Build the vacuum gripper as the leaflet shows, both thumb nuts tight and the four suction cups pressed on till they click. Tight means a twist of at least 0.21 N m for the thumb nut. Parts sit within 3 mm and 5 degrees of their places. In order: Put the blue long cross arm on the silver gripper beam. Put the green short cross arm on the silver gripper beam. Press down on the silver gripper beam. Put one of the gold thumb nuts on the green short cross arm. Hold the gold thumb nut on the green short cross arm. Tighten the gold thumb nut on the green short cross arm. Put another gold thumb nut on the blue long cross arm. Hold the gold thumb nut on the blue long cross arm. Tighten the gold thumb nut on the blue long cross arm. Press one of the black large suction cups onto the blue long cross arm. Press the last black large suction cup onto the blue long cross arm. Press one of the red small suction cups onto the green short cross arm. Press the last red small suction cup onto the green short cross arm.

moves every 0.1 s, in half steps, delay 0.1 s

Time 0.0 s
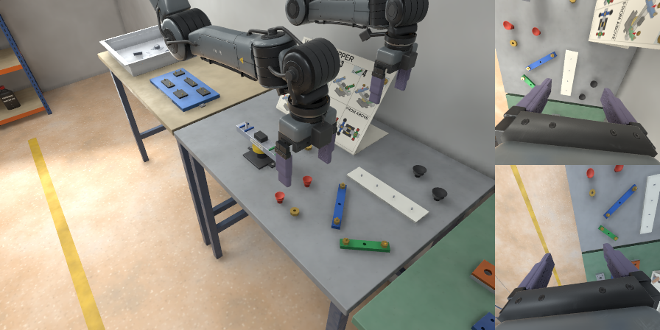C541 R521612375500600500582500557094e462566444 L586618451500600500582500557094e539580526

hold
B500500497
B500500489
B500500479
B500500469
B500500459
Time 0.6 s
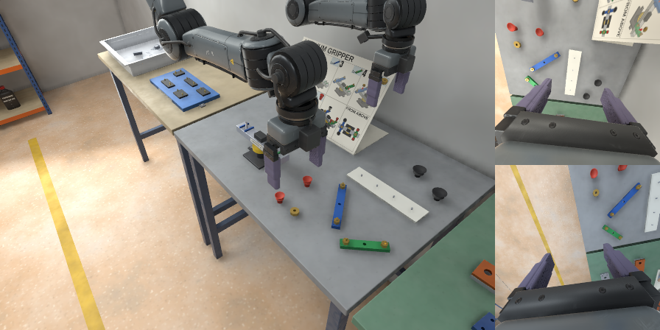C541 R514612373500600500585500553094e460566444 L582618446500600500584500554094e539580524

B500500450
B500500442
B500500436
B500500430
B500500426
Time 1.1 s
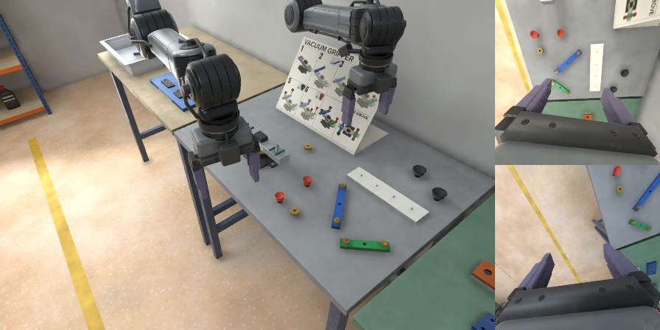C541 R484612368500600500593500537094e443566448 L564618427500600500593500537094e536580510

B500500424
B500500423
B500500423
B500500425
B500500429
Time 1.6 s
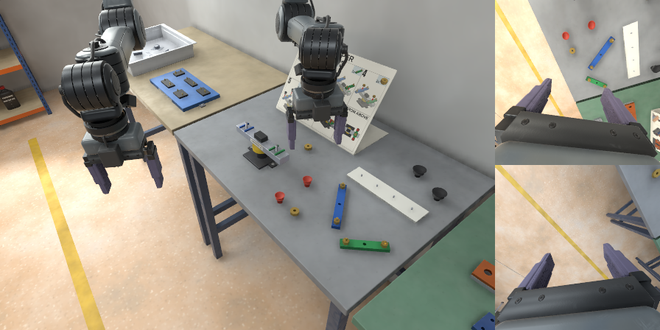C541 R431612372500600500600500505094e420566460 L527618402500600500600500505094e528580492

B500500434
B500500439
B500500446
B500500455
B500500465
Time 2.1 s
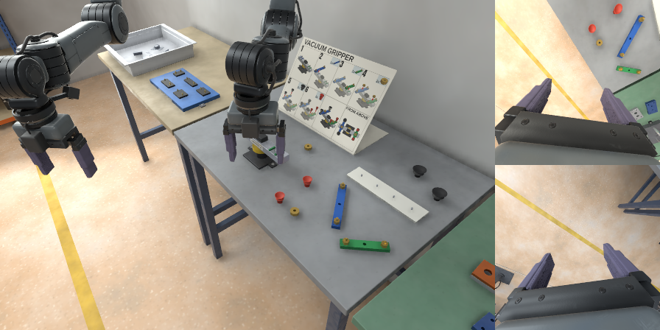C541 R398612385500600500599500483094e405566475 L497618393500600500599500483094e517580479

B500500474
B500500484
hold
hold
hold
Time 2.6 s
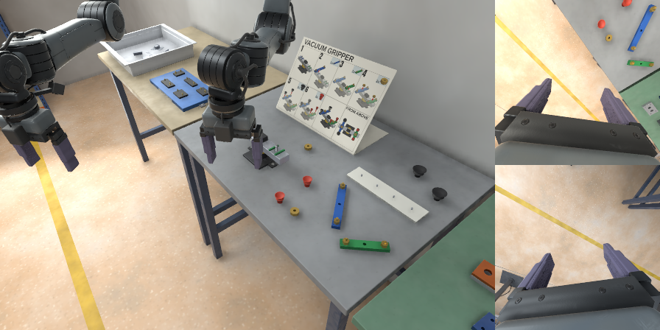C541 R386612392500600500597500474094e400566481 L485618392500600500597500475094e512580475

hold
hold
R500506500 L500504500
R500518500e500518500 L500518500e500518500
R500534500e500536500 L500534500e500536500
R502546502e500544500 L502546502e500544500
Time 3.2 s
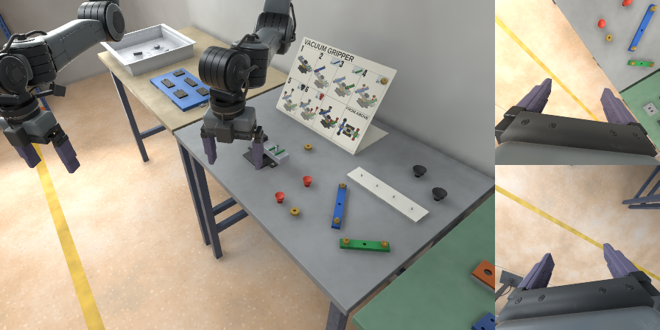C541 R386614392500600500597500475094e400567481 L486619391500600500597500475094e512581475

R500550500e500542500 L500552500e504542501
R500548500e500540500 L500548500e502540500
R500540500e500540500 L500540500e500540500
R500538498e500540500 L500538500e500540500
R500536498e500540500 L500536500e500540500
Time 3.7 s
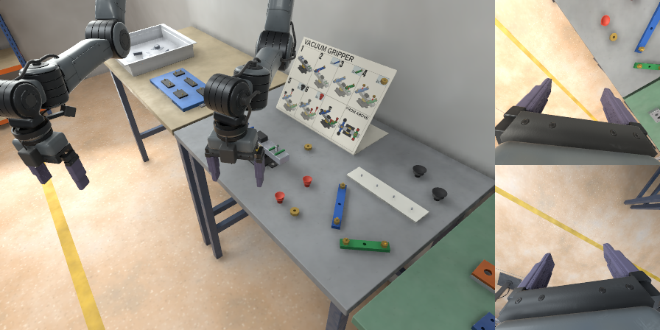C541 R386627392500600500597500475094e400579481 L486632392500600500597500475094e513593476

R500524500e500538500 L500526500e496538499
R500510500
hold
hold
hold
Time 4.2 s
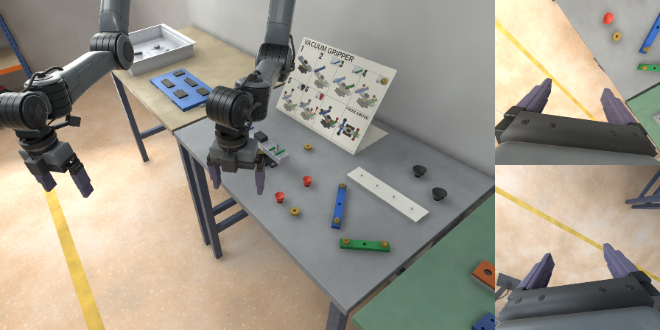C541 R386632392500600500597500475094e400586481 L486638391500600500597500475094e512600475

hold
hold
L498500498498500500500
L497498492494504501500
L494494483490508503500
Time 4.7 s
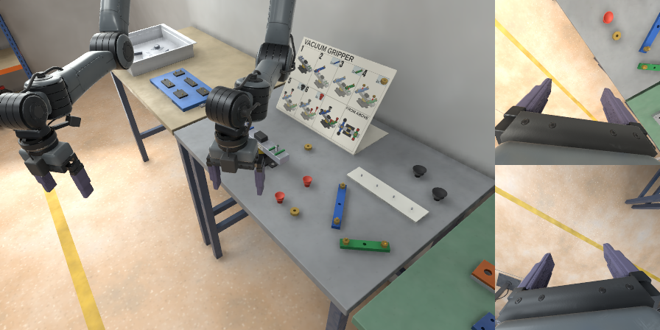C541 R386633392500600500597500475094e400586481 L485638391500600499597500474094e512600475

L492492475484510502500
L487486466477514503500
L481482461471518502500
L472474456465524503500
L462464452461532503500
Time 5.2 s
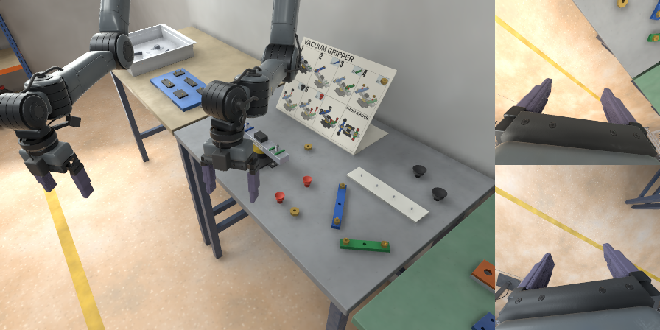C541 R386633392500600500597500475094e400586481 L482634382497598478592495462094e517600474

L447452450456544498500e542500486
L432442452452556493500e546494474
L426440463456562486500e544484460
L425442473457566478500e544474450
L426452483460568472500
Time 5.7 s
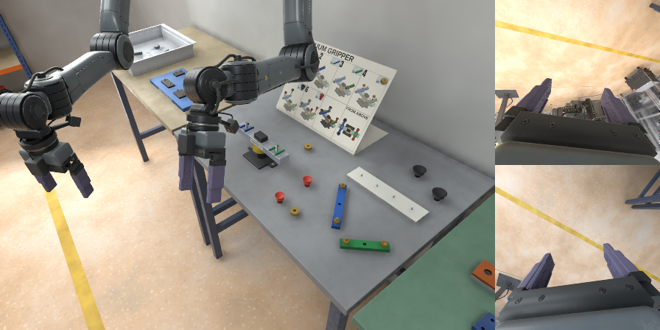C541 R386633392500600500597500475094e400586481 L465619370484582445562466430094e528598468

L432466494460570466500
L443482506463574460500
L455500516466574457500
L473520522470572455500e554448449
L494540525474572454500e557442452
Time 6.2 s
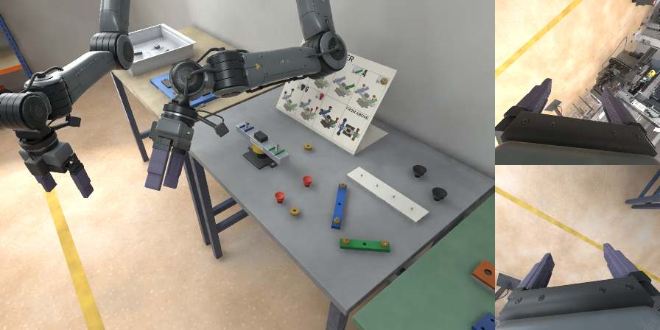C541 R386633392500600500597500475094e400586481 L449615371469569435490430430094e541588453

L520556529479570450500e560440460
L546570533485566449500e559440466
L570580532489564450500e561438472
L594586532495560451500e562436479
L617584533501554454500e559436484
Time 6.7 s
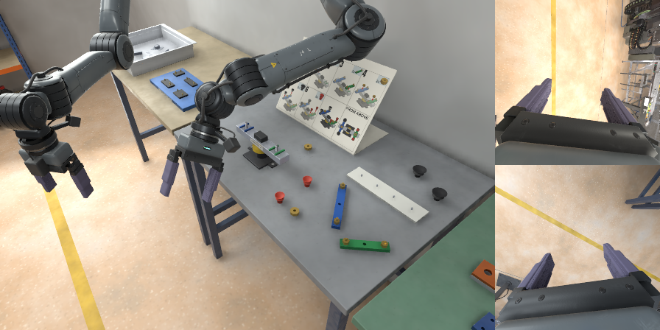C541 R386633392500600500597500475094e400586481 L460633380465576446424443470094e557571442

L632580535507548454500e558438492
L646576537510544457500e555440498
L652566540514540462500e554444504
L655556546517534466500e551448509
L654546552518528470500e549450513
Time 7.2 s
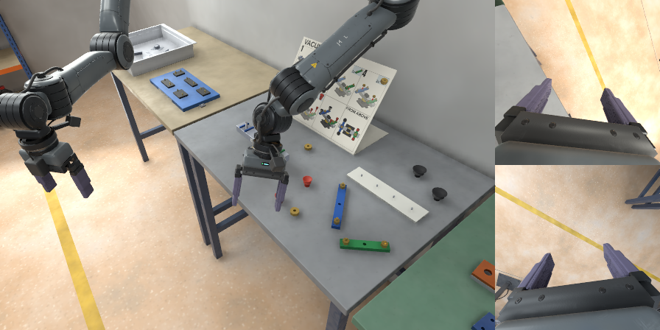C541 R386633392500600500597500475094e400586481 L495652389477590463403477503094e574554441

L646538555520524475500e542458516
L635530558521520479500e538462518
L623522558521516483500e534466519
L609516556518514484500e530472518
L594512552518510488500e526476518
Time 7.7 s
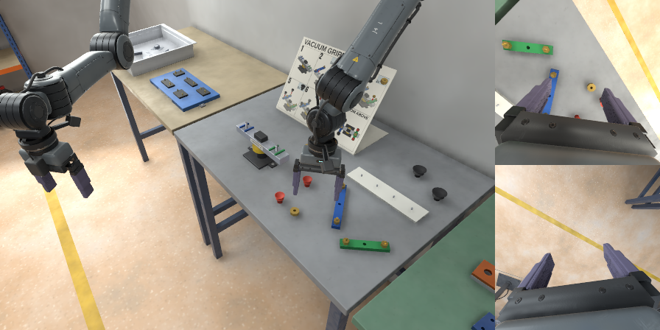C541 R386633392500600500597500475094e400586481 L537662407494599486403497524094e586543446

L576508547515508492500e522482517
L561504539513506494500e516488514
L544504533511504495500e511492510
L529502522507502497500e507490505
L515500510e504496503
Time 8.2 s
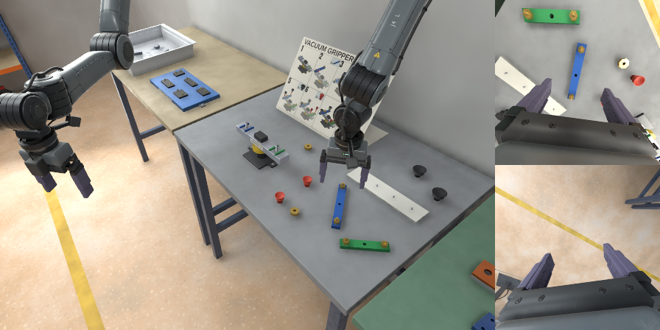C541 R386633392500600500597500475094e400586481 L554664418500600499405500530094e591538450

hold
hold
L498516500500502500500
L496534499500502500460
L496548499502502500460
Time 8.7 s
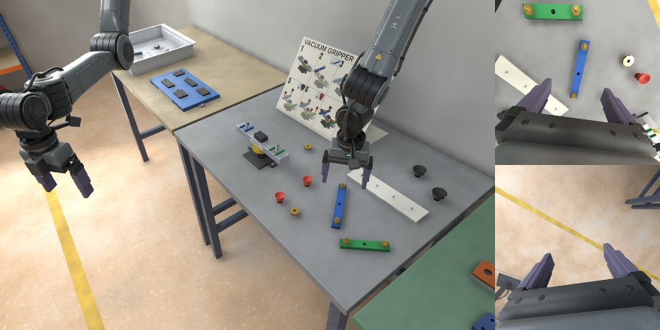C541 R386633392500600500597500475094e400586481 L555666419500600500405500531094e591538450

L496552497500502500460
L498542500
L500528500500500500465
hold
L498502498
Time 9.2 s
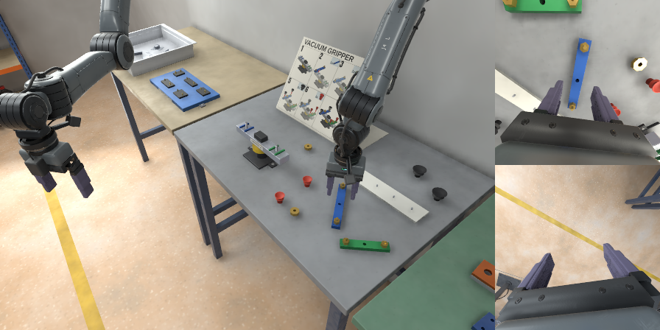C541 R386633392500600500597500475094e400586481 L555677419500600501405500532054e586545447

L500500500
hold
hold
hold
L500514500
L500530500
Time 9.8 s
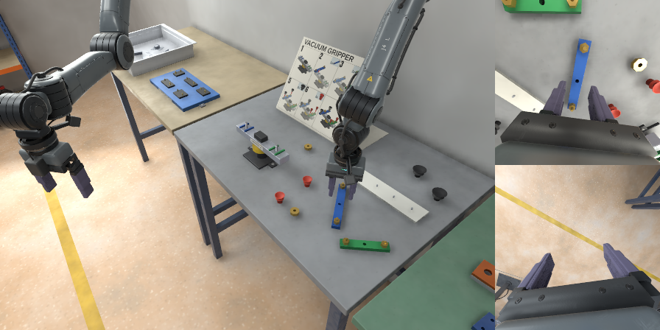C541 R386633392500600500597500475094e400586481 L555678418500600500405500532044e586545446

L500538502
L500536500
L502528500
L500520500500500500469
L500512500
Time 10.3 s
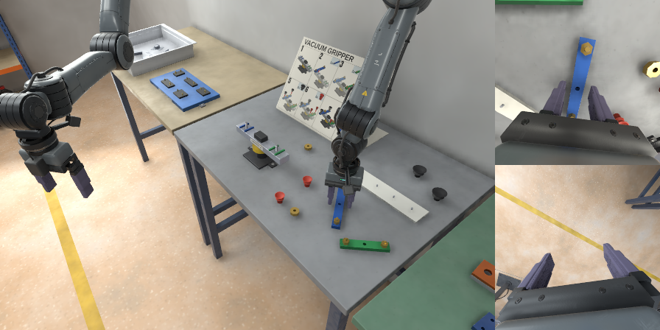C541 R386633392500600500597500475094e400586481 L555687419500600501405500532044e581551445

L498506498
hold
hold
hold
hold
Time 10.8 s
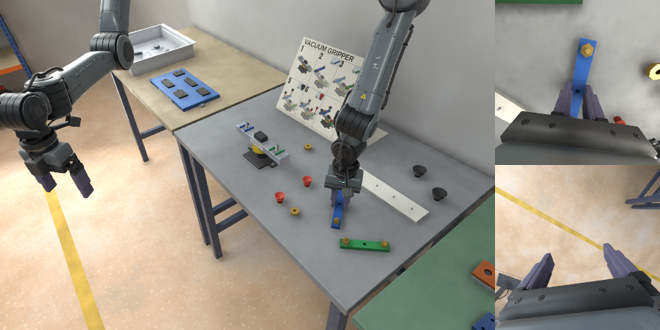C541 R386633392500600500597500475094e400586481 L555688418500600501405500532024e580552445

hold
L500480502
L497456506500504500500
L485438518500510500500
L471428534500514500500e531452510
L456434552500516500500
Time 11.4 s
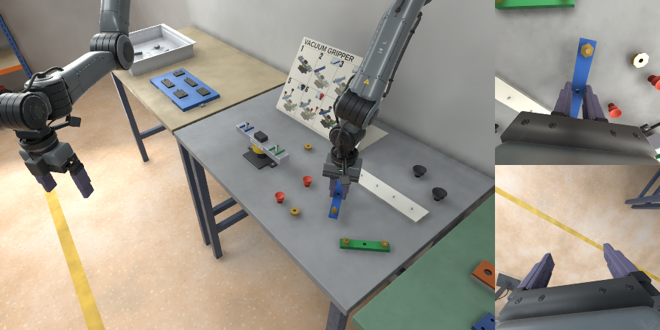C541 R386633392500600500597500475094e400586481 L552677421500600500407500537024e585547446

L446446565500516500500
L439458576500516500500
L434466579502516500500
L434472577502516500500
L434476577500516500500
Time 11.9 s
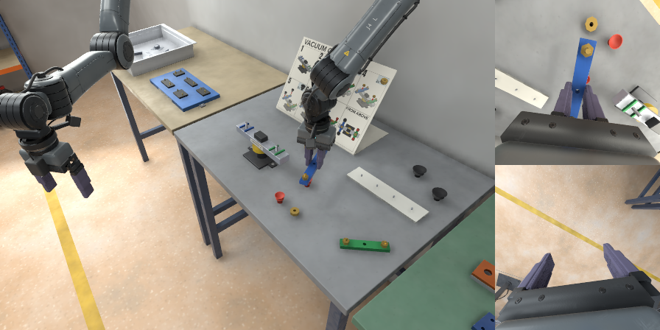C541 R386633392500600500597500475094e400586481 L536664441500600500414500551024e589541449

L434478581500516500500e469514473
L434480581500516500500e458522468
L434478579500516500500
L434478581502516500500
L434478579502516500500
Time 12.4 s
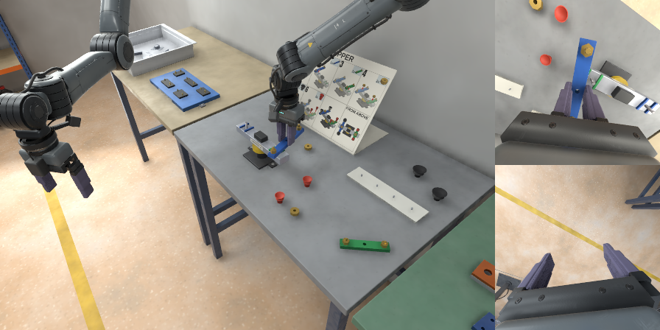C541 R386633392500600500597500475094e400586481 L518658463500600500423500564024e580546442

L434478579500516500500
L432480579500516500500
L432482581500516498500e363556468
L434486581500516498500e347556484
L434494577500516500500e348554502
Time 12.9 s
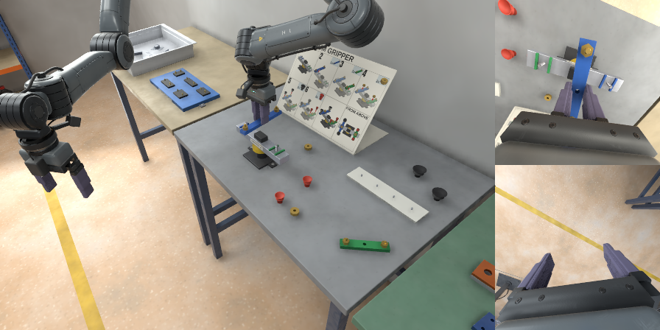C541 R386633392500600500597500475094e400586481 L499653485500600500434500575024e552560433

L444510567500514500500e361536508
L458522551500512500500e395522515
L478526525500508500500
L495526509
L502520500
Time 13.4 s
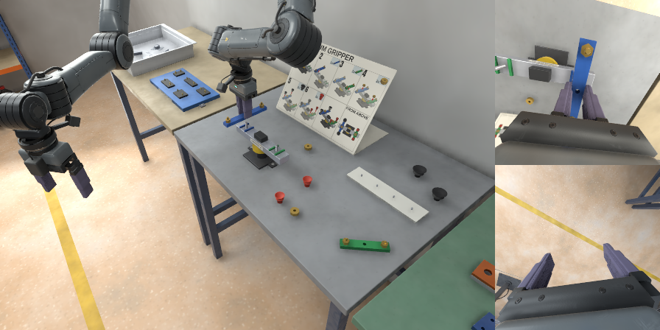C541 R386633392500600500597500475094e400586481 L487657499500600500442500582024e521570435

L502512500
L500506500
hold
L500502498
hold
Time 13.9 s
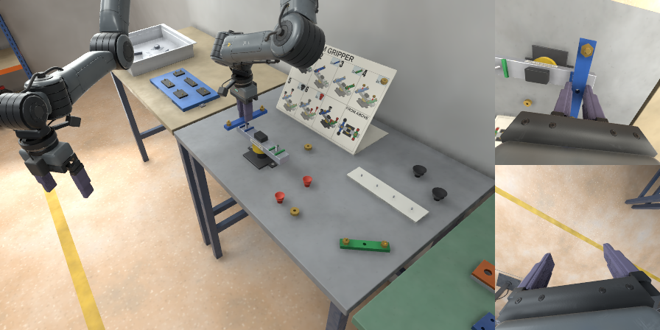C541 R386633392500600500597500475094e400586481 L488660499500600500442500582024e523571436

hold
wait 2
L498502500
L498506502500502500500
L498508502
L500508500
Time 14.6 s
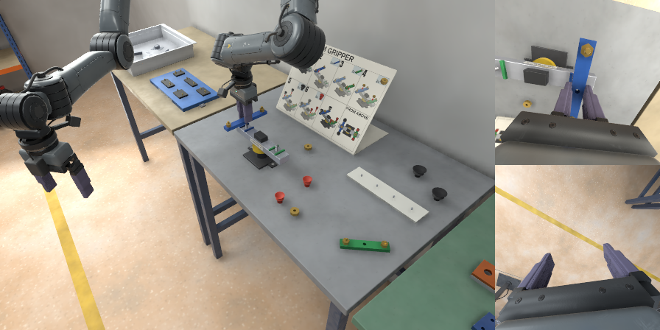C541 R386633392500600500597500475094e400586481 L487661499500600500443500582024e523571436

L500510500
L500510500
L500510500
L500510500
L500508500
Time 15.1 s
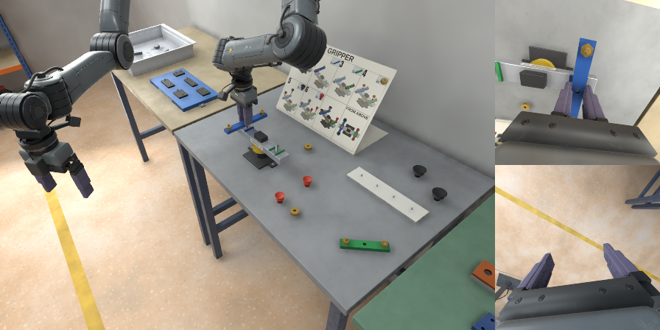C541 R386633392500600500597500475094e400586481 L487664499500600500443500582024e524572436

L500508500
L500510500
L500510500
L500508500e511508506
L500506500e513510508
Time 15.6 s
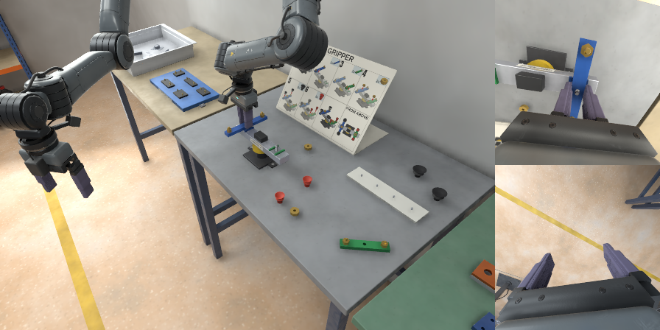C541 R386633392500600500597500475094e400586481 L487666499500600500443500582024e525573437

hold
hold
L502506498
L503504496
hold
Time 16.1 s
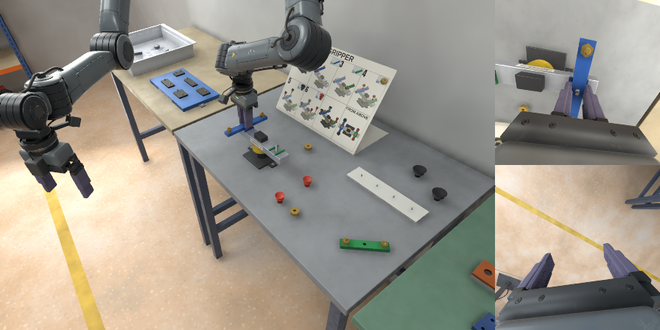C541 R386633392500600500597500475094e400586481 L487666499500600501443499582024e527574437

hold
hold
L500504500
L497504506
hold
hold
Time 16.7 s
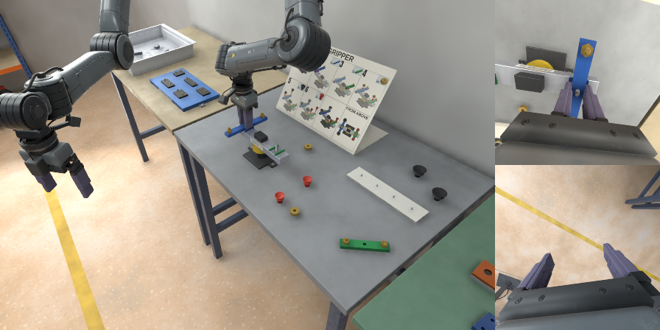C541 R386633392500600500597500475094e400586481 L487667499500600500443500582024e527575438

hold
L497502504
L500508502502500500514
hold
hold
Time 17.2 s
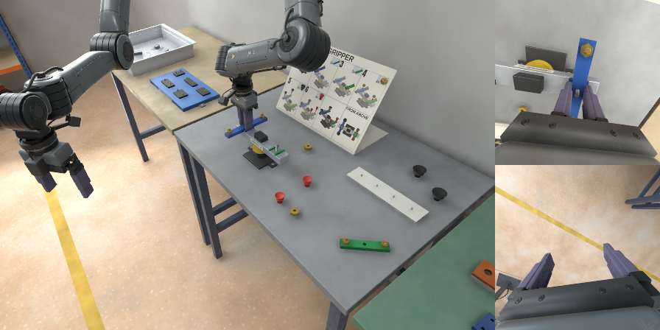C541 R386633392500600500597500475094e400586481 L487668499500600500443500582024e527575438

hold
hold
hold
hold
hold
L500480498
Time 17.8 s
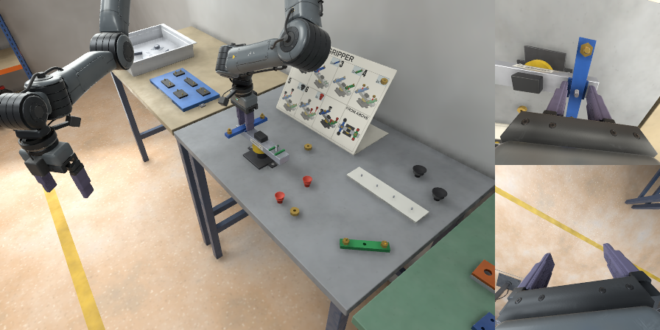C541 R386633392500600500597500475094e400586481 L487668499500600500443500582038e527575438

L503460492500504500507
L516448474500508500500
L531444454500512500500
L544460434500516498500
L550480420500516498500
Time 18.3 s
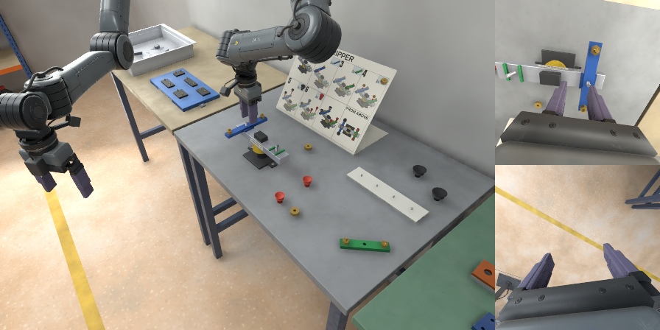C541 R386633392500600500597500475094e400586481 L492656492500600501449500586045e531567433

L555496415500514500500e631448501
L557506415500514500500e635456517
L556514417500516500500e612454522
L553516415500516502500e602462533
L555516413500516500500e590468535
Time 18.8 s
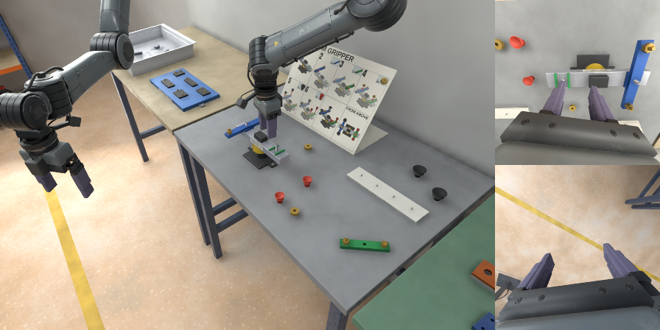C541 R386633392500600500597500475094e400586481 L507657468500600500462500593045e562552433

L556516417500516500500e566468530
L553516415500516502500e549464521
L555516413500514500500e538470518
L555516415498514500500e528476514
L554516417500516500500
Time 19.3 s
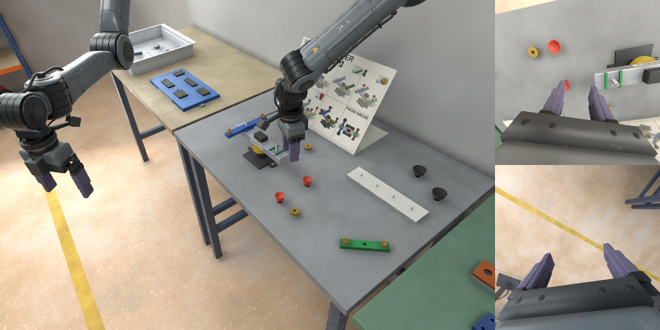C541 R386633392500600500597500475094e400586481 L523661444500600500476500597045e579543440

L554516417500516500500
L555516415500514500500e513496510
L555516415500514500500e511502510
L554518417500516500500
L555518415498516500500
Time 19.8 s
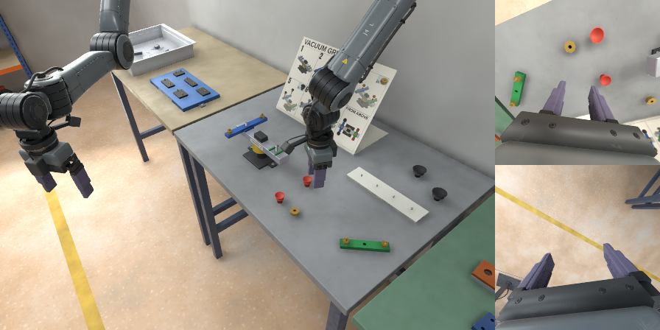C541 R386633392500600500597500475094e400586481 L538666421500600501490499600045e583541443

L553516415498514500500
L555516415500514500500
L555516415500516500500
L554518417498516500500
L552520419498514500500
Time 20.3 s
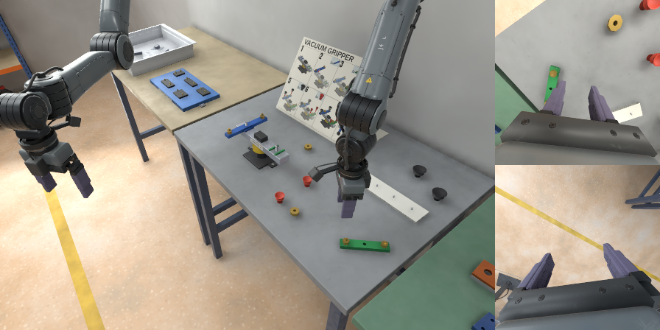C541 R386633392500600500597500475094e400586481 L552670400500600501504499600045e578543439

L546524430500512500500
L537526443500510500500
L521526469498506500500
L507524491498504498500
L502516500
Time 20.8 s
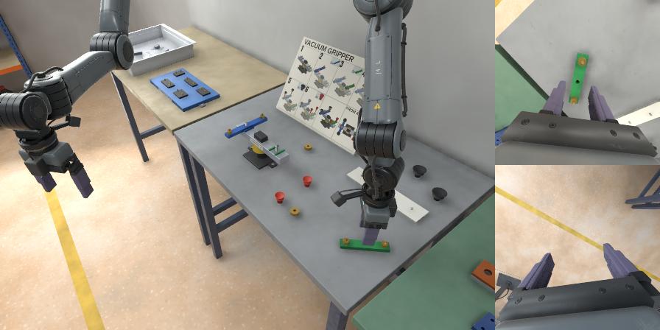C541 R386633392500600500597500475094e400586481 L563678383500600500515500599045e565552434

hold
hold
hold
hold
hold
L502522500500498500500
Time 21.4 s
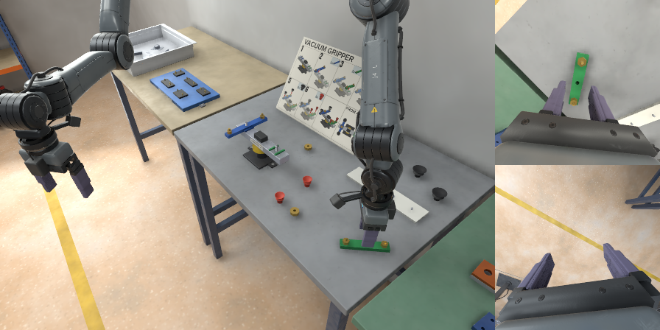C541 R386633392500600500597500475094e400586481 L563679383501600500516500599045e564553434

L502544498
L500544502
L500528500500500500468
L502514500
L500508500
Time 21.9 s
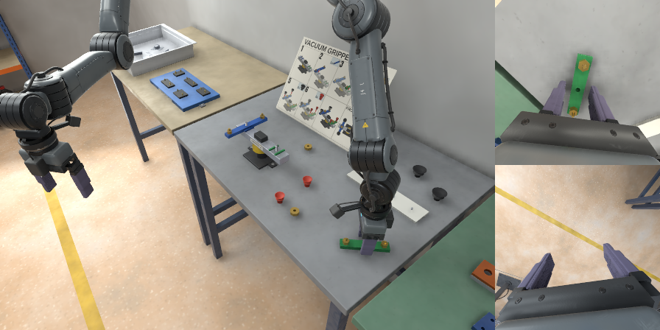C541 R386633392500600500597500475094e400586481 L564687383500600500515500599045e556562435

hold
hold
hold
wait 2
L497484506500498500500
L492466517500496500500
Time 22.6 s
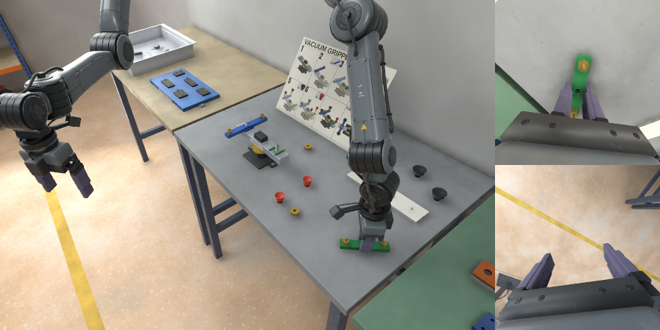C541 R386633392500600500597500475094e400586481 L563688383500600500515500599023e555563436

L478458537500488500500
L461460561500482502500
L450462578500480502500
L448464581502478500500
L448466583502478500500
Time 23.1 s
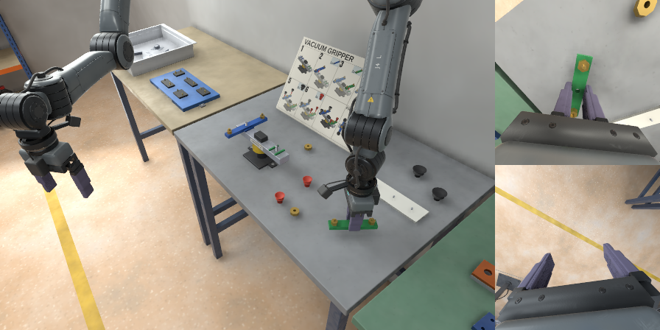C541 R386633392500600500597500475094e400586481 L556678395500600499502501600023e574549438

L445470585502478502500
L447472585502478502500
L447472585500478500500
L448470583500480500500
L447472585502480500500e509492505
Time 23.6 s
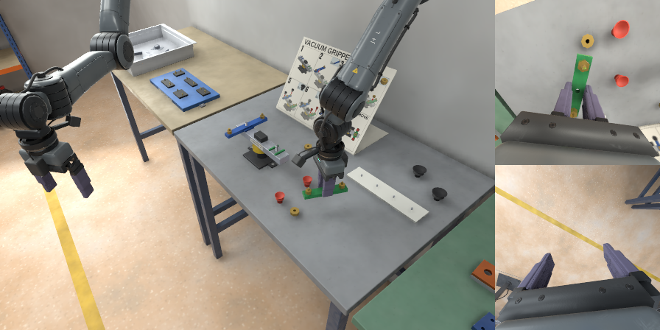C541 R386633392500600500597500475094e400586481 L541669418500600499481501598023e584544445

L448472583502478500500
L448470583500478500500
L447472585500478500500
L447472585502478500500
L446472583502478500500
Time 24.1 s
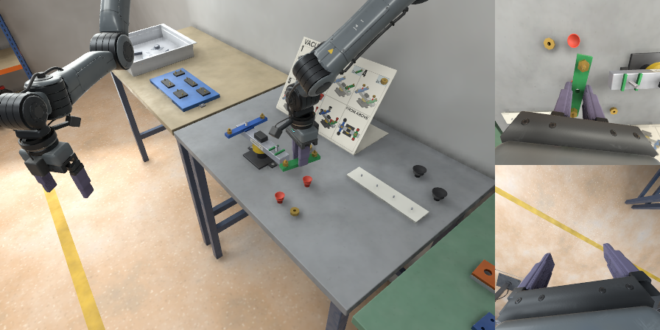C541 R386633392500600500597500475094e400586481 L526661442500600499461501592023e585544446

L448476581500480500500
L453484574500480500500
L463494561500482500500
L479510533500490500500
L494520511
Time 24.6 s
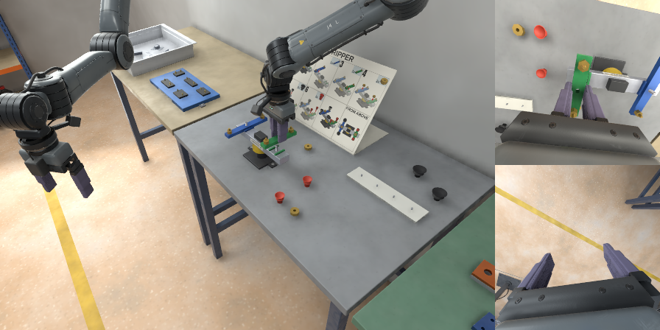C541 R386633392500600500597500475094e400586481 L513656463500600500444500583023e578552442

L500518500
L500512500
L500506500
L500504500
hold
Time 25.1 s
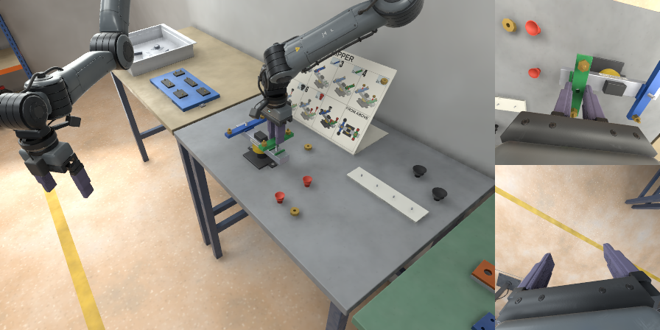C541 R386633392500600500597500475094e400586481 L512660464500600500443500582023e576555442

hold
hold
L500502498
L501504496
L500506498
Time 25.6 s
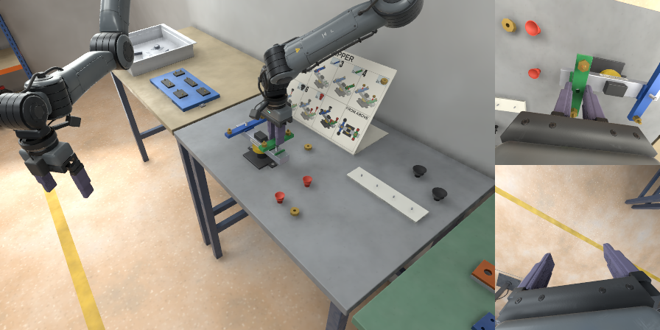C541 R386633392500600500597500475094e400586481 L512660464500600500443500582023e576555442

L500508500
L500510500
L500510500
L500508500
L500508500e495500495
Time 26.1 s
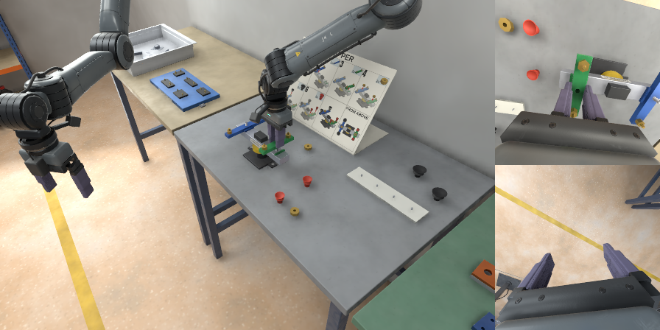C541 R386633392500600500597500475094e400586481 L512663464500600500443500582023e575556443

L500510500
L500510498
L500510500
L500510500
L500508500
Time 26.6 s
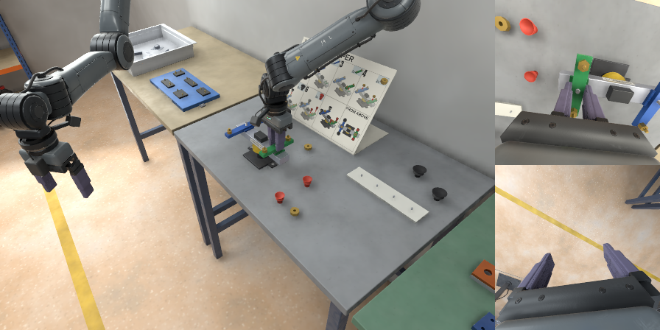C541 R386633392500600500597500475094e400586481 L512666464500600500443500582023e574557442

L500508500
L500508500
hold
L500500500
hold
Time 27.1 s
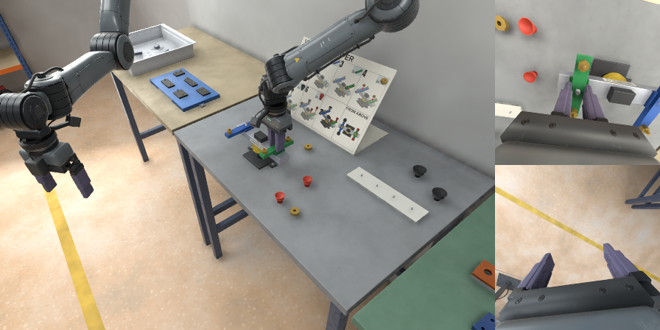C541 R386633392500600500597500475094e400586481 L512667464500600500443500582023e574557442

hold
hold
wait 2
L500500502
L497502504
hold
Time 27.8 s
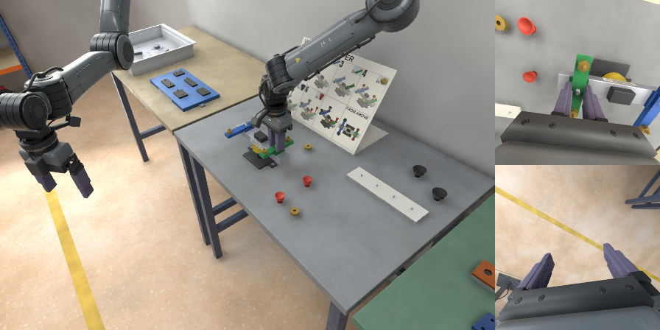C541 R386633392500600500597500475094e400586481 L512667464500600500443500582023e574557443

hold
hold
L500504500
L500510500502498500514
L502508500
L500502500500500500500
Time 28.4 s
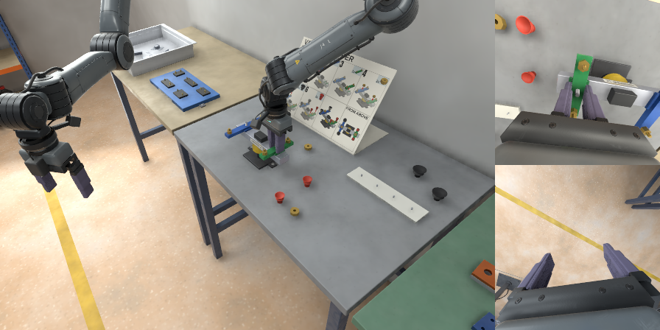C541 R386633392500600500597500475094e400586481 L512668464500600500442500582023e574558443

hold
hold
hold
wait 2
L503482496500498500500
L503464492500492500509
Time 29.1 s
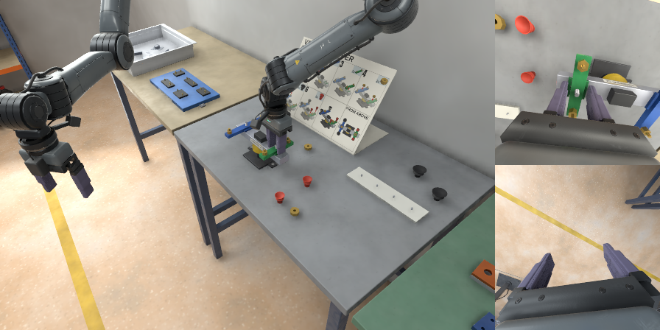C541 R386633392500600500597500475094e400586481 L512668464500600500442500582037e574558443

L504454474500476500500
L507454452500464500500
L512474431500458500500
L516502417500454500500
L515520411500452500500
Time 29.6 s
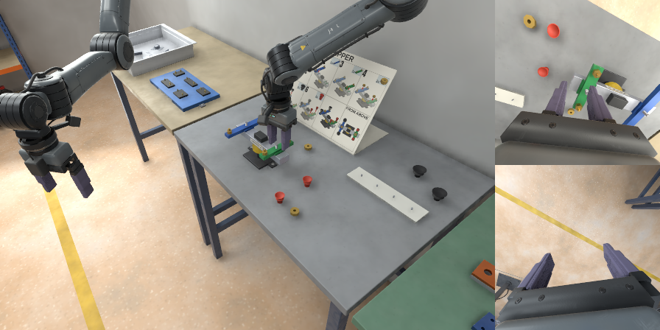C541 R386633392500600500597500475094e400586481 L514658454500600500424500565046e579551443

L515530411500454500500
L516536415500454500500
L516538417500454500500e481508489
L514540417500454500500
L514540419498454500500
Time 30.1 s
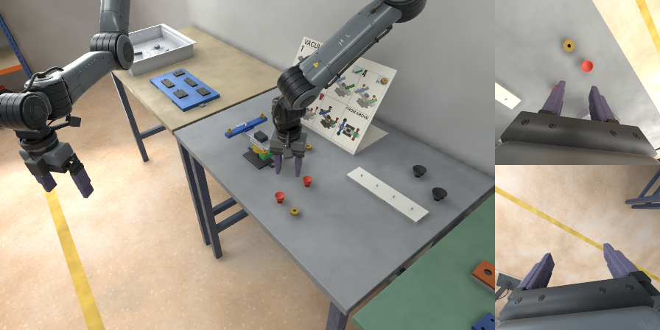C541 R386633392500600500597500475094e400586481 L519667430500600501403500525046e577552442

L512540433498460500500
L511540451500470500500
L506534473500482500500
L501526492
L500514500
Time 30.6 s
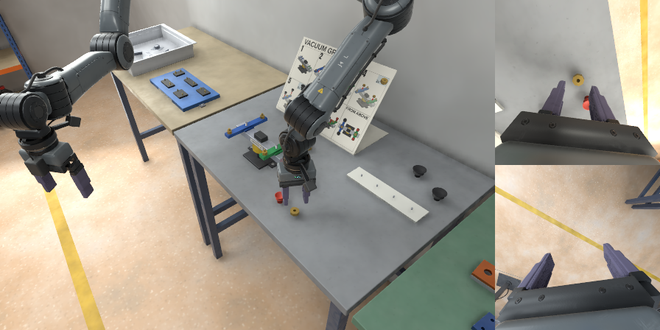C541 R386633392500600500597500475094e400586481 L522677414500600501400500492046e570558440

L500504500
hold
hold
L498522500
L498544500
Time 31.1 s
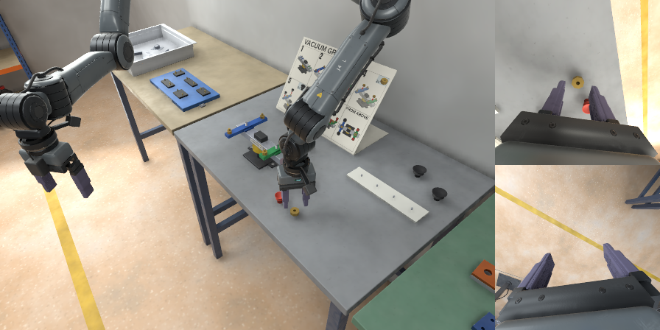C541 R386633392500600500597500475094e400586481 L522680414500600500400500492046e570559440

L498544502
L498530500500500500470
L500516500
L500508500
hold
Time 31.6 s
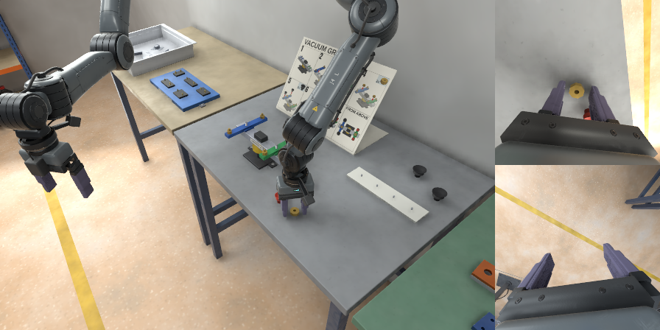C541 R386633392500600500597500475094e400586481 L521688414500600501400500492046e565564440

hold
hold
hold
hold
L499484504500498500500
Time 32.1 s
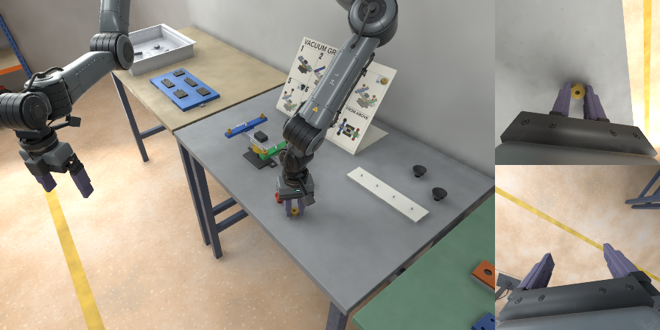C541 R386633392500600500597500475094e400586481 L521689414500600500400500492027e565564440

L498466512500492500500
L495454532500480500500
L490448555500468500500
L488450571500462500500
L485452575500462500500e534482515
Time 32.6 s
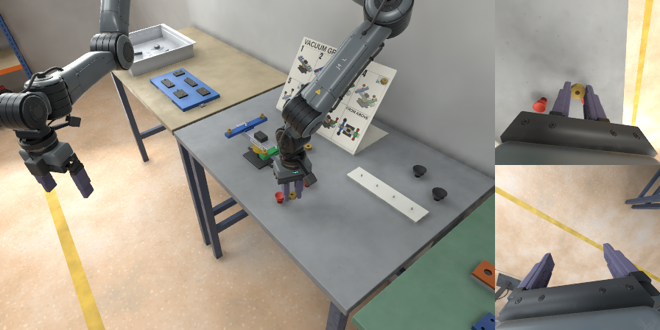C541 R386633392500600500597500475094e400586481 L519678423500600500404500474027e572560443

L485452577500462500500
L485452579502460500500
L486456583502460500500
L487458579500462498500
L486458581500462498500
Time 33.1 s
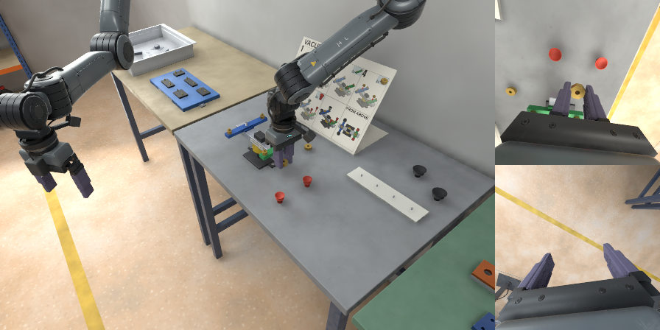C541 R386633392500600500597500475094e400586481 L515665445500600500420500440027e580557448

L485460579502462500500
L488470571502466500500
L490484557500474500500
L493504533500486500500
L498518512500494500500
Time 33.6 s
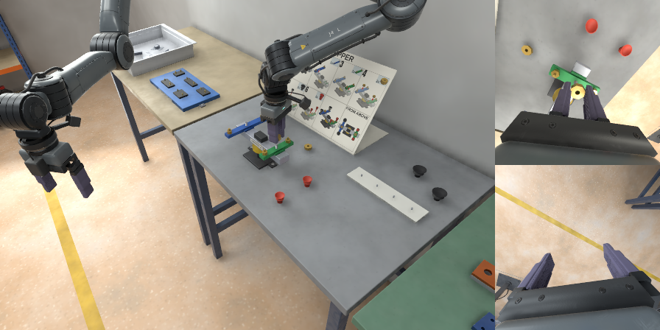C541 R386633392500600500597500475094e400586481 L512657464500600500441500419027e581560450

L500518500
L500512500
L500506500
L500504500
hold
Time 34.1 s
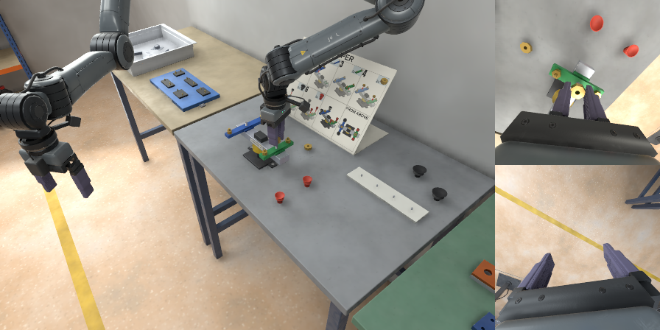C541 R386633392500600500597500475094e400586481 L512661464500600500443500418027e581562451

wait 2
L500500498
L500504498
L500506498
L500508500
L500510500
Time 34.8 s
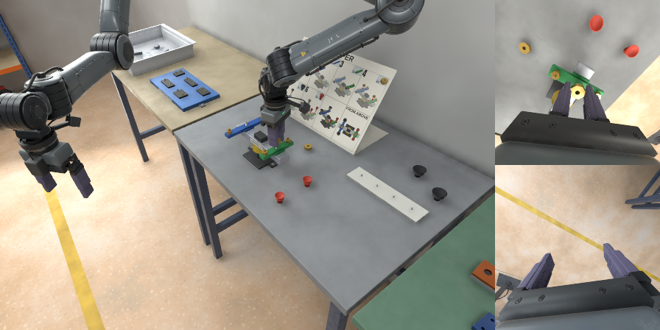C541 R386633392500600500597500475094e400586481 L512662464500600500443500418027e581562452

L500510500
L500510500
L500510500
L498508500
L500508500
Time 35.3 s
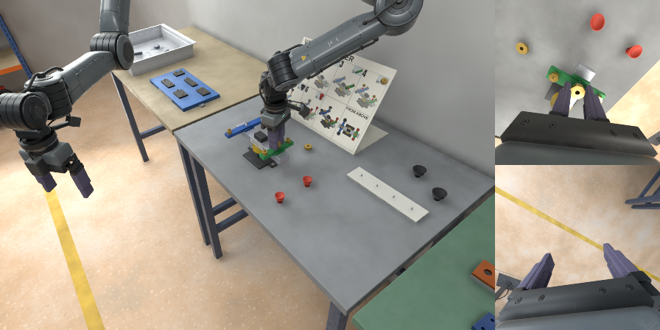C541 R386633392500600500597500475094e400586481 L512664464500600500443500418027e581563452

L500500500
hold
hold
hold
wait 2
L500500500500538500500
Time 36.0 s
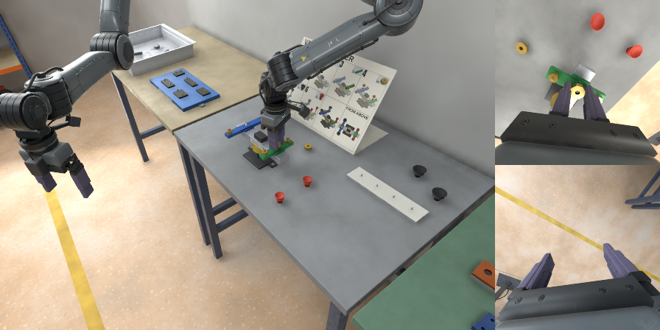C541 R386633392500600500597500475094e400586481 L512664464500600500443500418027e581563452

L500500502500576500500
L500500502500588500500
L500500502500590500500
L500500502500590500500e488488482
L500500502500588500500
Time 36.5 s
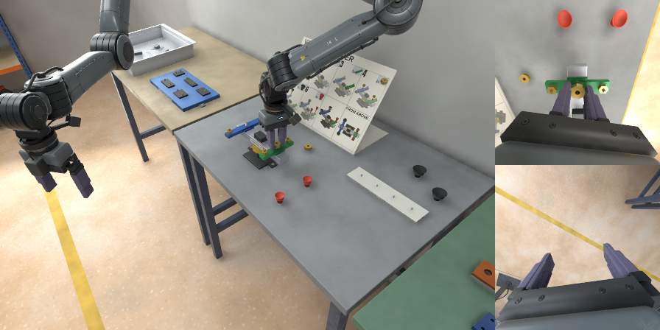C541 R386633392500600500597500475094e400586481 L512664464500600500405500468027e580562450

L500500502500588500500
L500500502500588500500
L500500502500590500500
L500500502500584500510
L500500502500552500500
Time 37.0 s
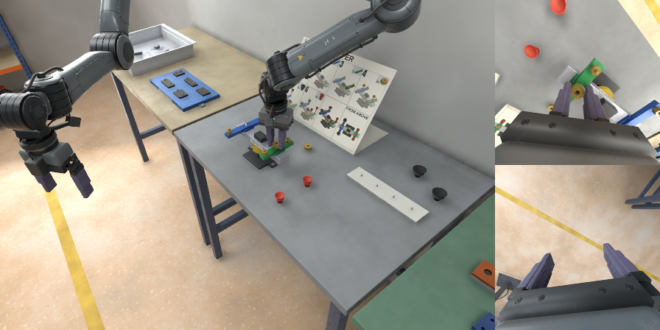C541 R386633392500600500597500475094e400586481 L512665464500600500414500551027e577559446

L498500498
L486500484
L479500475500500500503
L514500504500500500492e508490501
L550500544e542486528
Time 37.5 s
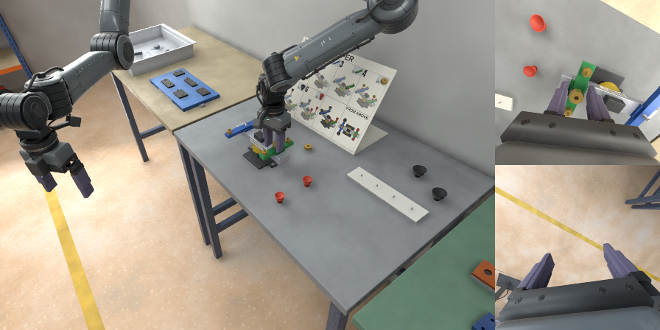C541 R386633392500600500597500475094e400586481 L510665461500600500428500569037e575559444

L540500548e531496525
L503500523e497508504
L457500476
L441500445
L454500451
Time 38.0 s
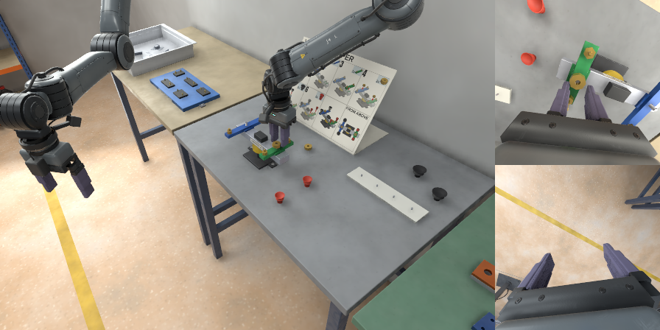C541 R386633392500600500597500475094e400586481 L514665466501600500427501569031e577558445

L495500479
L543500522
L559500553
L541500550
L503500521
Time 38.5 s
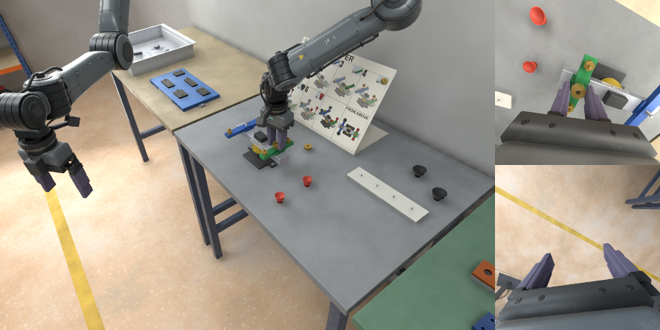C541 R385633392500600500597500475094e400586481 L514665466499600500428499569030e579557447

L459500478
L443500447
L456500451
L495500479
L541500522e528486516
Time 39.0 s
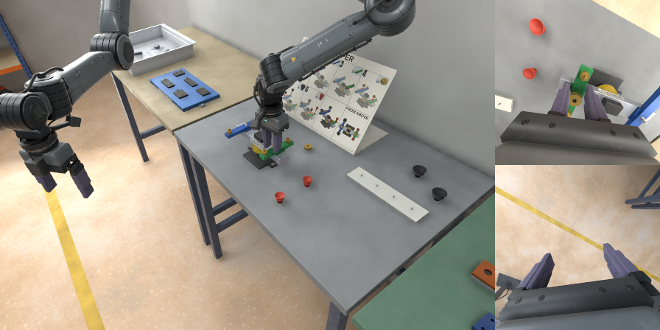C541 R385633391500600500597500475094e400586481 L508665460499600500427500569029e573559443

L559500553
L542500548
L505500523
L459500478
L441500447
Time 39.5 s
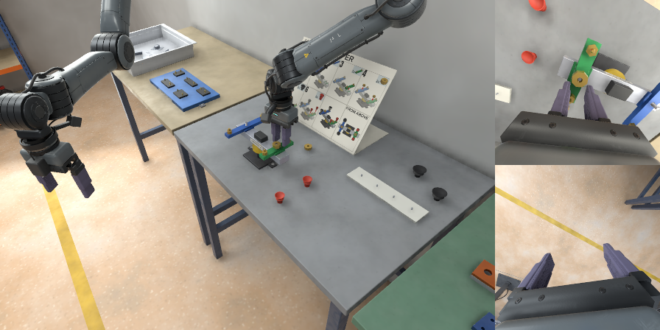C541 R386633392500600500597500475094e400586481 L515665468500600500428500569029e580558447

L454500451
L495500479
L541500522
L559500553
L544500549
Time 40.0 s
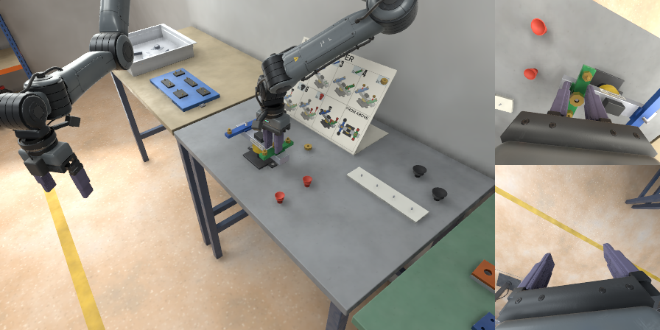C541 R385633392500600500597500475094e400586481 L510665462499600500427499569031e576558445

L503500523
L459500478
L441500447e439510459
L454500451
L495500477
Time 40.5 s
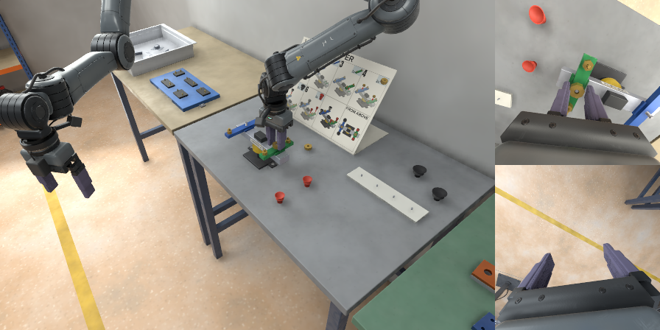C541 R386633392500600500597500475094e400586481 L510665462501600500427501569030e574559444

L541500522
L559498553
L543500551
L503500523
L459500478
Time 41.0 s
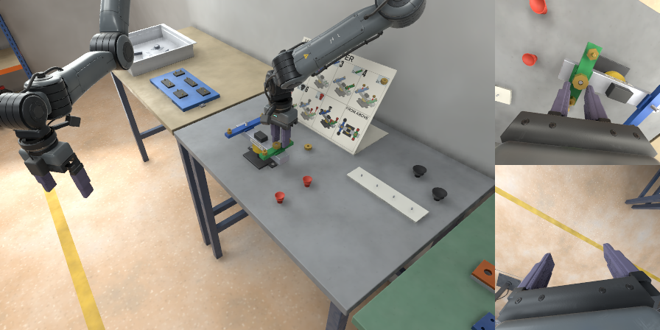C541 R386633392500600500597500475094e400586481 L516665468500600500427500569029e580558448

L443500447
L454500451
L495500479
L541500522
L559500553
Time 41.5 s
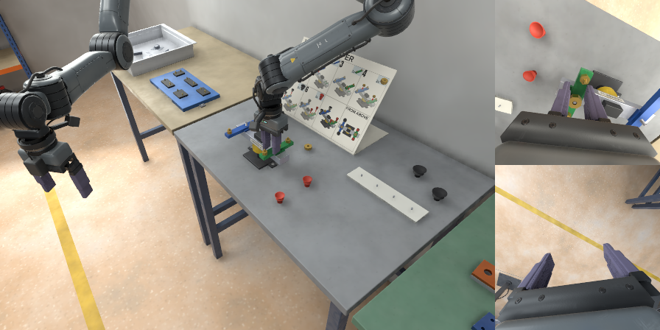C541 R385633392500600500597500474094e400586481 L509665460500600500428500569029e574559443

L542500548
L505500523
L459500478e459512474
L441500447e437510459
L445500458
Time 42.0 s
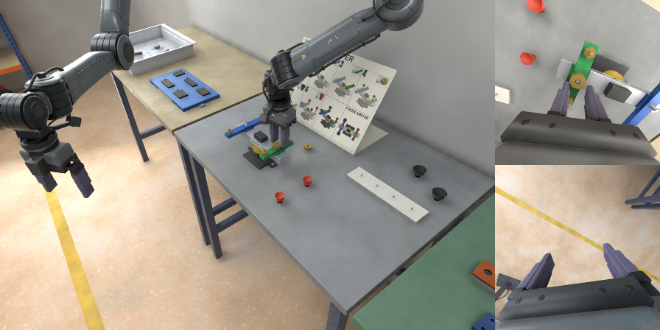C541 R386633392500600500597500475094e400586481 L514665466501600500427501569031e577559446

L473498488
L495500503
hold
L502500502
L509500495
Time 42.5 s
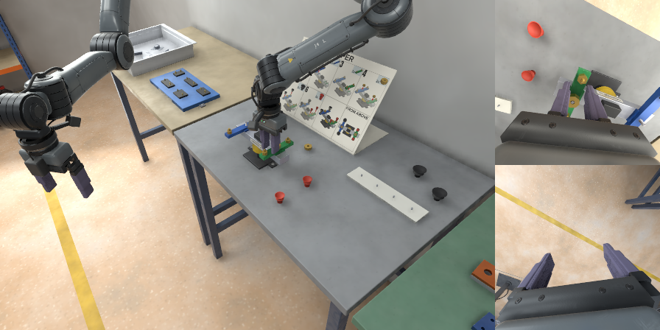C541 R386633392500600500597500475094e400586481 L507665460500600500428500569029e572560442

L519500495
L541500522
L557500553
L549502555
L508502527
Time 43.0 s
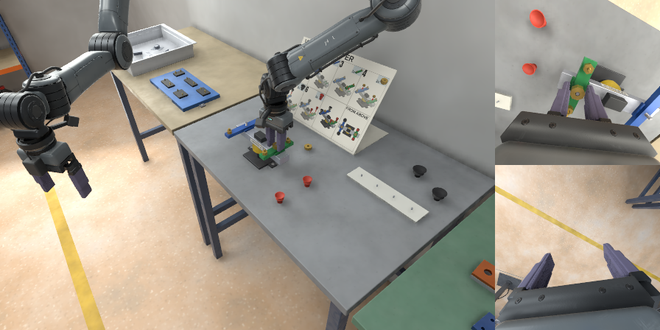C541 R385632392500600500597500474094e400586481 L513665465499600500427499569030e579558447

L460500480500500500500
L441500447
L449498448
L488498486
L512500512
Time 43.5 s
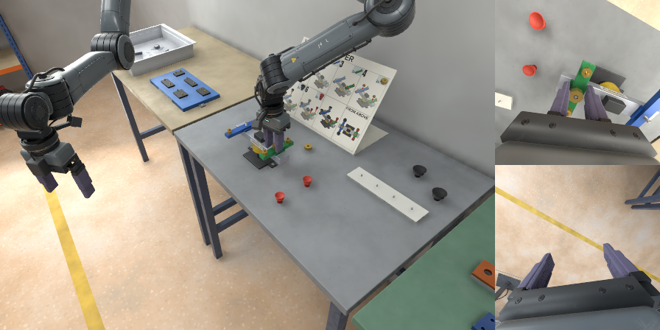C541 R386633391500600500597500475094e400586481 L509665462502600501427501569030e573560443

L520500519
L510500512
hold
L500500500
L500500500500500500487
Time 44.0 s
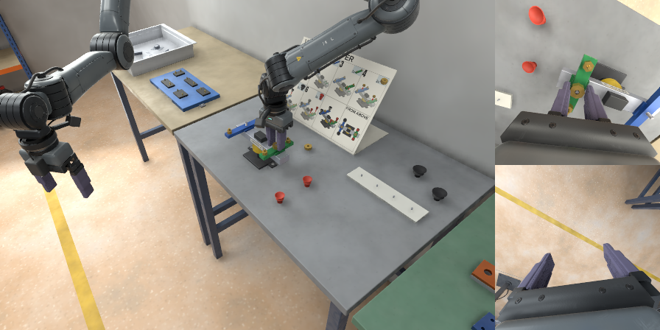C541 R386633392500600500597500475094e400586481 L512665464500600500427500569029e576559445

hold
L500500500
hold
hold
hold
L500500502500506500500
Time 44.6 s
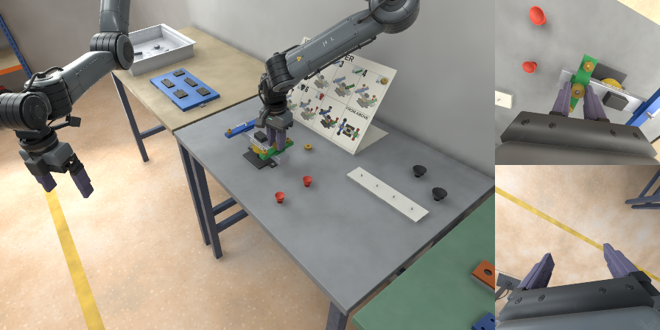C541 R386633392500600500597500475094e400586481 L512665464500600500427500569027e576559445

L500500502500536500500
L500500500500570500500e490488484
L498500500500586500500
L498500500500588500500
L500500502502586500500
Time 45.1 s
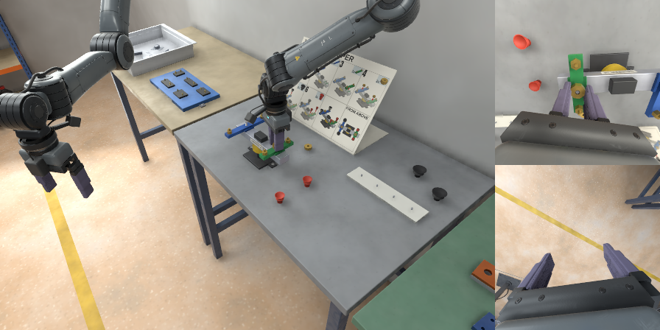C541 R386633392500600500597500475094e400586481 L512665464500600500464500593027e575557443

L500500500502580500500
L500500500500550500500
L500500500500518500500
hold
hold
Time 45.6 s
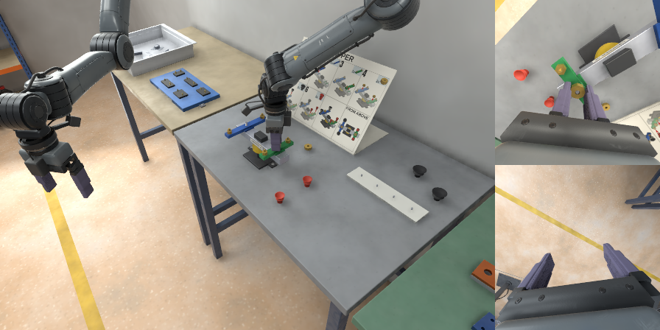C541 R386633392500600500597500475094e400586481 L512665464500600500518500598027e573555441

hold
L500500500500528500500
L500500500500552500500e488490486
L500500500500538500500
L500500500500516500500
hold
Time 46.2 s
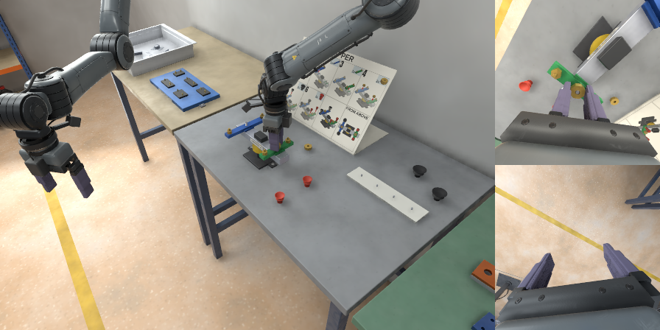C541 R386633392500600500597500475094e400586481 L512665464500600500540500591027e571554439

hold
hold
L500500500500502500513
hold
hold
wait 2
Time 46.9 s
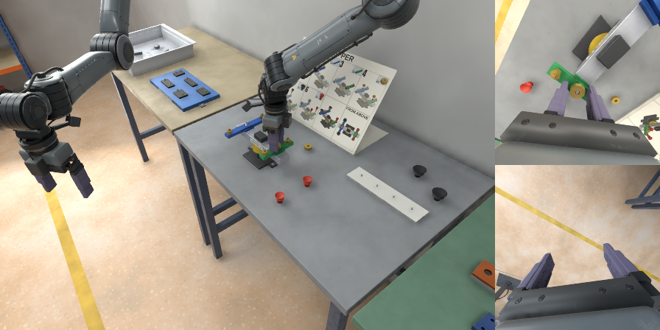C541 R386633392500600500597500475094e400586481 L512665464500600500542500591040e571554439

hold
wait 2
L500484500500498500500
L502468500500494500506
L510452503500484500500
L517444507500474500500
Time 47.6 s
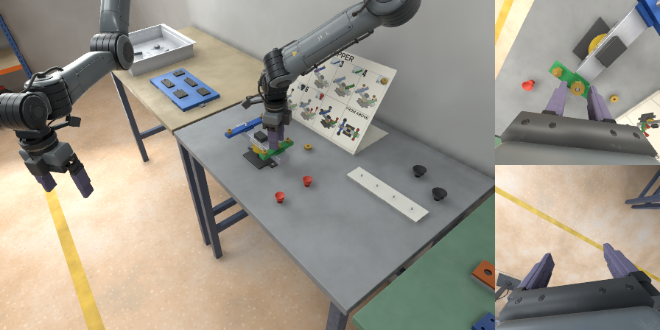C541 R386633392500600500597500475094e400586481 L512662464500600500541500591040e572552439

L520450505500468500500
L516466504500468500500
L508482501500482500500
L502494500500494498500
L500500500
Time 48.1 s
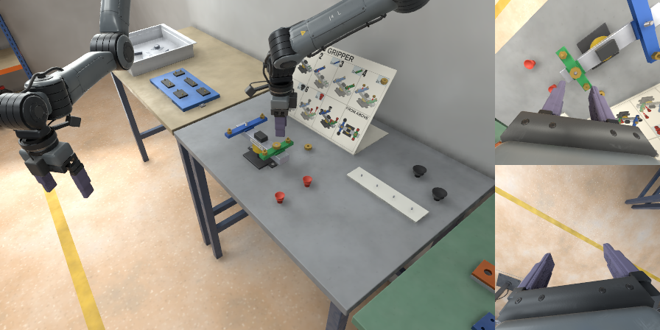C541 R386633392500600500597500475094e400586481 L516651465500600500517500598046e579547442

hold
hold
hold
hold
B500500504
B500500516
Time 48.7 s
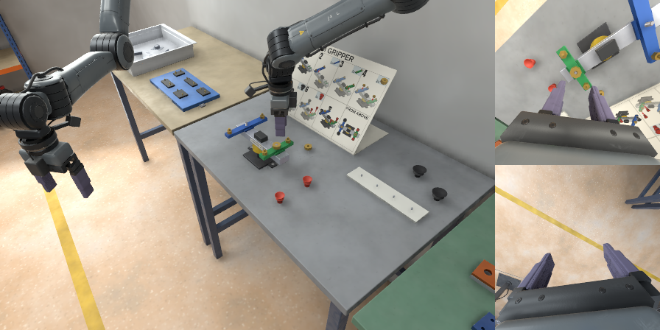C541 R386633392500600500597500475094e400586481 L516651465501600500517500599046e579547441

B500500533
L502500500 B500500549
B500500559
B500500563
B500500562
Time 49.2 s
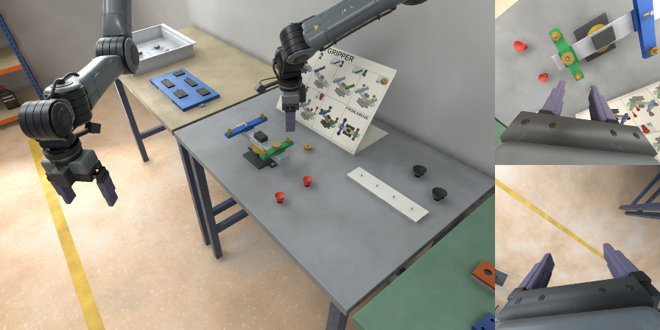C541 R406633381500600500599500489094e408586471 L525651472501600500503500600046e590547457

B500500557
B500500547
B500500532
B500500514
hold
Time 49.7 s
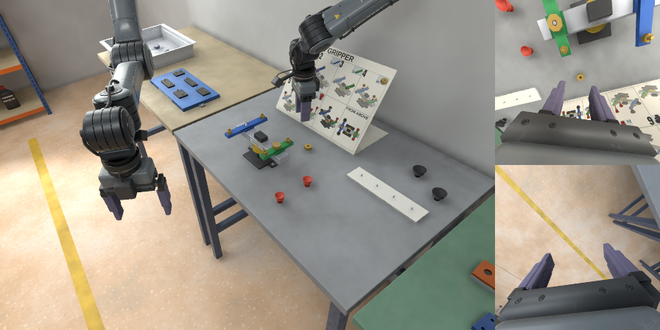C541 R437633371500600500600500508094e420586460 L535651484501600500483500599046e602547482

hold
hold
hold
hold
L504514503500494500500
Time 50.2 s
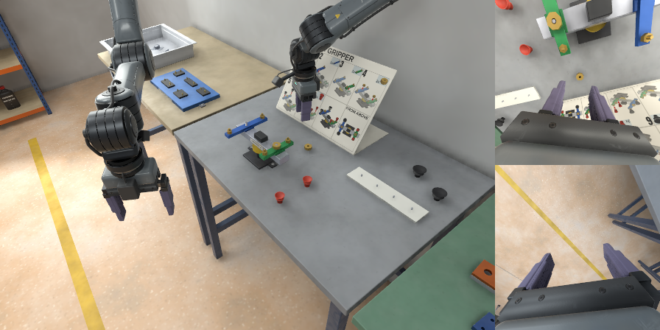C541 R437633371500600500600500508094e421586460 L535651484501600500483500599046e602547482

L509532507500486500500
L514550512500482500500
L518562513500480500500
L518570513500480502500
L518570513500482502500
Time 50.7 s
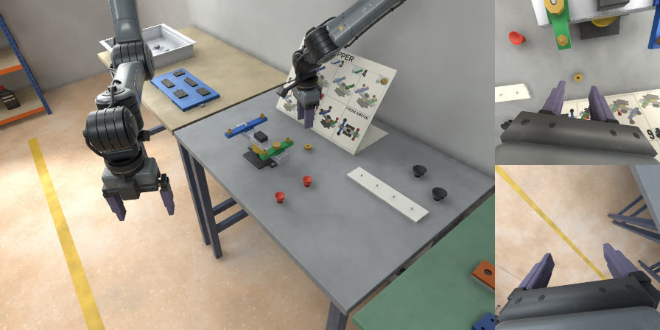C541 R437633371500600500600500508094e421586460 L538661486501600500470500595046e603551486

L515564510500484500500
L509556505498488500500
L504540503
L502524502
L500510500
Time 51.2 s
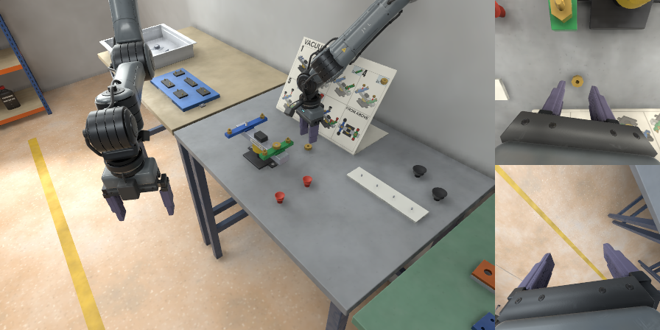C541 R437633371500600500600500508094e421586460 L541678488501600500458500591046e601558489

hold
hold
L500514500
L502528500
L502534502
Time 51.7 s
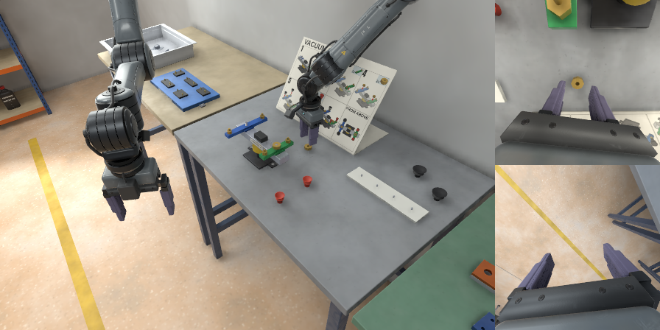C541 R437633371500600500600500508094e421586460 L541680488500600500459500591046e600560489

L502532500e485514490
L500526500
L500518498500498500470
L500510502
L500506500
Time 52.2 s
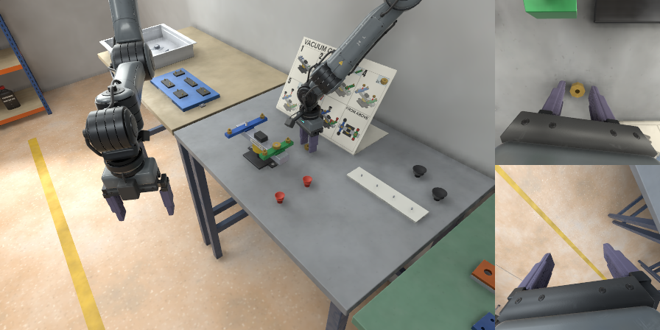C541 R437633371500600500600500508094e421586460 L542688489500600500458500591046e597564488

hold
hold
hold
hold
hold
L496482501500496500500
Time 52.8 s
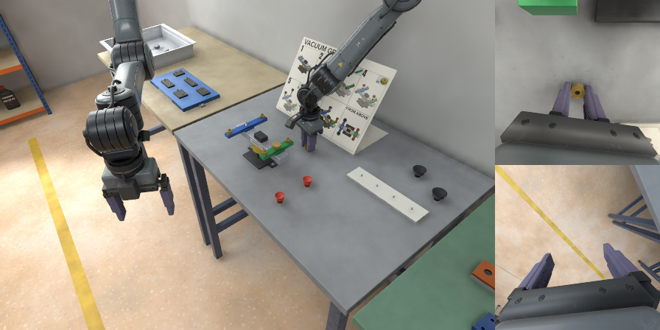C541 R437633371500600500600500508094e421586460 L542689489500600500458500591027e597564488

L486464502500488500500
L465454507500466500500
L440450512500442500500
L425450516500432500500
L417452514500430500500
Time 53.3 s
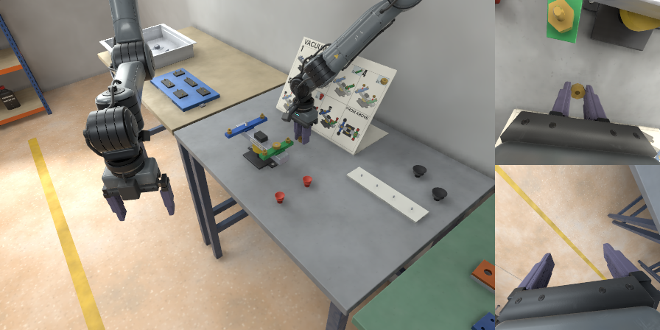C541 R437633371500600500600500508094e421586460 L534679490500600500436500577027e598564489

L415452516500430500500
L417454516500432500500e441552477
L419458517500434500500e430560484
L421460515502436498500e419564488
L425464516502438498500e409550475
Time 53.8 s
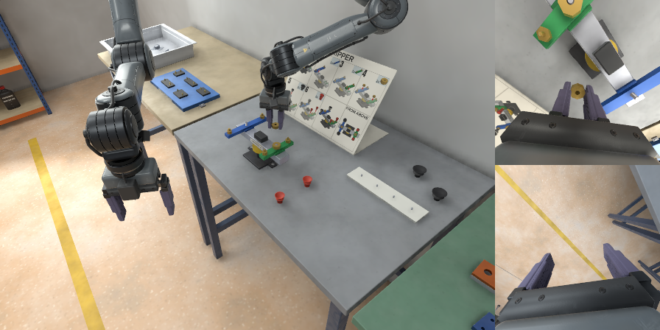C541 R437633371500600500600500508094e421586460 L511666494499600499403499522027e585577486

L427468514500442500500e397514427
L432470512500446500500e386480393
L438476509500450498500e385468401
L448488511502458498500e400470433
L473508508502476498500e448482466
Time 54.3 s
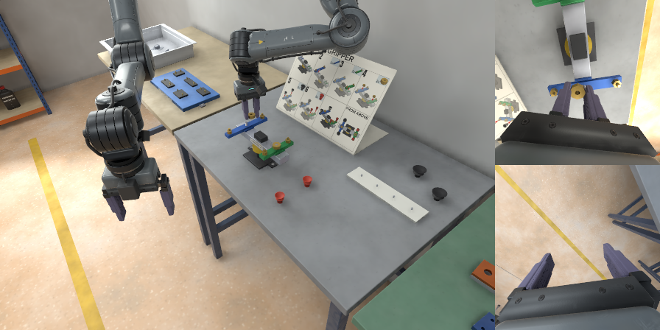C541 R437633371500600500600500508094e421586460 L491657498499600499405499469027e557579467

L496520501500490498500e486492488
L502516500e497494493
L500510500e497492492
L500506500e495488489
L502504500e495488489
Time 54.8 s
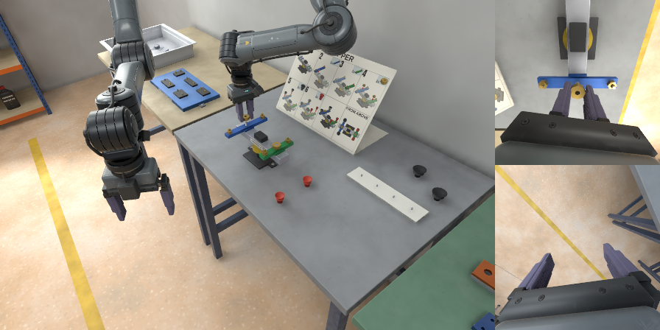C541 R437633371500600500600500508094e421586460 L487660499500600500409500458027e549576462

Le497494493
hold
hold
hold
L498502500
L498504500e493494493
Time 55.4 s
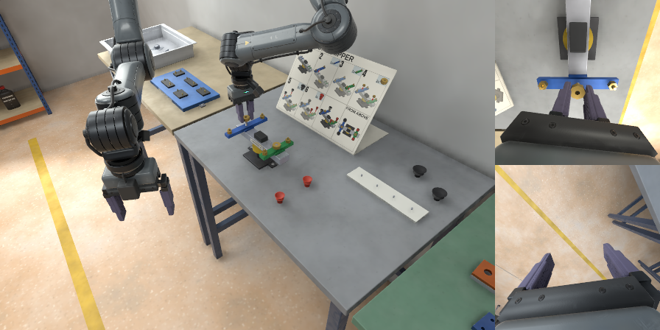C541 R437633371500600500600500508094e421586460 L488661499500600500409500458027e548575460

L498508500e493492491
L498508498
L500510500
L502510502
L500500500
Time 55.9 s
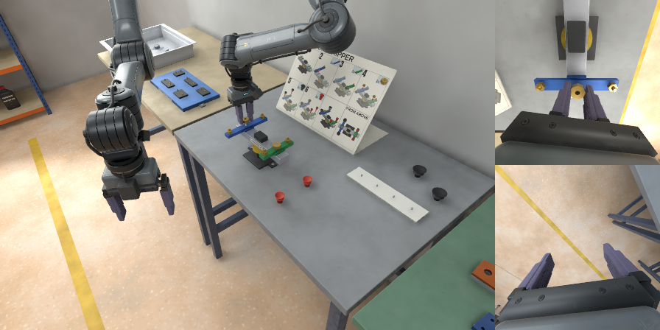C541 R437633371500600500600500508094e421586460 L487662499500600500409500458027e547574459

hold
hold
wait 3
L502500502
L502502502
L500504500
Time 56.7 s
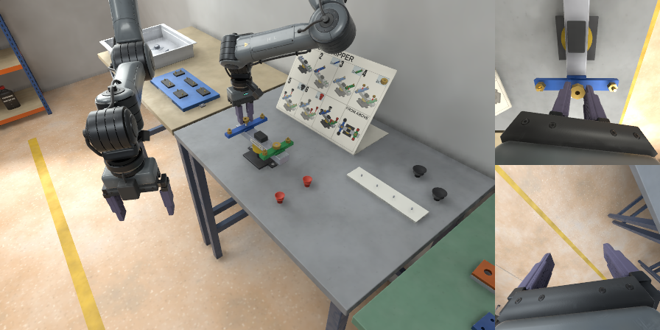C541 R437633371500600500600500508094e421586460 L487662499500600500409500458027e547574459

L500506500
hold
L500504500
L498504500
L498504500
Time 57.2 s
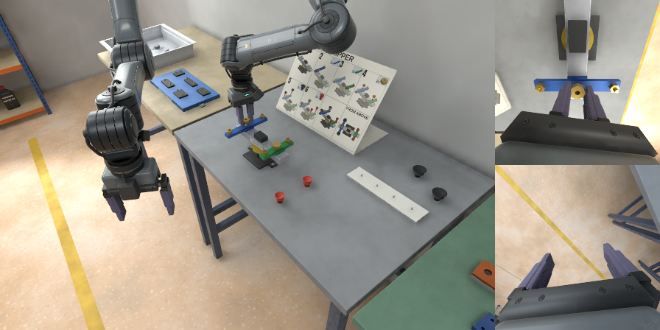C541 R437633371500600500600500508094e421586460 L487664499500600500409500458027e548575460

L498504500
L498506500
L498506500
L498506500
hold
L498504500
hold
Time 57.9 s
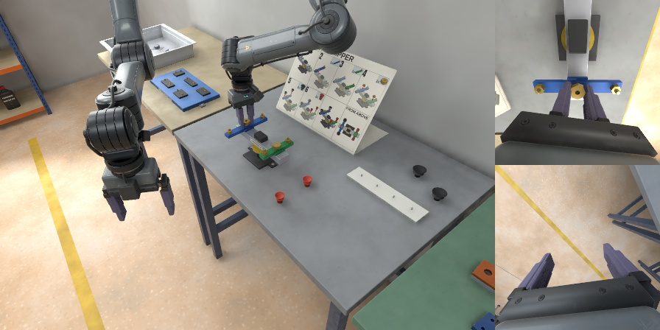C541 R437633371500600500600500508094e421586460 L488665499500600500409500458027e548575460

hold
L498504502
L500504500
L500504498
L498504498
L496504497
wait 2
L494504499
hold
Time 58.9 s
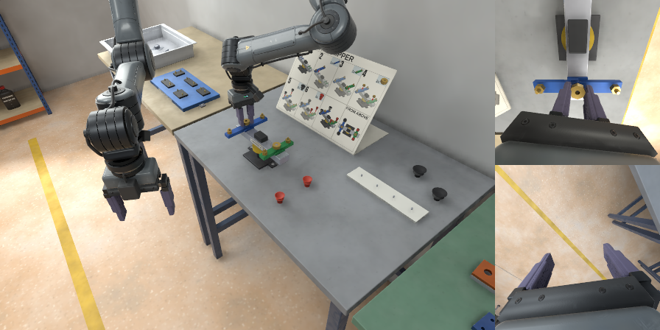C541 R437633371500600500600500508094e421586460 L488665499500600500409500459027e548575460

L494504501
hold
L495504503
hold
L497504504
L499504504
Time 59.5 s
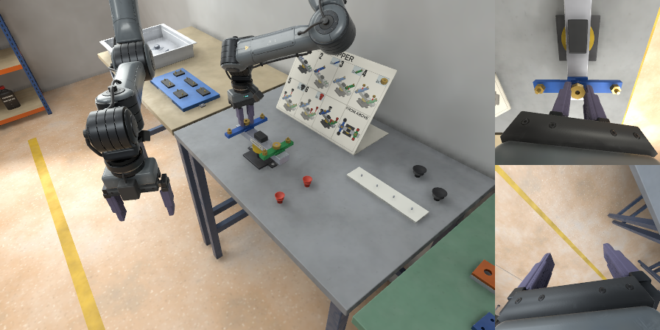C541 R437633371500600500600500508094e421586460 L488665499501600500409500458027e547575460

hold
L502504502
hold
L504504501
L504504499
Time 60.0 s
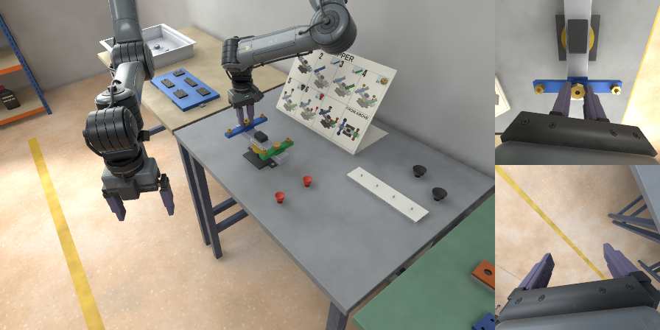C541 R437633371500600500600500508094e421586460 L488665499500600500409500458027e548575460

L502506498
L503506496
L503504494
L501504494500500500500
L499506492
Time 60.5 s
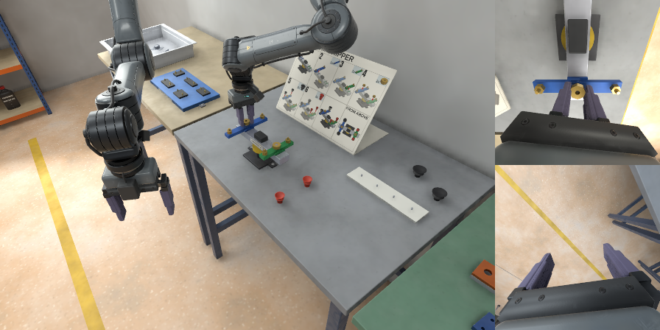C541 R437633371500600500600500508094e421586460 L488665499500600500409500459026e549575460

hold
L497504492
L495504491
L493504493
L491504493
hold
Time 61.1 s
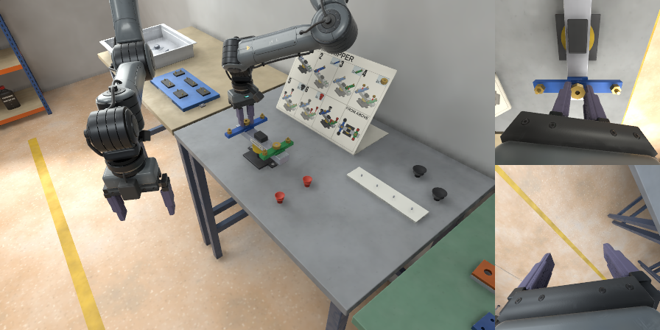C541 R437633371500600500600500508094e421586460 L488665499500600501409501459026e548575460

L488504496
L490504497
L492504499
L496504499
L498502502500500502500
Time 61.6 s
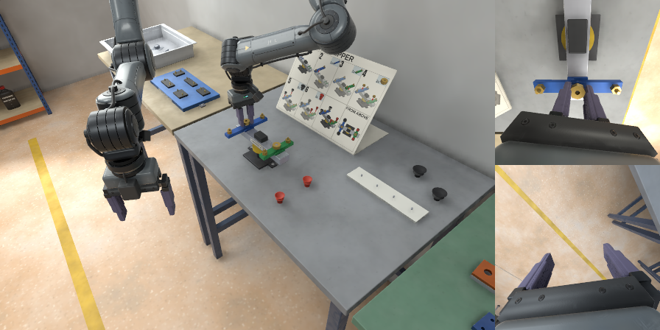C541 R437633371500600500600500508094e421586460 L488665499501600500409501459026e547575460

L500504502500502502500
L502504502
L504504503500502500500
L504504501500502500500
L504504503500502500500
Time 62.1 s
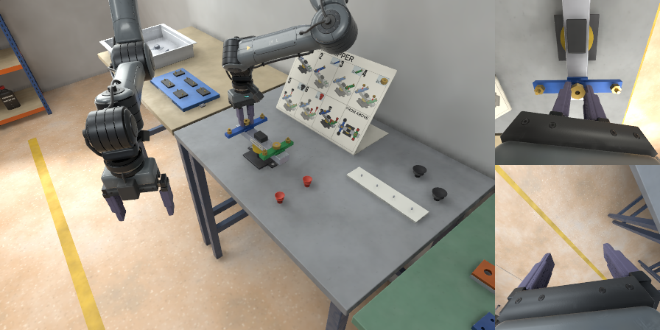C541 R437633371500600500600500508094e421586460 L488665499500600500408500460026e548575460

L503504505
L505506505
L507506505
L509506507
hold
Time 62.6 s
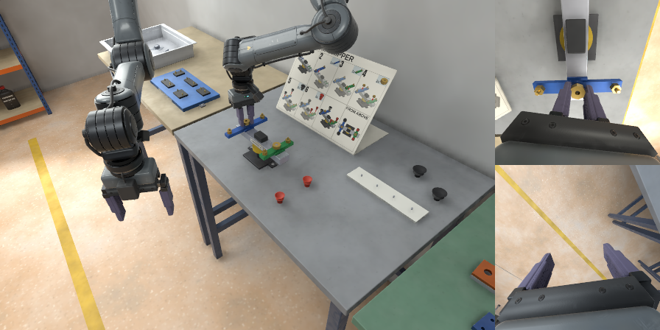C541 R437633371500600500600500508094e421586460 L488665499499600500408499461026e549575460

L513504508
L515506510
L517506508
L504500503500500500500
hold
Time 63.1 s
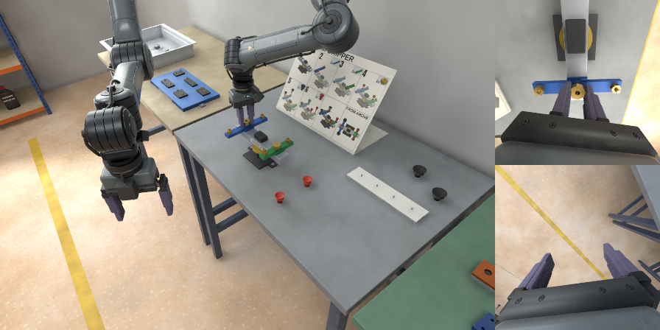C541 R436633371500600500600500508094e421586460 L488665499498600499408498461026e550575461

hold
hold
hold
L504500503500538500500
L504500503500576500500
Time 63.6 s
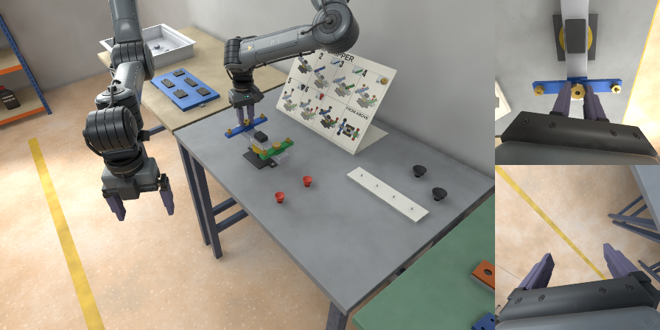C541 R437633371500600500600500508094e421586460 L488665499498600499406498465026e549575461

L504500503500588500500
L504500503500588500500
L504500503500590500500
L504500503500590500500e484484488
L503500505500590500500e487490492
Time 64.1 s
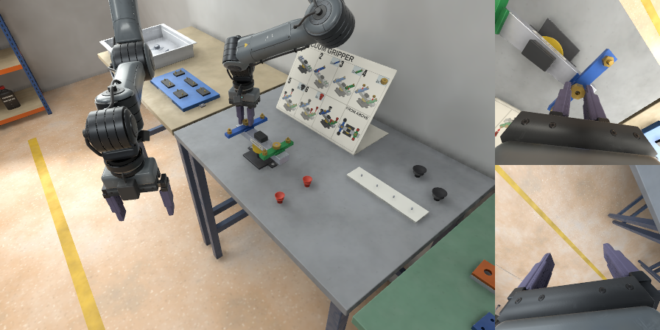C541 R437633371500600500600500508094e421586460 L488665499498600500411498546026e544568455

L503500505500590500500e496498499
L503500505500590498500e494496497
L503500505500584498510e500504502
L503500505502552498500
L500500502
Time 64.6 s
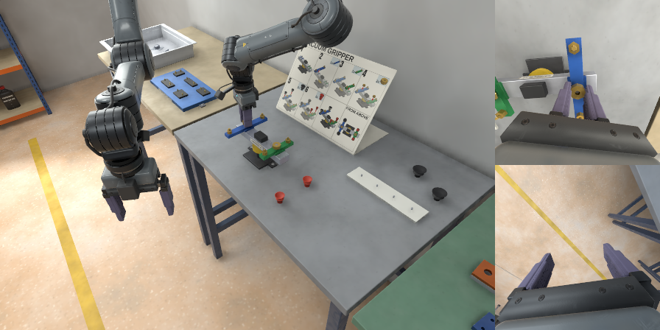C541 R437633371500600500600500508094e421586460 L488665499499600501470499595026e542567454

L482500497
L473500492500500500503
L515500496
L567500510e575502513
L558500520e568516522
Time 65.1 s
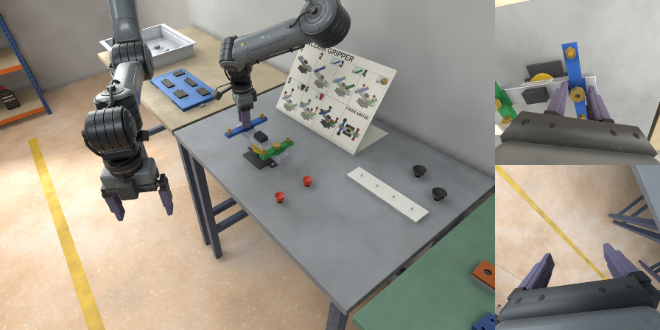C541 R436633371500600500600500508094e421586460 L489665498500600501473499596036e541567454

L509500523e520524519
L449502505
L424502483
L434498480
L484498486
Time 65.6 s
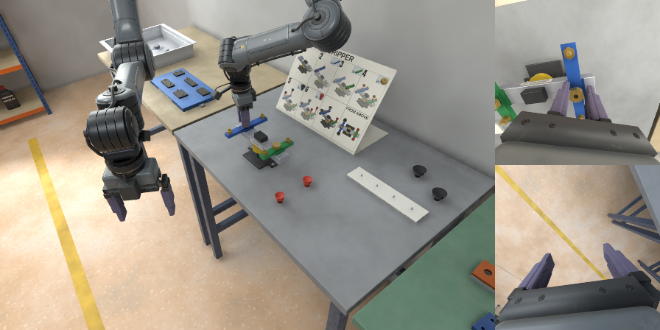C541 R437633371500600500600500508094e421586460 L484665498500600500473500596031e543572457

L544500500
L577500515
L558500520
L513500520
L453502505
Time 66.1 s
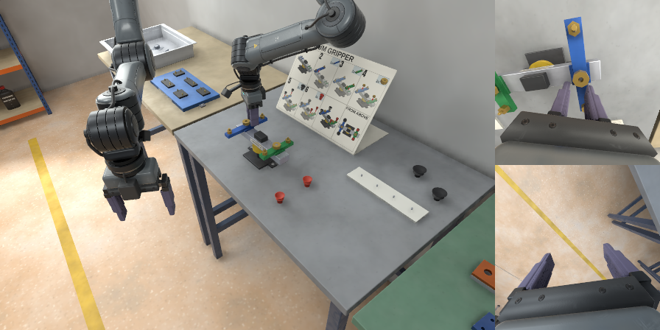C541 R438633371500600500600500509094e421586460 L494665501500600501473499596029e551570457

L423502485
L434500482
L482500485
L545500498
L579500515
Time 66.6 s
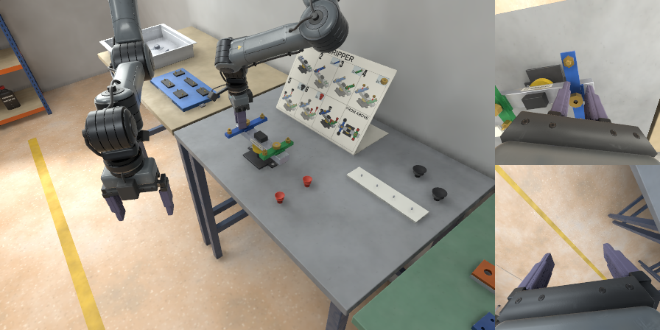C541 R437633371500600500600500508094e421586460 L484665497499600501473499596030e542572456

L559500523
L512500518
L451500503
L423500485
L434500482
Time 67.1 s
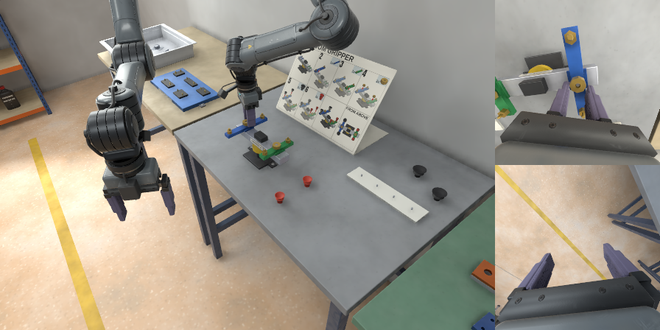C541 R438633371500600500600500508094e421586460 L488665499500600500473500596030e547572458

L484500486
L545500498
L579498515
L559500523
L512500518
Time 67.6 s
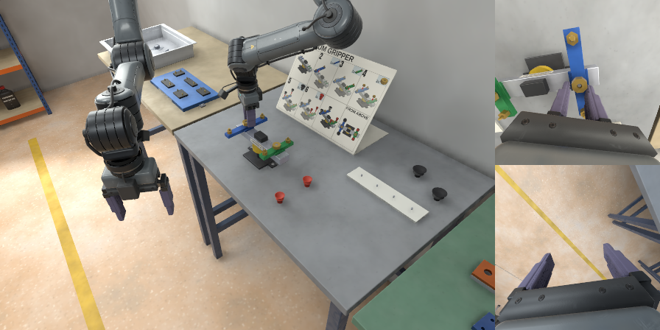C541 R437633371500600500600500508094e421586460 L491665499499600502473498596030e550571457

L451500503
L422500483
L434500482
L484500488
L547500499
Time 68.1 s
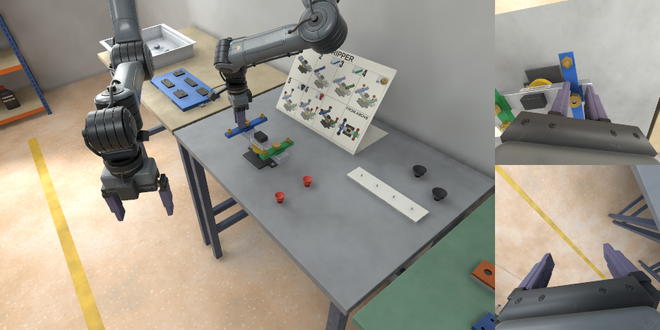C541 R436633371500600500600500508094e421586460 L482665498500600501473499596029e541573457

L579500515
L558500520
L512500518
L453500503
L421500485
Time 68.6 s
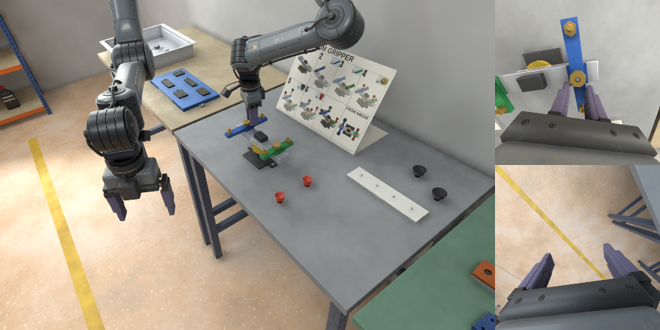C541 R437633371500600500600500508094e421586460 L493665501500600501473499596031e551572458

L434500482
L484500486
L547500499
L579500515
L559500523
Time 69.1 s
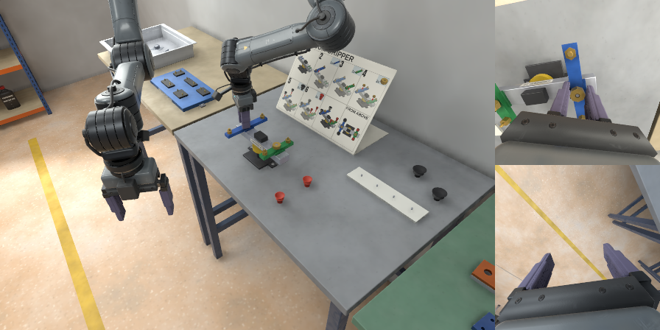C541 R437633371500600500600500508094e421586460 L489665499499600502473498596030e546572457

L512500518
L451500503
L421500485
L432500494
L471500506
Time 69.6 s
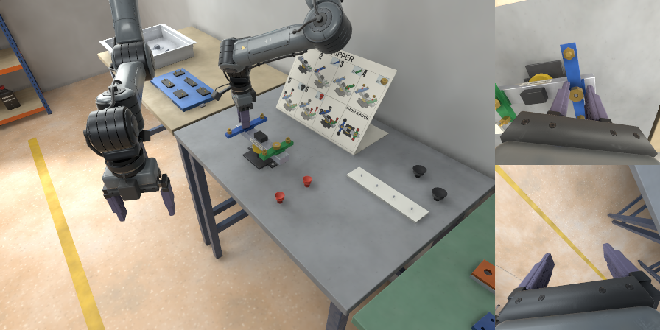C541 R437633371500600500600500508094e421586460 L484666498500600500473500596031e544573458

hold
hold
L505500495
L514500488
L549500497e547482495
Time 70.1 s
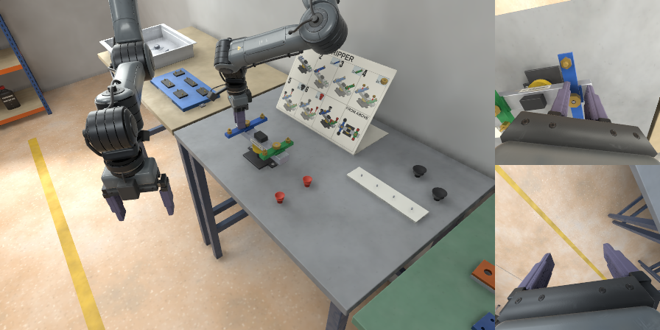C541 R437633371500600500600500508094e421586460 L483666498500600501473499596029e541573458

L576500517
L561500523
L515500520
L453500503
L424500483
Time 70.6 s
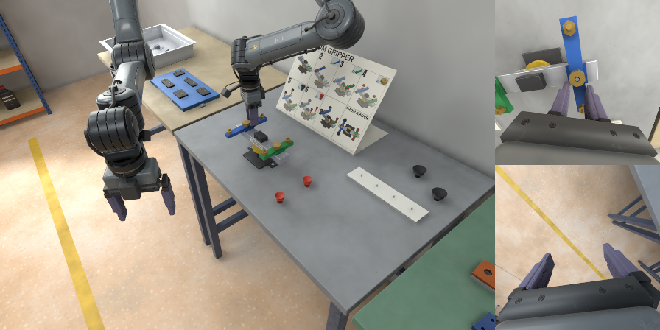C541 R437633371500600500600500508094e421586460 L493666502501600501473499596031e551572459

L435498487
L486500498
L520500505
L525500508
L515500506
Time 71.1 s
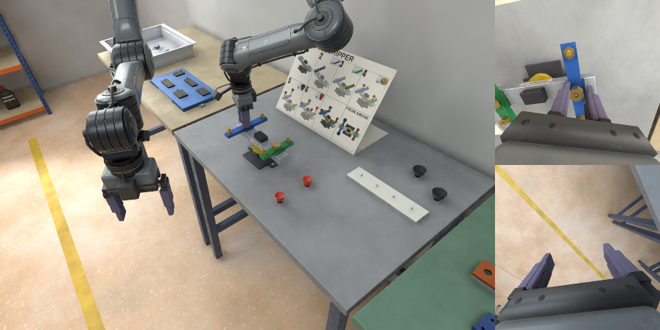C541 R437633371500600500600500508094e421586460 L487666499500600501473499596029e544572458

hold
hold
L500500502500500500486
hold
hold
L499500504502500500500
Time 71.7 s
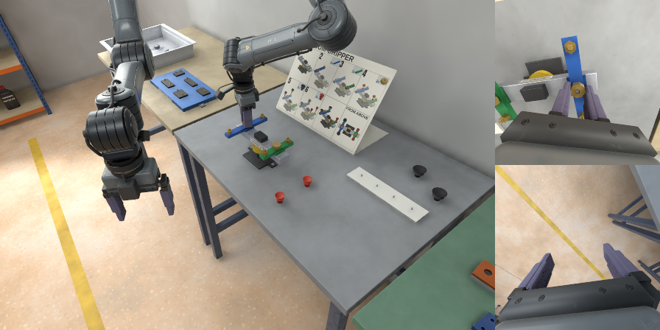C541 R437633371500600500600500508094e421586460 L488666499500600500473500596026e547572458

L499500504502506500500
L499500504502538500500
L499500504502572500500
L497500504502586500500
L497500504502590500500e478484485
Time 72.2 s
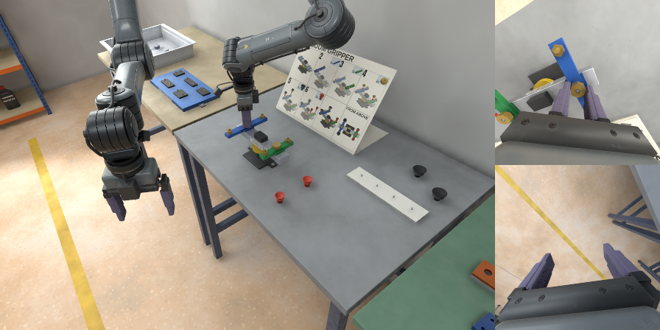C541 R437633371500600500600500508094e421586460 L488666499500600501508499600028e544570456

L499500506502590500500e489494494
L501500506502584500500e503506505
L501500506502554500500
Le503504505
hold
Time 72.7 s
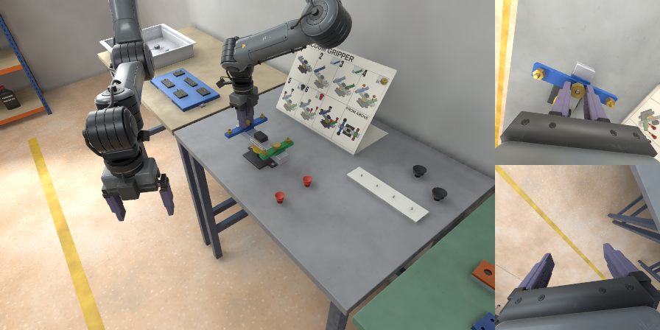C541 R437633371500600500600500508094e421586460 L488666499500600500566500575027e542568454

L503500507502502498500
hold
hold
L503500507502530498500
L503500507502554498500
L503500507502540498500
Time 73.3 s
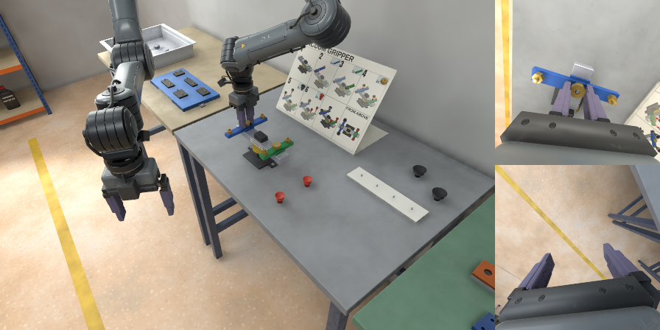C541 R437633371500600500600500508094e421586460 L488666499501600500576499564027e541568454

L505500505502516498500
hold
hold
hold
L505500505500530498500
L505500505500554498500
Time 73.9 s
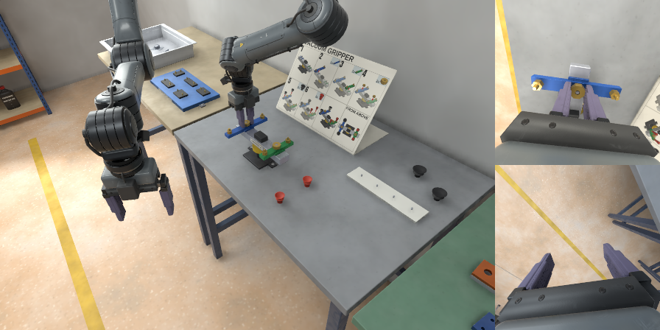C541 R437633371500600500600500508094e421586460 L488666499501600500585499552026e539566453

L503500505502540498500
L505500505502516498500
hold
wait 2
L502500502500500500500
hold
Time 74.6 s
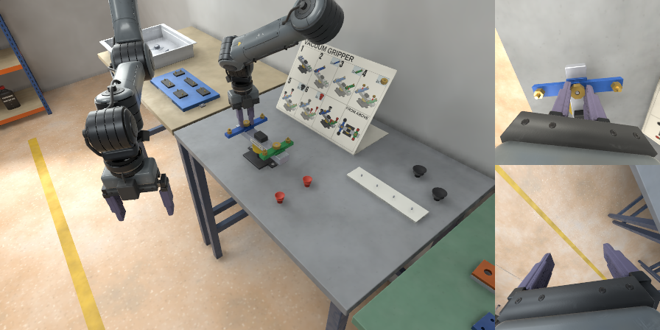C541 R437633371500600500600500508094e421586460 L488666499501600500595499532027e536564451

hold
hold
L500500500
hold
hold
hold
L500500500500500500513
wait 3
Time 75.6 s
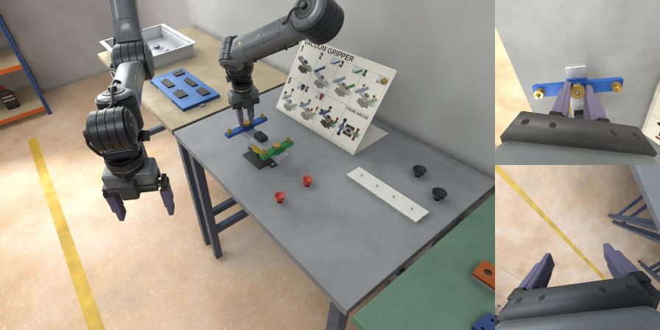C541 R437633371500600500600500508094e421586460 L488666499501600500595500533027e536564451

hold
hold
hold
hold
L507480497500500498500
L516462490502494498518
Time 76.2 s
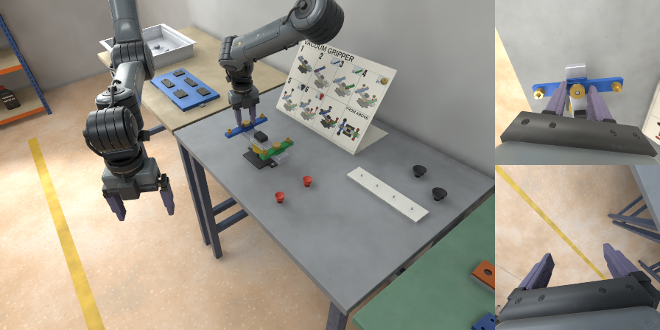C541 R437633371500600500600500508094e421586460 L488665499501600500595499533040e536564451

L535462469502480500500
L556470445500468500500
L570482433500464500500
L577494430500462500500
L581502431500462500500e632476539
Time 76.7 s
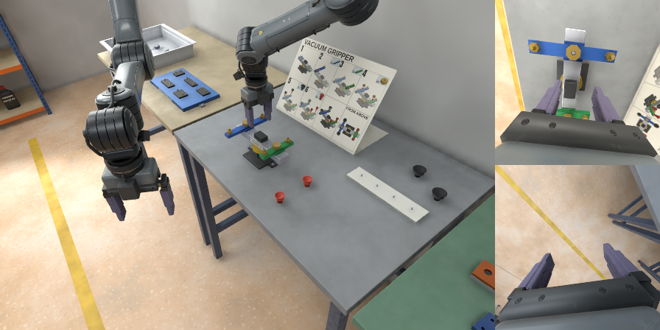C541 R437633371500600500600500508094e421586460 L501657486501600501584499555058e553554449

L585506431500462500500e628482553
L590510438500462500500
L588510438498462502500
L589510442498462500500
L593510447500464500500
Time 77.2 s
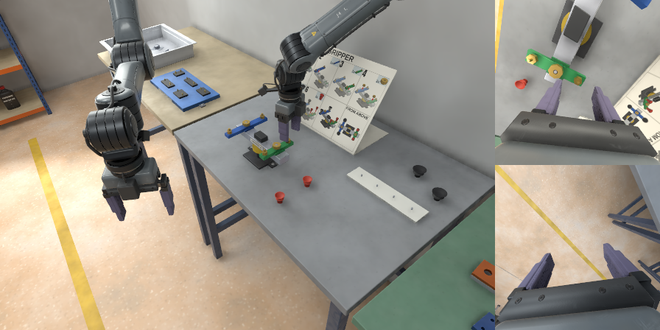C541 R437633371500600500600500508094e421586460 L523659470500600501561499579058e584546462

L594512451500464500500
L598512453498462500500
L597510457498462500500
L600510462500462500500
L602510466500462500500
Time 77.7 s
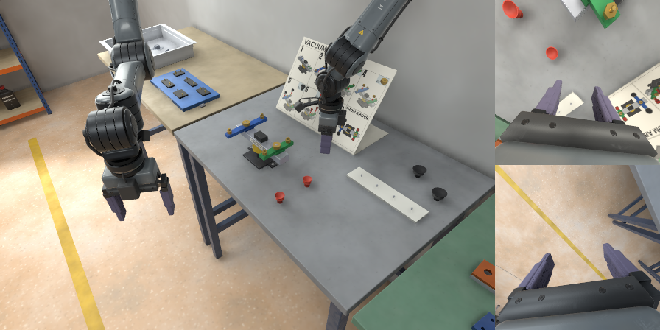C541 R437633371500600500600500508094e421586460 L553662455500600500525500597058e600540476

L603510470500462500500
L603512474498462500500e522488531
L604512477498462500500e519496533
L606510479500462500500e519508539
L607510487500462500500
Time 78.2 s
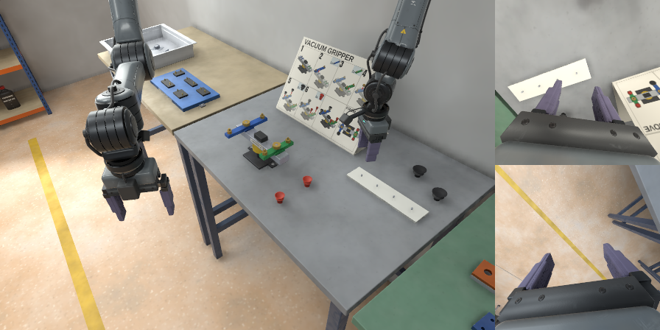C541 R437633371500600500600500508094e421586460 L582665448500600500488500599058e607538487

L606512491498464500500
L606514493498464500500
L606520497500462498500
L601524498500462498500
L583534500500466500500
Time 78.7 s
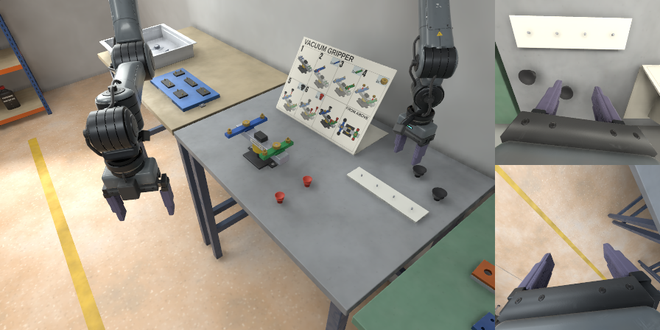C541 R437633371500600500600500508094e421586460 L611670446500600500454500589058e610541493

L562540503498472500500
L532538503498482498500
L510530501500492498500
L500516498
hold
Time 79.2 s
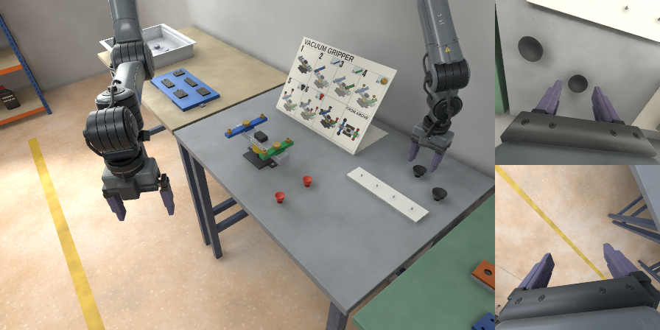C541 R437633371500600500600500508094e421586460 L623679447500600500438500578058e606549490

hold
L500500500
L498504500
L498522500
L496540499
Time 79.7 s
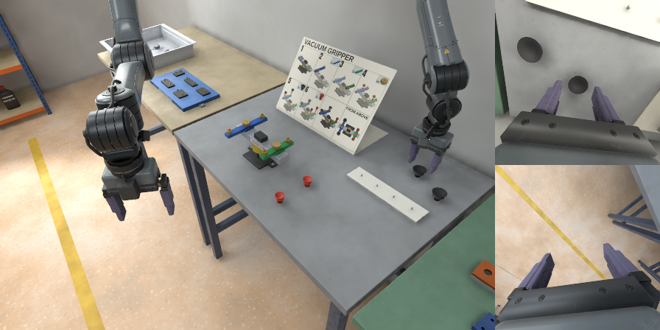C541 R437633371500600500600500508094e421586460 L623680446501600500438500579058e605550489

L494538499
L496524499
L502512500
hold
L500502500
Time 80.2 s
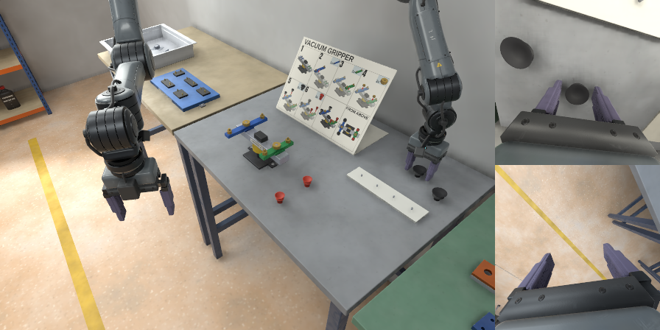C541 R437633371500600500600500508094e421586460 L622687446500600500438500579058e601556486

L500500500500500500472
L500500500
hold
hold
hold
hold
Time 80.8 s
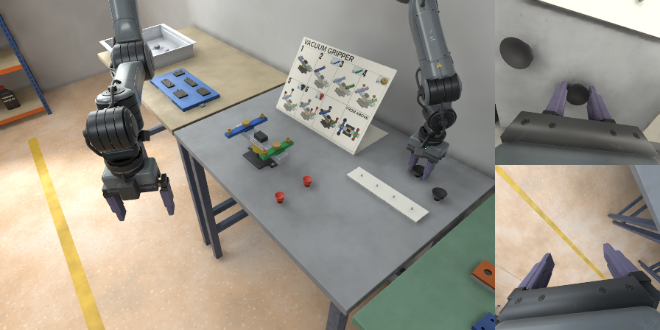C541 R437633371500600500600500508094e421586460 L622687446500600500438500579038e601556486

hold
hold
hold
L490484501
L476466501
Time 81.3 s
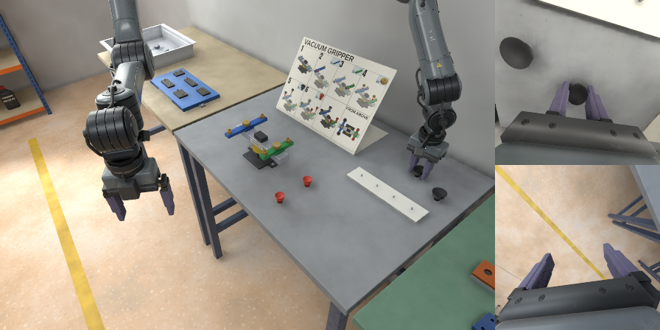C541 R437633371500600500600500508094e421586460 L622687446500600500438500579033e601556486

L449462501
L421466505
L400470508
L397472512
L397476515e506484501
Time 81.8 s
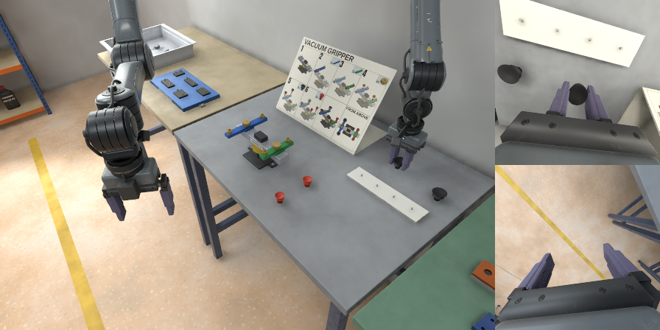C541 R437633371500600500600500508094e421586460 L602677448501600500438501579032e607547491

L394478519e501488494
L393478525
L397478530
L400478534
L400476536
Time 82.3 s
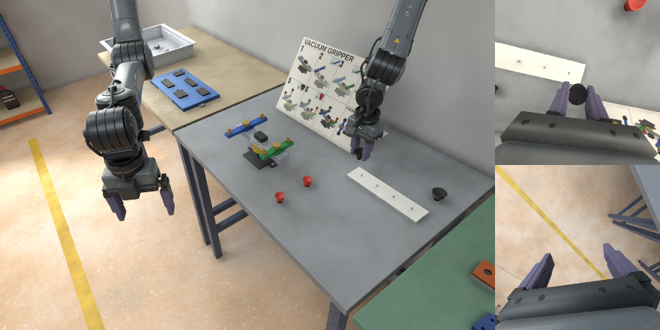C541 R437633371500600500600500508094e421586460 L573671454501600500438501579032e607545491

L401476540
L404478547
L406478551
L407478555e476520470
L411476558e471522465
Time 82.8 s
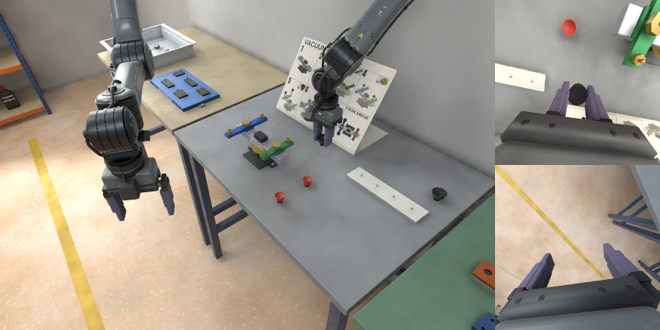C541 R437633371500600500600500508094e421586460 L546664467500600500438500579032e604549486

L415476560e465528465
L416478567e457534462
L419478571
L423478574
L424480576
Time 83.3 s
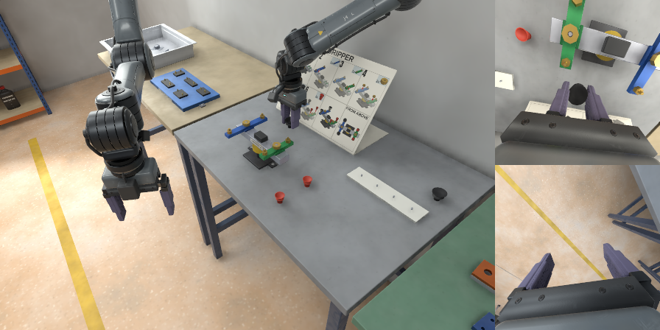C541 R437633371500600500600500508094e421586460 L523657485500600500438500579032e593557476

L426480578500500500500e404556454
L430484581e377544440
L441490574e365530438
L455498560e374518452
L477512535e419504470
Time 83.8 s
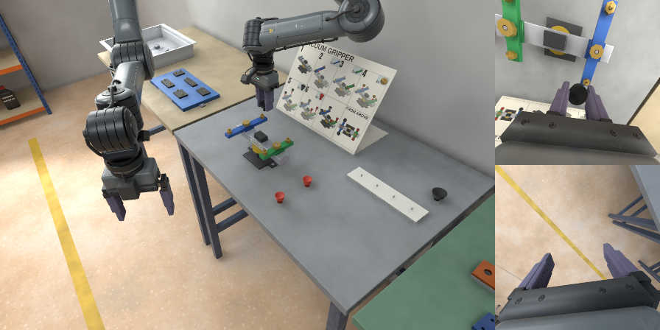C541 R437633371500600500600500508094e421586460 L504653506500600500438500579032e564570462

L494522511e473498490
L502520500
L500512500
L500508500
L500504500
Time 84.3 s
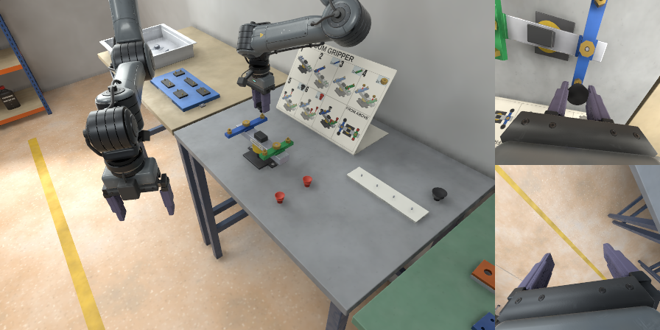C541 R437633371500600500600500508094e421586460 L502658509500600500438500579035e555571459

L500502500
L500500500500500500493
L500500500
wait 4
L500502500
L500504500
L500506500
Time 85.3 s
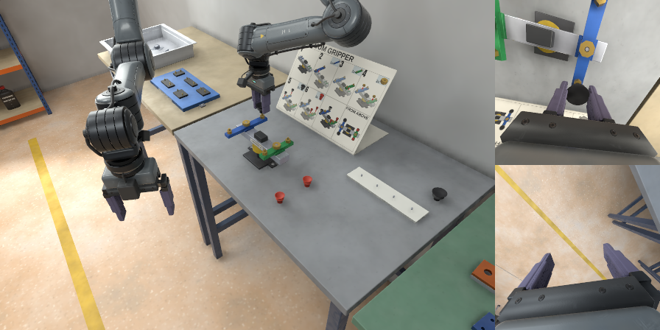C541 R437633371500600500600500508094e421586460 L502658509500600500438500579038e555571459

L500510500
L500512500
L502510500
L500510500
L500512500
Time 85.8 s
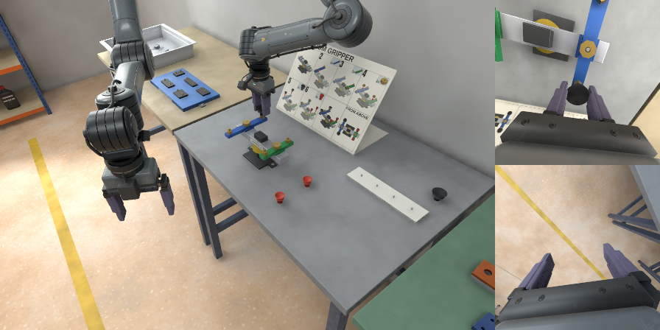C541 R437633371500600500600500508094e421586460 L502661509500600500438500579038e556572460

L500512500
L500514500e509508509
L500516500e514514516
L500516500e516514518
L500514500e514514516
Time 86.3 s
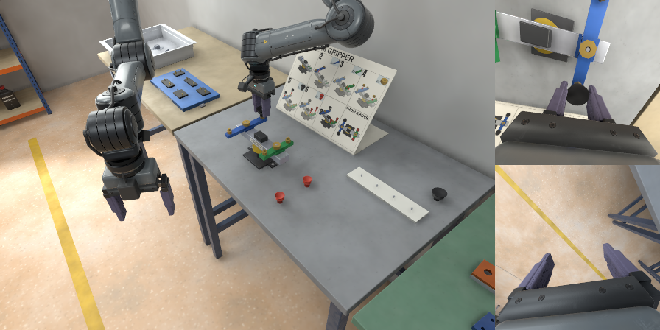C541 R437633371500600500600500508094e421586460 L502662509500600500439500579038e558573462

L500508500e508510511
L500504500
L500498500
L500494500
L500492500
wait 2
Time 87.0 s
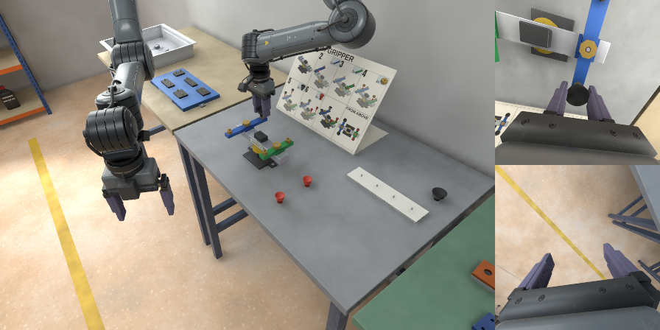C541 R437633371500600500600500508094e421586460 L502662509500600500438500579038e560574464

L500500500
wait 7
L500500500500500500515
hold
hold
hold
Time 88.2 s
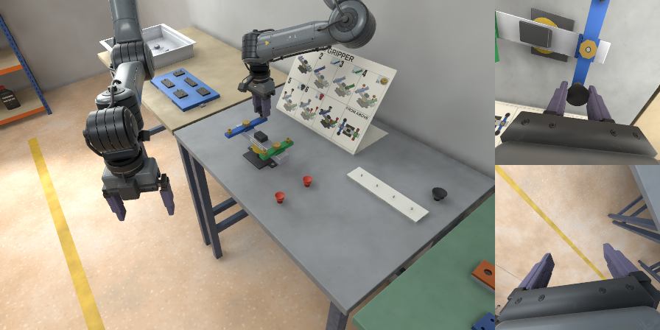C541 R437633371500600500600500508094e421586460 L502662509500600500438500579038e560574464

hold
hold
hold
hold
L500476500500498500500
L503448494498492502506e478476473
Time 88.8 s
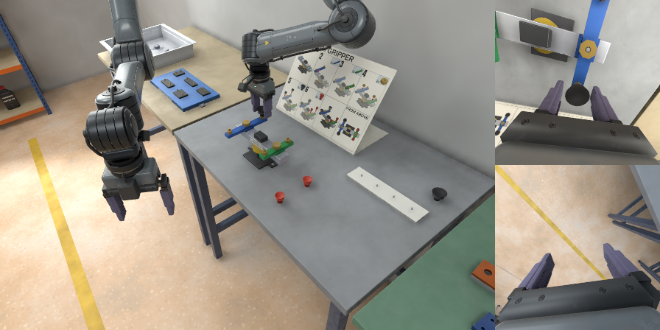C541 R437633371500600500600500508094e421586460 L502662509500600500438500579053e560574464

L509432479498484502500e482452457
L522428463498476502500e511440463
L537440441495472503500
L552462423495470503500
L559484413495470503500
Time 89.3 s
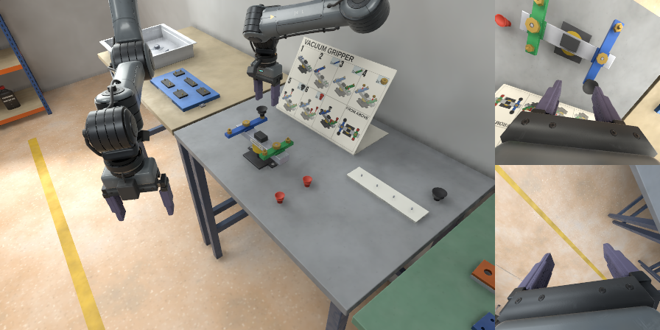C541 R437633371500600500600500508094e421586460 L508645499498600497424500565059e564561456

L561502414495472503500
L565514416495472503500
L569520417495472503500
L570522419496472501500
L572524423494472501500
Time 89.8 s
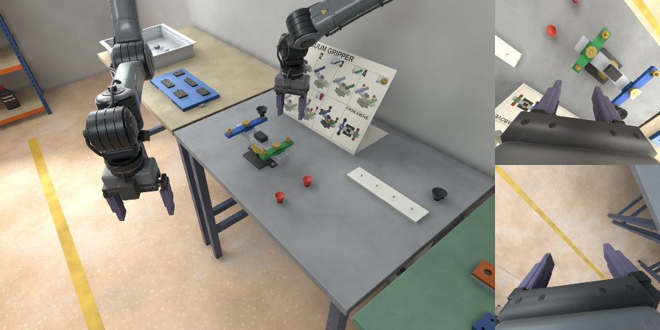C541 R437633371500600500600500508094e421586460 L527647475497600492409500541059e595547473

L573524426493472503500e543474551
L579524430493470503500
L581524431494470501500
L582524435494472501500
L584524437494472501500
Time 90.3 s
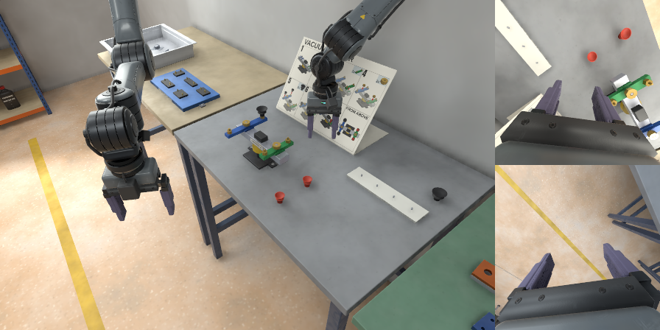C541 R437633371500600500600500508094e421586460 L548654455498599486401500514059e606541486

L589524442494472499500
L589522444494472499500
L590522448494470501500
L594524453494470499500e503498507
L597524455494472499500
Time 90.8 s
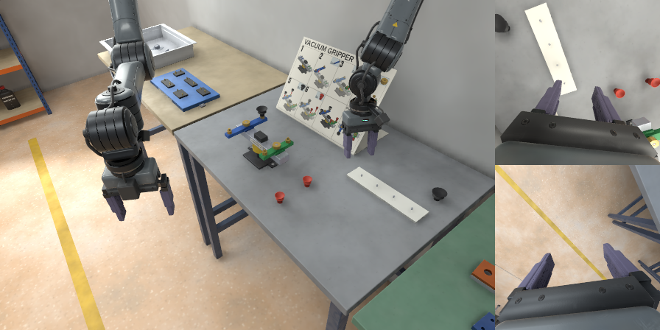C541 R437633371500600500600500508094e421586460 L573660440503598481401500486059e610540492

L597522455494472499500
L598524462494472497500
L598524466494472497500
L602524468494470497500
L603524472494472497500
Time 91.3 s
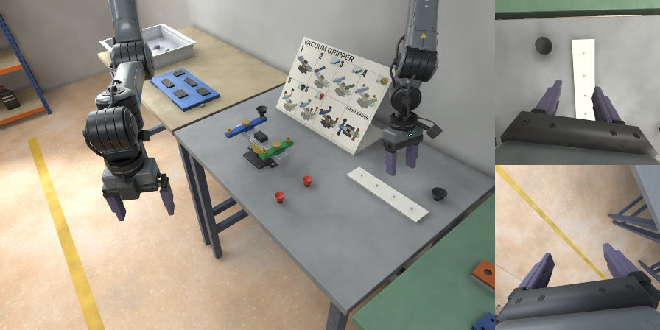C541 R437633371500600500600500508094e421586460 L601667429510597478408500460059e609542492

L599524474494472497500e485520480
L588526480496474497500
L569526482496478497500
L542528490496486497500
L515524492498494498500
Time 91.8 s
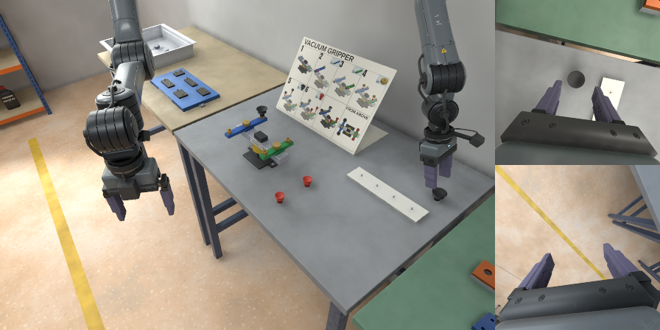C541 R437633371500600500600500508094e421586460 L623674423517596478420500440059e604549487

L503514496
hold
hold
hold
L503514496
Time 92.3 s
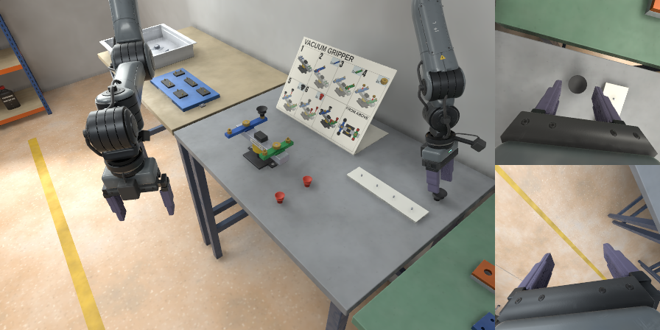C541 R437633371500600500600500508094e421586460 L625677422518596477421500438059e602552485

L505528495
L503534492
L505534493
L505526495
L503518496
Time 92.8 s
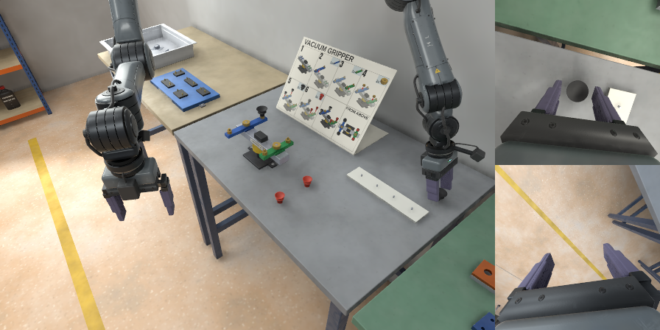C541 R437633371500600500600500508094e421586460 L627685421518596477421500438059e596559481

L503510496
L500506498
hold
L502502500
L502500500498500500471
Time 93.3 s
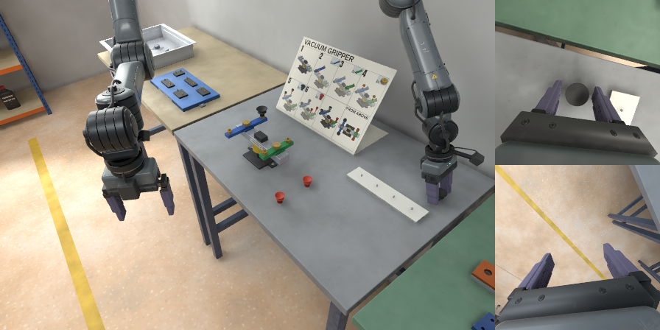C541 R437633371500600500600500508094e421586460 L627687420518596477421500438059e593563480

L500500500
L500500500500500500500
hold
hold
hold
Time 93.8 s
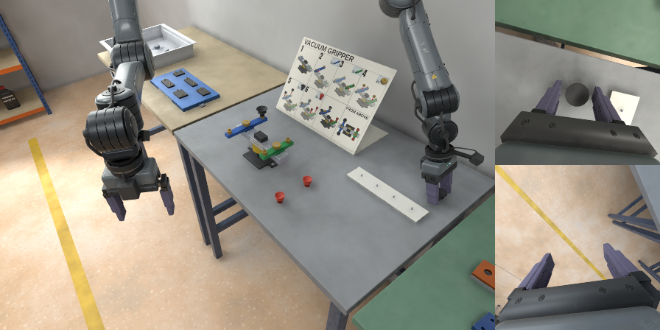C541 R437633371500600500600500508094e421586460 L627687420518596477421500438059e593563480

hold
hold
hold
hold
hold
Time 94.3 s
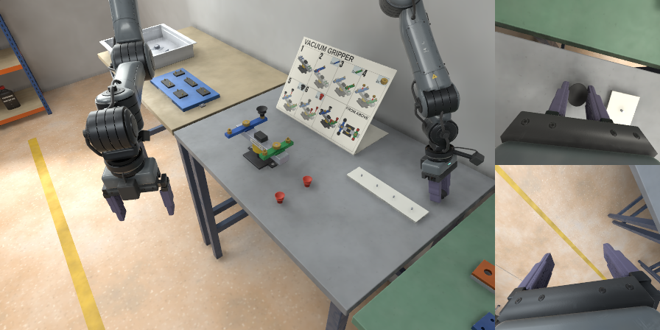C541 R437633371500600500600500508094e421586460 L627687420518596477421500438033e593563480

hold
L493484503500502500500
L481468507500506500500
L457460520500514500500
L429464532500522500500
L414468538500526500500
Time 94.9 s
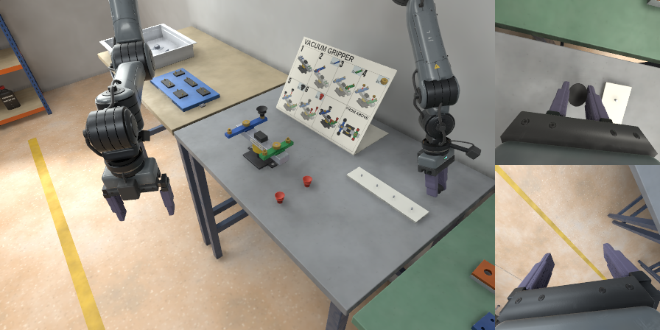C541 R437633371500600500600500508094e421586460 L622681422517595476418500443032e600555485

L406470539500526500500
L403472541502526502500e523468523
L403476543502528502500e516476516
L403476541500528500500e512484516
L403476543500526500500e510488516
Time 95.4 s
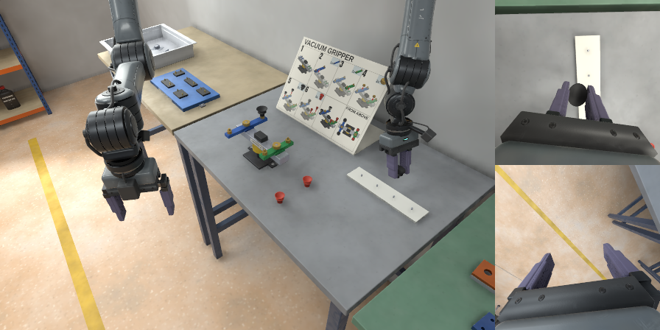C541 R437633371500600500600500508094e421586460 L599673432511596473407500463032e609545493

L403476541500526502500e506492511
L405476541500526502500e503494505
L405476541500528500500
L405476543502528500500
L403476543502526500500
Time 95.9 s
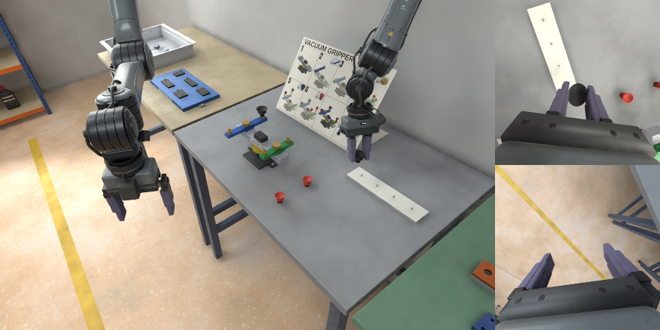C541 R437633371500600500600500508094e421586460 L569666445503595470400501491032e610543496

L403476543500526500500
L403478543500526502500
L405478543500526502500e482512471
L403476543500526500500
L403474541500528500500
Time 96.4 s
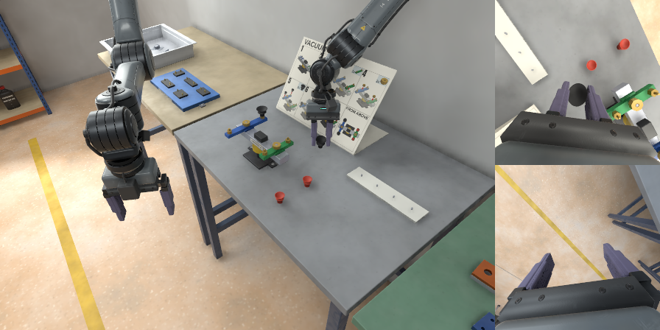C541 R437633371500600500600500508094e421586460 L545660455496596471401500513032e608545491

L405476543500528500500
L405476543500526500500
L405476543502526500500e444532439
L405476543502526500500e431534433
L403476543500526500500
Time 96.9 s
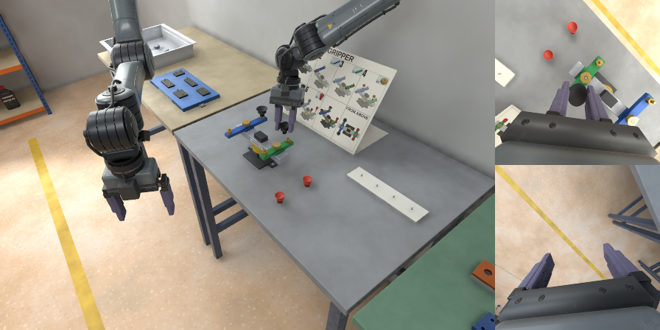C541 R437633371500600500600500508094e421586460 L516652468488596473409500541032e597553478

L403478545500526500500
L403480543500526500500
L405486543500526500500
L403496545500526500500e374546462
L407510543500526498500
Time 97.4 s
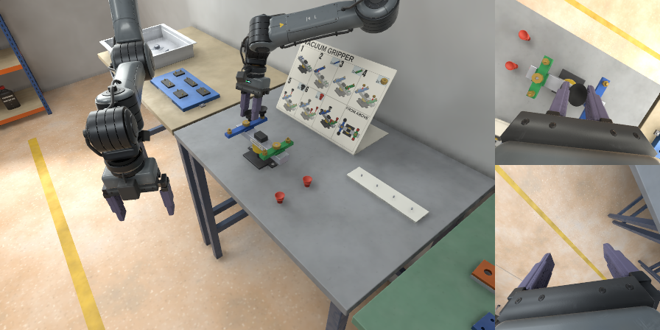C541 R437633371500600500600500508094e421586460 L489646480481595477422500563032e570566462

L431534532500524498500
L457550520500520500500
L482546510500512500500
L496532501
L500518498502502502500
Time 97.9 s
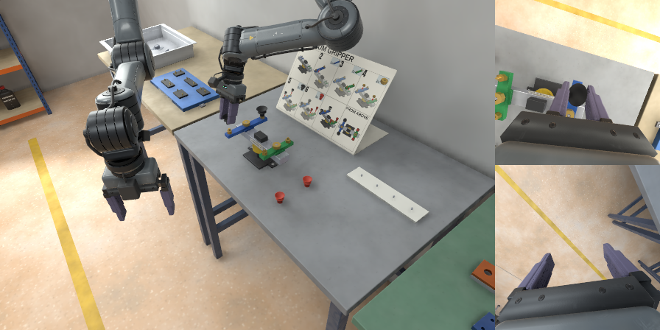C541 R437633371500600500600500508094e421586460 L472654488478596480435501576032e552573460

L502510498
L502504500500500500500
hold
L500500500
hold
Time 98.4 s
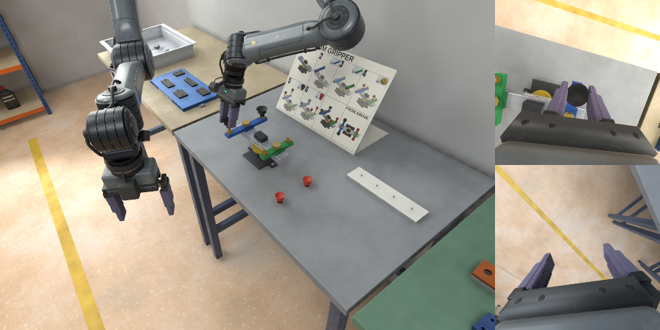C541 R437633371500600500600500508094e421586460 L472658488477596481436500577037e553573460

hold
hold
hold
L500504500
L500508502
L500510502
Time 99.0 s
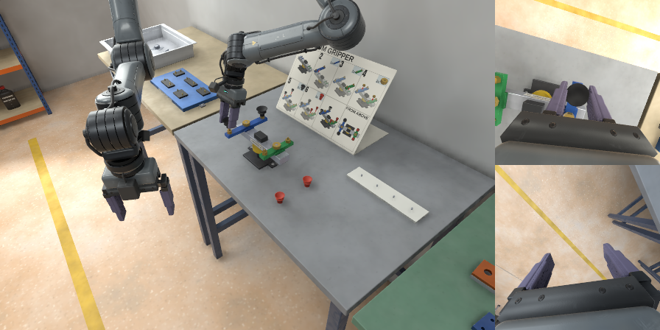C541 R437633371500600500600500508094e421586460 L472658488477596481436500577038e553573460

L500510500
L500510500
L500510500
L500510500
L500512500
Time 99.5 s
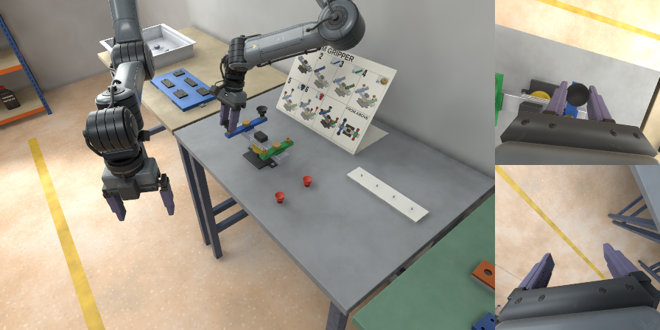C541 R437633371500600500600500508094e421586460 L472661488477596481436500577039e552573460

L500514500
L500516500
L500516502
L500514502
L500508502
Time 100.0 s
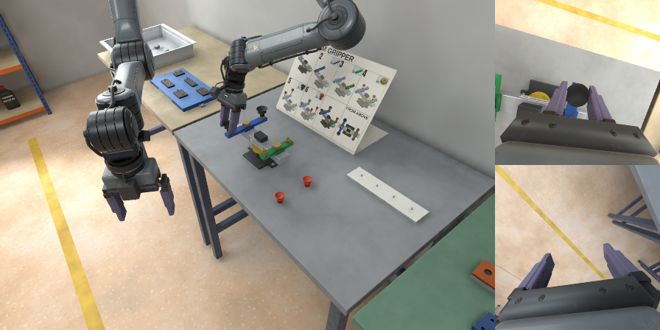C541 R437633371500600500600500508094e421586460 L472662488477595481436500577039e552573460

L500504502
L500498502
L500496502
L500494502
hold
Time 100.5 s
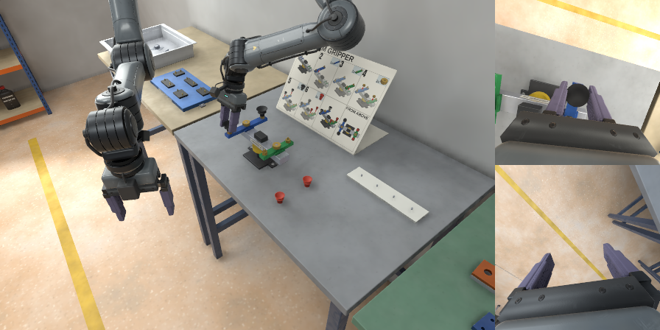C541 R437633371500600500600500508094e421586460 L472662488478596481436500577038e552573460

hold
L500500500
hold
hold
hold
L500500500500500500514
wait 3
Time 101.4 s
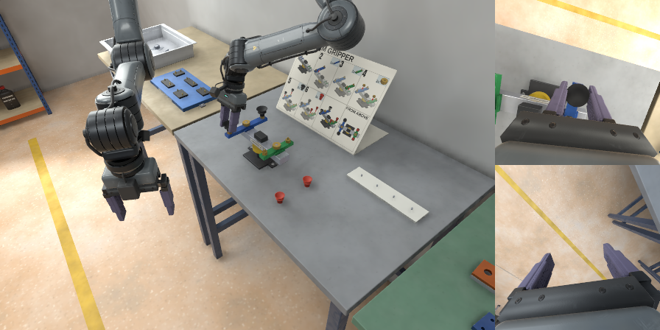C541 R437633371500600500600500508094e421586460 L472662488477596481436500577044e552573460

hold
hold
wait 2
L505478505
L513452508502500498496
L523432505505500495500
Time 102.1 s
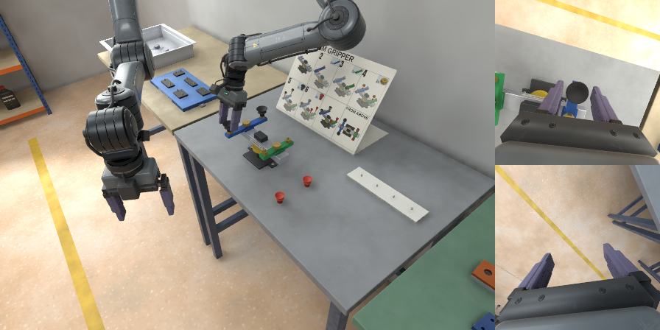C541 R437633371500600500600500508094e421586460 L473658489477596481436500577052e553573460

L533424495505500493500e492472475
L548440464505500493500e510434457
L560464436505500491500
L560496422507500491500
L550524416507500491500
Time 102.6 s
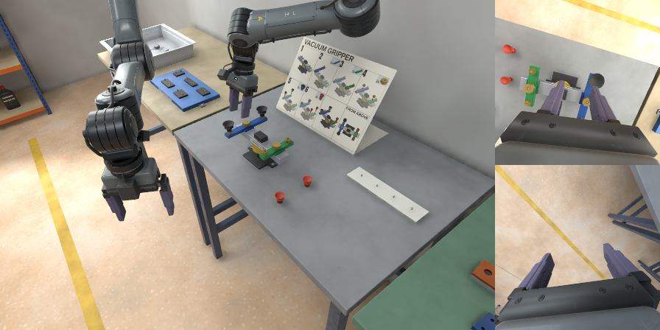C541 R437633371500600500600500508094e421586460 L485643480483598486436500577048e559562455

L545540412505500493500e557488522
L541548413505500493500
L542552417507500493500
L541550415505500493500
L541550415505500493500
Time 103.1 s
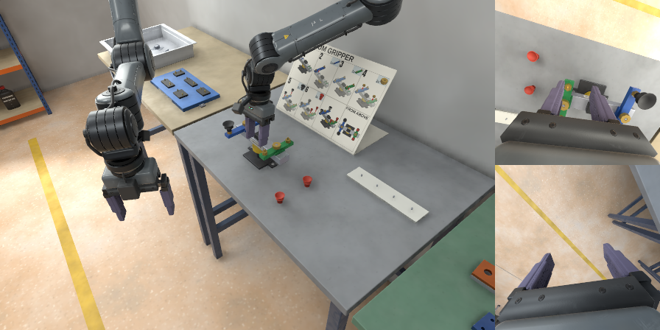C541 R437633371500600500600500508094e421586460 L497656456491599493436500577048e572558459

L540552417505500493500
L541552415505500493500
L538552421505500493500
L532550432505500495500
L526548445505500495500
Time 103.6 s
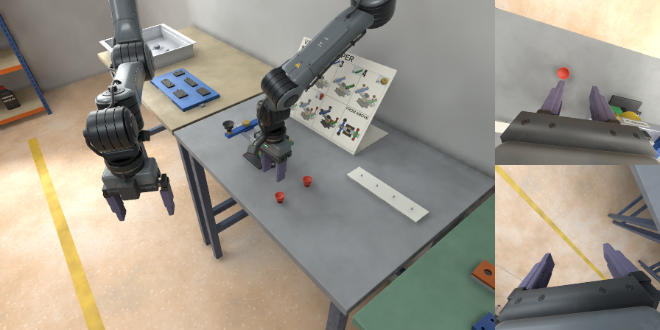C541 R437633371500600500600500508094e421586460 L508670433498600498436500577048e568559457

L516538470
L503528490
L500516500
L500504500
hold
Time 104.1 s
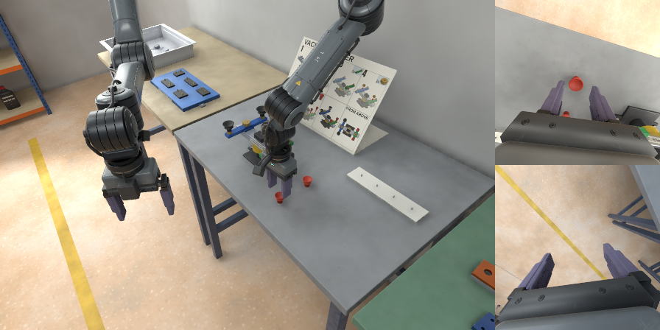C541 R437633371500600500600500508094e421586460 L511678427500600500437500577048e562563456

hold
L500522498
L501542494
L500542498
L500528498
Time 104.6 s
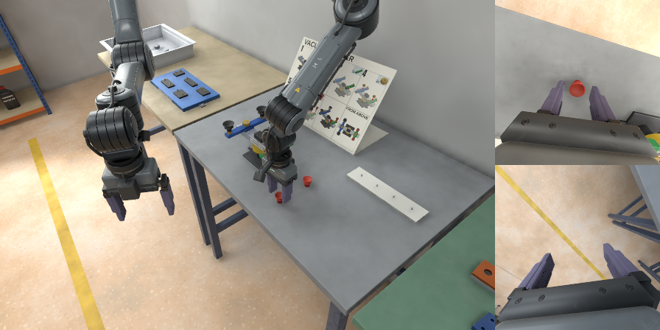C541 R437633371500600500600500508094e421586460 L511683427500600500436500577048e560565457

L502516500
L500508500
hold
hold
L500500500500500500473
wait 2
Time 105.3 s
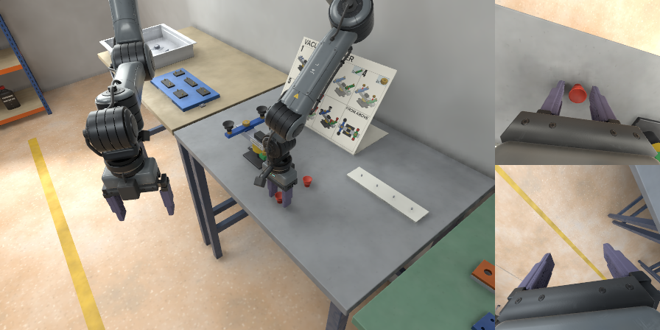C541 R437633371500600500600500508094e421586460 L512687426500600500436500577048e557567457

hold
hold
hold
hold
L500500500
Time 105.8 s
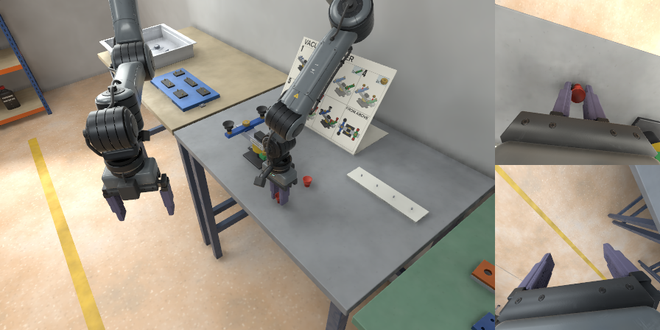C541 R437633371500600500600500508094e421586460 L512687427500600500436500577025e557567457

hold
hold
L499480504500500500497
L496458512
L492442529
L487434551
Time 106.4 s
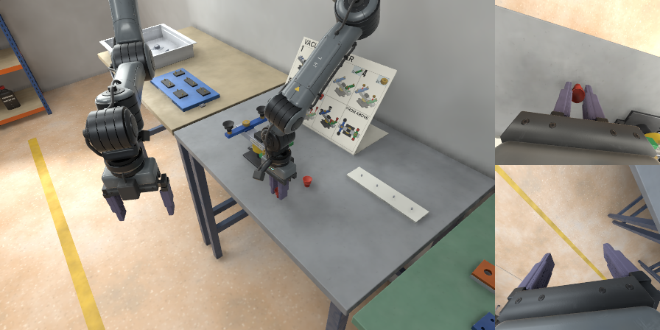C541 R437633371500600500600500508094e421586460 L511683428500600500436500577024e560565457

L481428564
L478426570
L477428574e519474497
L477432576
L480444570
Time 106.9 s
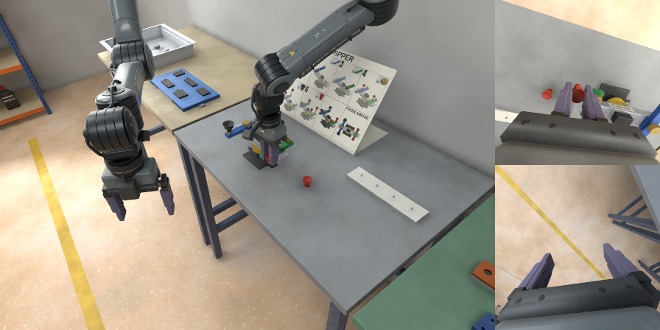C541 R437633371500600500600500508094e421586460 L505661447500600499437501577023e570558457

L484462558
L489490533
L496514512
L499520504
L500514500
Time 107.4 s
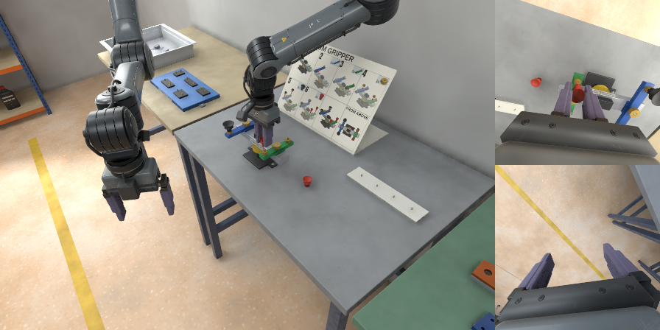C541 R437633371500600500600500508094e421586460 L502656457500600500436500577023e570557457

L500508500
L500504500
L500502500
hold
hold
L500504500
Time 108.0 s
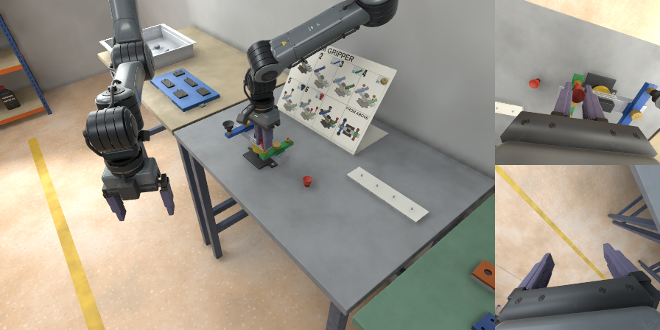C541 R437633371500600500600500508094e421586460 L502658457500600500436500577023e570558457

L498506500
L498508500
L500510500
L502512500
L500512500
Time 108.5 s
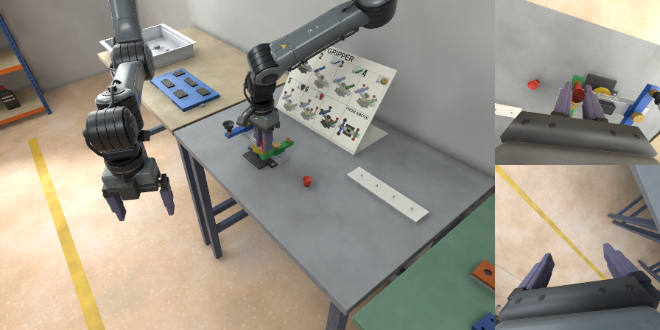C541 R437633371500600500600500508094e421586460 L502660457500600500436500577023e569559458

L500510502
hold
hold
L500504502500500500490
hold
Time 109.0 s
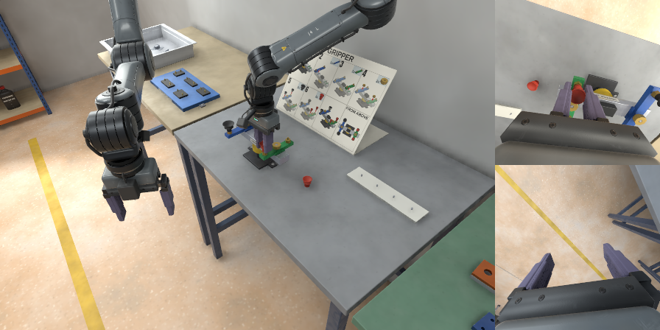C541 R437633371500600500600500508094e421586460 L502661457500600499436500577026e569560458

hold
hold
L500502500
L500508500
L500510500
L500510500
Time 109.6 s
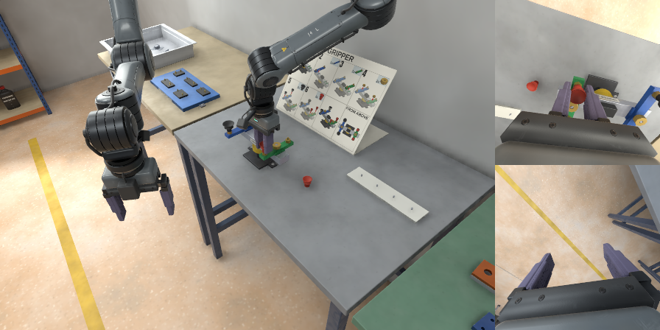C541 R437633371500600500600500508094e421586460 L502662457500600500436500577028e569560458

L500514502
L500516502
L500516502
L500516502
L500512502
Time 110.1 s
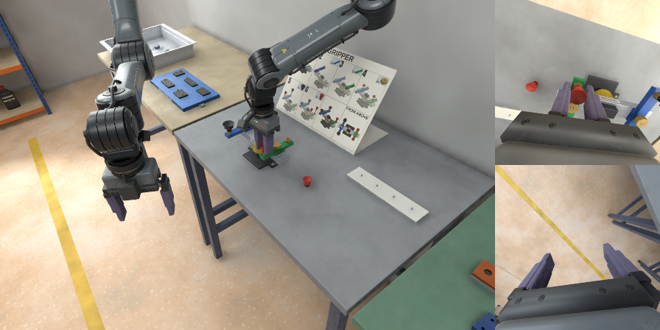C541 R437633371500600500600500508094e421586460 L502663457500600499437500577028e569561458

L500508502
L500502502
L500498500
L500496500
hold
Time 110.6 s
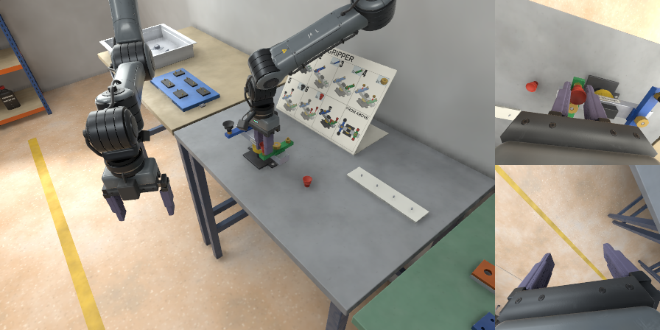C541 R437633371500600500600500508094e421586460 L502663457500600499436501577028e569561458

hold
L500500500
hold
hold
hold
L500500500500500500514
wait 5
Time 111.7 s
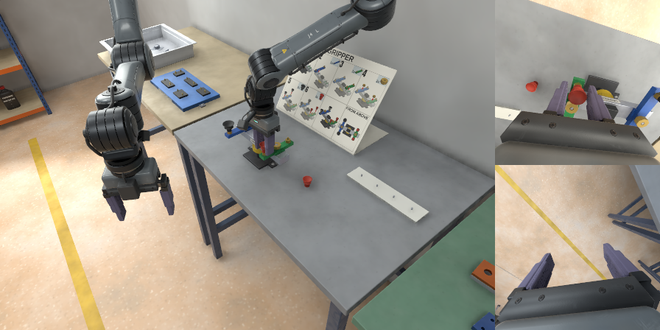C541 R437633371500600500600500508094e421586460 L502663457500600499437500577042e569561458

hold
hold
L500478500
L502454498502500500506
L515436492
L533432484
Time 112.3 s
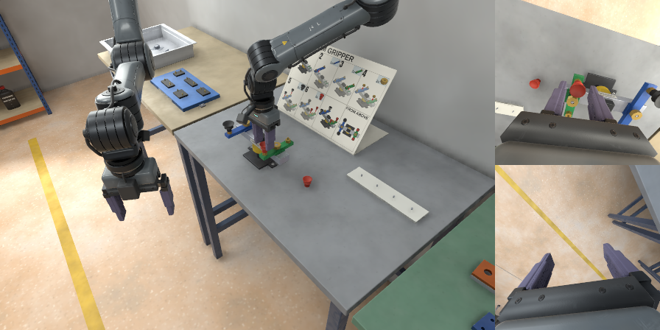C541 R437633371500600500600500508094e421586460 L503656457500600500437500577042e570558458

L556468474
L578514467
L582548465
L574564466
L569572468
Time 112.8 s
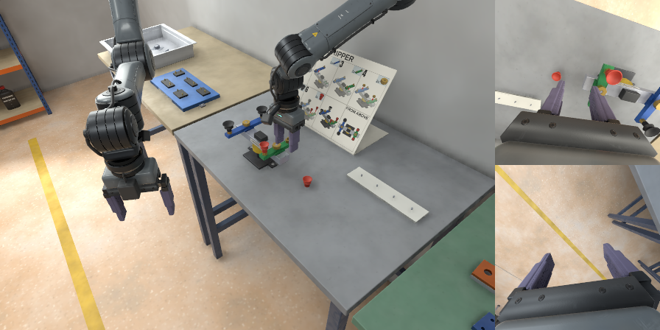C541 R437633371500600500600500508094e421586460 L521656449500600500436500577048e583552463

L565576471
L550572479
L532566486498500500500
L513550492
L502532498
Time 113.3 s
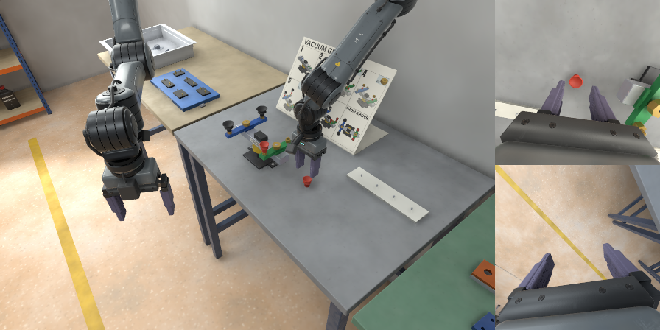C541 R437633371500600500600500508094e421586460 L534676443500600500437500577048e586558468

L500516500
hold
hold
hold
L500522500
L500542498
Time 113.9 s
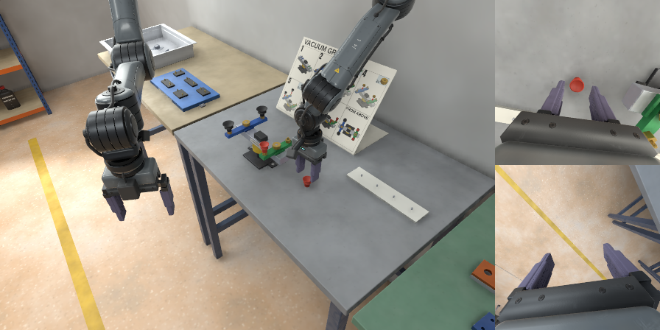C541 R437633371500600500600500508094e421586460 L534679443500600500437500577048e584560469

L500540500
L500526500
L500514500
L500506500
hold
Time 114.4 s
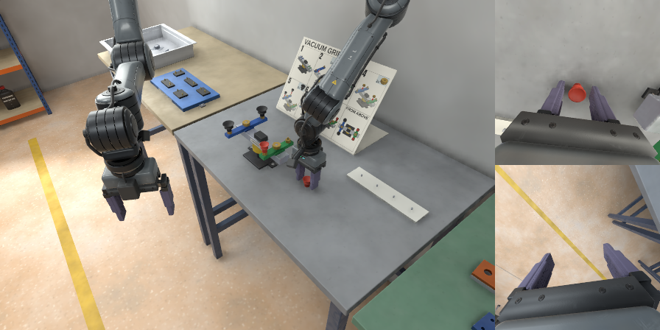C541 R437633371500600500600500508094e421586460 L534687442500600500436500577048e581564469

hold
L500500500500500500473
hold
hold
hold
hold
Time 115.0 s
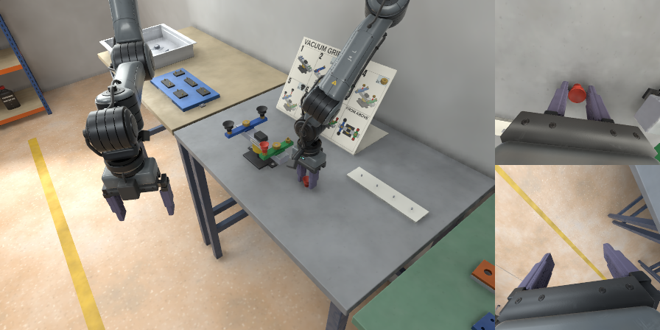C541 R437633371500600500600500508094e421586460 L534687442500600500437500577029e581565469

hold
hold
hold
L499482504e507486495
L497460510
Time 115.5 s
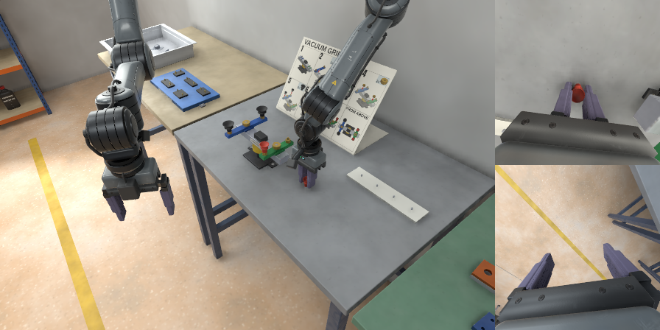C541 R437633371500600500600500508094e421586460 L534687442500600500437500577024e581565469

L490442527
L481434548
L473430561
L471428564
L470428568
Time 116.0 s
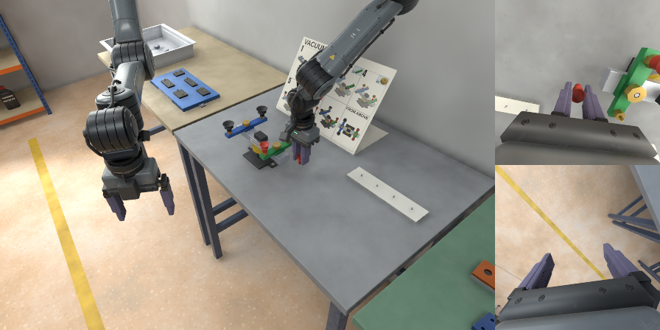C541 R437633371500600500600500508094e421586460 L529669454500600499437500577023e588557470

L470434568
L473446563
L478462555
L487490533
L494516511
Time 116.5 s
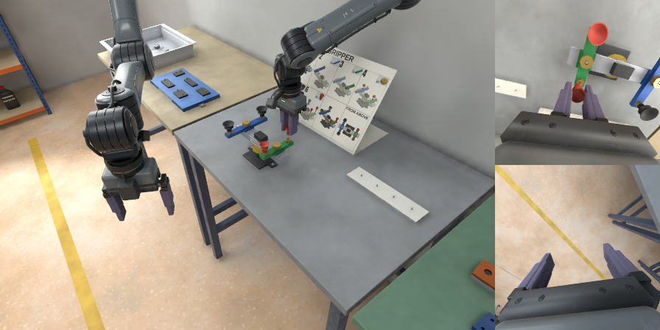C541 R437633371500600500600500508094e421586460 L522655470500600499437500577024e590554471

L500520502
L500510500
L500504500
hold
hold
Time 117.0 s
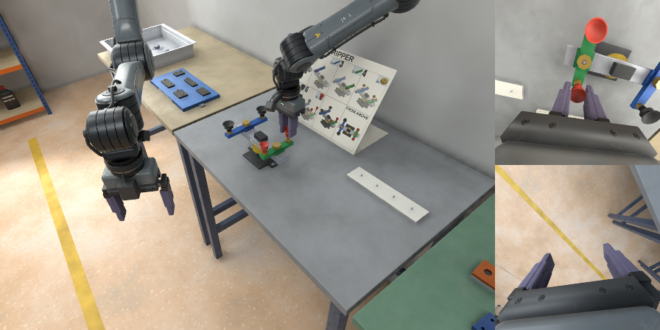C541 R437633371500600500600500508094e421586460 L522658471500600500436500577027e589556471

hold
L500500500500500500490
L500502500
L500506500
L500510500
L500512500
L500510500
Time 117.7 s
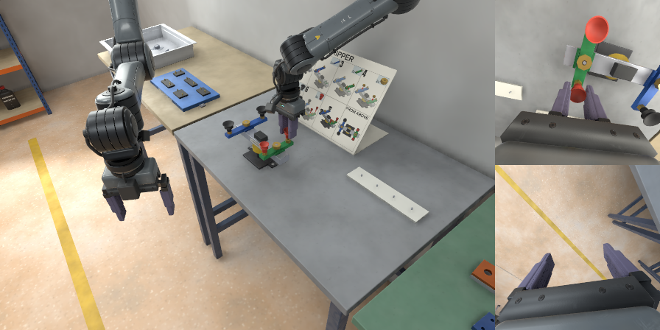C541 R437633371500600500600500508094e421586460 L522660471500600500437500577028e589557472

L500510500
L498510500
L498512500
L500514500
L500516500
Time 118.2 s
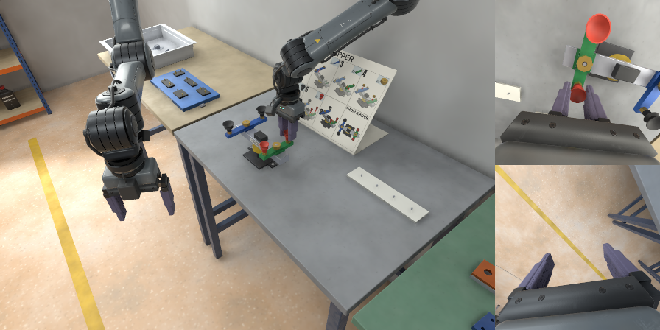C541 R437633371500600500600500508094e421586460 L522662471500600500437500577028e589558472

hold
L500514500
L500510500
L500504500
L500500500e497494493
L500496500
hold
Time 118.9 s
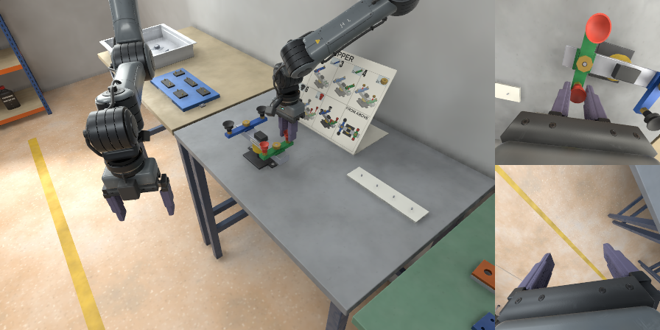C541 R437633371500600500600500508094e421586460 L522662471500600500437500577028e589558471

hold
L500500500
hold
hold
hold
L500500500500500500514
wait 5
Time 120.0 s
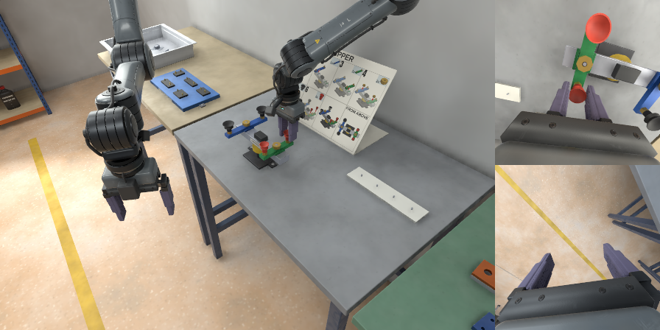C541 R437633371500600500600500508094e421586460 L522662471500600500437500577031e589558471

hold
hold
L500482500
L500460500
L500442500
L497430504
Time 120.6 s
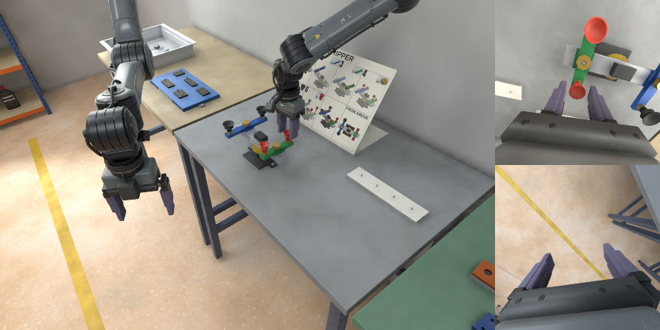C541 R437633371500600500600500508094e421586460 L522658471500600500437500577042e589556471

L488426512e494466475
L478428523e476456456
L473440531e463458448
L473454531e453460447
L480472525e458468458
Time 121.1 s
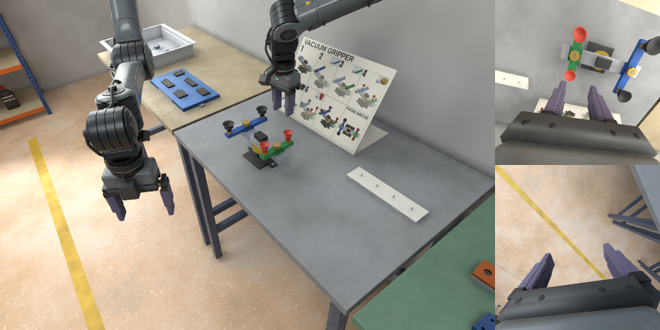C541 R437633371500600500600500508094e421586460 L518638475500600499436500577042e586545463

L488482516e471478474
Le484488488
hold
L500500500
hold
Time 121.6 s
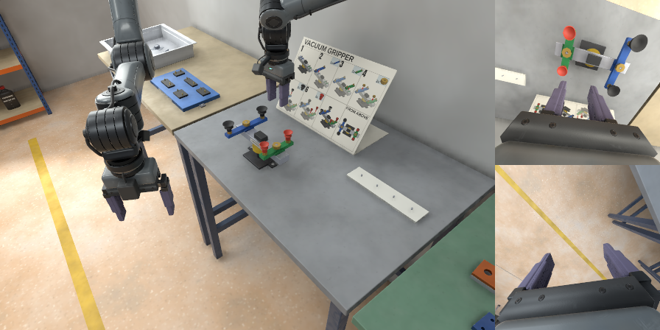C541 R437633371500600500600500508094e421586460 L515634479500600500436500577042e579540456

hold
hold
hold
hold
hold
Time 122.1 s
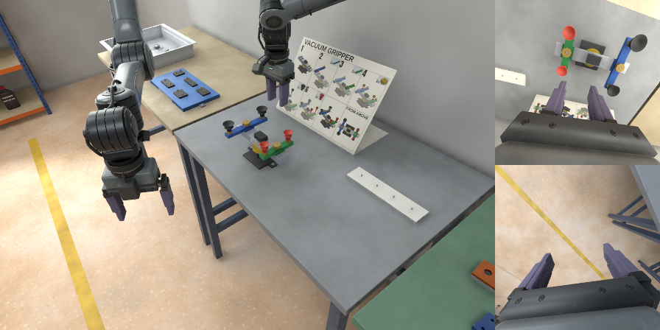C541 R437633371500600500600500508094e421586460 L514634479500600500437500577042e579540456

hold
hold
hold
hold
hold
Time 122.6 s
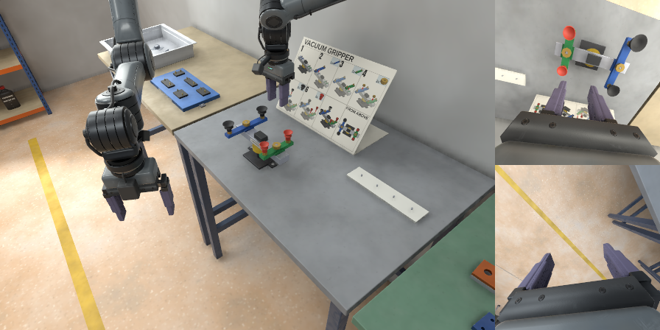C541 R437633371500600500600500508094e421586460 L514634479500600500437500577042e579540456

done
